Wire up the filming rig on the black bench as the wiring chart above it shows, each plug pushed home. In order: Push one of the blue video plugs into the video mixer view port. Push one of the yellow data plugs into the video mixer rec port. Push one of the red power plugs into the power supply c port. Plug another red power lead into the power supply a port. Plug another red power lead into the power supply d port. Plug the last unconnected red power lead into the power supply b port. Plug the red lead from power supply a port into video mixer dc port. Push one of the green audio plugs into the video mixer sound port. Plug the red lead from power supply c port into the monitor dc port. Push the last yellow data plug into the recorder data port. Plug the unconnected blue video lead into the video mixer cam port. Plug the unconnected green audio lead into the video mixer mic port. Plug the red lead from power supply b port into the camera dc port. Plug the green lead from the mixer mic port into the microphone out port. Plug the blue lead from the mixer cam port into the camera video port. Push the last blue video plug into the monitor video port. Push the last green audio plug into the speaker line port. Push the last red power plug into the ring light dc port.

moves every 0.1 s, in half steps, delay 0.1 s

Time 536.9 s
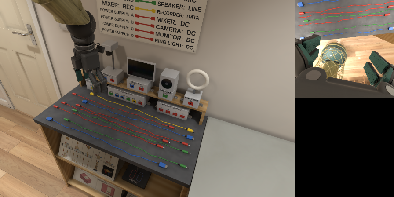C537 R448597399500600500569500428112e424464308

hold
B500500506
B500500521
R497500503 B500500539
B500500550
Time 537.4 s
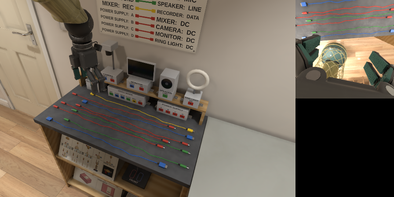C537 R442597406500600501573500432112e424464314

B500500553
B500500546
B500500531
hold
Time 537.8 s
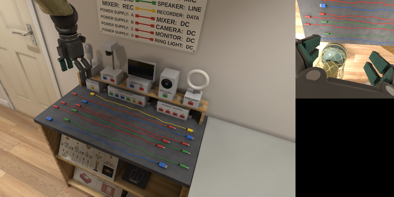C537 R427598420500600500581500442112e421464325

R503500497
hold
hold
hold
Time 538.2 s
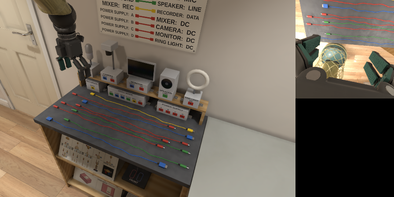C537 R426598421500600500582500442112e421464327

hold
hold
R498514513500488500460
R495532527500474500460
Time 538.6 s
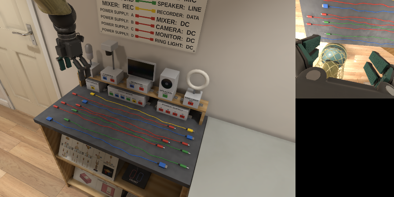C537 R426598422500600500584500445111e422465329

R495548541500462500460
R493554548501454499460
R490556545503450500460
R492554544503448500473
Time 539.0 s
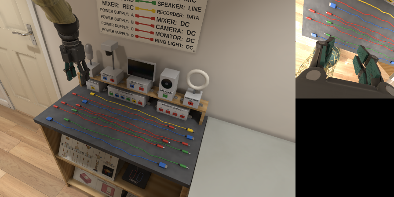C537 R424610431500600501597500476046e429474340

R493554539503448500500
R495554538503450500500
R493552537503450500500e544552538
R493550537503448500500
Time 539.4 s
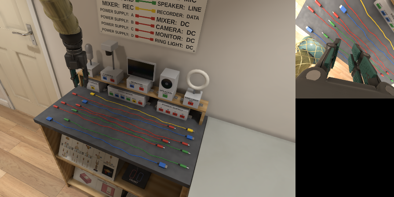C537 R423622440500600502599500515031e438485350

R493550537503448500500
R493552537503450500500
R492552535501450501500
R493554537501450501500
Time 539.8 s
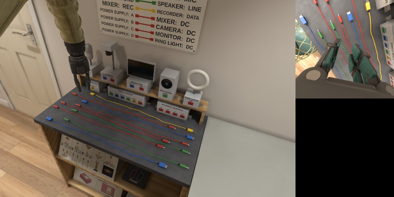C537 R421633448498600502585500552031e446498358

R495556538504450502500
R493562539504448502500e534574536
R492570544501450501500e530584543
R492578546501454501500e520586547
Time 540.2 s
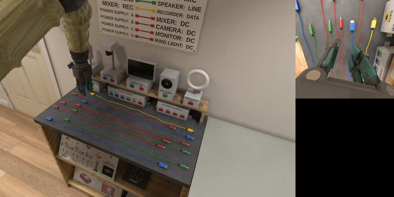C537 R420645456496600502562500578031e451510365

R492578544501462501500
R493572534503474500500
R494558520503486500500
R494542508
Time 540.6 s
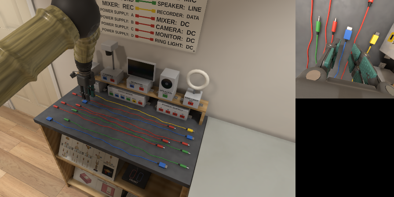C537 R419662464495600502541501591031e454527374

R497522503
R500506500501500499500
hold
R500498500500500500500
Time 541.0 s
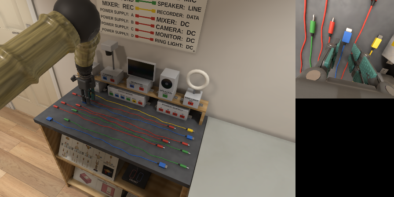C537 R418666465495600502539500592031e453531377

hold
R500500500500500500493
R499506496
R497512494500498500500
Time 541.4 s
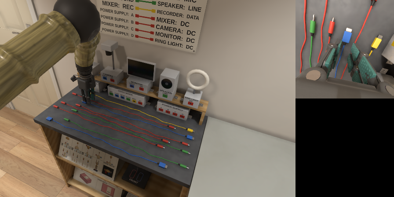C537 R418667465495600502539500592024e453531377

R497518497
R499520499
R499520499
R499516501
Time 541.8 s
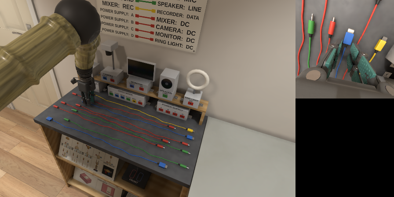C537 R418671464495600502538500592024e453534379

R499510501
hold
hold
R500500500500500500476
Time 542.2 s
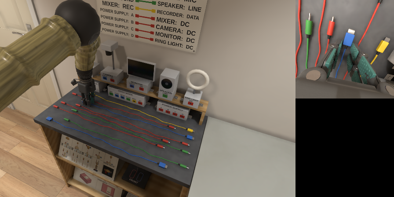C537 R418672464495600502538500592024e453534379

hold
hold
hold
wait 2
R506476497500508500500e507486487
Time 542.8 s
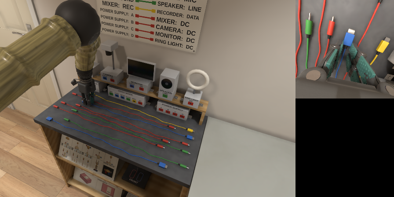C537 R418672464495600502538500592018e453534379

R513452496500518500500e508468479
R517444495500534500500e499456479
R519450493500548500500
R518458496500552500500
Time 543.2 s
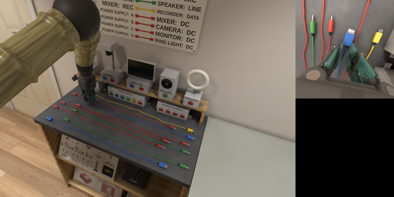C537 R421663463496600503556500583018e452525375

R518462496500554500500
R523468492499554501500
R529474492497554500500
R533482491499552499500
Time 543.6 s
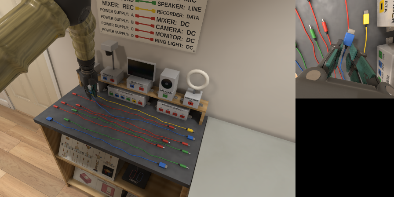C537 R426655462497600504585500553018e448516372

R539488488499552499500e488474490
R547496486500554500500e496482490
R554502485500554500500e496486493
R558510483500552500500e494490497
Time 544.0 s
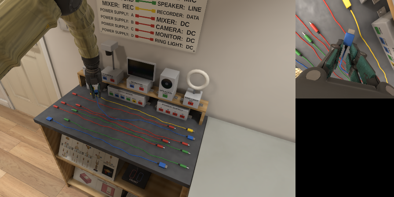C537 R434653460499600505598500520018e447512371

R561516483499552499500e497498500
R568524482499554499500
R571532485499552499500
R562542496500538500500
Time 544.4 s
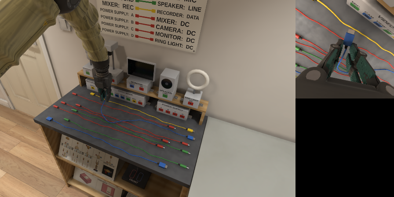C537 R450657456501600505597500474018e447513371

R548546510501520499500
R532536522500510497500
R519524526
R509512521
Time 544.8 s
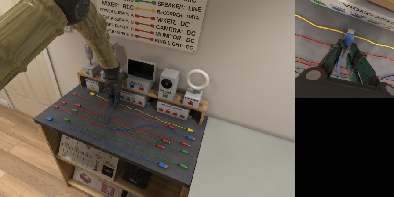C537 R459665458502600504592500460018e449520374

R504508513
R503502506
hold
hold
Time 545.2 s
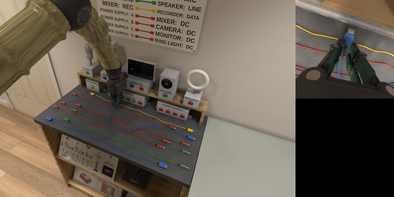C537 R461667461502600504592500460018e449523376

hold
R501500501501500501500
R503500506
R503498509
R504498510
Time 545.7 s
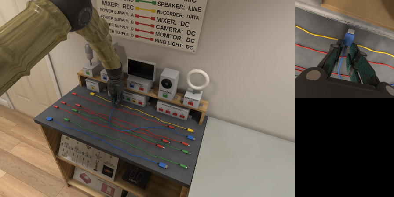C537 R461667462502600505592501460018e449524376

R504498510
R503500509
R503500506
hold
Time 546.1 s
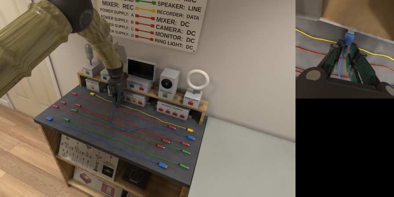C537 R462667464502600505592500460018e449525376

hold
hold
R503500509504500499500
R505500514506500497500
R507498519506500497500
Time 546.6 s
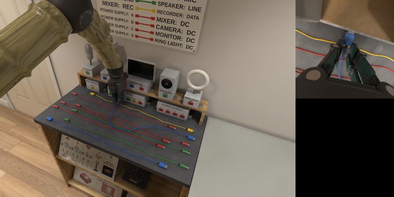C537 R462667464502600506592501460018e449525377

R508498520
R508498520
hold
hold
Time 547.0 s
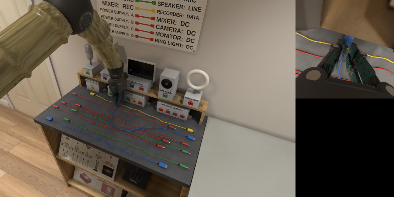C537 R462667465502600506592501460018e449526377

hold
R507498516
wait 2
R503498509
R500498500503500497500
R499496499501500499500
hold
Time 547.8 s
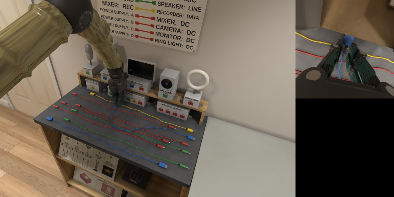C537 R462667465503600506592500460018e449525377

hold
R499498499
hold
hold
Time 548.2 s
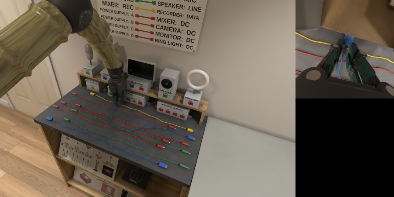C537 R462667465503600507592500460018e449525377

hold
R500498500
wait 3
R499498499500500500512
hold
hold
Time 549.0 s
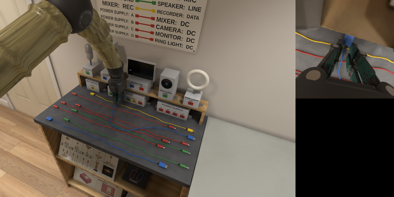C537 R462667465502600506592500460028e449525377

R500498500
R501494499
R505472490500504500500
R513454474500510500500
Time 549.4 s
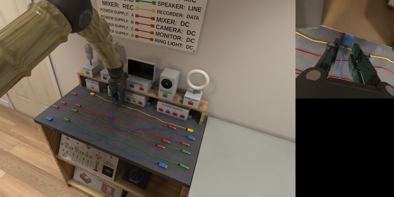C537 R463666465502600506592500460031e449523376

R538452447500520500500
R564460428500532500500
R581474426499542501500
R588484433499548501500e527480461
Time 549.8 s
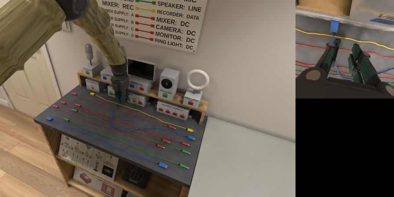C537 R473656453504600506582500443031e452512366

R591492442499550501500e526492470
R592498452499552501500e522500482
R590500462499552499500e519508491
R587504467499550499500
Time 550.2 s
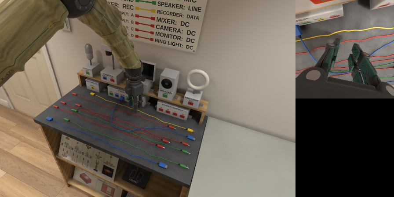C537 R493655441504600504554501416031e457512361

R589504469497552500500
R589506471499552499500
R589508471500550500500
R590506470500550500500
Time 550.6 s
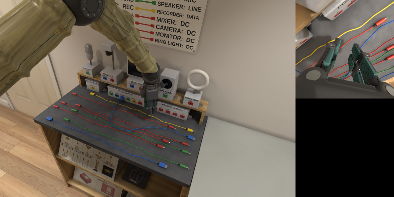C537 R513656434505600501518500402031e462517360

R594506469499552499500
R597510469499552499500
R601512468500548500500
R601516465500544500500e543552484
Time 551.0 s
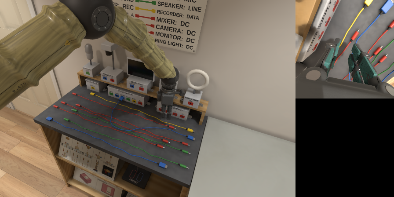C537 R532658428505600499483500401031e466523361

R592520466501534499500
R574526474500522497500
R541530486499512499500
R516530496
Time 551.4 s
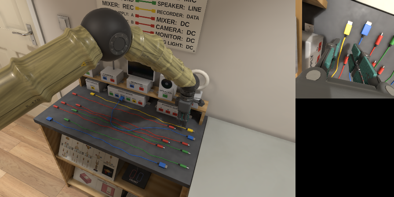C537 R552662421504600498458500409031e475535358

R504518499
R499504499501500499500
hold
hold
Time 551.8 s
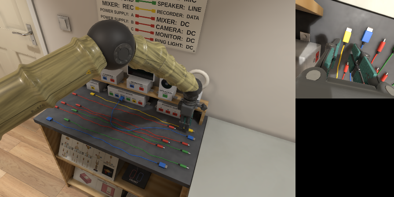C537 R554667420504600498456500410031e477539358

hold
hold
hold
R500496503
hold
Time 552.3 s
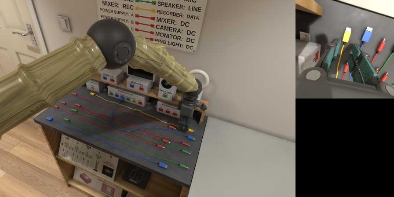C537 R554667420504600498456500410031e477539358

hold
R499500499500500500490
R501504501
R503508506499498499500
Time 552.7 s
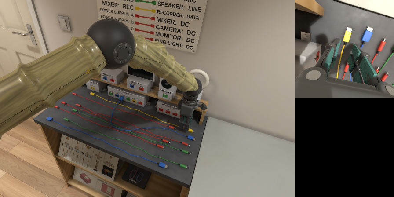C537 R554666420504600498456500410030e477539358

R503516506
R501520501
R501518499
R500514500
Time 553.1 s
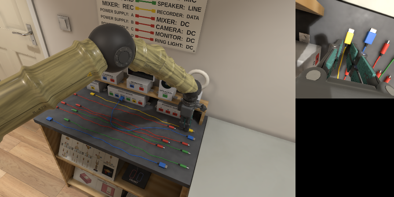C537 R555670421505600497457500410021e477543360

hold
R497502500
hold
hold
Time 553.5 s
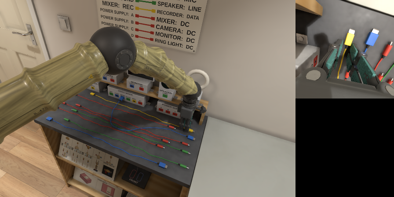C537 R555672421505600498457500410021e477544360

R500502500500500500479
hold
hold
hold
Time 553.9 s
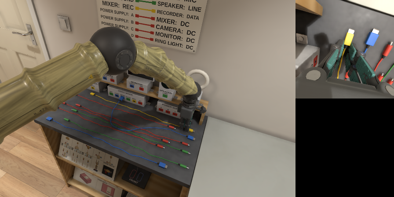C537 R555672421505600498456500410015e477544360

hold
hold
R492472500500494500500
R482442501500486500500
R469414499500468500500
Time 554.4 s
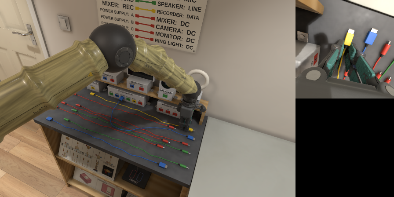C537 R554668421505600498460500409014e477542359

R458406496499454501500
R455404493499448501500
R456412492499446501500
R451422497499446501500e490428452
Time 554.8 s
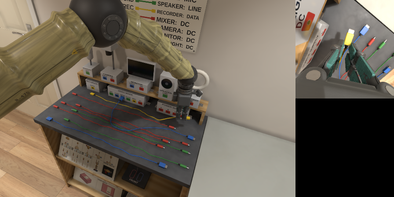C537 R544646420506600500498500400014e472519350

R443432504500446503500e490438454
R432444512500446503500e484446466
R422456519499446501500e480452473
R410470527500448500500
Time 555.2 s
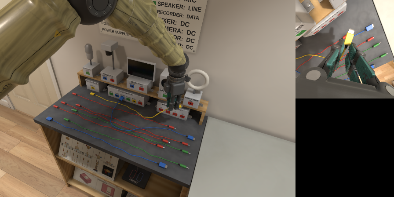C537 R530634422505600502538500408014e468506342

R397484537500448500500
R393498544499450501500
R391510548499452501500
R392520549501454501500e484500521
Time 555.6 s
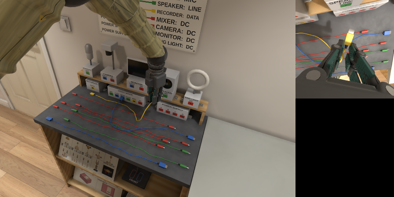C537 R506633431504600503571499429014e462501345

R394530548501458501500e487508526
R400546545501462501500
R410564547501466501500
R431582543501476501500
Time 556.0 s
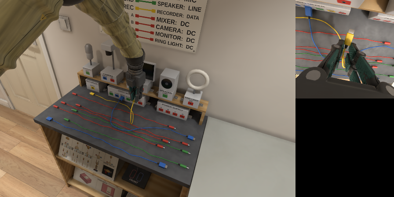C537 R484643441503600505588500453014e458504353

R451596538500486500500
R472588535500494500500
R489570532500496500500
R501546527
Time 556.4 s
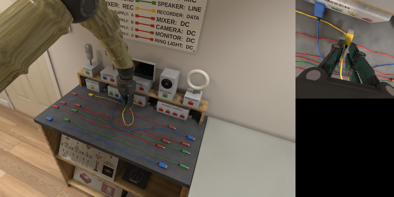C537 R477661449502600504592500460014e457517366

R506534521
R507520516
R504512510
R501504504
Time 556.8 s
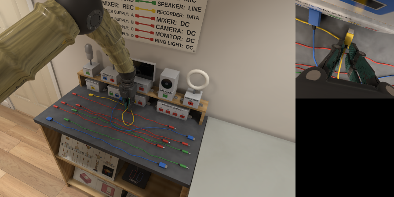C537 R478667453502600504592500460014e457522369

hold
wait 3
R501500499
Re510504493
hold
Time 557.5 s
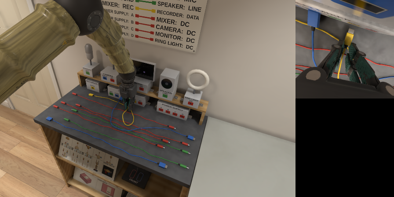C537 R479667453502600504592500460014e458524369

hold
hold
hold
R500498503
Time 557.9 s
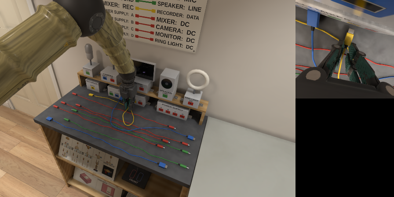C537 R479667453502600504592500460014e459524368

R504498507
R504500510
R503500509
R501500507
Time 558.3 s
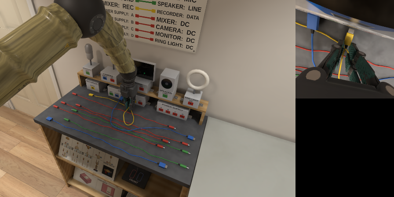C537 R480667455502600504592500460014e459525369

R504498507
hold
R501498504503500500500
hold
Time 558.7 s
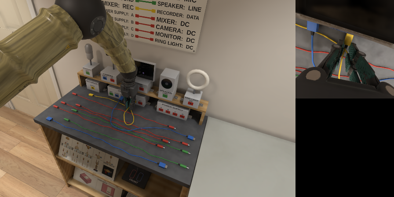C537 R480667455502600504592500460014e459526369

hold
R503498506
R504498510
hold
hold
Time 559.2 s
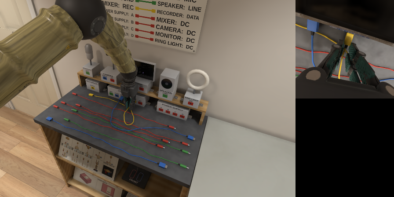C537 R480667455501600504592500460014e459526369

R499500499
R495500489
R495498486
hold
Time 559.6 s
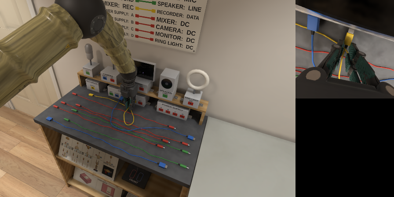C537 R479667454502600505592500460014e459524368

hold
hold
hold
R499496501
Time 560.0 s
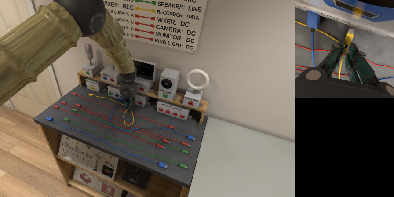C537 R479667454502600505592500460014e459524368

R500494503
R503496506497500500500
R504498507
R503500509500500500500
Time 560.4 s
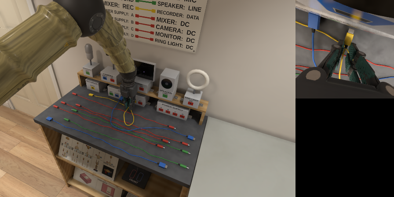C537 R480666455502600504592500460014e459524369

R501500507
R501500504
hold
hold
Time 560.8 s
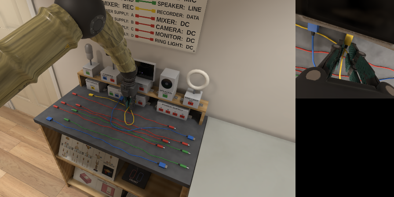C537 R480666456502600504592500460014e459525369

R503500506501500499500
R504500510
R504500513
R505500514
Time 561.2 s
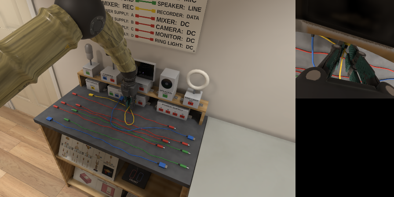C537 R480666456502600504592500460014e459526370

R505500511503500500500
hold
hold
R503500509503500497500
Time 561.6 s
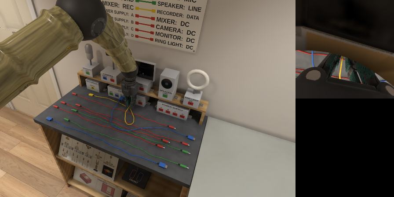C537 R481667457502600505592500460014e459526370

R504500510
hold
hold
R501500504
R499498499500502500500
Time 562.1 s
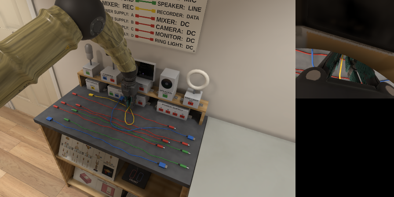C537 R481667457502600505592500460014e458526370

hold
R499498499500500500500
hold
hold
R499498499500500500516
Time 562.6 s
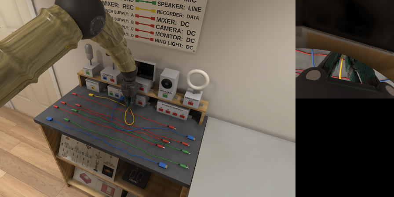C537 R481667457503600505592500460014e458526370

R499494499
R502474490500504500500
R506454478500510500500
R520448451500526500500
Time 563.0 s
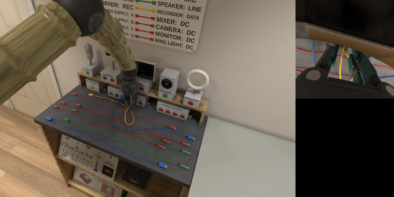C537 R481663456503600505591500458031e458524369

R536456430500542500500
R549472435499550501500
R551488452499552501500
R550500466499552501500
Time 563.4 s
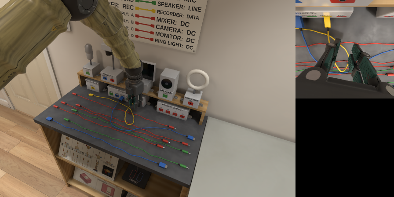C537 R491655442504600504569500428031e457512361

R549500473497552500500e503502500
R550500477497552500500e503506503
R550504480499552501500
R549506484500552500500
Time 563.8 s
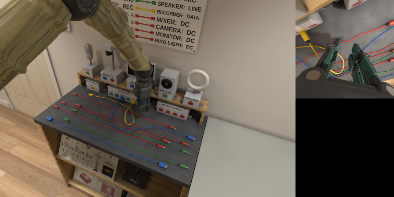C537 R500655437504600502540500409031e458512361

R549506484500552500500
R550506483500552500500
R551508482500552500500
R554510479500550500500
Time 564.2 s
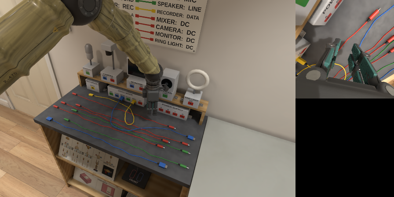C537 R513657433503600500496500400031e459516363

R554512476499548501500
R557518471500544500500
R553526469499536499500
R533534477499522499500
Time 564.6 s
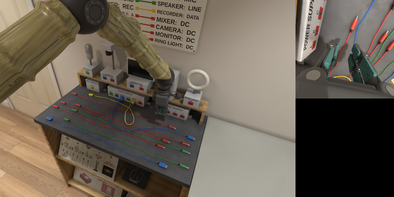C537 R525661427502600499464500407031e462522364

R514536489
R504520499500502500500
R500506500
hold
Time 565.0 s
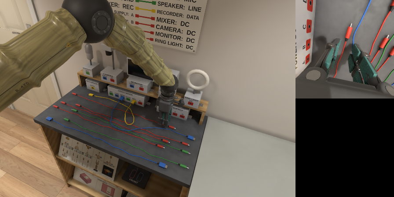C537 R528666426502600498460499408031e464526365

hold
hold
hold
R500506500501500499478
R501512501501498499500
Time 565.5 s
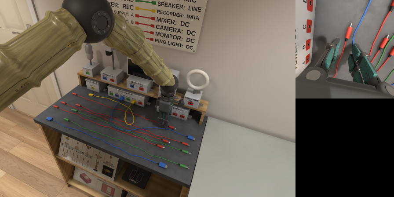C537 R528667425502600499460500408025e464526365

R501518501
R501520501
R500518500
R500514500
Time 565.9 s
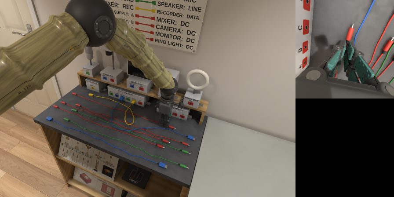C537 R528671426503600499461500408008e465529366

R499508501
hold
hold
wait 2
R499498499500500500508
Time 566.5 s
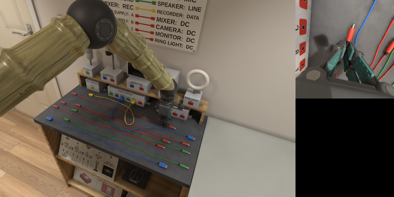C537 R528672426503600499461500408008e465530366

hold
R500500500
hold
R503500500
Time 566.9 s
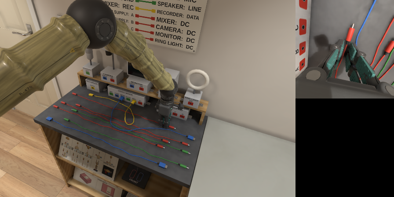C537 R528672426503600499461500408016e465530366

R509500497
R511500495e510504490
R511500495
R509500495
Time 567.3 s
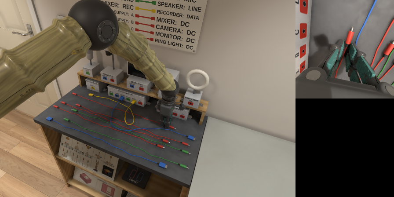C537 R530672425502600499461500408016e467531365

hold
hold
hold
R500500500500500500484
hold
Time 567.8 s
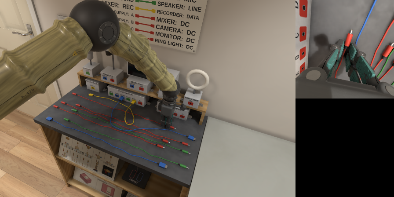C537 R531672425503600499461500408016e467531365

hold
hold
hold
hold
R496478498500492500500
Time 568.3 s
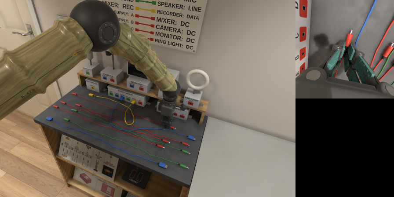C537 R531672425503600499461500408010e467531364

R493460498500482500500
R494456497500468500500
R495466494500456500500
R497476491500450500500
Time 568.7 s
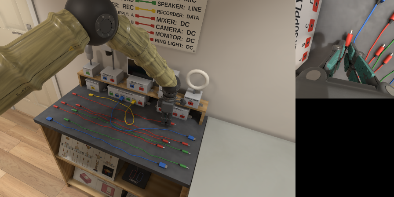C537 R530664424503600500483500401010e468524360

R499484490500448500500
R500484492500448500500
R499488493499450501500
R500492492499450501500
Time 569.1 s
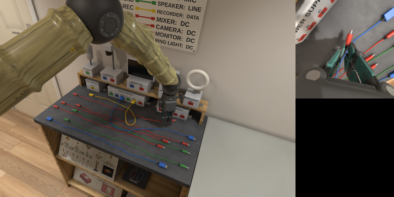C537 R530661422503600500522500403010e472522353

R502496493500448500500
R504498493500448500500e531506463
R506502495501448501500e532512464
R509506495501450501500e529516470
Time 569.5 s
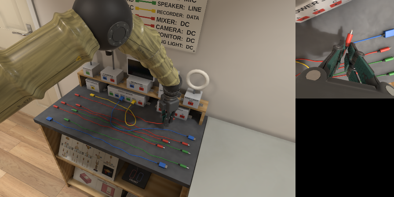C537 R530660420502600501555500416010e476522347

R509510497500450500500e528518471
R510512499500448500500
R510514502500450500500
R515518510501460499500
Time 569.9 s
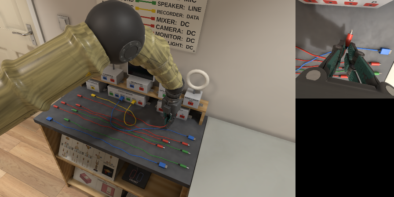C537 R533663420501600502585500448010e484528340

R518520522501472499500
R516518529500484500500
R515512530
R509506524
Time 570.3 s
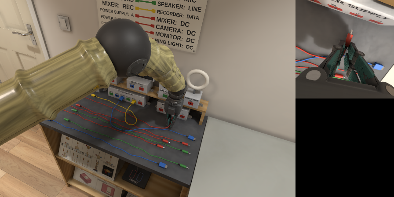C537 R537667426501600502592500460010e486536343

R505502514
hold
hold
hold
hold
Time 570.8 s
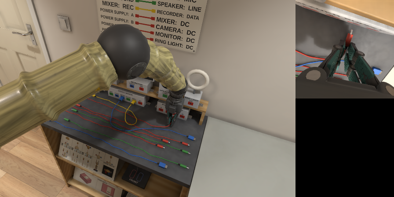C537 R538668427501600502592500460010e486538344

R499498501
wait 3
R498498504
R501498507
R503498509
R503498509500498500500
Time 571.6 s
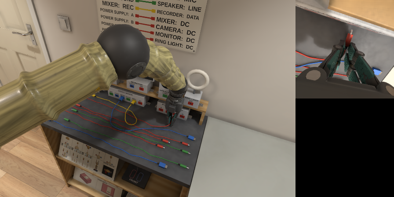C537 R538667428501600503592500460010e485538345

R503498509
R503498509
R503500509
hold
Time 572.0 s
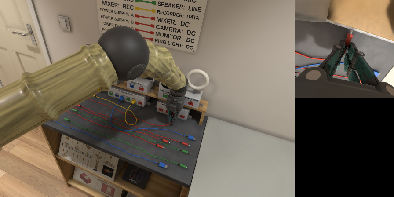C537 R539667430501600502592500461010e485539346

R499500501
hold
hold
R501500507504500499500
R504498513507500496500
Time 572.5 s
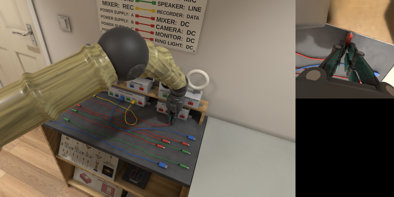C537 R539667431501600503592500460010e485540346

R504498516506500497500
R507496519
hold
hold
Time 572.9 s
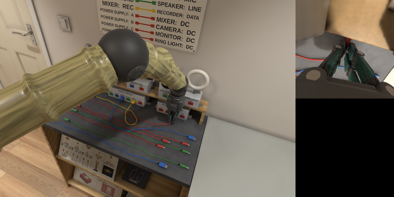C537 R540668432502600505592500460010e485541347

R503496511
R503498511506500497500
R502498514
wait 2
R500496506501498499500
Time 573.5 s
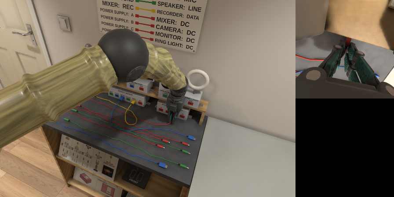C537 R540668432502600506592500460010e485541347

R496496498
R496496496
hold
hold
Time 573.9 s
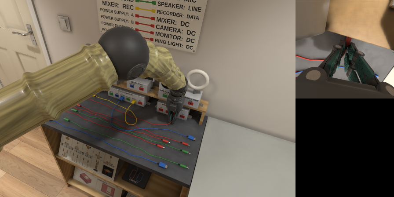C537 R540668432503600506592499460010e485539346

R496496501500500500521
R496492501
R495470494500502500500
R491450481499510501500
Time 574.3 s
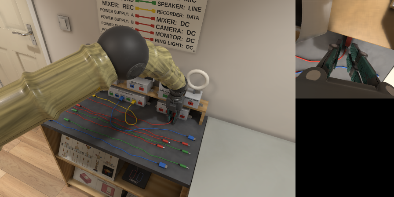C537 R539666432503600506592499460031e485537346

R480444464499526501500
R472454452500542500500e481428474
R472470455500550500500
R476484463499552501500
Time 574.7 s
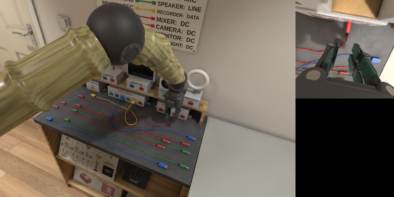C537 R535656424504600505579500439031e481523341

R480496470497552503500
R482500473497552503500
R484500474499552501500
R481502474499552501500
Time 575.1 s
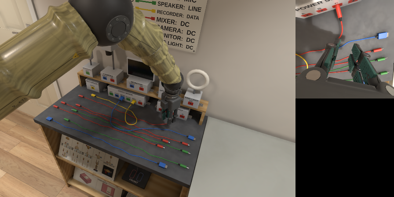C537 R531655418504600503554500416031e476517343

R482504475499550501500
R484504477499550501500
R484506474499552501500
R481508474499552501500e478486515
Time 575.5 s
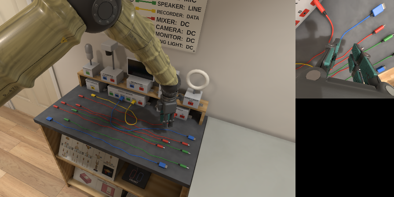C537 R527656412504600501517500401031e470513347

R482508473500550500500
R480510470500548500500
R478518468499544501500
R480526470499536501500
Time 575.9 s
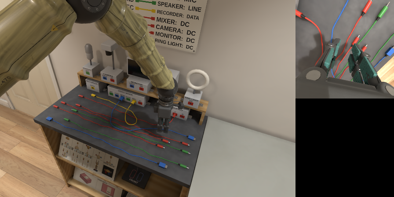C537 R523659405503600500474500404031e464510352

R485534478500522500500
R495534489500510500500
R499522496
hold
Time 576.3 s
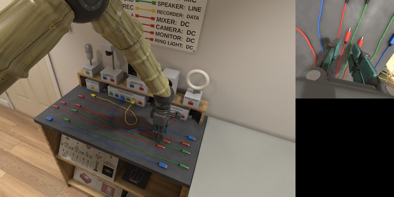C537 R520666401503600499460500409031e464512354

hold
hold
R501506501500500500485
R503514503
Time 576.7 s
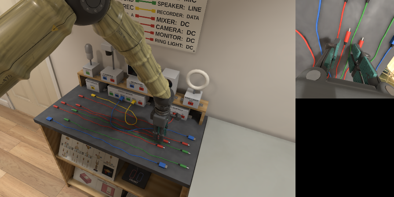C537 R520666401503600499460500408031e465513354

R501520501
R500520500
R500518500
R500516500
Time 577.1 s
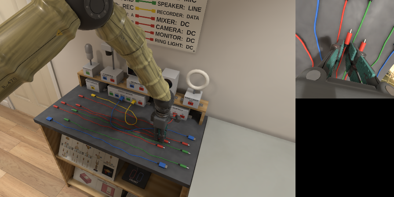C537 R521670401502600499460500408016e466516355

hold
hold
R500506500
hold
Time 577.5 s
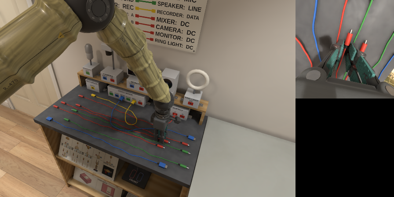C537 R521671401502600499460500408016e467516355

R500506500499498499484
hold
hold
hold
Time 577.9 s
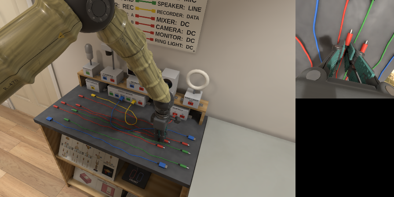C537 R521671402503600499461501408010e466516356

hold
R500506497499500501500
hold
hold
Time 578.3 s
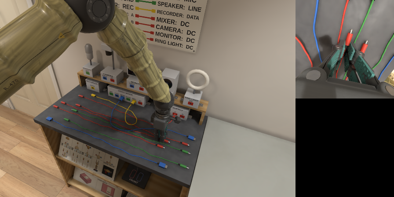C537 R521671402503600499461500408010e467517355

hold
R496482501500492500500
R493460507500482500500
R493454513500468500500
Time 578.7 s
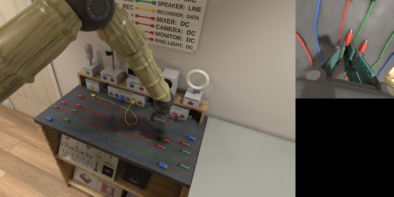C537 R521667402503600500467501406010e466513354

R494466514499456501500
R497478514500450500500e516490471
R498484513500448500500e521496469
R497486517500448500500
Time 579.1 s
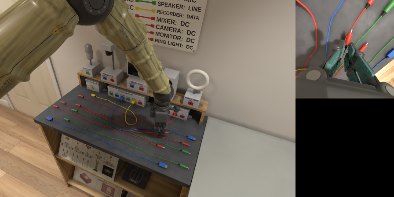C537 R520662405503600500503500400010e468511348

R495488521500448500500
R495492524500448500500
R496496528501448501500
R495500532501450501500
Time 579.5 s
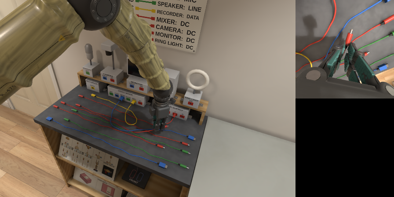C537 R519660410502600501542500409010e472512344

R493504537500448500500
R492506541501448499500
R490508545501450499500
R490510548500448500500e521536502
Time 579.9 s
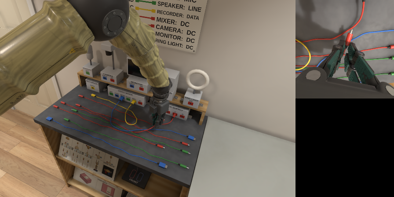C537 R517661419502600502574500433010e475518344

R492514549500450500500
R496516551501460501500
R500518550501474501500
R504516543501486499500
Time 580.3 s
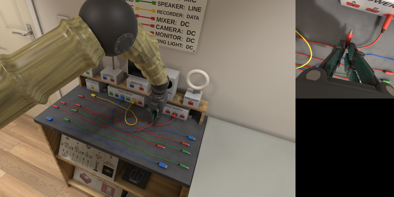C537 R516664429501600502590500456010e479525346

R509512533
R508506523
R504502516
R503500509
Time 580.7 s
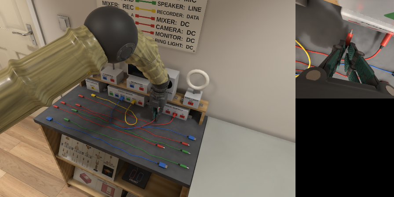C537 R518667436501600503592500460010e479531351

hold
hold
R499500499
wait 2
R501498501
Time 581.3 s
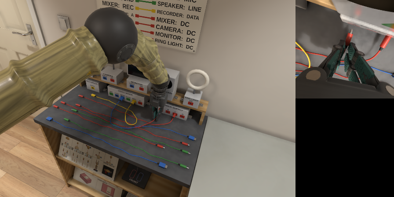C537 R518667436501600503592500460010e479532351

R503498506499498501500
R504500507
R504500507500500500500
R503498509
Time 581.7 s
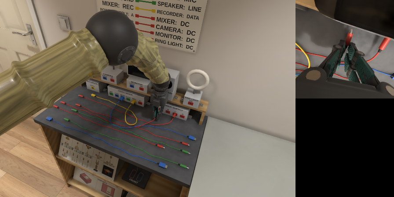C537 R519667438501600502592500461010e479533352

R503498509
R501500507
hold
hold
R503500509506500497500
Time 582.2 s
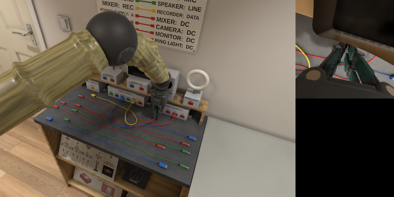C537 R519667439501600502592500461010e479534352

R505500514510500496500
R505500517
R508498520
hold
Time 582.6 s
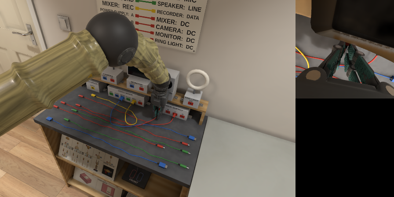C537 R520667439502600505592500461010e479534352

hold
R504498516
hold
R504498513
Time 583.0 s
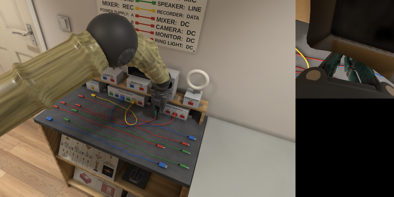C537 R520667440502600505592500460010e479535353

R504498513506500497500
R505498514507500496500
hold
hold
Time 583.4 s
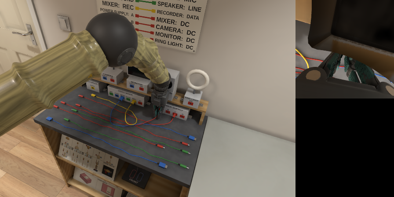C537 R520667440502600506592500460010e479534353

R505496517
R507498519
hold
R505498517
hold
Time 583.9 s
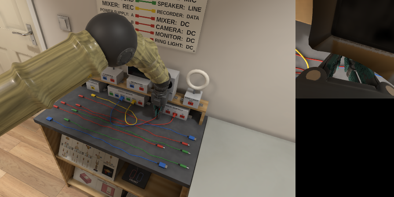C537 R520667440502600506592500460010e479534353

hold
R501498507
R497498500503500500500
R497496500
R497496500
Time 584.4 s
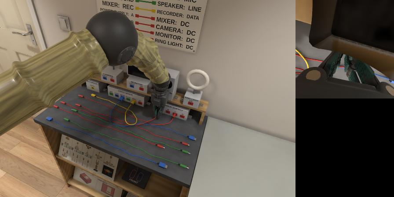C537 R520667440503600506592500460010e479534352

hold
R496498501501498499500
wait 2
R500498500500500500500
hold
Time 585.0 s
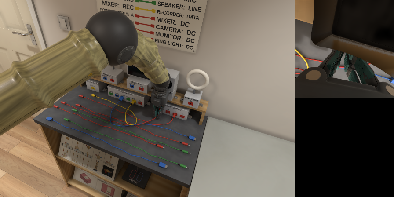C537 R520667440503600507592500460010e479533352

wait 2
R499498499500500500521
hold
R497498500
R499498501
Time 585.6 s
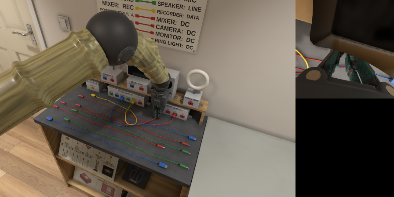C537 R520667440503600506592500460024e479533352

R499498501
R489480497500498500500
R476458492500494500500
R444448496500484500500
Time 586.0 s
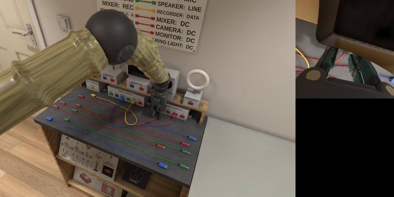C537 R519665440503600506592500461031e478532352

R407456497500472500500
R387468505499462501500
R382480509499458501500e474462502
R381490514499454501500e477476508
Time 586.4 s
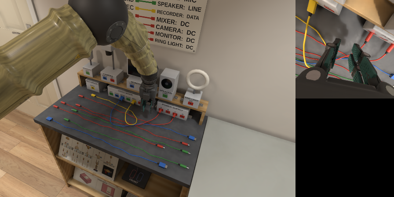C537 R498655440501600507599500484031e471517350

R384496516497450500500e480486514
R386498522497446500500e480492519
R389502522499446501500
R395504522499448501500
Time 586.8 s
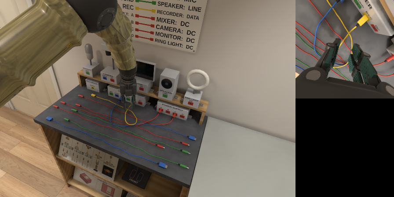C537 R473655444500600505597499522031e466515354

R397504523499448501500
R396506524499448501500
R396508524499448501500
R392508522499448499500e475514535
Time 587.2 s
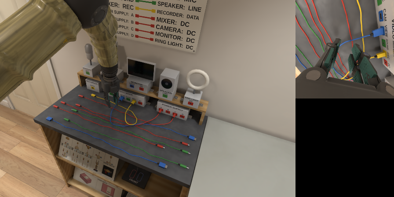C537 R453656448498600504584500554031e462515359

R388508524499448499500e471514539
R386510525500454500500
R385512524500458500500
R396518518500466500500
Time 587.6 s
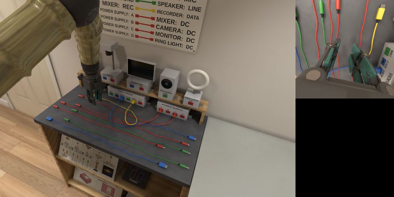C537 R425658454498600502554500584031e452518371

R413522513499476501500
R445528508499486501500
R474532505501494501500
R490524501
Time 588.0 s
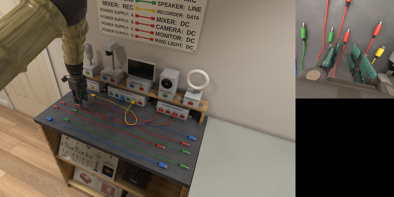C537 R409664457498600500539501592031e445522378

hold
hold
hold
R500500500
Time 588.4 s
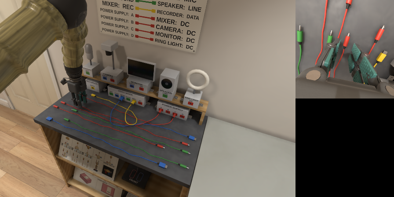C537 R409666457497600501539500592031e445523379

hold
R500502500
hold
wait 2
R499506499500500500485e503506500
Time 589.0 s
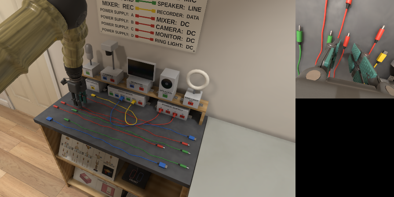C537 R409666457497600501539500592031e445523379

R499512499e501510504
R499518499e498510507
R499520499e497512508
R499520499e497512508
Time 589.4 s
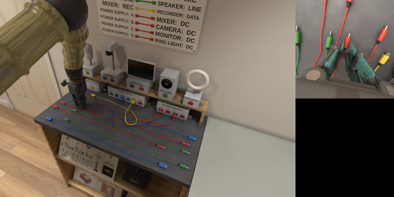C537 R408670456497600501539500592016e445526380

R500516500e498510507
R504508499e501504501
R507504496e504502499
R511504495e507502496
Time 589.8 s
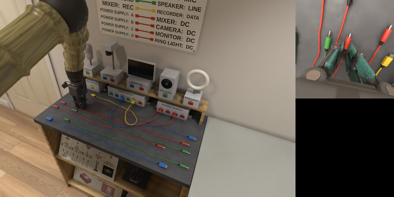C537 R409672456497600501539500592016e445527381

R513504493e509502495
R509504495e506502497
Re503502500
hold
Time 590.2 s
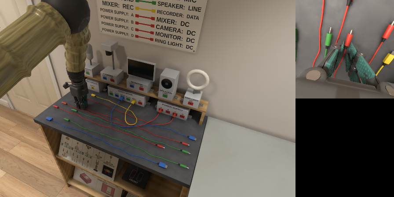C537 R411672456497600501539500592016e446527380

hold
R501504499501500499484
hold
hold
hold
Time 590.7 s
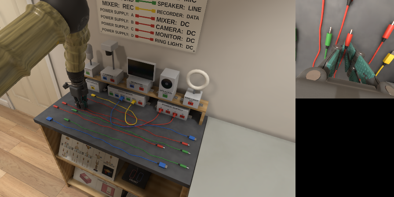C537 R411672455498600501539500592010e446526380

hold
hold
R507472496499506499500
R516440493499516499500
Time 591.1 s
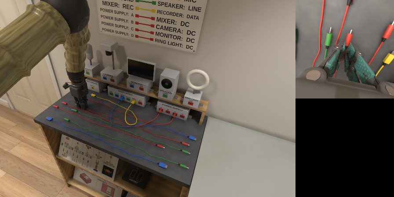C537 R411672455497600501540500592010e446524379

R523412492500532500500e507440458
R530402488499546501500e506432451
R537404490499552501500e497430450
R543410490500556500500e496434452
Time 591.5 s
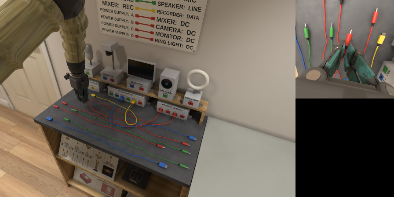C537 R417652453498600502563500577010e446510369

R558422483499556499500
R578432478499554499500
R598450473500550500500
R610464471500544500500
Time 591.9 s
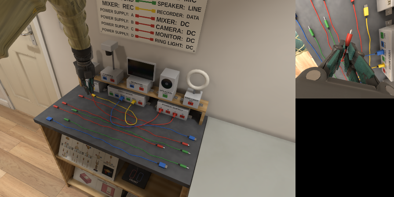C537 R431636449499600503589500545010e448498357

R616476468500540500500
R616486468499536499500e541498456
R617494467499532499500e544506459
R618502465500528500500
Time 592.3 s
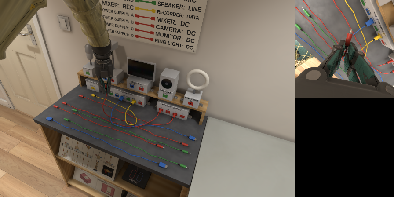C537 R454631443499600503598500519010e455497349

R618504468500526500500
R620506467499526499500
R617508467499524499500
R616512468500522497500e542526471
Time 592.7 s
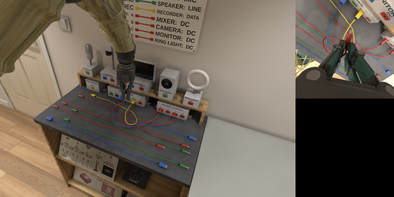C537 R484632435499600503600501496010e466501339

R617516467500524497500
R617518467500524500500
R616522468500522500500
R614530469500522497500
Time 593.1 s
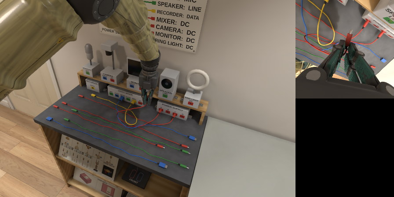C537 R507635428500600503598501480010e474507335

R611542469500520497500
R603554472500518497500e541562494
R591572477500514497500
R577586485501510499500
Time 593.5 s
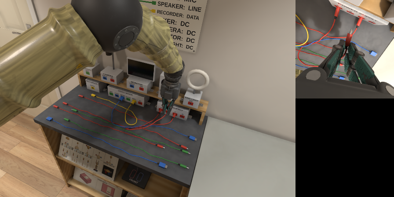C537 R534646421501600502593500464010e485523334

R557580499
R541568511500502497500
R524548519500502497500
R511534520
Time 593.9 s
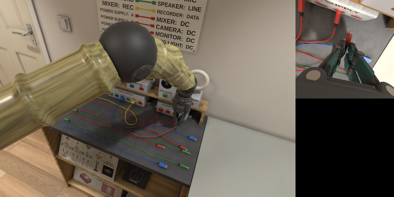C537 R546663421501600502592500460010e489538339

R502520517
R501512513
hold
hold
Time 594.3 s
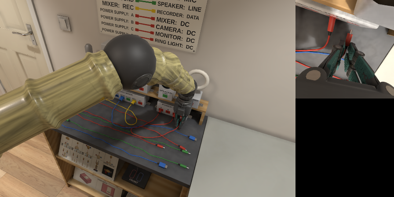C537 R548667424501600503592500460010e489542341

hold
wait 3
R499498501
hold
hold
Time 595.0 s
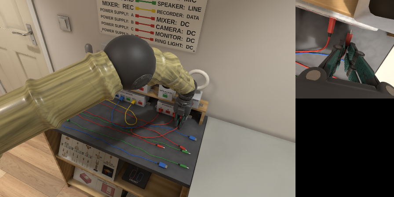C537 R548667424501600503592500460010e489542341

hold
R497498503
R498496507
R501496510
R503498509
R503500509
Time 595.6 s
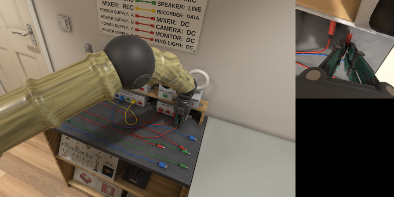C537 R548667425501600503592500460010e488543342

R503500509
R503500506
hold
R500498503
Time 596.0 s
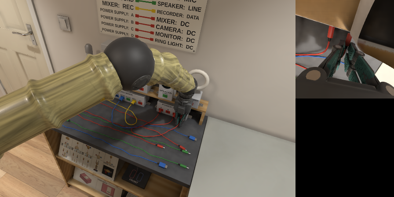C537 R548667427501600502592500460010e488544343

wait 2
R503500509506500497500
R505500514511500495500
R507498519510500496500
R508496520
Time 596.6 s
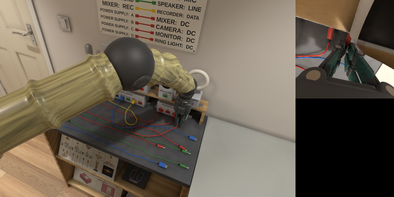C537 R549667427503600506592500460010e489544343

R504496518
R504496516
R504496516
hold
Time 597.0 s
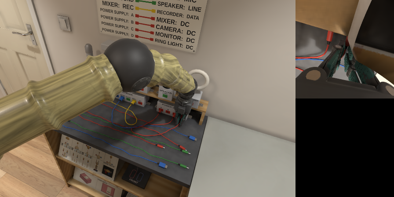C537 R549667428503600506592500460010e489544343

hold
R505496517506500497500
R504496518507500496500
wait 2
R505496520
R506496521
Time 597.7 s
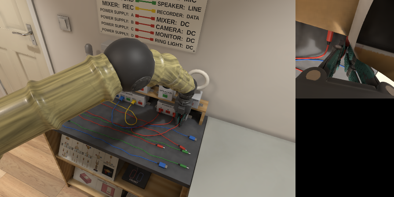C537 R549667428503600507592500460010e489544343

hold
R505494517
hold
R502494514501500499500
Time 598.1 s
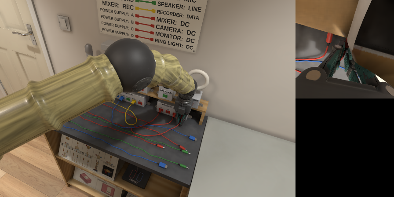C537 R550668429504599510592500460011e489544342

hold
hold
hold
R498494504494500500500
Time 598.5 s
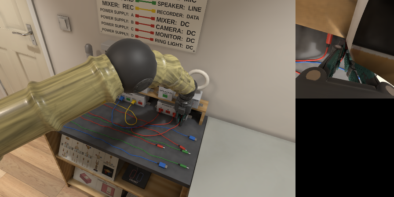C537 R550667429505599512592500460010e490543341

R496494496491500503500
hold
R494494497
hold
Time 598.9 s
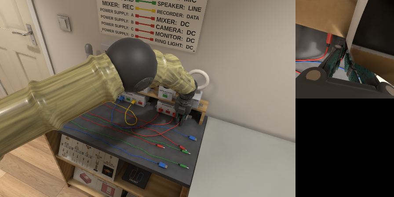C537 R550667429504599511592501460010e489543341

hold
hold
hold
hold
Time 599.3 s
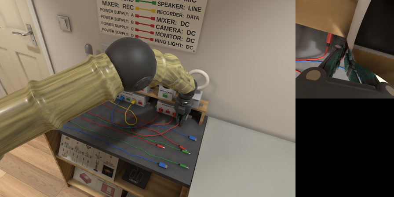C537 R550667429504599510592500460010e489543341

hold
hold
hold
hold
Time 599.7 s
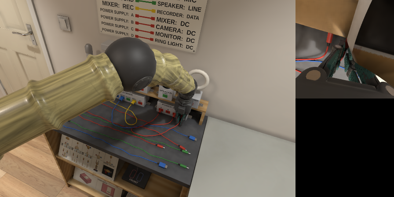C537 R550667429504600509592500460010e489543342

hold
hold
R497496500496500501520
R497492500
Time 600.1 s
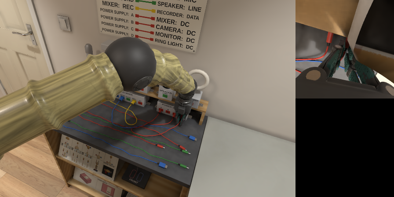C537 R549667429504600509592500460014e489543342

R493472493499504501500
R488450484499510501500
R473444465497526500500e487432477
R458454452496544501500
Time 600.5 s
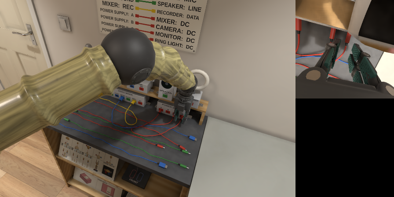C537 R546659425504600508587500451031e487534339

R456470448497550503500
R460484455499552501500
R466496461499552501500
R467500462497552503500
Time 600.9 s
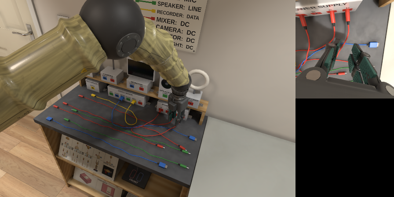C537 R538655415506600505562500422031e480520338

R467500465497552503500
R468502467497552503500
R470502468499550501500
R468506467499550501500
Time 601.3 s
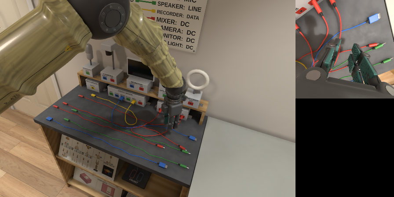C537 R532655408505600502531500405031e475514341

R469506464499552501500
R467506465500552503500e476478512
R466506464500550503500e479480509
R464510459498550504500e476482512
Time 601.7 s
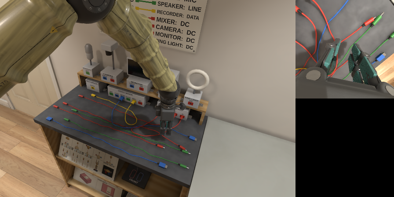C537 R524657399504600500487501401031e467507345

R463518458499544501500e480488514
R463526461499534501500e486494511
R475534474499522501500
R489536488
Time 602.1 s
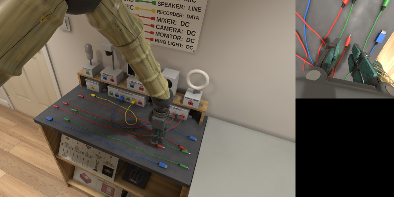C537 R517662392503600499461500408031e464506348

R497524497500502500500
hold
hold
hold
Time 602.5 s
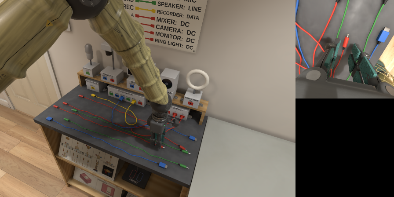C537 R517665391503600499460500408031e465508349

hold
hold
R501500499
hold
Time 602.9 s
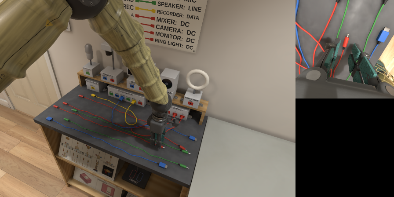C537 R517666391503600499460500408031e465508349

hold
hold
R516506496500500500486
R530514491
R524522491
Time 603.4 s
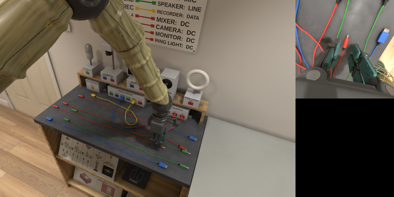C537 R519666391503600499461500408023e467510348

R509522497
R499516501
R496512501
R487508504
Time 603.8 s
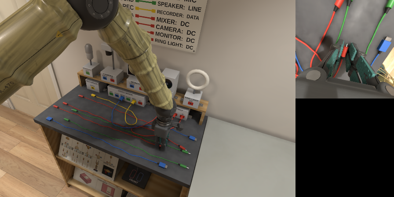C537 R522671390503600499461500408017e469513349

R477504508
R466502513
R461502517
R473504512
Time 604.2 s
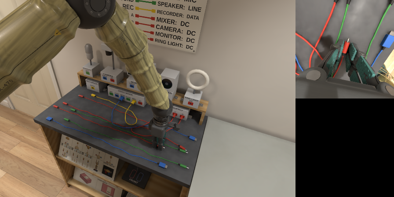C537 R517671392503600499460500408016e466512352

hold
hold
hold
hold
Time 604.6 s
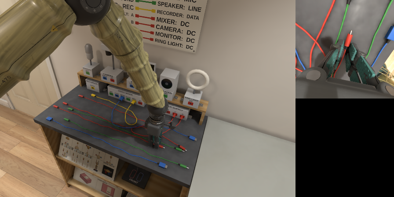C537 R514672393503600499460500408017e465512352

R497502500499500501483
hold
hold
hold
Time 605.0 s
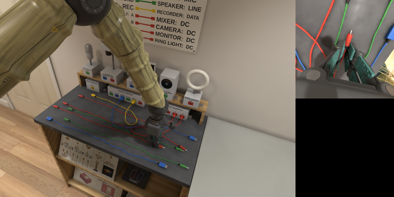C537 R514672393502600499460500408010e465512352

hold
hold
R498480504500492500500
R497458508500482500500
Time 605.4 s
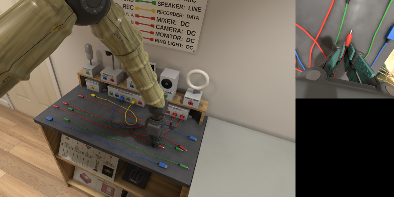C537 R514671393502600498461499408010e465511352

R498456513500468500500
R501466516500454500500e515484466
R504478516500448500500e522492465
R508482517501448501500e522496468
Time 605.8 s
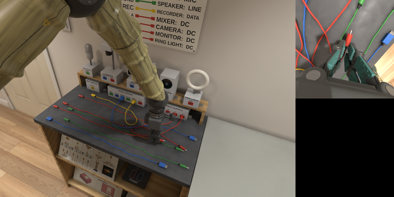C537 R514663396503600499488500401010e467506345

R507486519501448501500e522504474
R506488524500448500500e523508475
R509492530500448500500
R513496532500448500500
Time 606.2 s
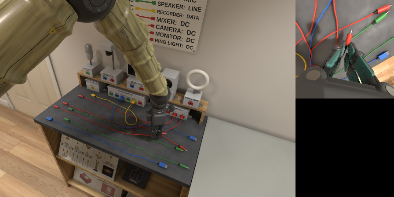C537 R516660401503600500528499404010e472508340

R513502537503450500500
R514504544503448500500
R517506550500448500500
R521510554500448500500
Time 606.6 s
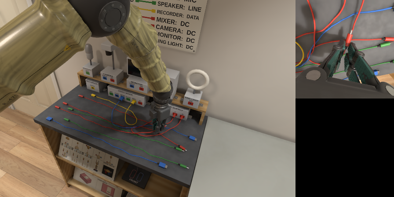C537 R519661409502600502564500423010e478515339

R521514557501448499500
R521514557501452499500
R520516556501462499500
R520520556503474500500
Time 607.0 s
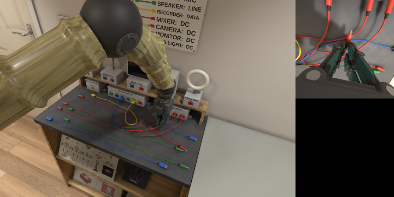C537 R524663422501600502587500452010e482527342

R518518546501486499500
R515512533
R508506523e504524510
R504502516e504516504
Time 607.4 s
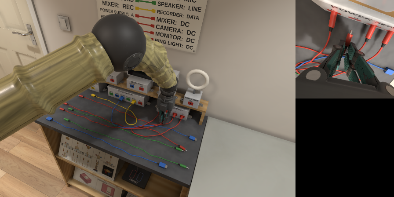C537 R528667431501600502592500460010e483535346

R503502506500500500500
hold
R499498501
hold
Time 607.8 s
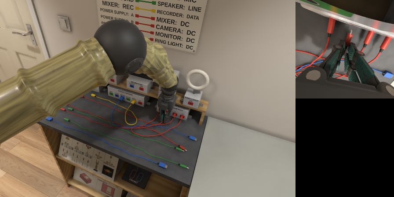C537 R528668432501600502592500460010e484536347

hold
hold
R499498501
R500496506
R503496509
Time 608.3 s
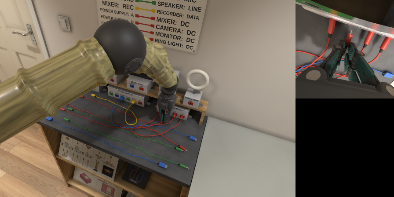C537 R528667433501600502592500460010e483536347

R503498509
R503498509
R503498509
R501498507
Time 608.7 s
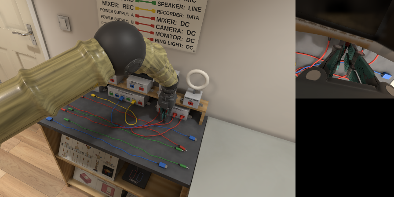C537 R529667435501600502592500460010e483538348

hold
hold
R503500506509500497500
R504502510514500495500
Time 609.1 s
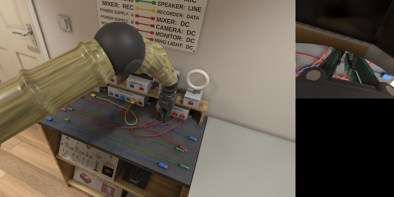C537 R529667435502600504592500460010e483538348

R505500511
R505498514
R507496519
R507496516
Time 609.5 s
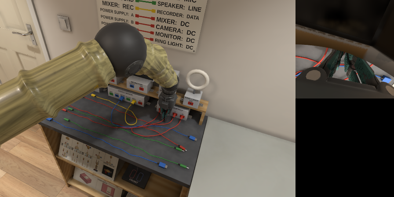C537 R530667436502600506592500460010e484538348

hold
R505498517
hold
hold
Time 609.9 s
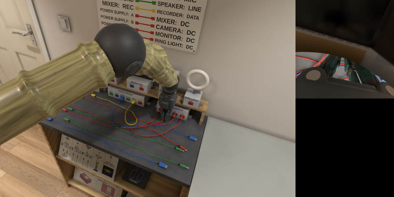C537 R530667436502600506592500460010e484538348

R500498506
R496498498503498497500
R494496497501498499500
R496496496
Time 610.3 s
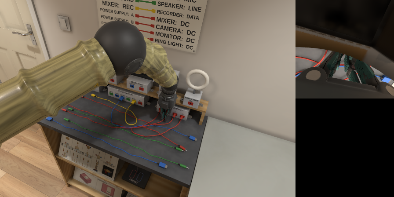C537 R530667436504600507592499460010e483537348

hold
hold
R497496500500500500520
R496492501
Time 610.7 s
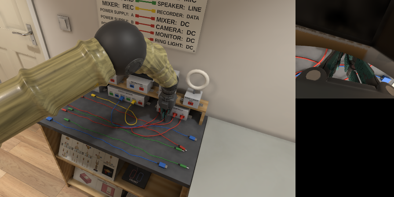C537 R530667436503600507592500460011e483537348

R486474500500496500500
R470456498499492501500
R435452501499484501500
R401460506500476500500
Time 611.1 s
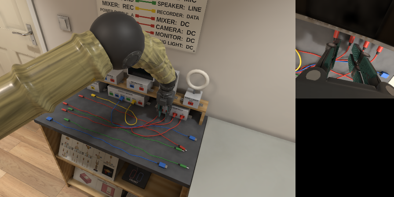C537 R523660436502600507594500466030e481529346

R384470511500472500500e472448502
R384480514499470501500e473460503
R382488515499466501500e473468512
R382492518499462501500
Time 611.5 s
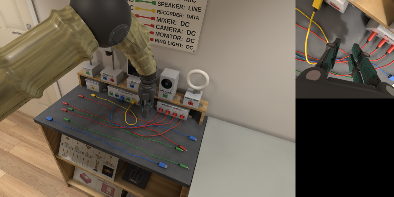C537 R497655439501600507599499489030e474518347

R382496521499460501500
R381498522499458501500
R385500524499458501500
R385502524499456501500e475498529
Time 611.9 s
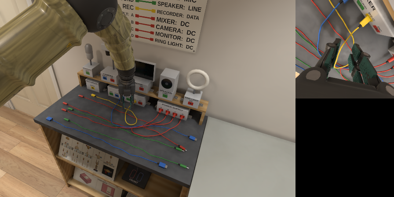C537 R471655444499600506598499520030e467514353

R383504525497454500500e475504532
R385504524497456500500
R383504525499456501500
R383504525499456501500
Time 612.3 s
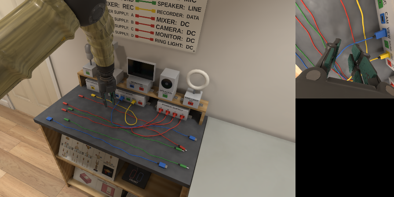C537 R445656449498600504585500552030e459514361

R383506525500456500500
R385506524500458500500e462510541
R385506524500460500500e462514541
R385508524500462500500
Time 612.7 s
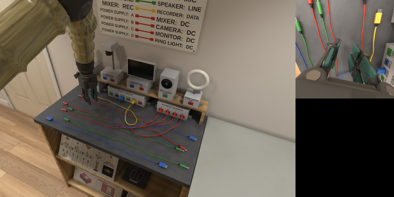C537 R420657454498600502564500577030e450516371

R383510522500468500500
R385512521500472500500
R402516518500478500500
R420522515499484501500e464524534
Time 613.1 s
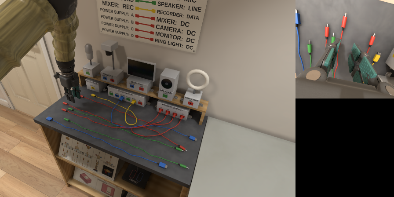C537 R395660459498600501545500589030e437519381

R449528510500492503500e478528526
R477530505501496501500e487522518
R493520501e495512510
Re500504503
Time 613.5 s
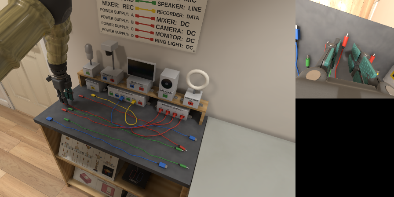C537 R388666460497600501541500591030e433523385

hold
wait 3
R500500497
hold
hold
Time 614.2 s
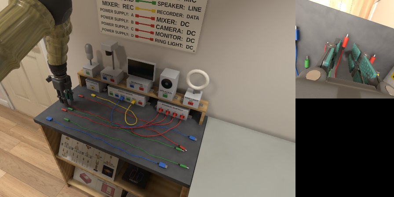C537 R388666460497600501541500591030e433523386

hold
R499506499500500500486
R499514496
R499520496
R499522499
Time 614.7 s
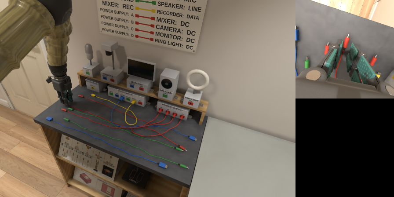C537 R388667460497600501541500591016e433524386

R497520500
R499516499
R506508497
R510502496
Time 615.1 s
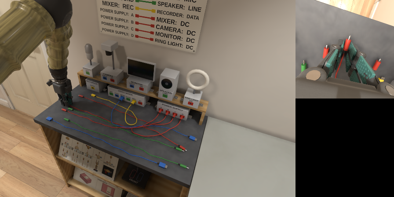C537 R388672459497600501541500591016e432527388

R513500493
R514502492
R510500496
hold
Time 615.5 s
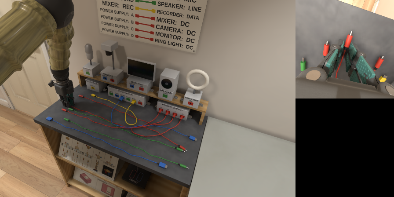C537 R391672458497600501541500591016e434526387

hold
hold
R499500499499500499483
hold
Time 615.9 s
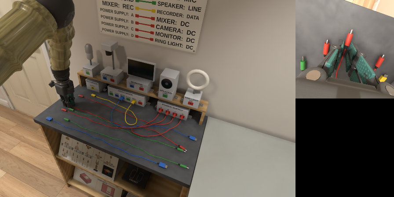C537 R391672458497600501541500591016e434526387

hold
R500500500
hold
hold
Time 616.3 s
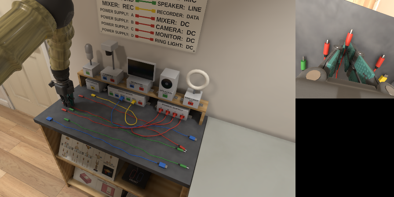C537 R391672458498600501541500591010e434526387

hold
R509476497500508500500e512484486
R521452494500518500500
R538442491500534500500
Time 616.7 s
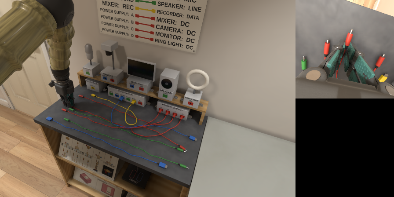C537 R392669458498600501545500589010e435522384

R548448490500548500500
R553458492500552500500
R557464493500554500500
R564470489500554500500e509468472
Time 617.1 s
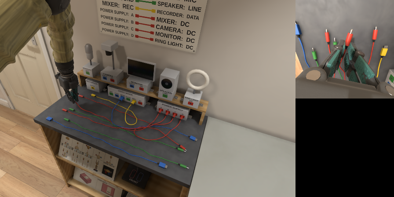C537 R403658456498600502573500568010e436512377

R575474487499554499500e514472471
R588482486499554499500e521480472
R602488486499554499500e525484471
R611498483500550500500
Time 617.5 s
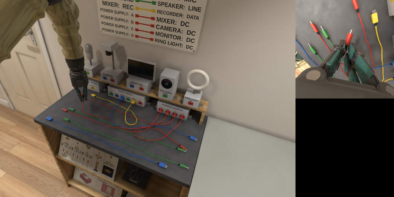C537 R421653453499600502595500532010e441507371

R617504481500548500500
R619508481499544499500
R619512481500542497500
R619516481500540497500
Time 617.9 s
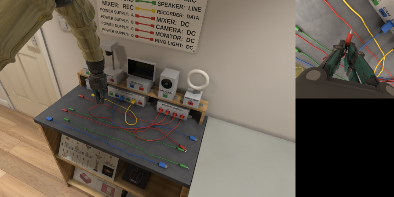C537 R444654449499600502600501500010e447508366

R619518481500538500500e547524480
R618524479500536500500e551532482
R612530482500530497500e544534486
R594534494500520497500e535542497
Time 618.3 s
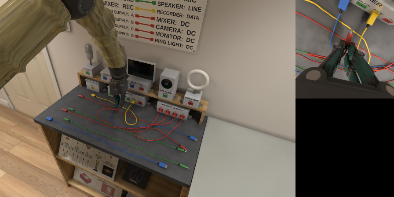C537 R470658445500600502596501471010e458513362

R568532508501512499500
R542526518500506500500
R522518523
R509512519500500497500
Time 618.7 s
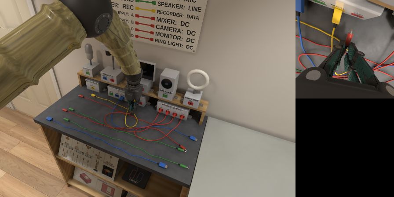C537 R487665446500600502592501460010e465524363

R504508513
R501504507
hold
hold
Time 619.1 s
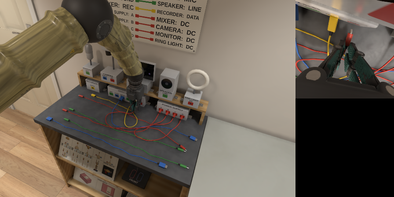C537 R488667449501600502592500460010e464526364

hold
hold
hold
R500498503
R498496507
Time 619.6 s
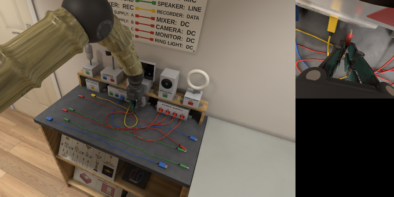C537 R488667449501600502592500460010e464526364

R500498508
R503500509
R503500509
R503498509
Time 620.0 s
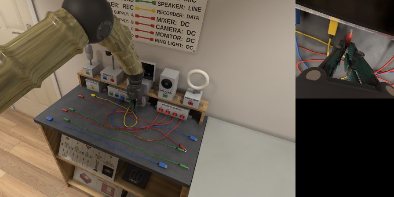C537 R488667451501600502592500460010e464527365

R503498506
hold
hold
R504500510506500497500
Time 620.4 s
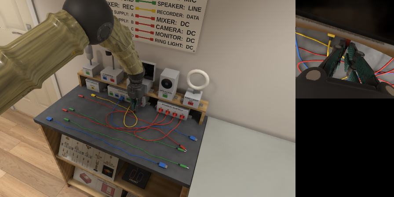C537 R489667451501600502592500460010e464527366

R507500516510500496500
R509498521
R511498526
R509496527
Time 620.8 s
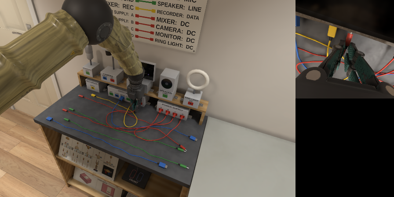C537 R489667452502600504592500461010e464528365

hold
R505494517
hold
R505494514506500497510
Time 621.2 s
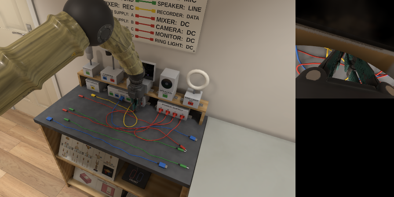C537 R489667453502600504592500460010e464528366

R500496506503500500507
R493502490499500501500
R493504487
R497502491
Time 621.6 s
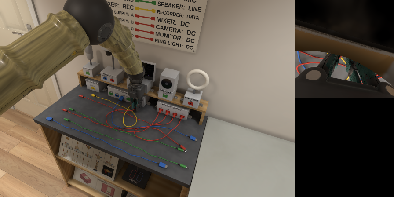C537 R489668453501600504592500460017e464527366

R495496486497500500500
R492494477496500501500
R493494484
hold
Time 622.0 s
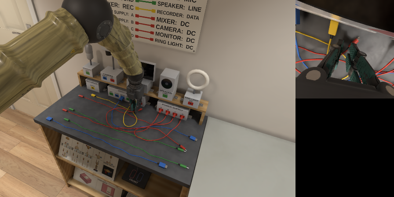C537 R488667449501600502592500460017e464525365

hold
hold
hold
R499500499500500500491
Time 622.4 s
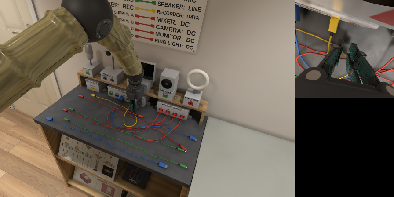C537 R488667449501600502592500460017e464525365

hold
R500500500499500501500
hold
hold
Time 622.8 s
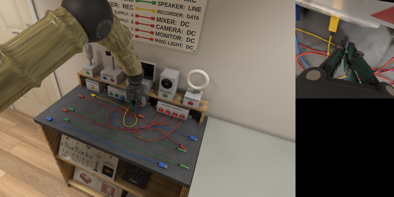C537 R488667449500600501592500460007e464526365

hold
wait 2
R505500511
R509500521501498499500
R509500524
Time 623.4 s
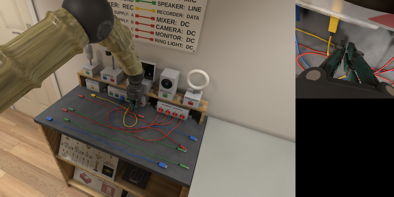C537 R488667451500600502592500460007e464527366

R507500519
R503500509
R503500506
R504500504497500500500
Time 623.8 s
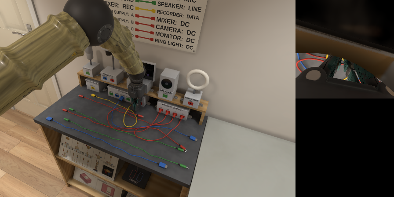C537 R489667453501600503592500461007e464529366

hold
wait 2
R501498507
R503498509
hold
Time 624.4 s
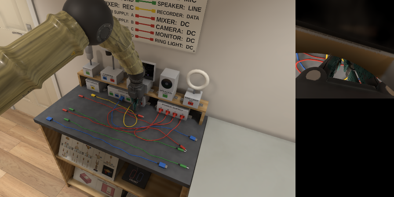C537 R490667453502600503592500460007e463528367

R503498509
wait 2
R503498509
R504498510
hold
R505498511
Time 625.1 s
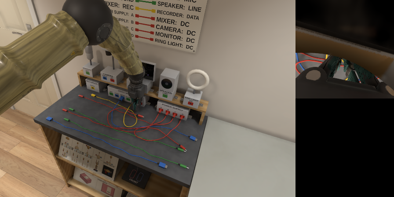C537 R490667454503600505592500460007e463528367

hold
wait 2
R500496503490500504511
R497492494e510508496
R495472489491504505500e506490489
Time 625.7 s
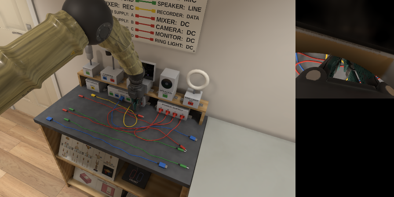C537 R490667454503600505592499460018e464528366

R494450479493510504500e495466483
R487444460493526504500
R486452447491542505500
R491470459491548505500
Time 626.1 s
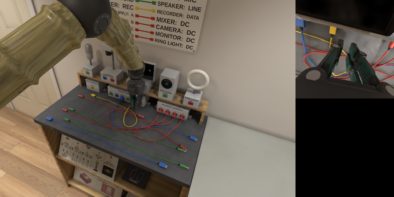C537 R488657447500600501585500447018e462517361

R498486474491550505500
R503496486493552507500
R504496493494552505500
R506498497496550507500
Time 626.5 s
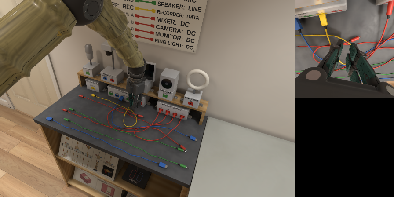C537 R488654442495600497563500422018e459515361

R507500499496550507500
R508504500496552507500
R508504500498552507500e508508500
R508506500500550508500
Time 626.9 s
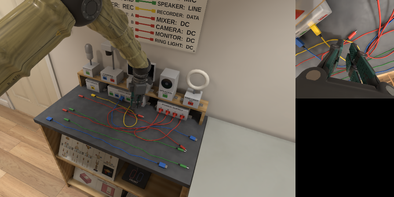C537 R489655442488599497523500403018e459516363

R507508496500550508500
R504518493500544506500
R502528490500536506500
R496534493500522503500
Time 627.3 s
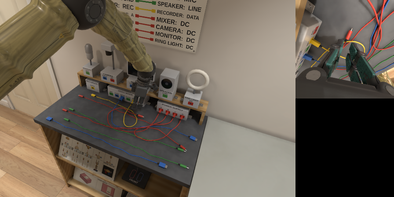C537 R491658441482598502488500401018e461519363

R496534496500508500500
R496522501500502500500
R497508500
hold
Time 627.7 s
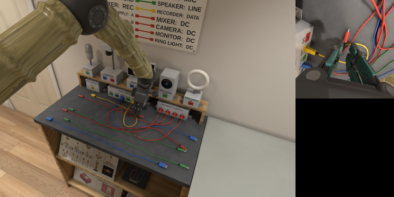C537 R490664440481598503481499402018e461521364

hold
R498504504
R498512507501500499500
R496518504
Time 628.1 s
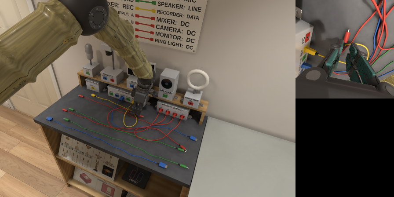C537 R490664440481598503481500402018e461521364

R496520501
R496518501
R496516501
R497510500
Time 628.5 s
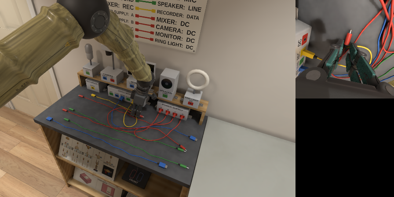C537 R489669441482598504481500402018e462525366

hold
hold
hold
R500500500500500500482
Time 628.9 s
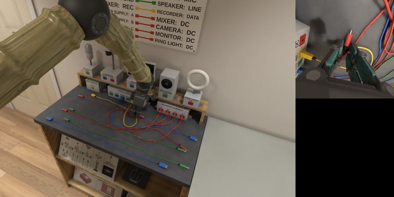C537 R489670441482598504481500402018e462525366

hold
hold
hold
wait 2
R499478499500492500500
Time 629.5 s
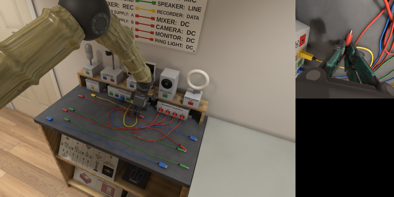C537 R489670441482598504481500402010e462525366

R500460497500482497500
R499458496500468494500
R494470497499456493500e493482493
R494482497500450492500e495486494
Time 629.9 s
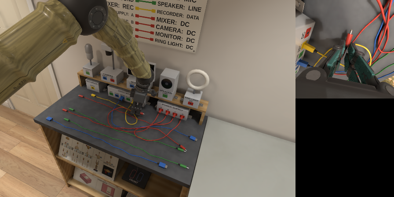C537 R489662440484599501499501400010e460520364

R494488497500448492500e493486496
R493490496502448490500e494488497
R492492497503450492500
R493498498503450492500
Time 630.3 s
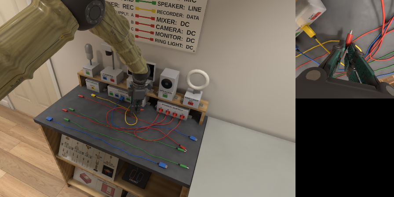C537 R488660440492600497538500407010e459517363

R494502500503448492500
R493506501504448493500
R493510504506450495500
R493514507509450495500
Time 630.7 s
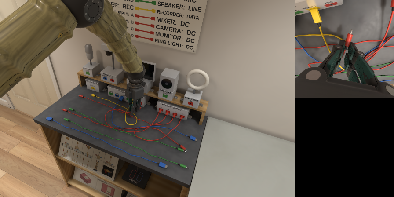C537 R486661440499600498571500429010e460517362

R494516508509450495500
R498518518507460496500
R505522528504472499500
R509520533501486499500
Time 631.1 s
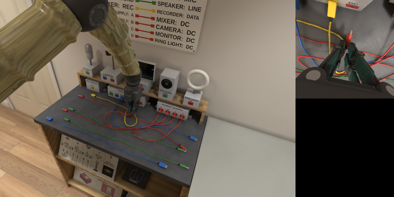C537 R486665443502600503590500456010e463521362

R510514531e508530512
R509506524501500499500e507522507
R507502513e504512504
R501500507e503506503
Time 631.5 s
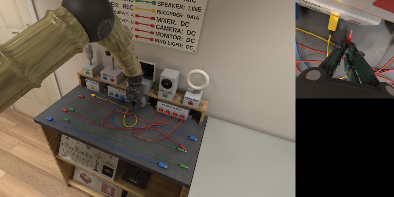C537 R488668449502600504592500460010e465526364

R500500503e500502503
Re499500501
hold
hold
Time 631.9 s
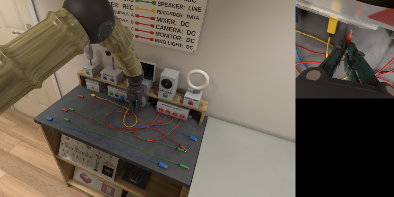C537 R488668449502600504592500460010e465526364

R501498504500498500500
R501498507
R503498509
R504498507
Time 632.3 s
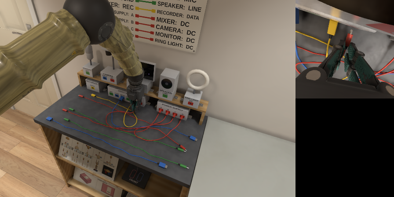C537 R489667451502600504592500461010e465527364

R504498507
R503500509
hold
hold
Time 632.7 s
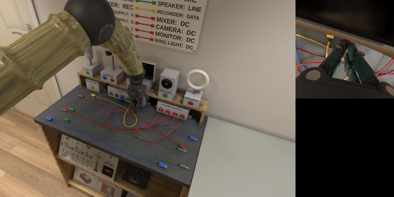C537 R489667452502600504592500460010e465528365

hold
R503500506504500499500
R505500511506500497500
R507498516506500497500
R507498519
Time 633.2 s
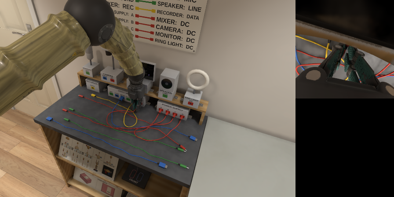C537 R490668453503600506592500461010e465528365

R505498514
hold
hold
R501496507
R499496501501500499500
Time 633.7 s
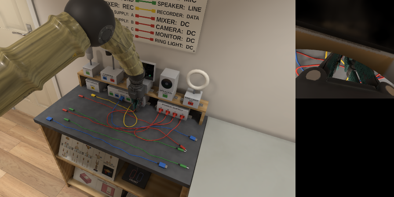C537 R490668454503600506592500460010e465528365

R499496499
hold
hold
R499498499500500500500
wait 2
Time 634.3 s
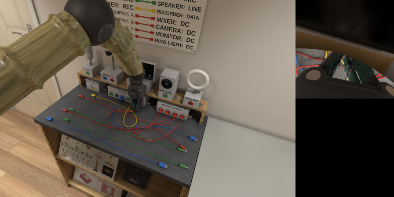C537 R490668454503600506592500460010e464528366

hold
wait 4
R499498499500500500520
R500498500
R500496500
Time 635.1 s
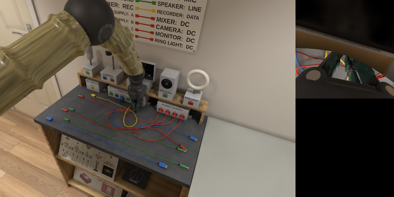C537 R490668454503600506592500460020e464528366

hold
R497494500500498500500
R489472494500496500500
R472450488500490500500
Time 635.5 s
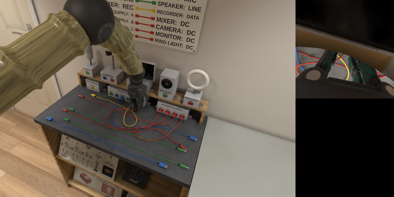C537 R489665453503600506592500461030e464525364

R435444484500474500500
R404454483499458501500
R397472487499450501500
R403486490499448501500
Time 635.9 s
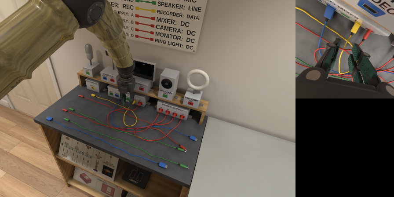C537 R471655450501600507599500489030e460514360

R410496492497446500500e496490496
R414500493497446500500e500498500
R418502495499448501500e497500503
R419504496499446501500
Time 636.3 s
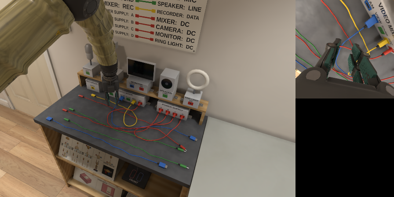C537 R452655448499600505596499529030e458512360

R418506495499446501500
R421506495497448500500
R418508495497446500500
R412508495499446501500
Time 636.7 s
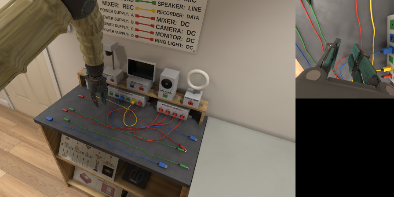C537 R437656447498600503579500561030e456512363

R408510493500448500500e487510521
R407514492500450500500
R411520493500460500500
R425526494500472500500
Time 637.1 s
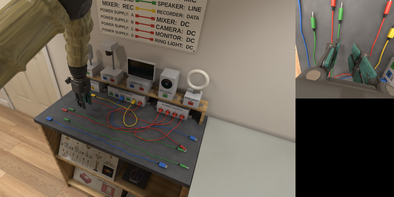C537 R414660446497600502547500588030e450515370

R452532496500484500500
R479532498
R493522498
R500506500500500500500
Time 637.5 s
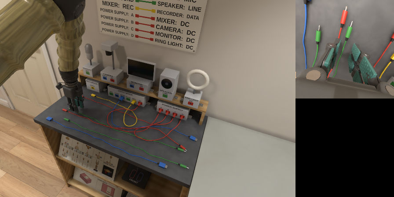C537 R407666445498600501540500591030e446517374

hold
hold
R499506499500500500479
R499514499
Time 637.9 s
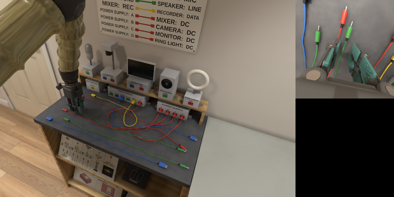C537 R407667445498600501540500592028e446518375

R499520499
R497520500
R497518500
R500514500
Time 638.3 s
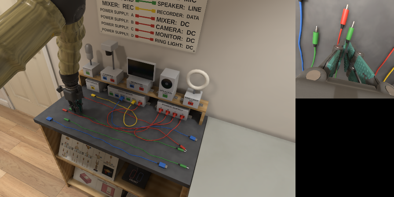C537 R407671445498600501540500592009e445520377

R500508500
hold
hold
hold
R500500500500498500507
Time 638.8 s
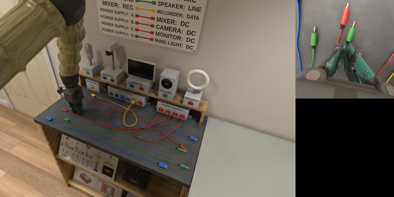C537 R407672445498600501540500592009e445521378

hold
hold
hold
R496500501
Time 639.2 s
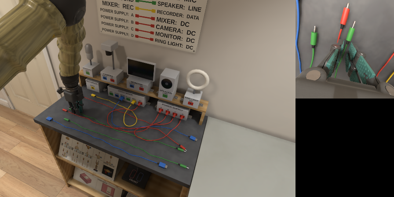C537 R407672445498600501539500592016e445521377

R491500503e501506501
R489500505
R489500505
R490500504
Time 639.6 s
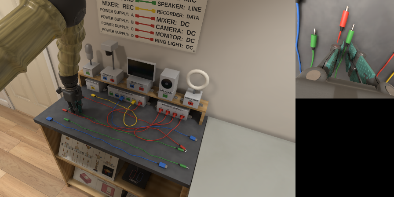C537 R406672445498600501540500592016e445522378

hold
hold
hold
R500500500500500500484
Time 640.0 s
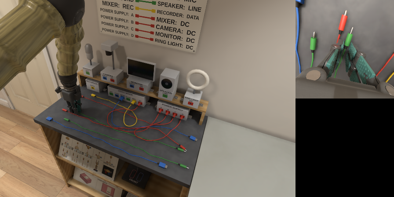C537 R404672446498600501540500592016e444522379

hold
hold
hold
hold
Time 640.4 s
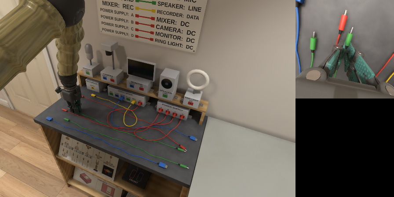C537 R404672446498600501540500592010e444522379

hold
R506474497500508500500
R513448496500516500500
R521434499500530500500
R525434501499544501500
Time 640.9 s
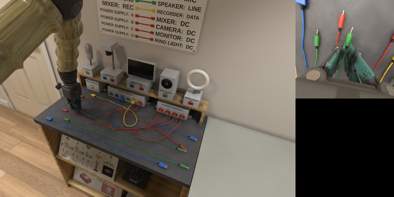C537 R407663445498600502551499586010e444515374

R528438504499550501500
R530444502499552499500e491456473
R532450502499552499500e491460476
R538458503500550500500
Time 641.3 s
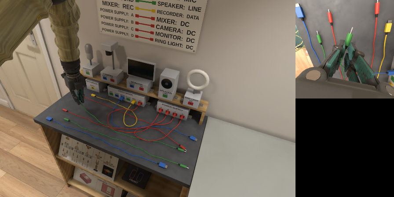C537 R413652446498600502577500563010e443507369

R549468503500550500500
R556474504500550500500
R568484505499550499500
R575494504499550499500
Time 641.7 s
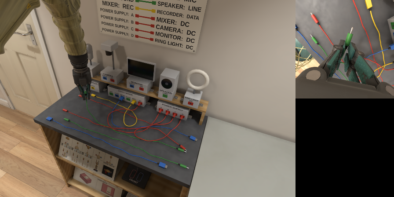C537 R426645447499600502597500525010e442500364

R585504505500550500500
R593512506501550499500e521514496
R599522506500550497500e524524502
R602532506499548499500e522532509
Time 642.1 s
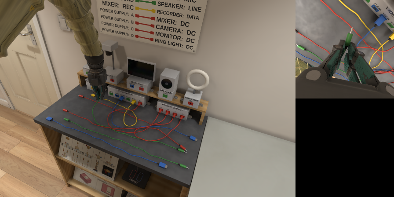C537 R447647448500600503599500486010e446503363

R595550507500542500500
R585566508501532499500
R562568513500520497500
R539556521501510499500
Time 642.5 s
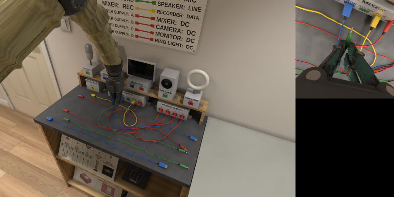C537 R465660450500600502592500461010e452515368

R521540525
R511528523
R507516519
R503510511
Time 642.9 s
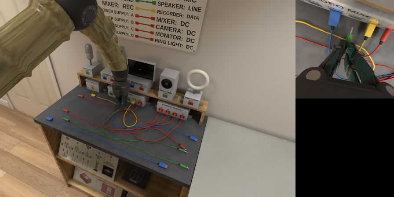C537 R469667455501600503592500460010e454522372

R503504506
hold
hold
hold
R499498501
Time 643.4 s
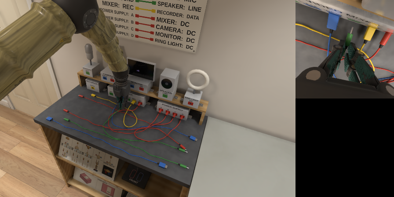C537 R469668456501600503592500460010e454523372

R500498506499500499500
R503498509
R503500509
R503500509
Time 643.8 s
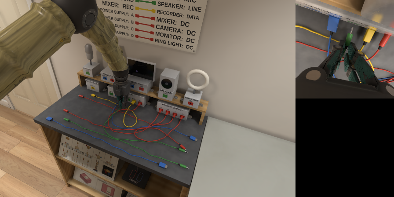C537 R470667457501600502592500460010e453524373

R503498509
R503498506
hold
hold
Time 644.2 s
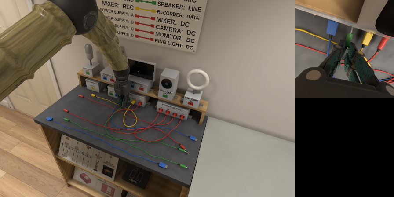C537 R470667458501600502592500460010e453525373

hold
R501500507504500499500
R504500513506500497500
R505498514
R505498514
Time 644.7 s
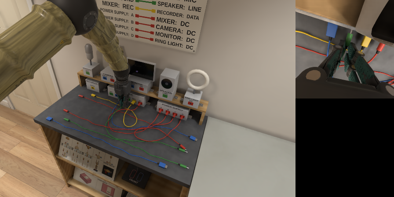C537 R471667460502600504592500460010e453525374

R507498516
R507498516
R507498516504500499500
hold
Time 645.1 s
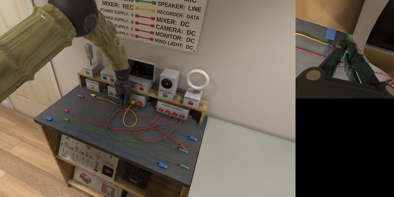C537 R471667461502600504592500460010e453526374

hold
hold
hold
R504498510
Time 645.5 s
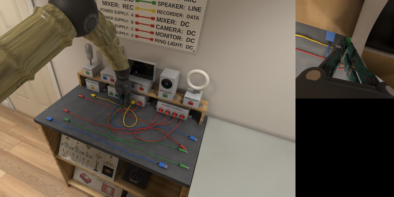C537 R472668461502600505592500460010e453526374

R504498510504500499500
hold
hold
R501496504501500499500
R500496500
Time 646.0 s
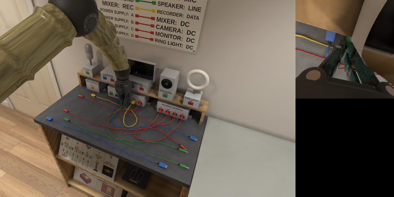C537 R472668462502600505592500460010e453526374

R499496499
R499496499500500500500
hold
hold
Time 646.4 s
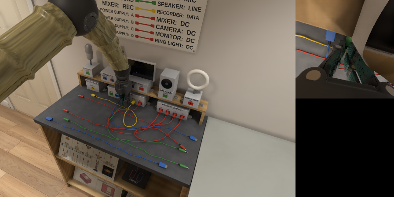C537 R472668462502600505592500460010e453526374

R499496499501500499520
hold
R500496500500500500500
hold
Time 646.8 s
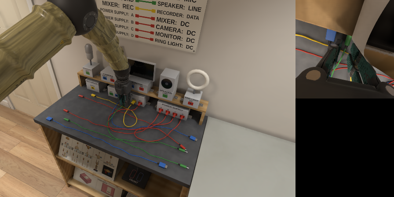C537 R472667461503600506592500460030e453525374

R497498500
R489476494500496500500
R475450488500490500500e498460477
R442444486500474500500
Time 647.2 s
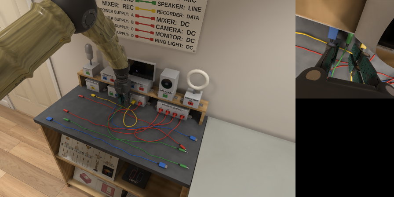C537 R469662460503600506593500464030e452521372

R414454485499458501500
R411472496497450500500
R421486509497446500500
R429496518496446501500
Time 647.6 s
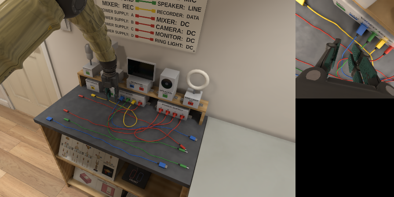C537 R453655459501600505600499494030e449514369

R439500522496448501500
R440502527499448501500e507526513
R443504529499446501500
R445506530497446500500
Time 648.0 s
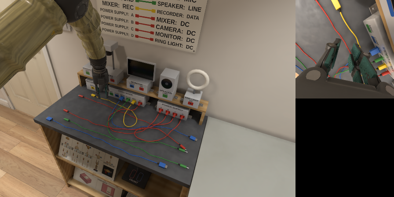C537 R437655465499600503592500539030e449519373

R447508531499448499500
R442508532500448500500
R441508531500448500500
R438510531499446499500
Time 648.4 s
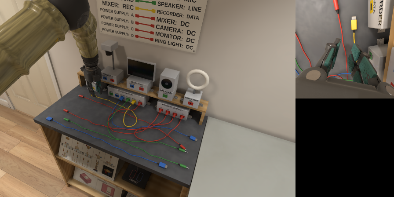C537 R427657471499600501573500569030e447523377

R434512532499448499500e482536531
R430520528499456499500
R433528522500466500500
R456534514500480500500
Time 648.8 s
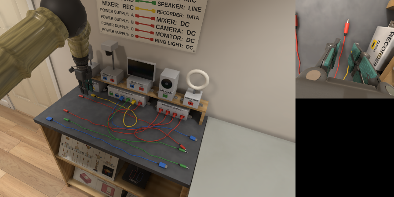C537 R410662478500600499541501591030e441533386

R480534505500492500500
R494524500
hold
R500498500
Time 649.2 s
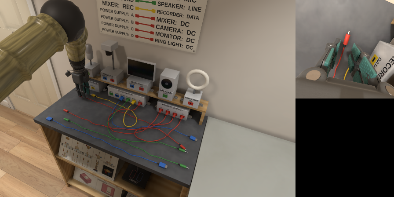C537 R408667479500600499538501593030e439536388

hold
R500500500500500500486
R499506499
R496512496503498500500
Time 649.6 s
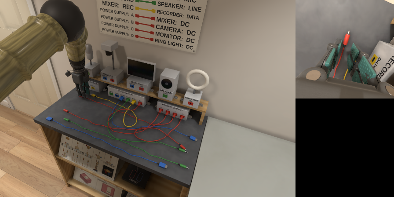C537 R408667479500600499538501593018e439536388

R497518497
R499520499500500500500
R500520500
R500516500
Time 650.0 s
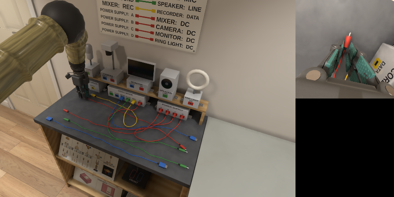C537 R407671478500600500537500593016e439537389

R500508500
hold
R500500500
hold
R499500499500500500483
hold
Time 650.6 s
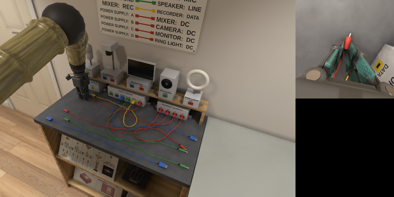C537 R407672478500600500537500593016e438539390

R500500500
hold
hold
hold
R507474496500506500500e510486490
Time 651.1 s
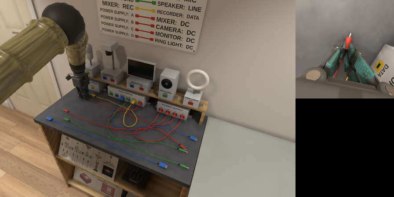C537 R407672478500600500537500593010e438539390

R516448491500516500500
R529430484500530500500
R540426479500544500500
R545428477500550500500
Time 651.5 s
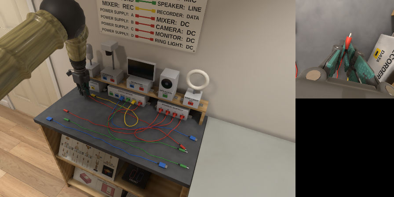C537 R412661476500600501552499585010e441527383

R546436476499552501500
R549444473497552500500e510450463
R556448472499550499500e512452461
R565454469500550500500
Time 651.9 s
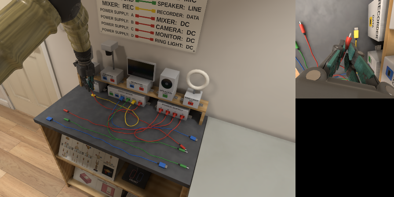C537 R423647470500600500581500558010e443515375

R573462467500552500500
R580472463500552500500
R590480459497550500500
R599486456497550500500
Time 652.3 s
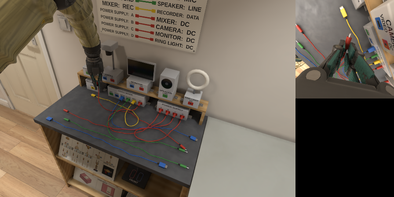C537 R440640462500600501598500522010e447507366

R603494455499548499500e532488461
R606498455500546500500
R609502455500546500500
R607504459499542499500
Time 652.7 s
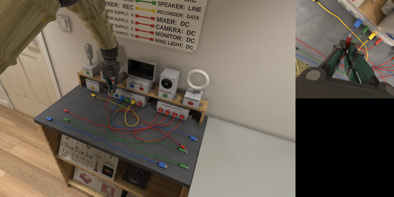C537 R463638452499600500599501486010e455506357

R603506463499536499500
R588510480499526499500
R571512496500514497500
R545510513500506497500e518526505
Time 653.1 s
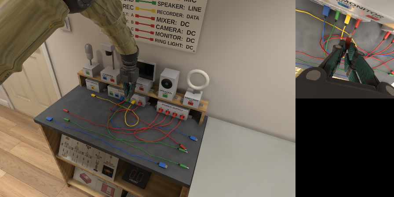C537 R482640446499600500593501463010e460508354

R525504523e512524510
R512502522e504518513
R507500516500500500500e501512510
R503500509e498504504
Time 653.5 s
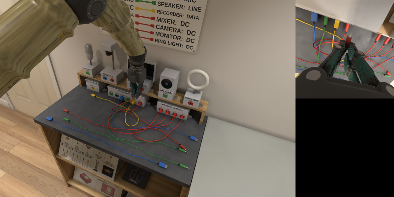C537 R490641449500600500592500460010e463513356

hold
hold
hold
R499498501
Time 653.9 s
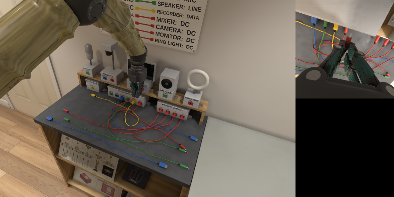C537 R490641451500600500592500460010e463513357

R501498504
R501498507
R503500509
R503500509
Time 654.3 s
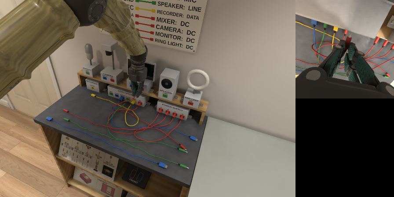C537 R490641452500600500592500460010e462514358

R503500509
R503498506
hold
R500498503
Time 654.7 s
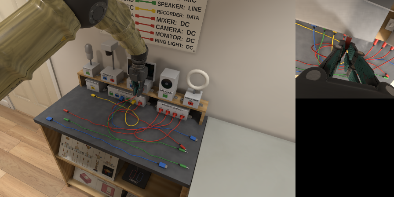C537 R491641453500600500592500460010e462515358

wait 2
R501498504503500500500
R504498510504500499500
R505498511
R505498514
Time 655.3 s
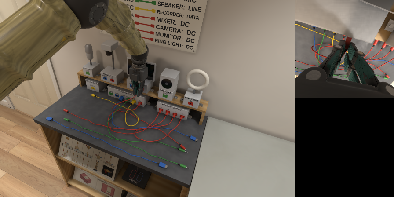C537 R491641454500600501592500460010e463516359

R507498516
R507498516
R505498514
R504498510
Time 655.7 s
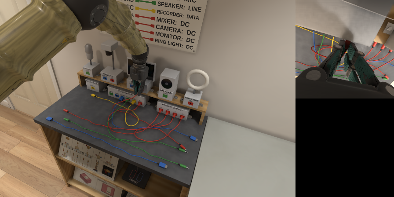C537 R492641455500600500592500460010e463517360

hold
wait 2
R501498504501500499500
R499498499
R499498499500500500500
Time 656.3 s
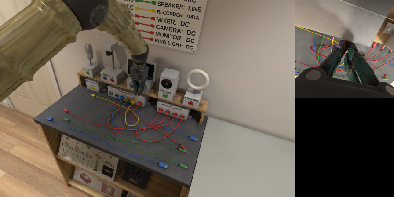C537 R492641455500600500592500460010e463517360

hold
hold
R497498500500500500521
R497494500
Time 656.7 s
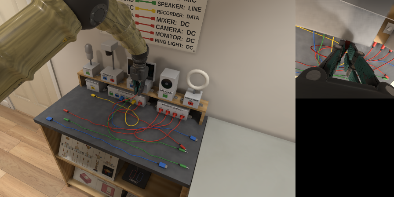C537 R492641455500600500592500460010e462516360

R490474495501496499500
R475456488501490499500
R440454480500476500500
R406466479500462500500
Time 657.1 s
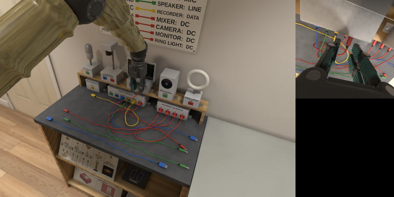C537 R489636454500600501593500463031e461512357

R396482491501454499500e482464484
R401490508501448499500
R413496522500448500500
R420498532501448501500
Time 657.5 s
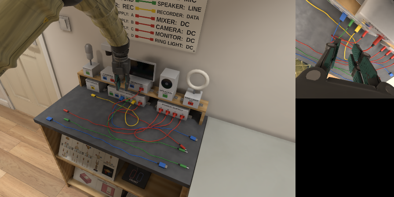C537 R466631452501600502600499501031e456503355

R424500539501448501500
R427498542501448501500
R429498542503448500500
R428500543503450500500e498526524
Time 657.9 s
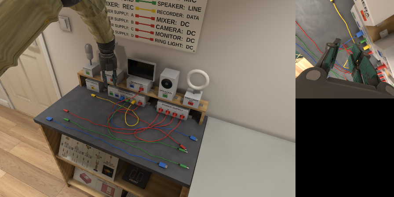C537 R450631461500600503592499540031e453506360

R428500543501450501500e499530528
R434506543501448501500
R441534545503452503500
R448568544503458503500
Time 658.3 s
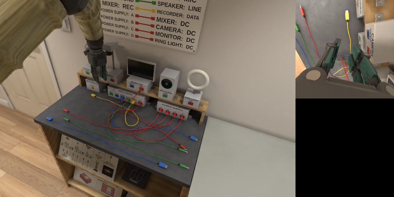C537 R434632470498600504569498572031e452514368

R468596539501466501500
R484606532503476500500e499580548
R488600525503484500500e502578540
R492582518503488500500
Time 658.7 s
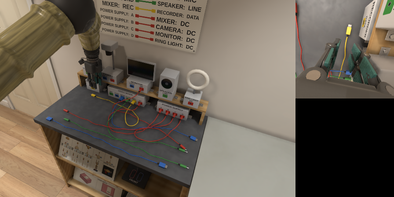C537 R428653479497600504551498586031e451532379

R497564511
R498546504500498500500
R499522501
R500506500
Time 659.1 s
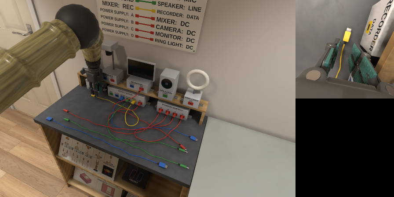C537 R427665481496600504547498589031e451538382

hold
hold
R499506499500498500489
R497512497
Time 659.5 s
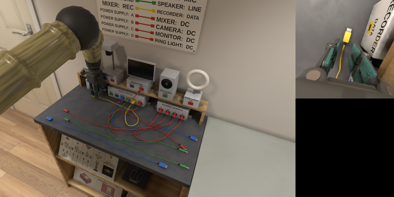C537 R427666481496600504546498589031e451539382

R497518497
R499520499
R500520500
R500518500
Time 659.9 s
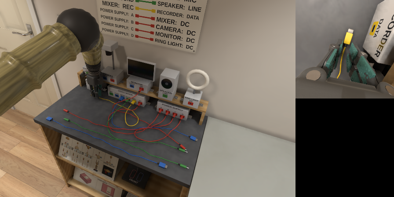C537 R427670480496600504546498589020e450542384

hold
hold
hold
hold
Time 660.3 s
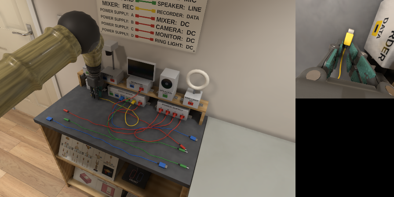C537 R427672480496600504546498589020e450542384

R500500500501500499480
hold
hold
R499500501
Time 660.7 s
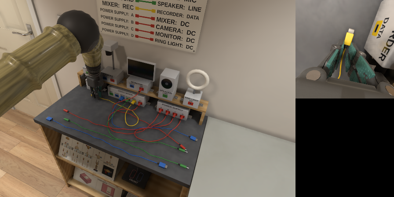C537 R427672480497600504546498589015e450542384

hold
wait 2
R499478493500508500500
R496456487499520501500
R486452480499536501500
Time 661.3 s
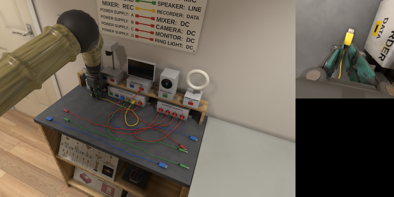C537 R426669480497600505550498587014e449537383

R478464474499550501500e478444491
R475476474500556500500e468446495
R474482475500556500500
R474486478499556501500
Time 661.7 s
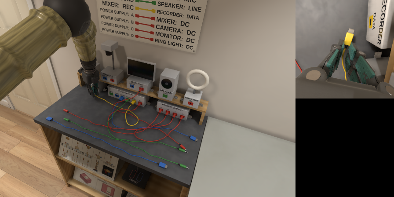C537 R422662474498600506578498562014e442525381

R474488484499556501500
R473494489499556501500
R475498496499556501500
R473504501499556501500
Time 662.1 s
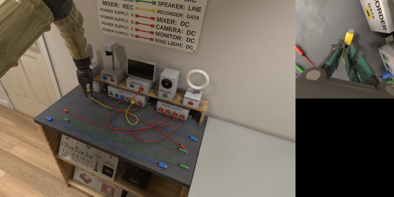C537 R416660471499600506597499524014e431518384

R473508506500558500500e443490521
R473512512500556500500
R477514516500554500500
R482518525500544500500
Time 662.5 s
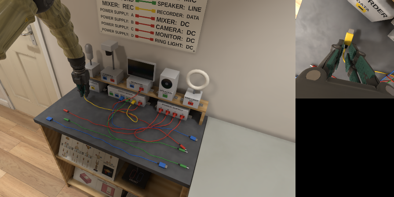C537 R410662473501600505598500480015e418517389

R488518534500532500500
R498518535500518500500
R509512533500506500500
R509508524
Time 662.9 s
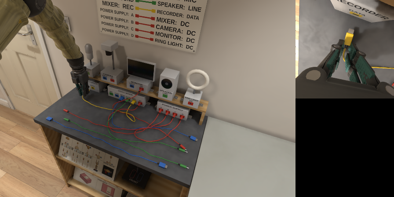C537 R409666480502600504592500461015e414523393

R507504516
R504500507
hold
R500500500
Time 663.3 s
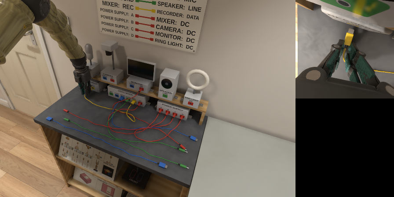C537 R410667483502600505592500461015e414525394

hold
R500500500500502500500
R500500503
R500500506
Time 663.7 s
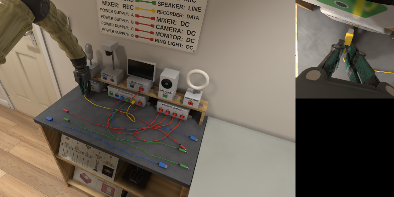C537 R410667483502600505592500460015e414525394

R501500507
R503500509
R504498510
R503498509
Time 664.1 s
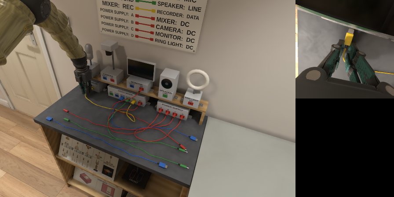C537 R411667485502600505592500460015e414526395

R501500504
hold
hold
R504500507503500500500
R505498514504500499500
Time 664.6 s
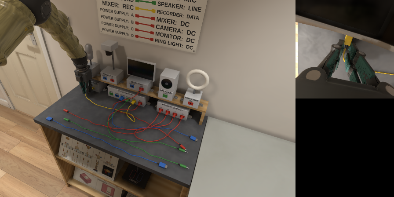C537 R411667486502600505592500460015e415527395

R507498519
R508498520504500499500
hold
hold
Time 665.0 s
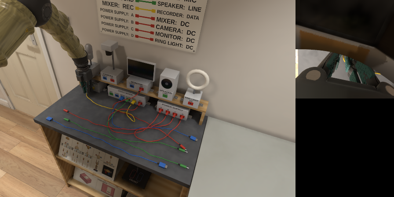C537 R412667487502600505592500460014e415529396

R503498506
R499498499501500499500
hold
R499496499
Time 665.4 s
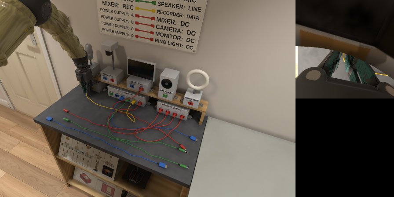C537 R412667487503600506591500460014e414528395

hold
hold
R500496500500500500516
R499492499
R496474490500496500500
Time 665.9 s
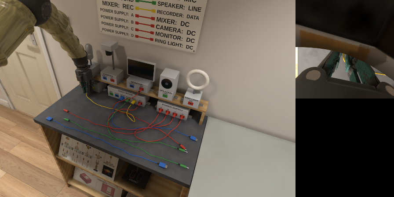C537 R411667487502600505592500460026e414527395

R489454477500490500500
R476448451500474500500e515438464
R464454430500458500500
R461470424500450500500
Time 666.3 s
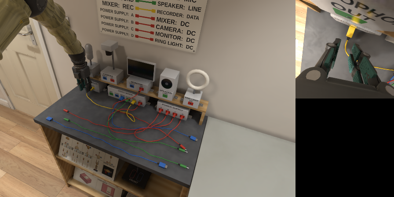C537 R408658479502600506596500473031e416515388

R464486430499448501500
R466498435499448501500
R471502440499448501500
R472502438497448500500
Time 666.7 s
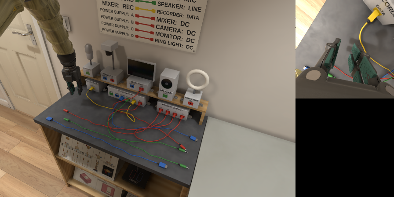C537 R400655464500600507599500512031e421507382

R471502443499448501500
R472506444499448501500e532494481
R472506444500450500500e529496484
R472506441500450500500
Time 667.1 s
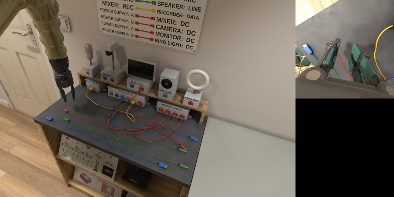C537 R394656451497600505586500550031e426505377

R469506441499448501500
R466510435497448500500
R467514433499452499500
R465520431500458500500
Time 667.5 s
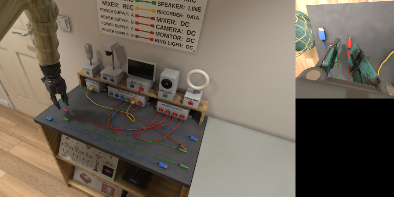C537 R387658438496600504561500579031e428503375

R468526437500466500500
R480532461499480501500
R491534484499492501500
R496522496e495516513
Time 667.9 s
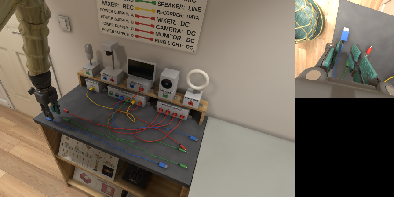C537 R382663427495600503543499590031e426503376

Re501506504
R500500500
hold
hold
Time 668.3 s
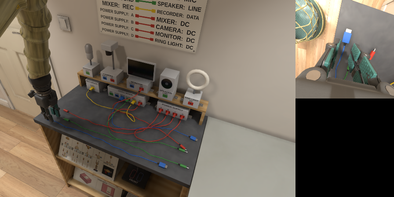C537 R381666426495600503542500591031e425505378

hold
R500506497500496500494
R502516496499494499500
R500522497
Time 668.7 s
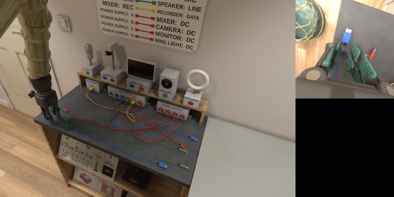C537 R381666426495600502541500591029e425506378

R500520500
R499518501
R497516500
R499510499
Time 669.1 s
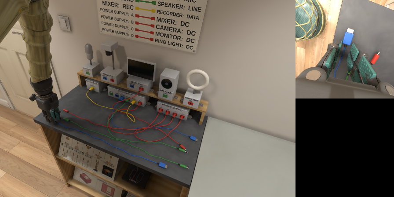C537 R381672426495600502540500592025e423509382

hold
hold
R500502500501500501475
hold
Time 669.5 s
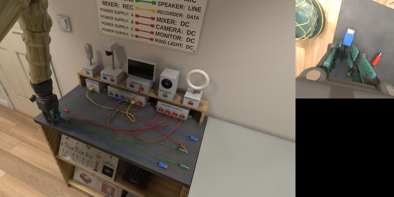C537 R381672426496600502540500592025e423509382

hold
hold
hold
hold
R507476502499506499500
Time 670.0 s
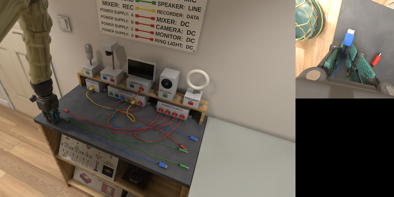C537 R381672426495600502540500592018e423509382

R514450503499516499500
R522438506500532500500e521460458
R527440511500546500500
R531446515500550500500
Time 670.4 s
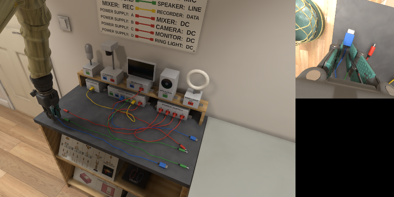C537 R385662427496600503556500583018e425501374

R531452515500552500500
R533458518500552500500
R543464522500552500500
R556474527500552500500
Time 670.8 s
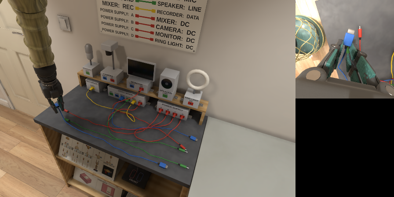C537 R392652431497600505584500555018e424493368

R564482533500550500500
R575490539500550500500e517504498
R587498542500552500500e521512502
R596508547501550499500e522522509
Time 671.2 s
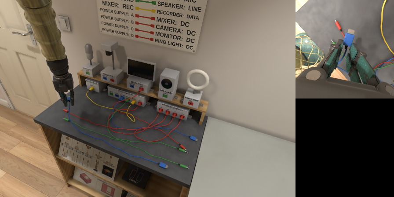C537 R408648439499600505598501518018e428494367

R603512551500550497500
R603518551500548497500
R602526552501544499500
R596540549501538499500
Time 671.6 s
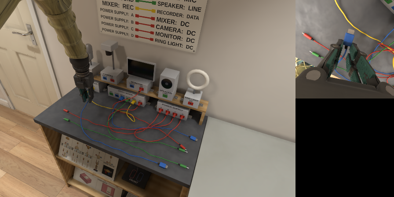C537 R430651450501600505598500481018e434502371

R589550545501532499500
R570552542501520499500
R544548538501510499500
R527536532
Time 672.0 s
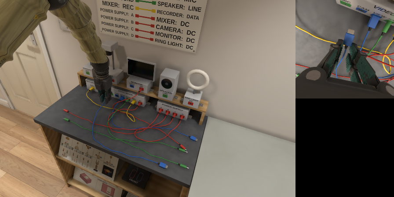C537 R447660458501600505592501462018e439513376

R513524526
R507514519
R503510511e505516506
R501504507e504508502
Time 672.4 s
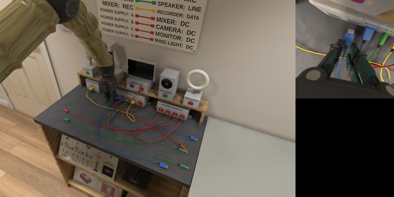C537 R451667465502600505592500460018e441521380

Re500504503
hold
hold
hold
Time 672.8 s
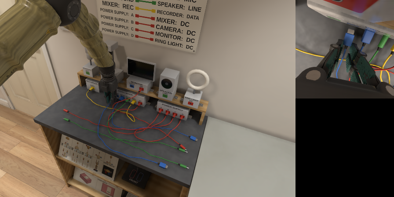C537 R451667465502600505592500460018e441522381

hold
R500498503
R501498507
R503498509
R504498510
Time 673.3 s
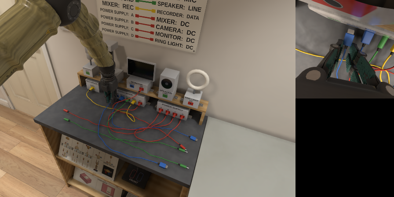C537 R452667466502600505592500460018e441522381

R504498510
R503500509
hold
hold
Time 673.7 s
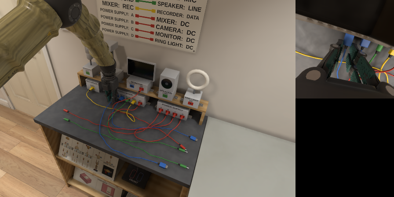C537 R452667468502600505592500460019e441523381

R504500507503500497500
R507500513506500497500
R507500516
R508500520
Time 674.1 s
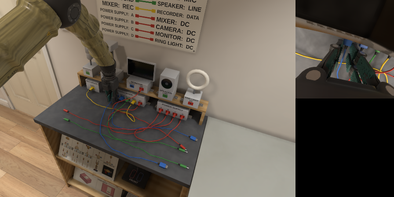C537 R453667468503600506592500460018e441524382

hold
hold
hold
R501498504
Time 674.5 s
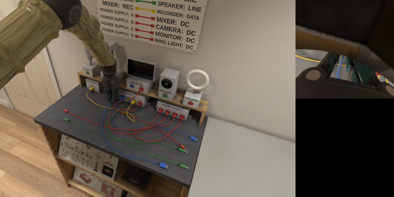C537 R453667470503600506592500460018e441525382

R500496500501500499500
R499496499
hold
hold
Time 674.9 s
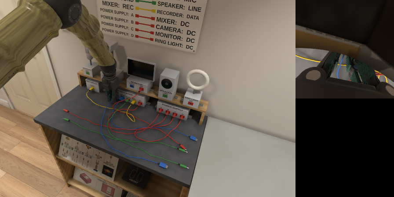C537 R453667470503600506592500460018e440524382

R499498499
hold
R499498499500500500500
hold
R499498499500500500511
hold
R500498500
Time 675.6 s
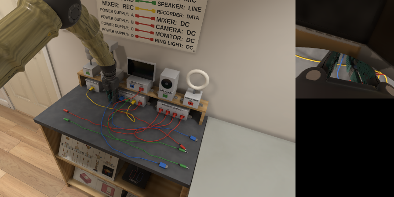C537 R453667469503600506592500460030e440524382

hold
R502490496
R505464487500504500500
R515440472500508500500
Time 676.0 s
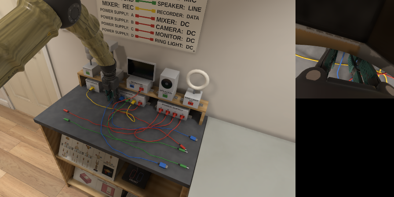C537 R453665469503600506591500460030e440521380

R533424450500516500500
R549422432499522501500
R560424424499526501500
R564434423499530501500
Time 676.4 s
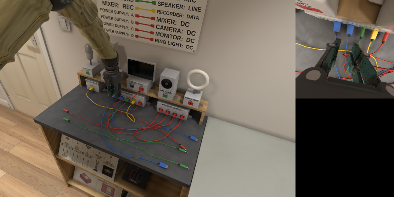C537 R462649457504600506585500448030e442505368

R569446419499536501500e519448435
R573458412497540500500e519454438
R578470407497544500500e516462447
R578478407499546501500
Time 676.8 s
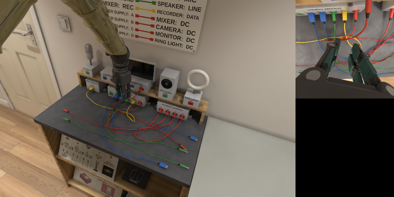C537 R475639441504600505570500429030e445497357

R576486406499548501500
R578490405497550500500
R578496407497550500500
R579502406499552501500
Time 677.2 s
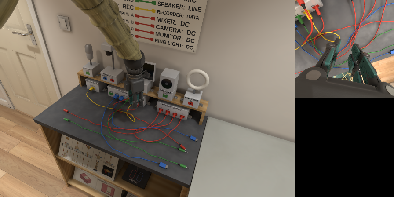C537 R494635418505600502536501407030e450490345

R579506406499552501500
R576510409499548501500e528502468
R575518410499546501500e533508471
R576528409497544500500e536516477
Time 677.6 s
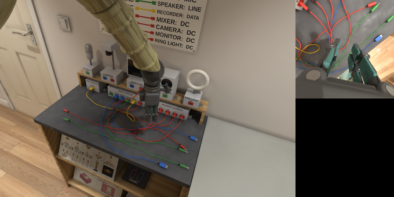C537 R512637397503600501498501400030e456490337

R573538412499540499500
R569552416500534500500
R563568424500526500500
R554576435499520499500
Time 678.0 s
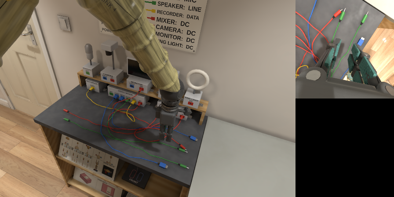C537 R528647378503600500470501405030e467498333

R543574446499514499500
R531562463500510500500
R515550478
R506534492
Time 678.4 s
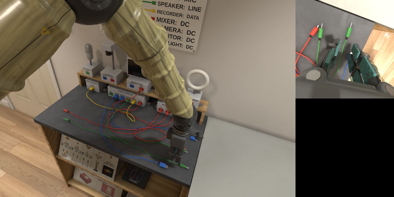C537 R537662367502600499460500408030e476508332

R501514499
hold
hold
hold
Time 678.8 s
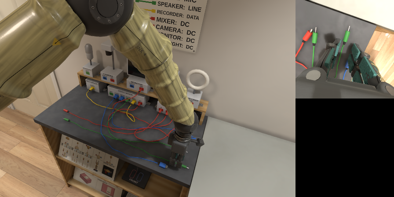C537 R537665367502600499461500408030e477509332

hold
R499500501
R499500501500502500500
hold
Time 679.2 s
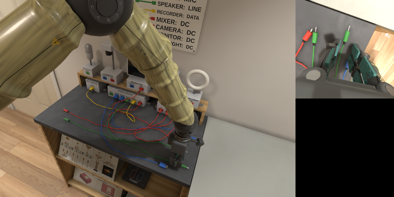C537 R537666367502600499460500408030e477509332

R499498501
hold
hold
R503506503499498499487
R505514506
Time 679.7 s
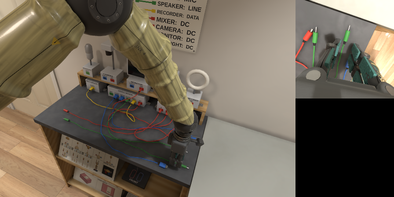C537 R537666367502600499460500408030e477510333

R504520504
R501522499
R500520497
R500514500
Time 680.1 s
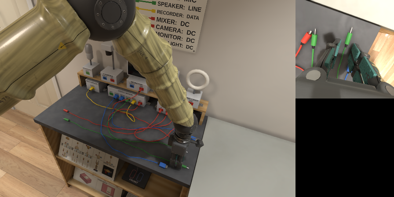C537 R538670368503600498461499408030e478513334

R499506501
hold
hold
hold
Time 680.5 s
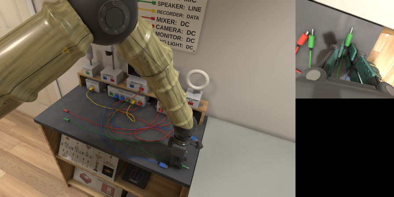C537 R538672368503600499461500408017e479514335

hold
R500500500500500500483
hold
hold
hold
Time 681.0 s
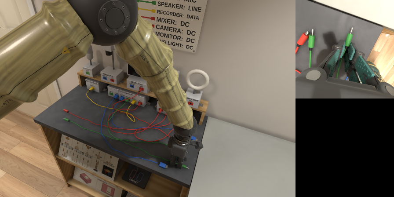C537 R538672368503600499461500408010e479514335

hold
hold
R493470504500494500500
R486440511500484500500
R478414518500468500500e474438467
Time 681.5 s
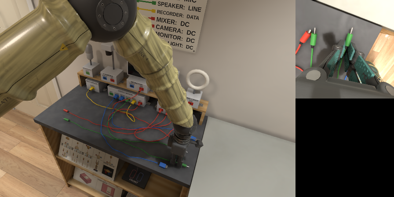C537 R537666369503600499466500406010e476509333

R471404522500454500500e473434454
R471404525500448500500
R468412530500446500500
R456420544499446501500
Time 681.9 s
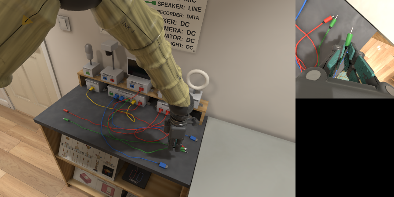C537 R531645374504600500503500400010e470495324

R440432556499448501500
R429448570499450501500
R417462578501454501500
R414476581501460501500e474486519
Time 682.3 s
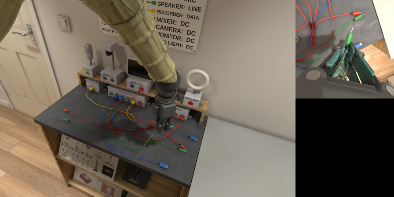C537 R518634386504600501537499407010e464489323

R411486584501464501500e475492529
R410494585500468500500e473498542
R411500587500472500500
R411502587501474501500
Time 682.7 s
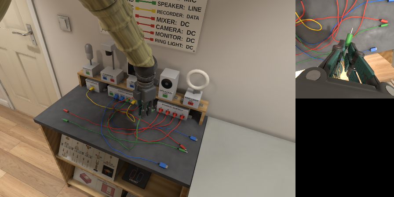C537 R496632407503600501562499422010e455487333

R411506584501474501500
R413510582501476501500
R411512584501476501500
R411516584501476501500e473520556
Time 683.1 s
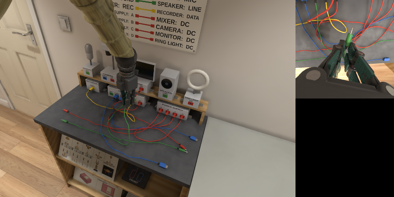C537 R478633423503600502574499433010e450488343

R414518584500478500500e473524556
R414524581500478500500
R414530581501478501500
R416542580503480500500
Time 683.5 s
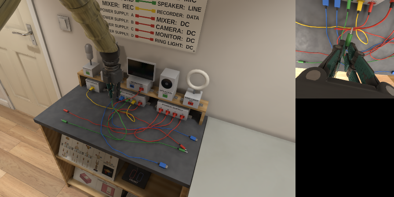C537 R457639444502600502586499449010e441496360

R424556574503482500500
R436574566501486501500
R450588558501492501500
R470582550501496499500
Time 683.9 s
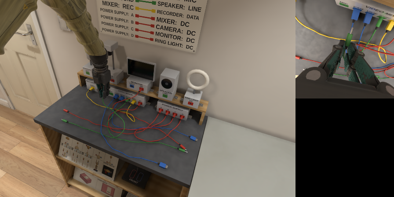C537 R442655459501600502591500459010e435509376

R486564541501496499500
R498546530e506548527
R508534523
R509522516
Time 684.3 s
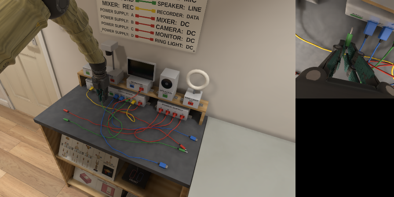C537 R440665466502600502592499460010e434518383

R504512510
R501504504
hold
hold
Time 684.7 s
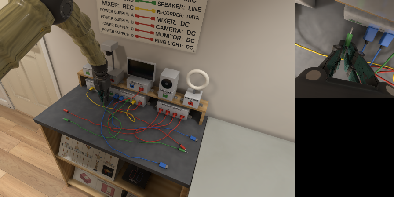C537 R441668468502600503592499460010e435522384

hold
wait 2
R500500497
hold
hold
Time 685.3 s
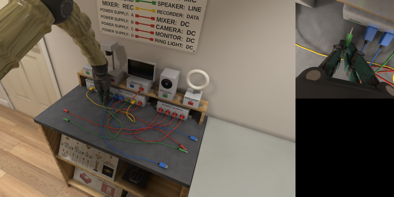C537 R441668468502600503592500460010e435522384

hold
R501498501
R503496506
R503496509
R503498509
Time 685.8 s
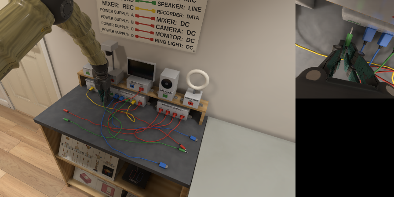C537 R442667469502600502592499460010e435523384

R503500509
R503500509
R503500506
hold
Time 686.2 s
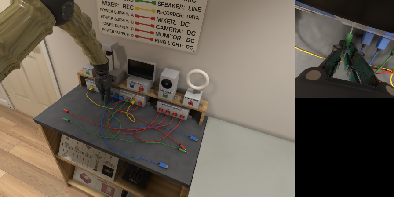C537 R443667470502600503592500460010e435524385

hold
hold
R503500506504500499500
R505500511509500497500
R505500514
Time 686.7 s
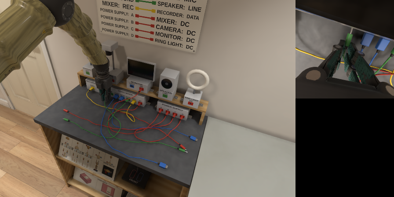C537 R443668471502600505592500460010e435524385

R505498514
R505496514
R507496516
R507498513
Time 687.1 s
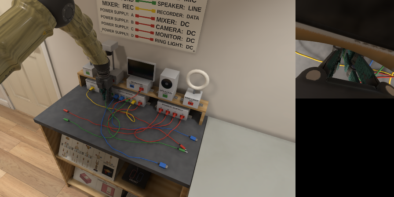C537 R444668473502600505592500460010e435525386

hold
hold
hold
R504498510504500499500
R504500510
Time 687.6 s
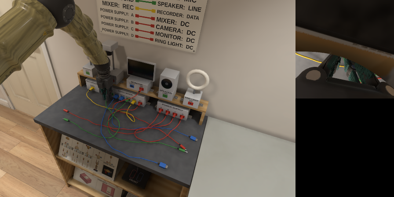C537 R444668473502600505592500460010e435525386

hold
hold
R501498504
R499498499501500499500
R500498497
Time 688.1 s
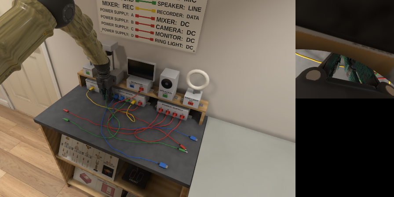C537 R444668473502600506592500460010e435525386

hold
R499498499
hold
R499498499500500500520
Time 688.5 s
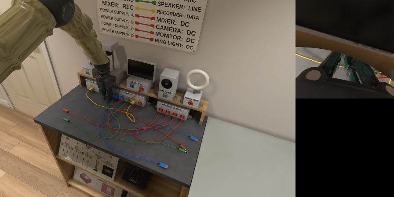C537 R444668473503600506592500460010e435525386

hold
hold
hold
R499496499
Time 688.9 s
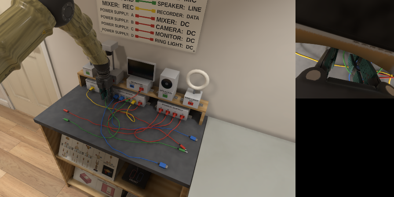C537 R444668473503600506592500460030e435524385

R493472493500496500500
R481448482500488500500
R457442469500470500500
R437454460499454501500
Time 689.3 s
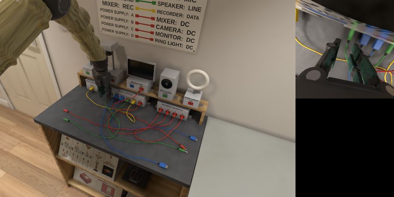C537 R439659469502600507596500471030e434516381

R437472460497446500500e515466469
R444486464497444500500e519482476
R446498466499442501500
R447500467499444501500
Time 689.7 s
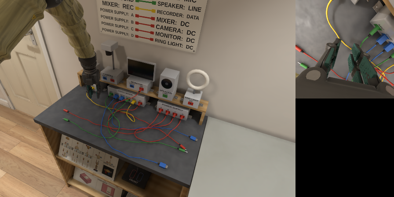C537 R426655461500600506599499513030e437510375

R449504469497444500500
R450506470497444500500
R449508469497444500500
R450508467497444500500
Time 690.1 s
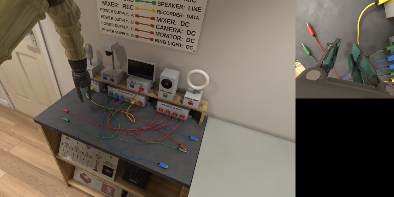C537 R415656454498600504585499553030e438510374

R446510466499444501500
R444514464500446500500e508508500
R440520463499452499500
R443526466499462499500
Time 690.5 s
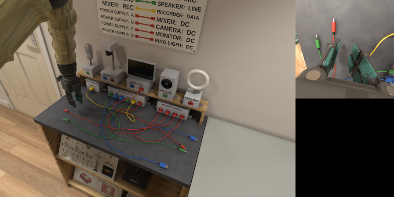C537 R403660446498600502556499583030e439511375

R461534476499476501500
R485536490499490501500
R496526496
hold
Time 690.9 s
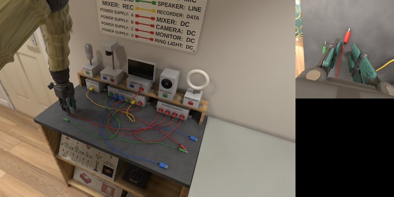C537 R397667443497600501546500589030e436514378

hold
hold
R499506499500500500486
R497514497
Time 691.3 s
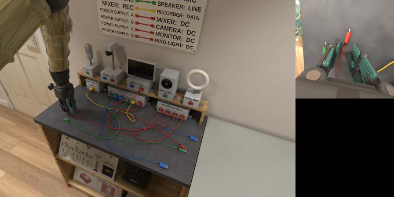C537 R397667443497600501546500589030e436514379

R497518497
R499520499
R499520501
R499516501
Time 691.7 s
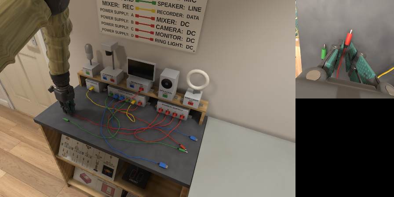C537 R397671442497600501546500589016e435517381

R500508500
R500502500
hold
hold
R500500500500500500483
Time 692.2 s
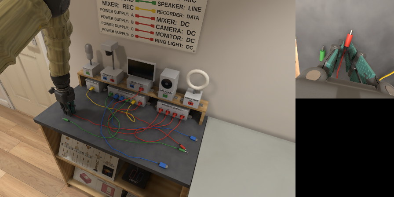C537 R397672443498600501546500589016e435517381

hold
hold
hold
hold
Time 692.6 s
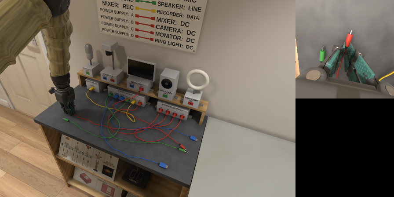C537 R397672443497600501546500589010e435517381

hold
R506474500500506500500
R513446502500514500500e509464472
R524428505500530500500e512454464
R531426509500544500500e505450462
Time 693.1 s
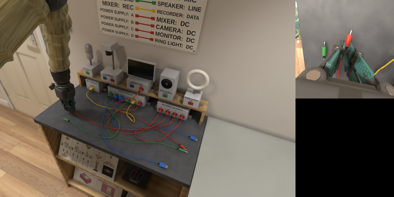C537 R400662443498600502557500582010e436510376

R532428514500550500500e498452463
R532434514500552500500
R535440514500550500500
R539446518500550500500
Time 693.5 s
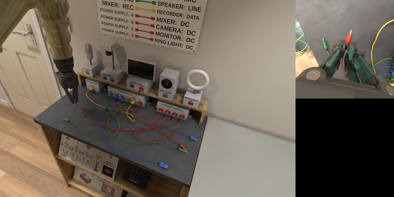C537 R407647446498600503584500554010e435500369

R543458520500550500500
R546466520499552499500
R550474521499550499500
R556480524500550500500
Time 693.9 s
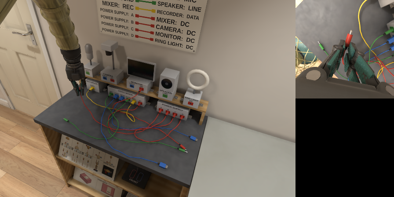C537 R417639451500600503598500518010e432496366

R563490526500550500500e503506503
R567498527500550500500e504512510
R570504530500552500500e502516514
R570506530501548499500e502520517
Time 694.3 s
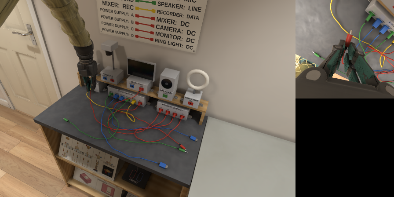C537 R432638457500600503598501479010e433498368

R564510533500536497500
R556514536501524499500
R537512534501512499500
R522506529
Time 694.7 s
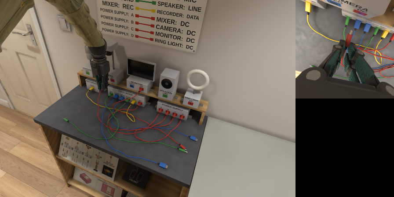C537 R444641463501600503592500460010e435503371

R509500521
R505500514
hold
R501500501
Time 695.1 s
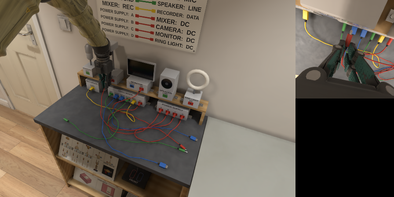C537 R446641468501600503592500460010e435507374

hold
hold
R500498503
R501498507499500501500
R501498510
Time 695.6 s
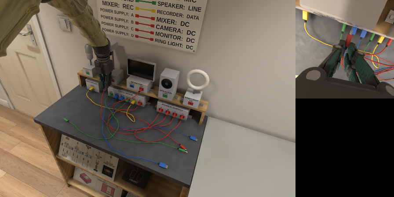C537 R446641468501600503592500460010e436507374

R503498509
R503498509
R503500509
hold
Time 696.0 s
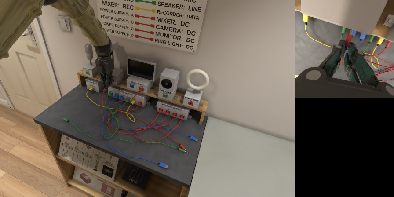C537 R447641470501600503592500460010e436508375

R500500503
hold
hold
R504500507507500496500
R507500513511500495500
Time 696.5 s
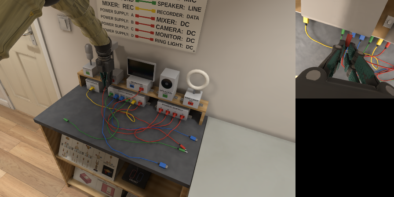C537 R447641471501600503592500460010e435509375

R507500516
R508498520506500497500
hold
hold
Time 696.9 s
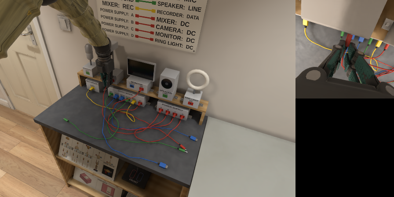C537 R448641472503600506592500460010e435509375

hold
R501496504503500500500
R500496500
R499496499
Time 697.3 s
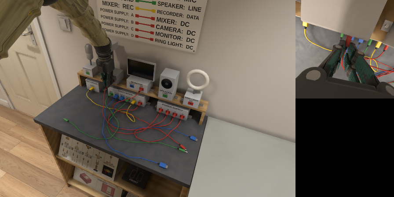C537 R448642472503600506592500460010e435508375

R499496499
R499496499500500500500
hold
hold
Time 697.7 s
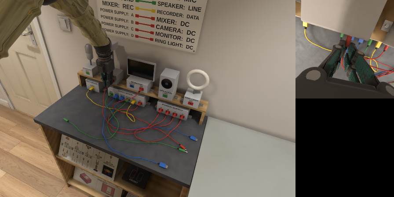C537 R448641472503600506592500460010e435508375

R499498499
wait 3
R499498499500500500520
hold
R500496500
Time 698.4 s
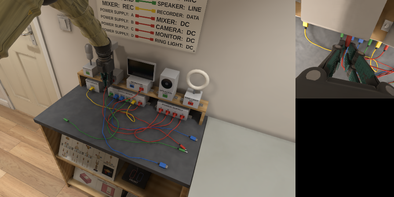C537 R448641472503600506592500460018e435508375

hold
R500498500
R493480493500496500500
R485456481500492500500
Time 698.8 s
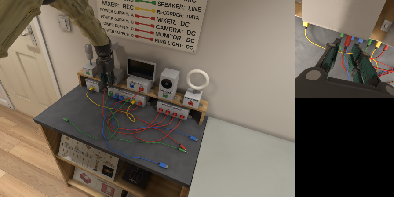C537 R447640471502600506592500461030e435507374

R466452461500476500500
R441466440497458500500
R437482436497448500500
R441494443496446501500
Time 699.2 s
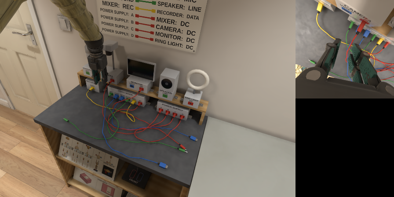C537 R437632460501600506599499487030e435497365

R445502445496446501500e525486468
R448506448496448501500
R450506450496448501500
R452506452497446500500
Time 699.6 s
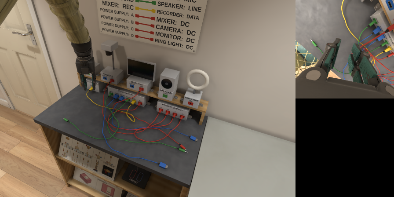C537 R425633449499600504596500528030e439494359

R449512452497446500500
R449518449497448500500
R449532449497448500500
R446546446497448500500e507514510
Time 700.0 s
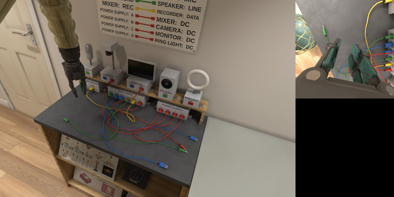C537 R414637438499600502577500564030e440493357

R448570448497456500500e496524528
R453590453499466499500e482532548
R461592462499476499500
R471582472500484500500
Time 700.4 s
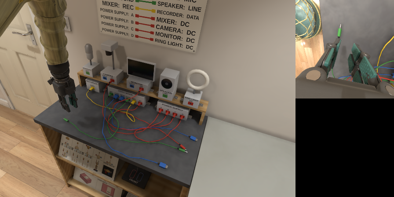C537 R405653428500600500558500581030e439497363

R482566484500490500500
R493548493
R497526497
R499508499
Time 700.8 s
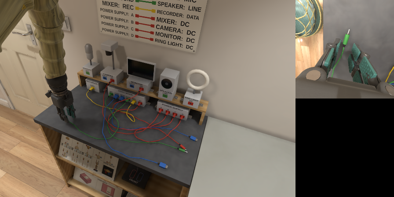C537 R402666425500600500553500585030e432504374

hold
hold
R501506499500500500486
R502514496
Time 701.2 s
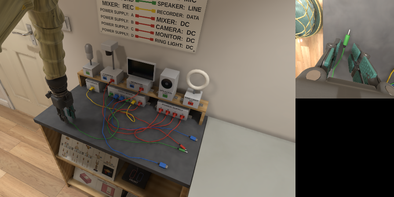C537 R402666425500600500553500585030e432504374

R500518497
R499520499
R499520499
R500518500
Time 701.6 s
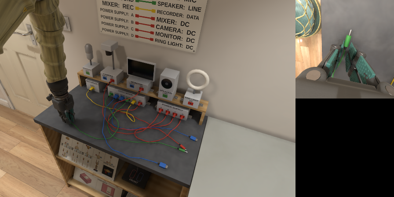C537 R402671425500600500553500585016e431506376

hold
R500502500
hold
hold
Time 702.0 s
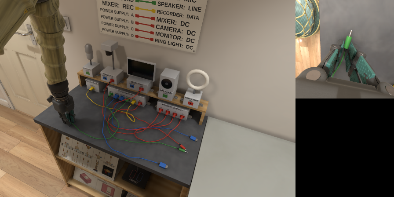C537 R402673425500600500553500585016e430508377

R500500500500500500483
hold
hold
hold
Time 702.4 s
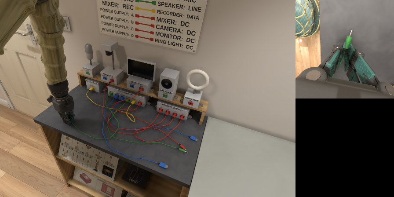C537 R402673425500600500553500585010e430508377

hold
hold
R501470504500506500500
R504440513500516500500
R504422524500534500500e514460459
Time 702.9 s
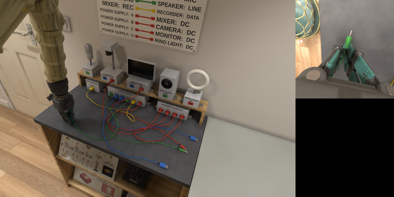C537 R402666426500600500558500582010e431504374

R502418537499548501500
R502420545499554501500
R500426550499556499500
R498438554499556499500
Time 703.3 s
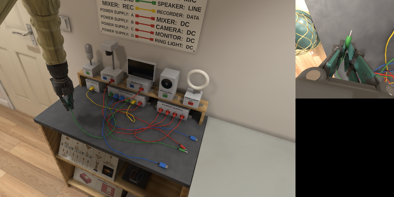C537 R403649435500600500585500553010e429495367

R498448559500556500500
R501460565500556500500
R502472572500556500500
R501484579501554499500
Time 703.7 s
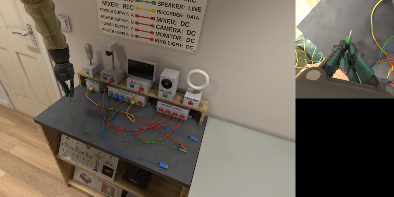C537 R403639449500600499599501512010e421494370

R500494588501554499500e461528543
R499500595501554499500
R501506598501552499500
R503512588501540499500
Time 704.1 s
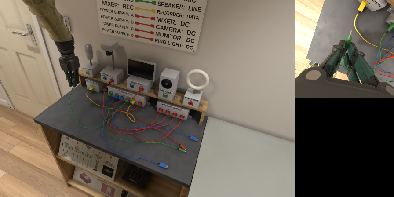C537 R403639470500600499596500471010e412502380

R505514575501524499500
R510512557503512500500
R513508540
R511504523
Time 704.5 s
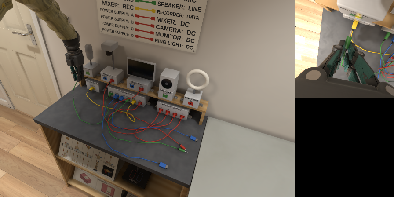C537 R405641483500600500592500460010e410511388

R508500514
R504500507
hold
hold
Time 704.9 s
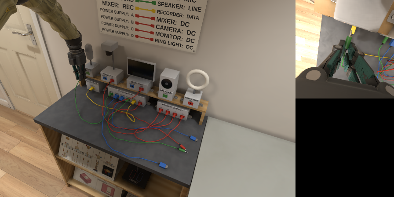C537 R406642485500600500592500460010e410512388

hold
hold
R500498503
R501498507
R503500509
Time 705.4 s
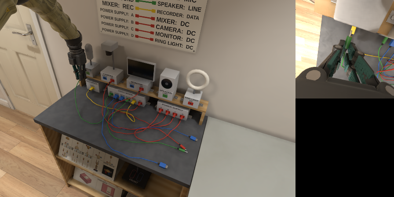C537 R406641486500600500592500460010e410512388

R504500507
R504498507
R504498507
R501500504
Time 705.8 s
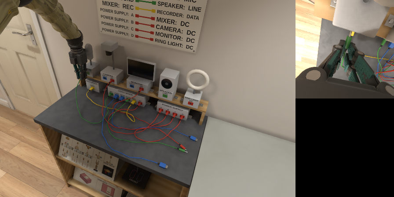C537 R407641488500600500592500460010e410514389

hold
hold
hold
R503498506
R505498511501500499500
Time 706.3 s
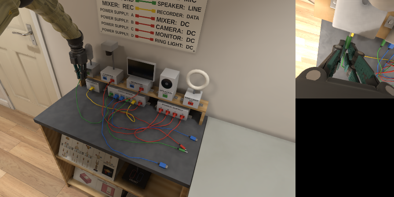C537 R407641488500600500592500460010e410515390

R505498514
R507498516
R507498516
R508498517
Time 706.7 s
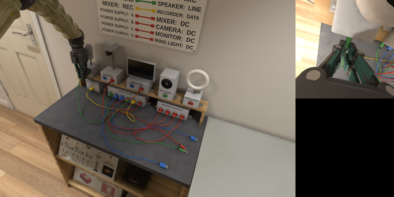C537 R407641490500600499592500460010e410517391

R508500517
hold
hold
R505498511
hold
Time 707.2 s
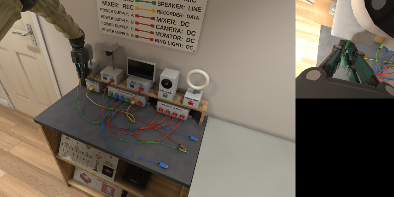C537 R408641491500600500592500460010e410517391

hold
R503498506
R499498499500500500500
hold
R500498497
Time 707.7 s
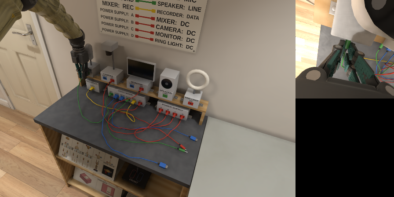C537 R408641491500600500592500460010e410517391

hold
hold
R500498500500502500521
R501494499
R506476486500504500500
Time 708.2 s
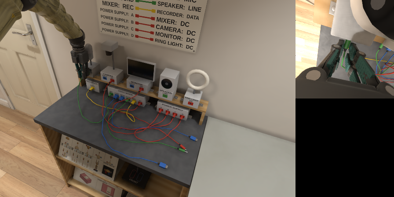C537 R408641491500600500592500460031e410517391

R518458469500506500500e515456469
R543458440501516499500e527440453
R569470416501524499500e533434442
R582482403500528500500e536436439
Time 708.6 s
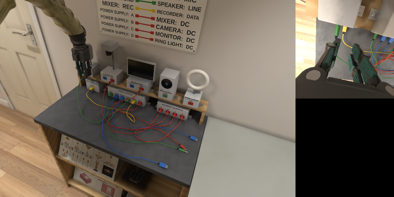C537 R417633478501600501586500450031e415504381

R582490403499532501500
R583496405500536500500
R585498403499536499500
R585500401499538499500
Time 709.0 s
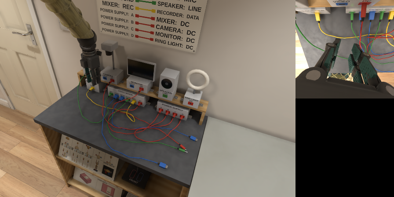C537 R433632460501600501573500432031e420495372

R585502403499540499500
R583502405499542499500
R582504406499542499500e524474458
R583504405500544497500e524478458
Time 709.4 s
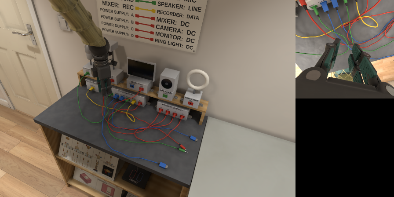C537 R454633436502600501545500411031e427486359

R585504403500544497500
R583506405499544499500
R583508405499544499500
R583512405499542499500
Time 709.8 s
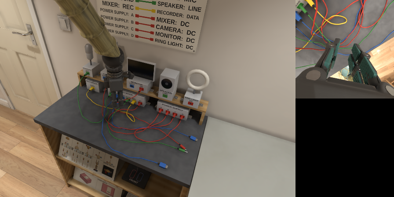C537 R473634415503600501512500401031e433483350

R583516405497540497500
R580524408497538497500
R580530410497538497500
R579538412499534499500e550518480
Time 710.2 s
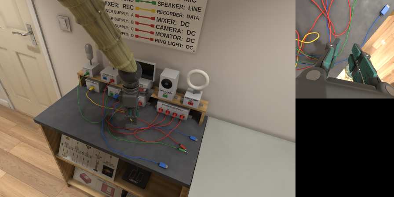C537 R491639394504600499482500402031e440484345

R578548410500530497500e560526479
R573562414500524497500e564538486
R564572425499518499500e567548492
R556572439499514499500e562550496
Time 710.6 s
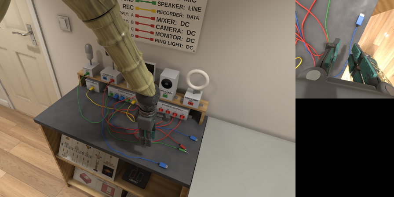C537 R508652375504600498464500407031e455492341

R544564453499512499500e550546500
R526552470499508499500e537538504
R513540485
R503520494
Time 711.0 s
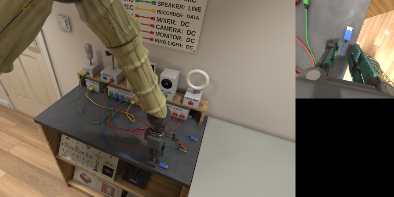C537 R515664368504600498458499409031e465500340

R499506499
hold
hold
hold
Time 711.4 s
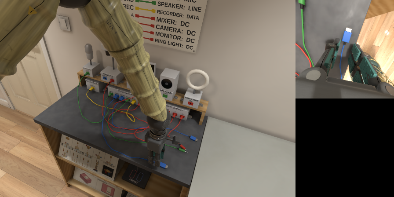C537 R515665367505600497458500409031e465501341

hold
R499498501
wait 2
R499500501
hold
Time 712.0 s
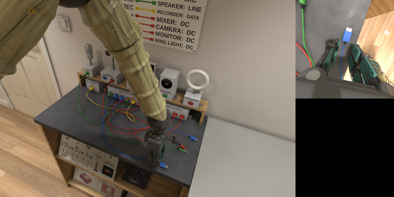C537 R515665368504600497458500409031e465501341

hold
R501508501500498500493
R504516502500496500500
R504520502
R501522501
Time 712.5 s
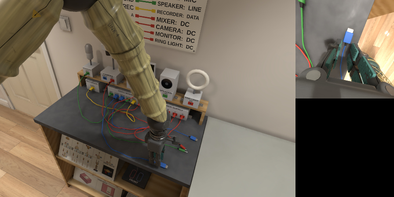C537 R515668368504600497460499408024e466503342

R500520500
R499514499
R499508499
hold
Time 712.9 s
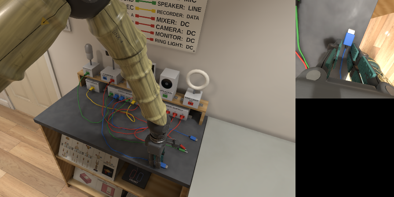C537 R515672368504600497460499408024e468506343

hold
R500500500501500499476
hold
hold
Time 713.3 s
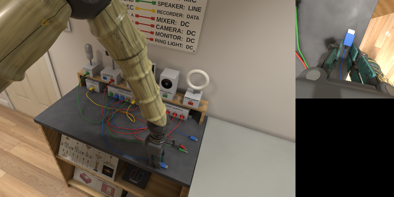C537 R516672368505600498460500408019e468506343

hold
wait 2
R493472507500492500500
R484442515500484500500
R474420528500468500500
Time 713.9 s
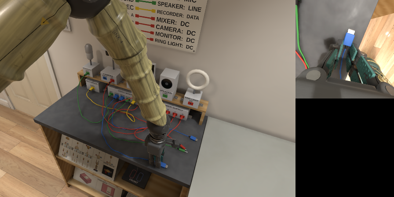C537 R515668369505600499464500407018e465501341

R465416539499452501500
R462420544499446501500
R460426546500446500500
R450432558500444500500
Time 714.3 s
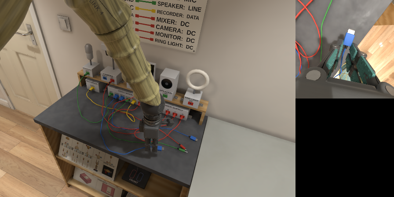C537 R507650377506600500498500400018e456489335

R440440570500446500500e472470482
R430454583499450501500e473480498
R425466590500456503500
R421476594501462501500
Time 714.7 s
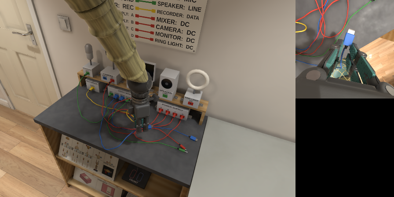C537 R493638394505600501538499407018e449483335

R419484595501464501500
R419492595501468501500
R419496595501472501500
R419498595501474501500e473514547
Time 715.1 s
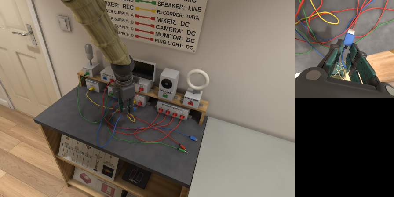C537 R478635412504600502558499419018e444484342

R419500595501474501500e475518549
R418500594500474500500e473522550
R418500597501476499500
R418500597503476500500
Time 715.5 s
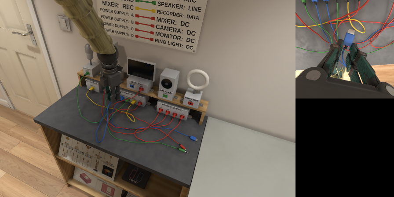C537 R457635436504600503575499434018e435489357

R419500595501474501500
R422504593501474501500
R427508591501474501500
R440518579501478501500
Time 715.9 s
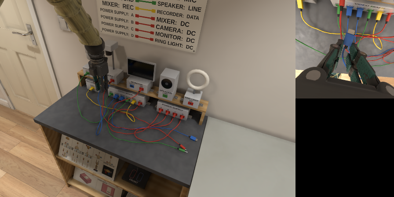C537 R442635454503600504585499448018e429494366

R461526561503484500500e495542541
R487522548503490500500e503538530
R505514537e506530521
R509508524
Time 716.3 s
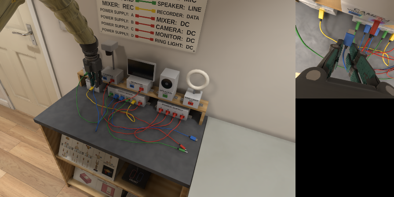C537 R433640470502600504592500460018e427505377

R507504516
hold
hold
hold
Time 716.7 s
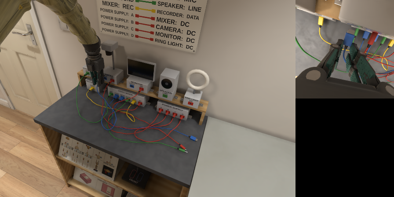C537 R434641473502600505591500460018e428507378

hold
hold
R501500499
hold
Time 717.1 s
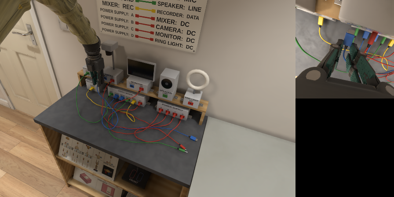C537 R434641473502600505591500460018e428506378

hold
hold
hold
R500498503
R501496507
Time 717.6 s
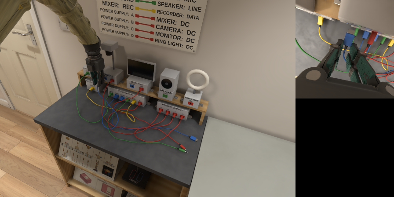C537 R434641473502600505591500460018e428507378

R503498509
R503500509
R503498509
R503498509
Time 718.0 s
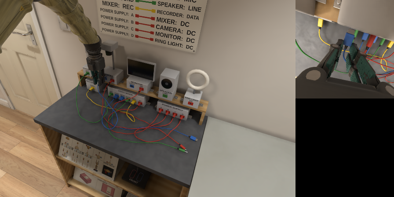C537 R435641475502600505591500460018e428508378

hold
hold
R504500507503498497500
R507500513
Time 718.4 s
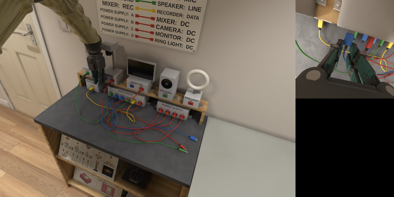C537 R435641475502600505592500460018e428508379

R508498517504500499500
R509498519
R509500519
hold
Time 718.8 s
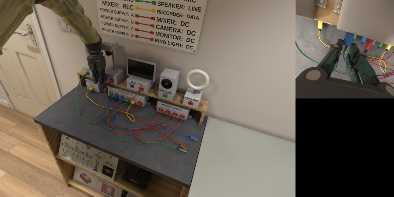C537 R436641477502600505592500460019e428509379

hold
hold
R503498503501500499500
R500498500
R500498497
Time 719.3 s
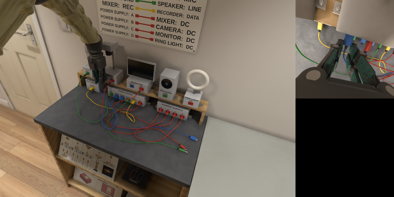C537 R436641477503600505592500460018e428509379

R499496499500500500500
hold
hold
R499498499500500500512
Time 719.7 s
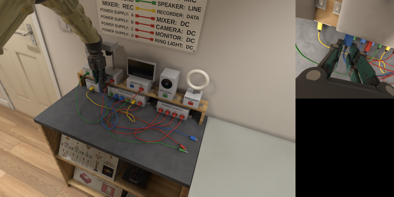C537 R436641477503600505592500460018e428509379

R500498500
hold
hold
R501496499
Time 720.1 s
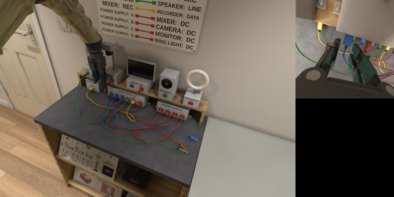C537 R436641477503600505592500460031e428509379

R507476487500504500500
R519458474500510500500
R548456449500518500500
R574472427500528500500
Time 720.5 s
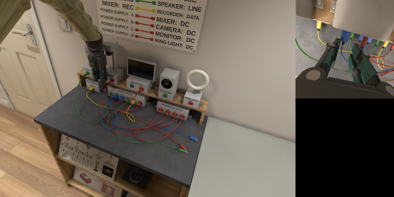C537 R438636474503600505590500457031e428505376

R593484421499534501500e540466446
R598492424499538501500e541478453
R602498431499542501500e536484463
R605498437497546500500e532490470
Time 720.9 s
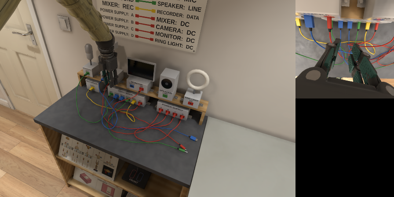C537 R460632456503600504574500433031e438496363

R605502439497548500500
R609504441499550501500
R612504444499552501500
R610506448497552500500
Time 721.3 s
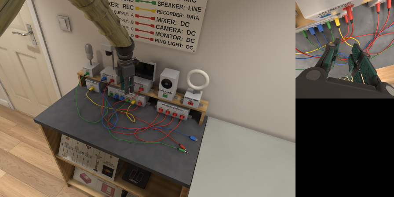C537 R484632443503600502545501411031e445497358

R610508451497552500500
R609510449499552501500
R612512449500552500500e544528486
R610516448500552500500
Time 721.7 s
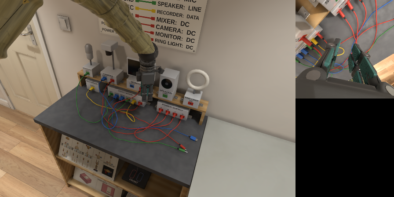C537 R505633433502600500511500401031e451500356

R609524449500550500500
R608530451500546500500
R603540449500542500500
R596550450500536500500
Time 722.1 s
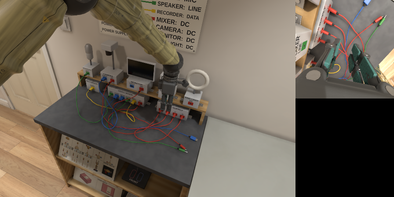C537 R530638421501600500473500404031e462509353

R589566452500528500500
R580576457501522499500
R566576462501518499500
R550566472500512497500e540562493
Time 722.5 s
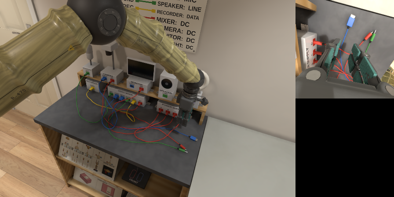C537 R550652411500600500452500413031e473523352

R530554482500506497500e527548497
R512540492501504499500
R501520499
R499504501
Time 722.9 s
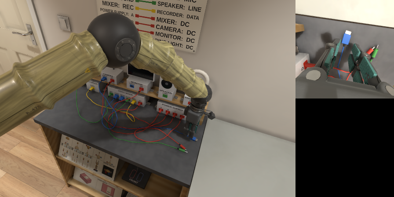C537 R558666406500600500445500416031e480535351

R499498501
hold
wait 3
R497498503
hold
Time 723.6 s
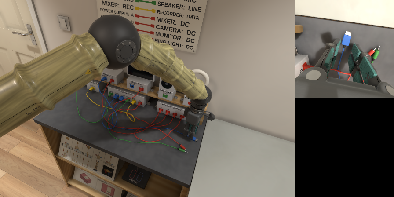C537 R558666406500600500445500416031e480535351

hold
hold
R499506501500498500494
R498514504
R500520503
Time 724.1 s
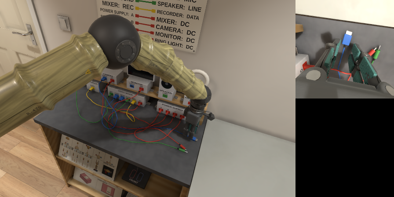C537 R558666407500600500446500416027e480536352

R501520501
R499518499
R497516500
hold
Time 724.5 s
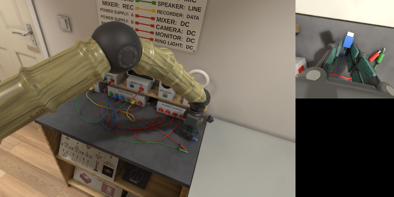C537 R558671407500600500446500416025e481540353

hold
R500500500
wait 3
R500500500499500501475
hold
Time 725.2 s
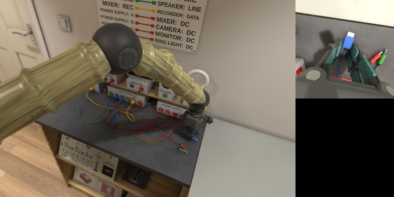C537 R558672407500600500446500416025e481540353

hold
hold
hold
hold
R490470504500492500500
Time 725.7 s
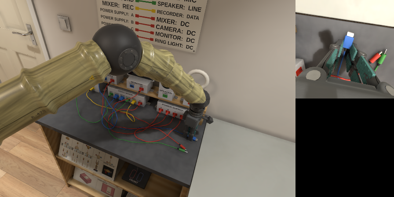C537 R558672407500600500446500416018e481540353

R481442509500482500500
R467420517500466500500
R455418523500452500500
R454422524500446500500
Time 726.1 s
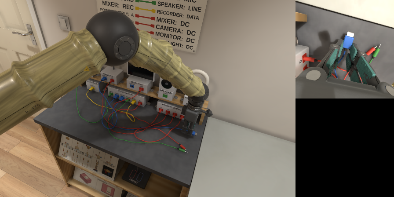C537 R553659410500600500464500407018e477527350

R451430524499444501500
R447436525499442501500
R438440531501444501500e485450478
R425448537501444501500e481454482
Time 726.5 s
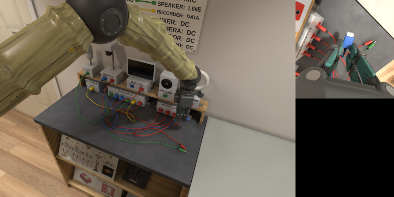C537 R542644415501600500506500400018e472515346

R414456540499444501500e475458494
R400470545499446501500e469462502
R390478552500448503500e467468509
R385488553500452503500e466476516
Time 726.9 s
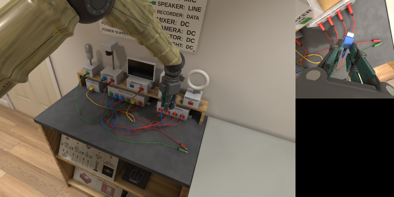C537 R522636425500600500547500412018e465506346

R385494553500456500500e465480522
R382500553500458500500
R382500553501458501500
R384500555501456501500
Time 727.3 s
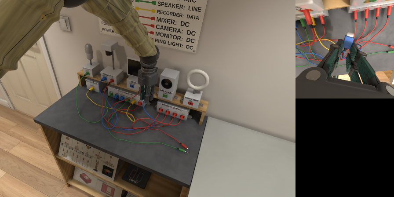C537 R496635437501600499574499433018e456502352

R394506554500458503500
R421518553499466501500
R453530550500476500500
R482526545501488501500
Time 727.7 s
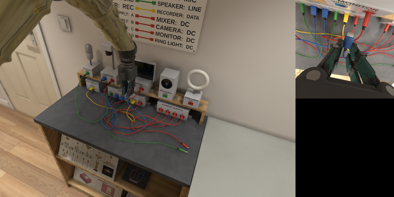C537 R476638448500600499590499457018e451505361

R503514535501496501500
R509506524
R507504516
R503502509
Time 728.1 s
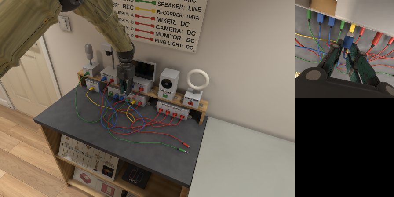C537 R476641455500600499592500460018e451510364

hold
R500498500
hold
hold
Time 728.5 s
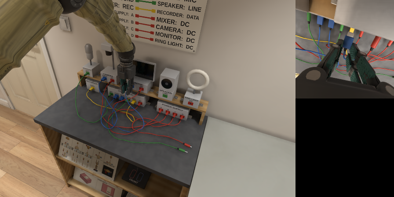C537 R476641456500600500592500460018e451510365

R500500500
R501500499
hold
hold
R500500500
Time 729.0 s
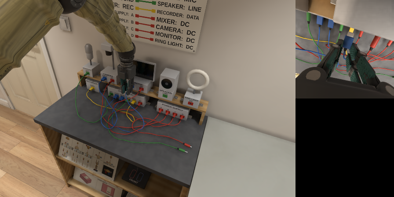C537 R476641456500600499592500460018e451510365

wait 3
R500498506
R501498510
R504498510e507508499
R503500509
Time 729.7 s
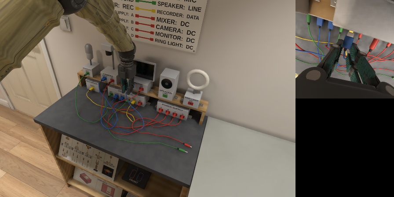C537 R477641458500600499592500460018e452511365

R504500507
R503498506
hold
hold
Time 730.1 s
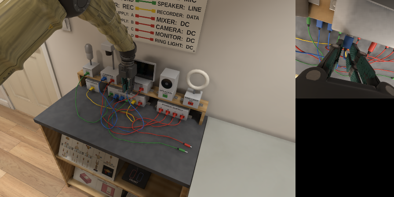C537 R477641459500600499592500460018e452512365

R504500507503500500500
R507500513504500499500
R508500517
R509498519
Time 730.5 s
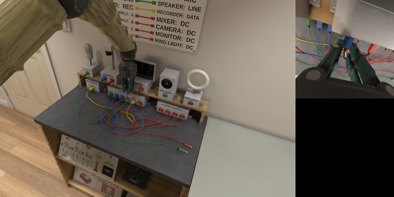C537 R477641460500600500592500460018e453513366

R508500517
hold
hold
R504498504501500499500
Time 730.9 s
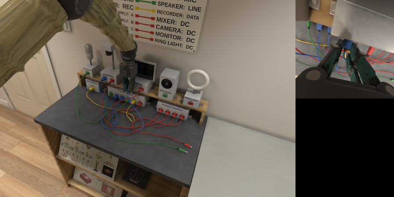C537 R478641460500600500592500460018e453514366

R501498499
hold
hold
R500498500500500500512
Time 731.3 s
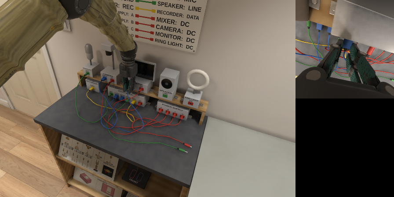C537 R478641460500600500592500461018e453513366

hold
hold
hold
R499496499
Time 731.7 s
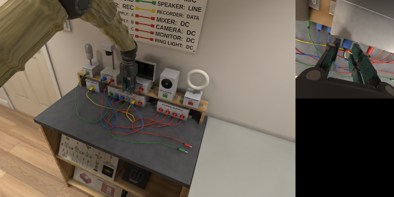C537 R478641460500600500592500460031e453513366

R500478486500504500500
R505458465500510500500
R518456428500520500500
R531468396500530500500
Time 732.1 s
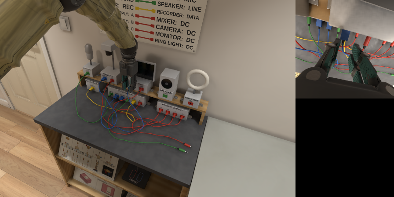C537 R480634452500600500588500453031e452505359

R544484387500540500500
R555492393500548500500
R561498407499552499500e510470455
R564502423499554499500
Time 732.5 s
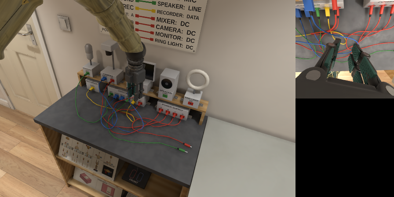C537 R491632429501600501567500426031e454495346

R570506434499556499500
R571506441499556499500
R569506448499556499500
R569508451499556499500
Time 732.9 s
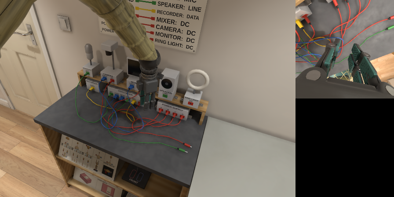C537 R507633416501600501530500405031e456494343

R571516450499556499500
R572522448500556497500
R575536443500554497500
R575550440499550499500e537538501
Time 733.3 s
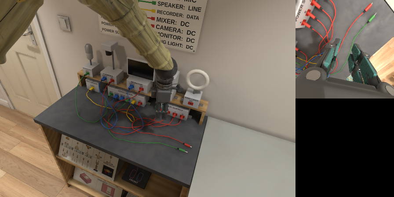C537 R523638404502600500487500401031e460498344

R568570438499542499500
R557586441499532499500
R542586452500522497500
R531574466500516497500
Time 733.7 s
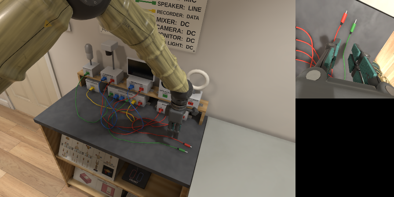C537 R536654392502600499463499407031e467506344

R518558478
R507544490500504500500
R503524497
hold
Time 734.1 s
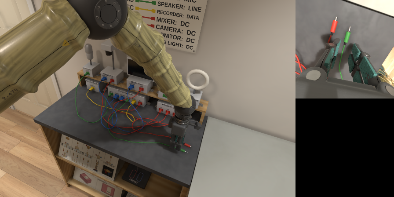C537 R540666388502600499457500409031e474517346

hold
hold
hold
hold
R499506501501498499486
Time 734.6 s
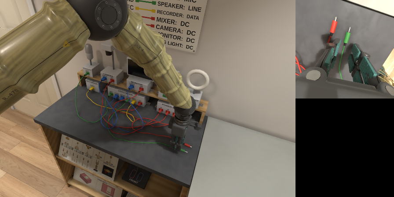C537 R540666388502600499458500409031e474517346

R498512504
R500518503
R501520501
R500520500
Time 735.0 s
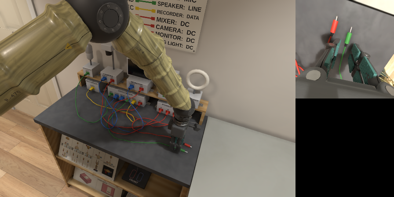C537 R540669389503600499458500409031e475519346

R499516499
R499508499
hold
hold
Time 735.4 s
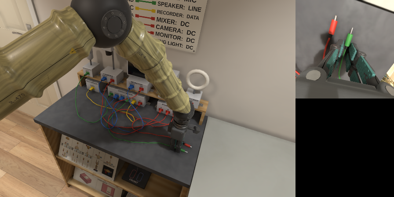C537 R540672389503600499458501409017e476521347

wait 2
R500500500500500500492
R500500500500500500492
R500500500499500499487
hold
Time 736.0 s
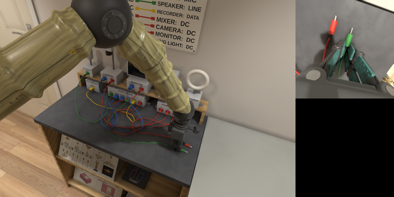C537 R540672389503600499458501409011e475521347

hold
hold
hold
hold
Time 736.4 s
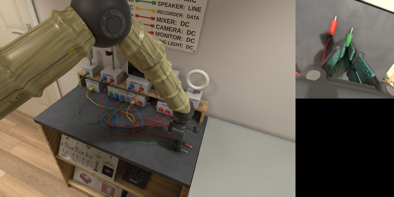C537 R540672389503600499458500409010e475521347

R494472505500492500500
R488446511500484500500
R485428519500468500500
R484422526500454500500e491454464
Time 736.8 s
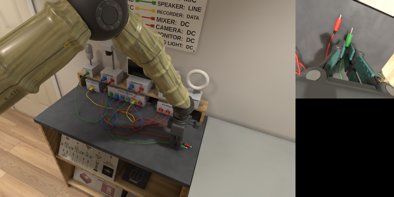C537 R538665390503600499467500406010e474516346

R485428528499448501500
R485434528499446501500
R482442531500446500500
R481446532500446500500
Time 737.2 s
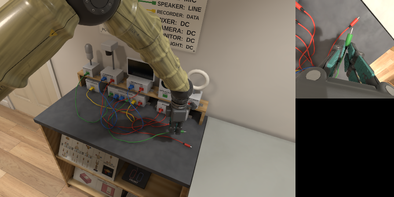C537 R535648397504600500512500401010e471505337

R479456536500448500500
R479464539501448501500
R478474543501448501500
R475480546500448500500
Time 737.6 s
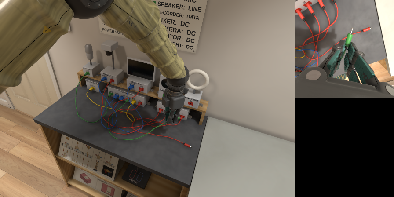C537 R531640404503600502546500411010e471503334

R472490552500448500500
R469496557500446500500
R469502557500448500500
R469504560501450501500e514526512
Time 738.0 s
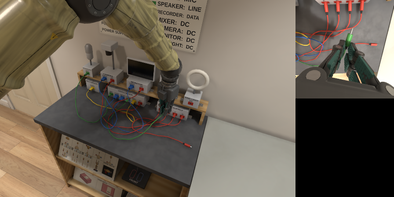C537 R523638417502600502580499441010e473506336

R471508560501460501500e512528516
R480514557501472499500e506530527
R493512548501486499500e502528528
R505506537
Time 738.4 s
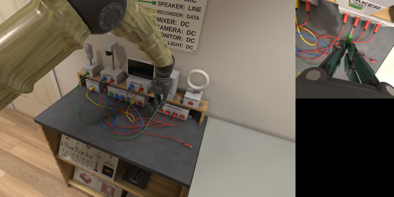C537 R519641430502600503592499460010e474513341

R508502526
R507502516
R501500507
hold
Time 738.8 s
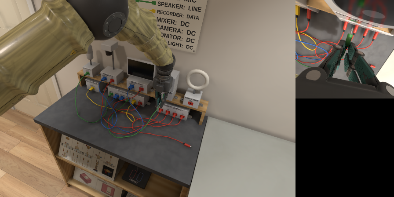C537 R521641434502600503592500460010e474516344

hold
R500498500
hold
hold
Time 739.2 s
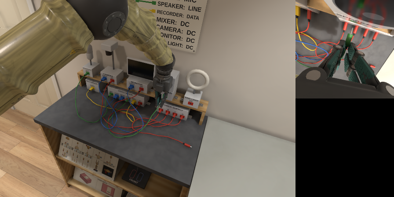C537 R521641434502600503592500460010e474515344

R500498503
R503496506
R504496507
R503498509500498500500
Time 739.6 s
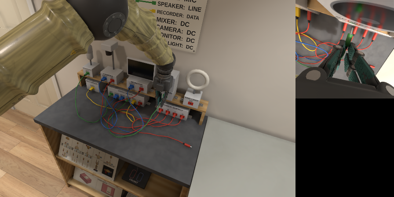C537 R521641435502600503592500460010e474516344

R503500509
R503500509500500500500
R501500507
hold
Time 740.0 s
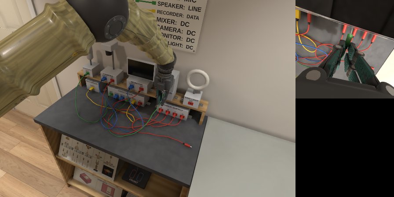C537 R522641436501600503592500461010e474517345

R501498501
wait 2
R501498507506500497500
R504500513510500496500
R505498514
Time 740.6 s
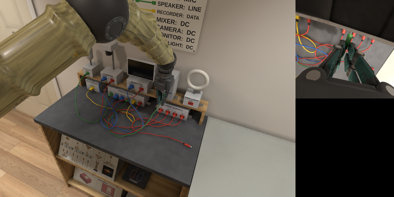C537 R522641437502600504592500461010e475518345

R505496514
R505496517
R507496519
R507496516
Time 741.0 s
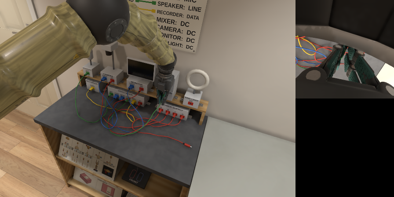C537 R523641439502600506592500461010e475519346

hold
hold
hold
hold
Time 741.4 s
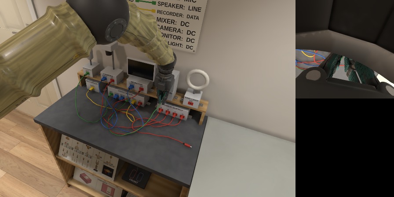C537 R523641440503600507592500461010e475519346

hold
R501498510500500500500
R503500511501500499500
hold
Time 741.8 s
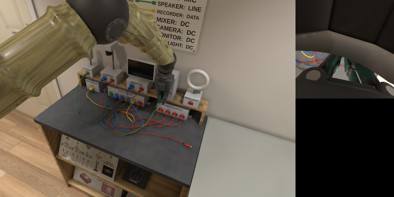C537 R523641440504600508592500460010e475518346

hold
hold
hold
hold
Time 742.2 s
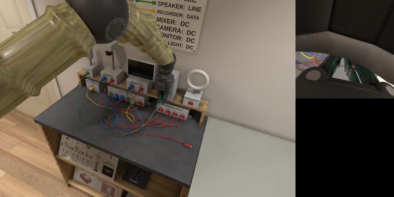C537 R524642440505599509592499460010e475518346

R499498501497500503500
R496498496497500503500
hold
R496498496
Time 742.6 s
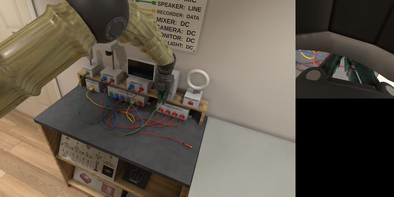C537 R524642440504599509592500460010e475518346

hold
hold
R496500498496500501521
R497496500
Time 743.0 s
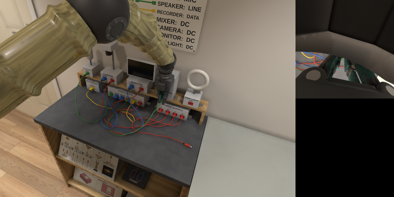C537 R524641440504600509592500460010e475518346

R499474490497504503500
R502454476499510501500
R510454449497528500500
R516470430497546500500
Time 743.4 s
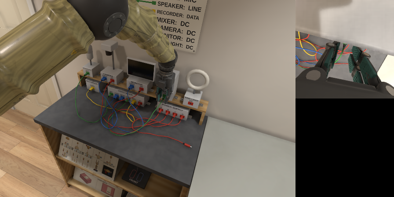C537 R524635436504600508589500454031e473512342

R523486434497552503500
R527496444497552503500e495480486
R527500453497552503500
R524502458497552503500
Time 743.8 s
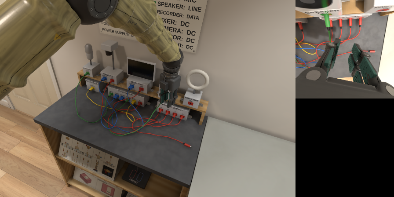C537 R530632422505600505565501424031e471506338

R524502464497554503500
R524504467499552501500
R526506467499552501500
R526508467497552503500
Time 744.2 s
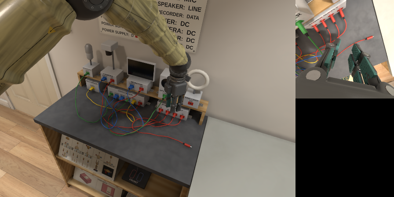C537 R535633414504600502529501404031e469505340

R526512467497552503500
R525518465499552501500
R525530463499552501500e510516505
R527544461500552503500e515524505
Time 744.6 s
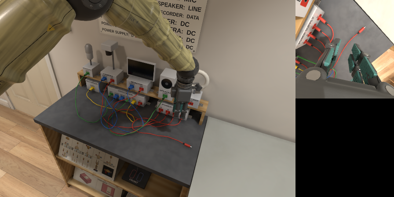C537 R541637407502600500489500401031e470508342

R528570460501546501500e522538509
R527590458500538500500
R519592465500526500500
R515580475500518500500
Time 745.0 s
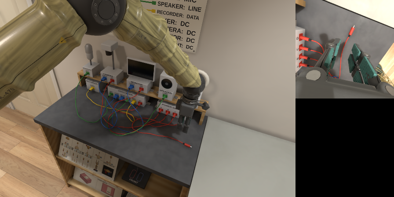C537 R547653398500600500458500409031e475518344

R508562485500510500500
R502544496
R499522499
hold
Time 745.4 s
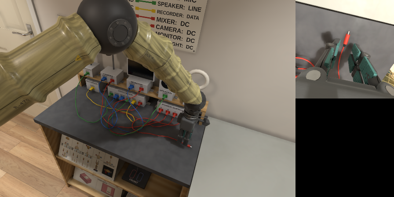C537 R549666395500600500452499412031e479525346

hold
hold
hold
hold
R499498501
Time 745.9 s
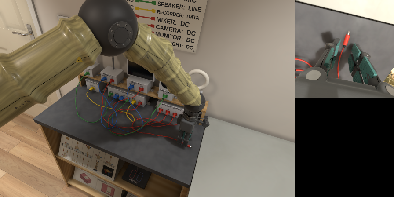C537 R549666395500600500452500412031e479524346

hold
hold
R497498500
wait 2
R500506503500502500485
R501514504
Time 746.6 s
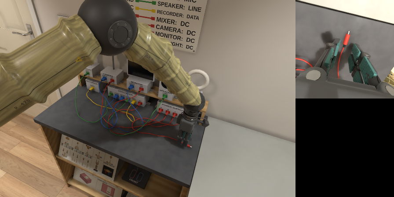C537 R549666395500600500452500412031e478525346

R500518503
R500520500
R500518500
R500516500
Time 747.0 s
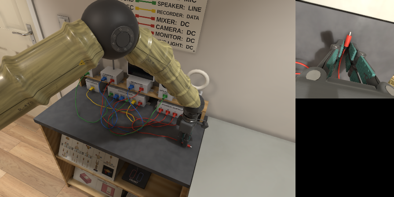C537 R549670396500600500452500412016e479528347

hold
hold
R499500499501500499483
hold
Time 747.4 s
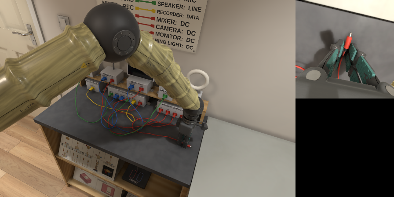C537 R549672396500600500452500412016e480529347

hold
hold
hold
hold
R498472504500492500500
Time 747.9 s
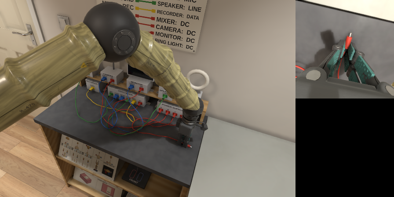C537 R549672396500600500452501412010e480529347

R497444508500482500500
R495426513500466500500
R495424513499452501500
R500428514499446501500e504466460
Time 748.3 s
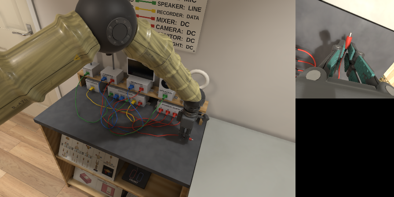C537 R548658398500600500474500403010e478520343

R502434514500444500500
R502440517500444500500
R501446518500446500500
R501456521500446500500
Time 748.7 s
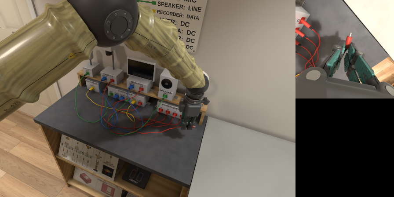C537 R549645401501600500516500401010e479515335

R502464520500446500500
R505474520500446500500
R504480524501446501500
R502488528500446500500
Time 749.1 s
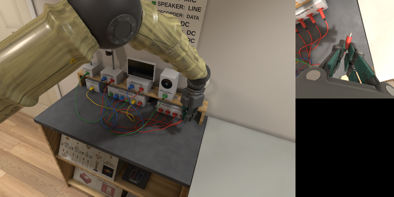C537 R550638406500600500555500417010e481515331

R502496528500446500500
R503500530500446500500
R505504531500448500500
R508508534500458500500
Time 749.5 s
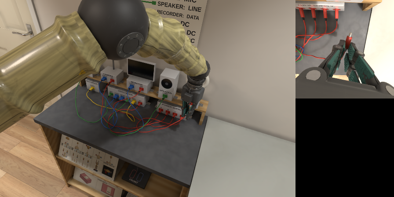C537 R551638413500600500584500446010e484521332

R507514537500468500500
R510512537501482499500
R512506533501494499500
R508502526
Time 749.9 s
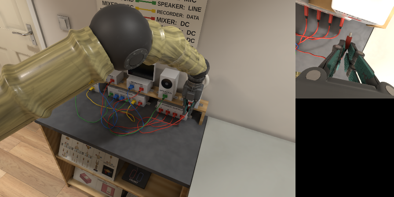C537 R553641419500600500592500460010e486527336

R505500517
R503500509
Re504506496
hold
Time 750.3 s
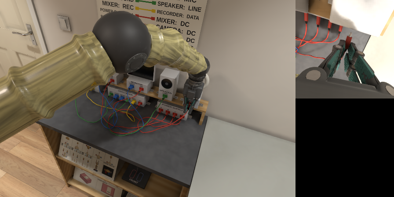C537 R554641423500600500592500460010e486531339

hold
hold
hold
R498496504
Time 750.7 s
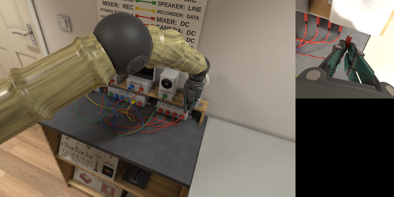C537 R554641423500600500592500460010e486531338

R501494507
R503496509
R503498509
R503498509
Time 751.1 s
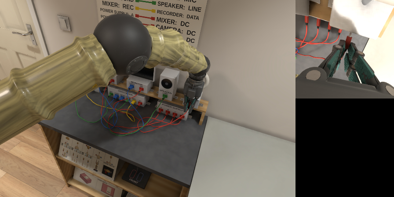C537 R555641424500600500592500460010e486532340

R501500507
R501500507
hold
hold
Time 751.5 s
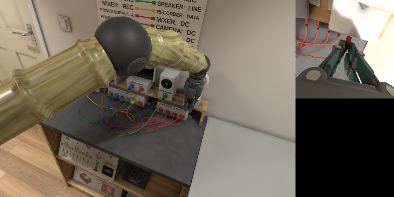C537 R555641425500600500592500460010e486533341

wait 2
R501498504503498500500
R503498509
R504498513
R504498516503500497500
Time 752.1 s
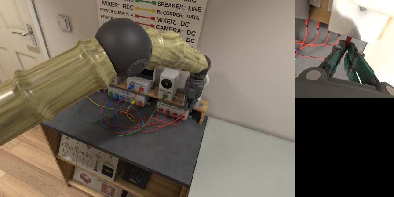C537 R556641426499600500592501461010e486534341

R505498517
R507496516
R504496516
hold
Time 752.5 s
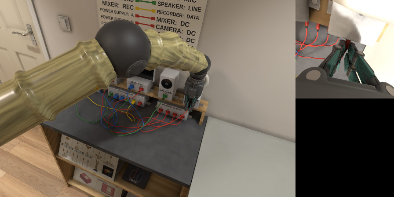C537 R556641427500600500592500460010e486535342

hold
R500496506501500499500
R496496498
R494496497
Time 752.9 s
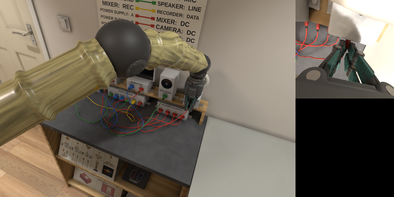C537 R556641427500600500592500460010e485534342

R496496496
hold
hold
R496496501500500503521
R497492503
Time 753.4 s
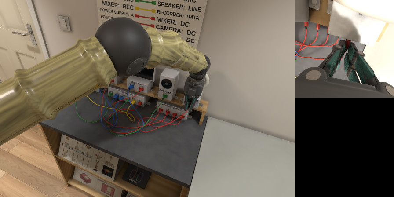C537 R556641427501600500592500460010e486534342

R497472497500498500500
R493450487
R485428470
R479420454
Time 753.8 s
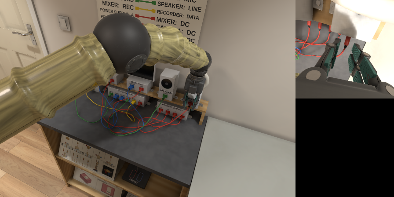C537 R555633425500600500592500460031e484526337

R469428435
R463444420e491420418
R461454413e490426411
R461460413e487434416
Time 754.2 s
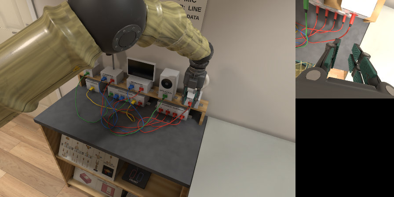C537 R549620412500600501592500460031e482512325

R464468421
R468474434
R477480450
R484486466
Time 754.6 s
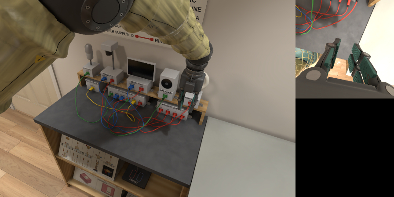C537 R541612393500600501592500460031e478498306

R491494481
hold
hold
hold
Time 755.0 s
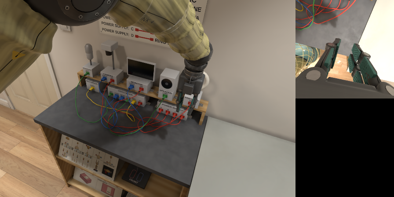C537 R540611390500600500592500460031e478496304

hold
hold
hold
hold
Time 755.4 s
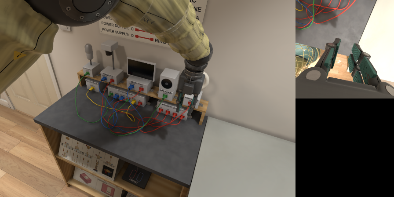C537 R540611390500600500592500460031e478496304

hold
hold
hold
hold
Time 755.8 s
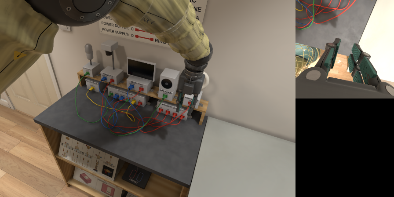C537 R540611390500600500592500460031e478496304

done
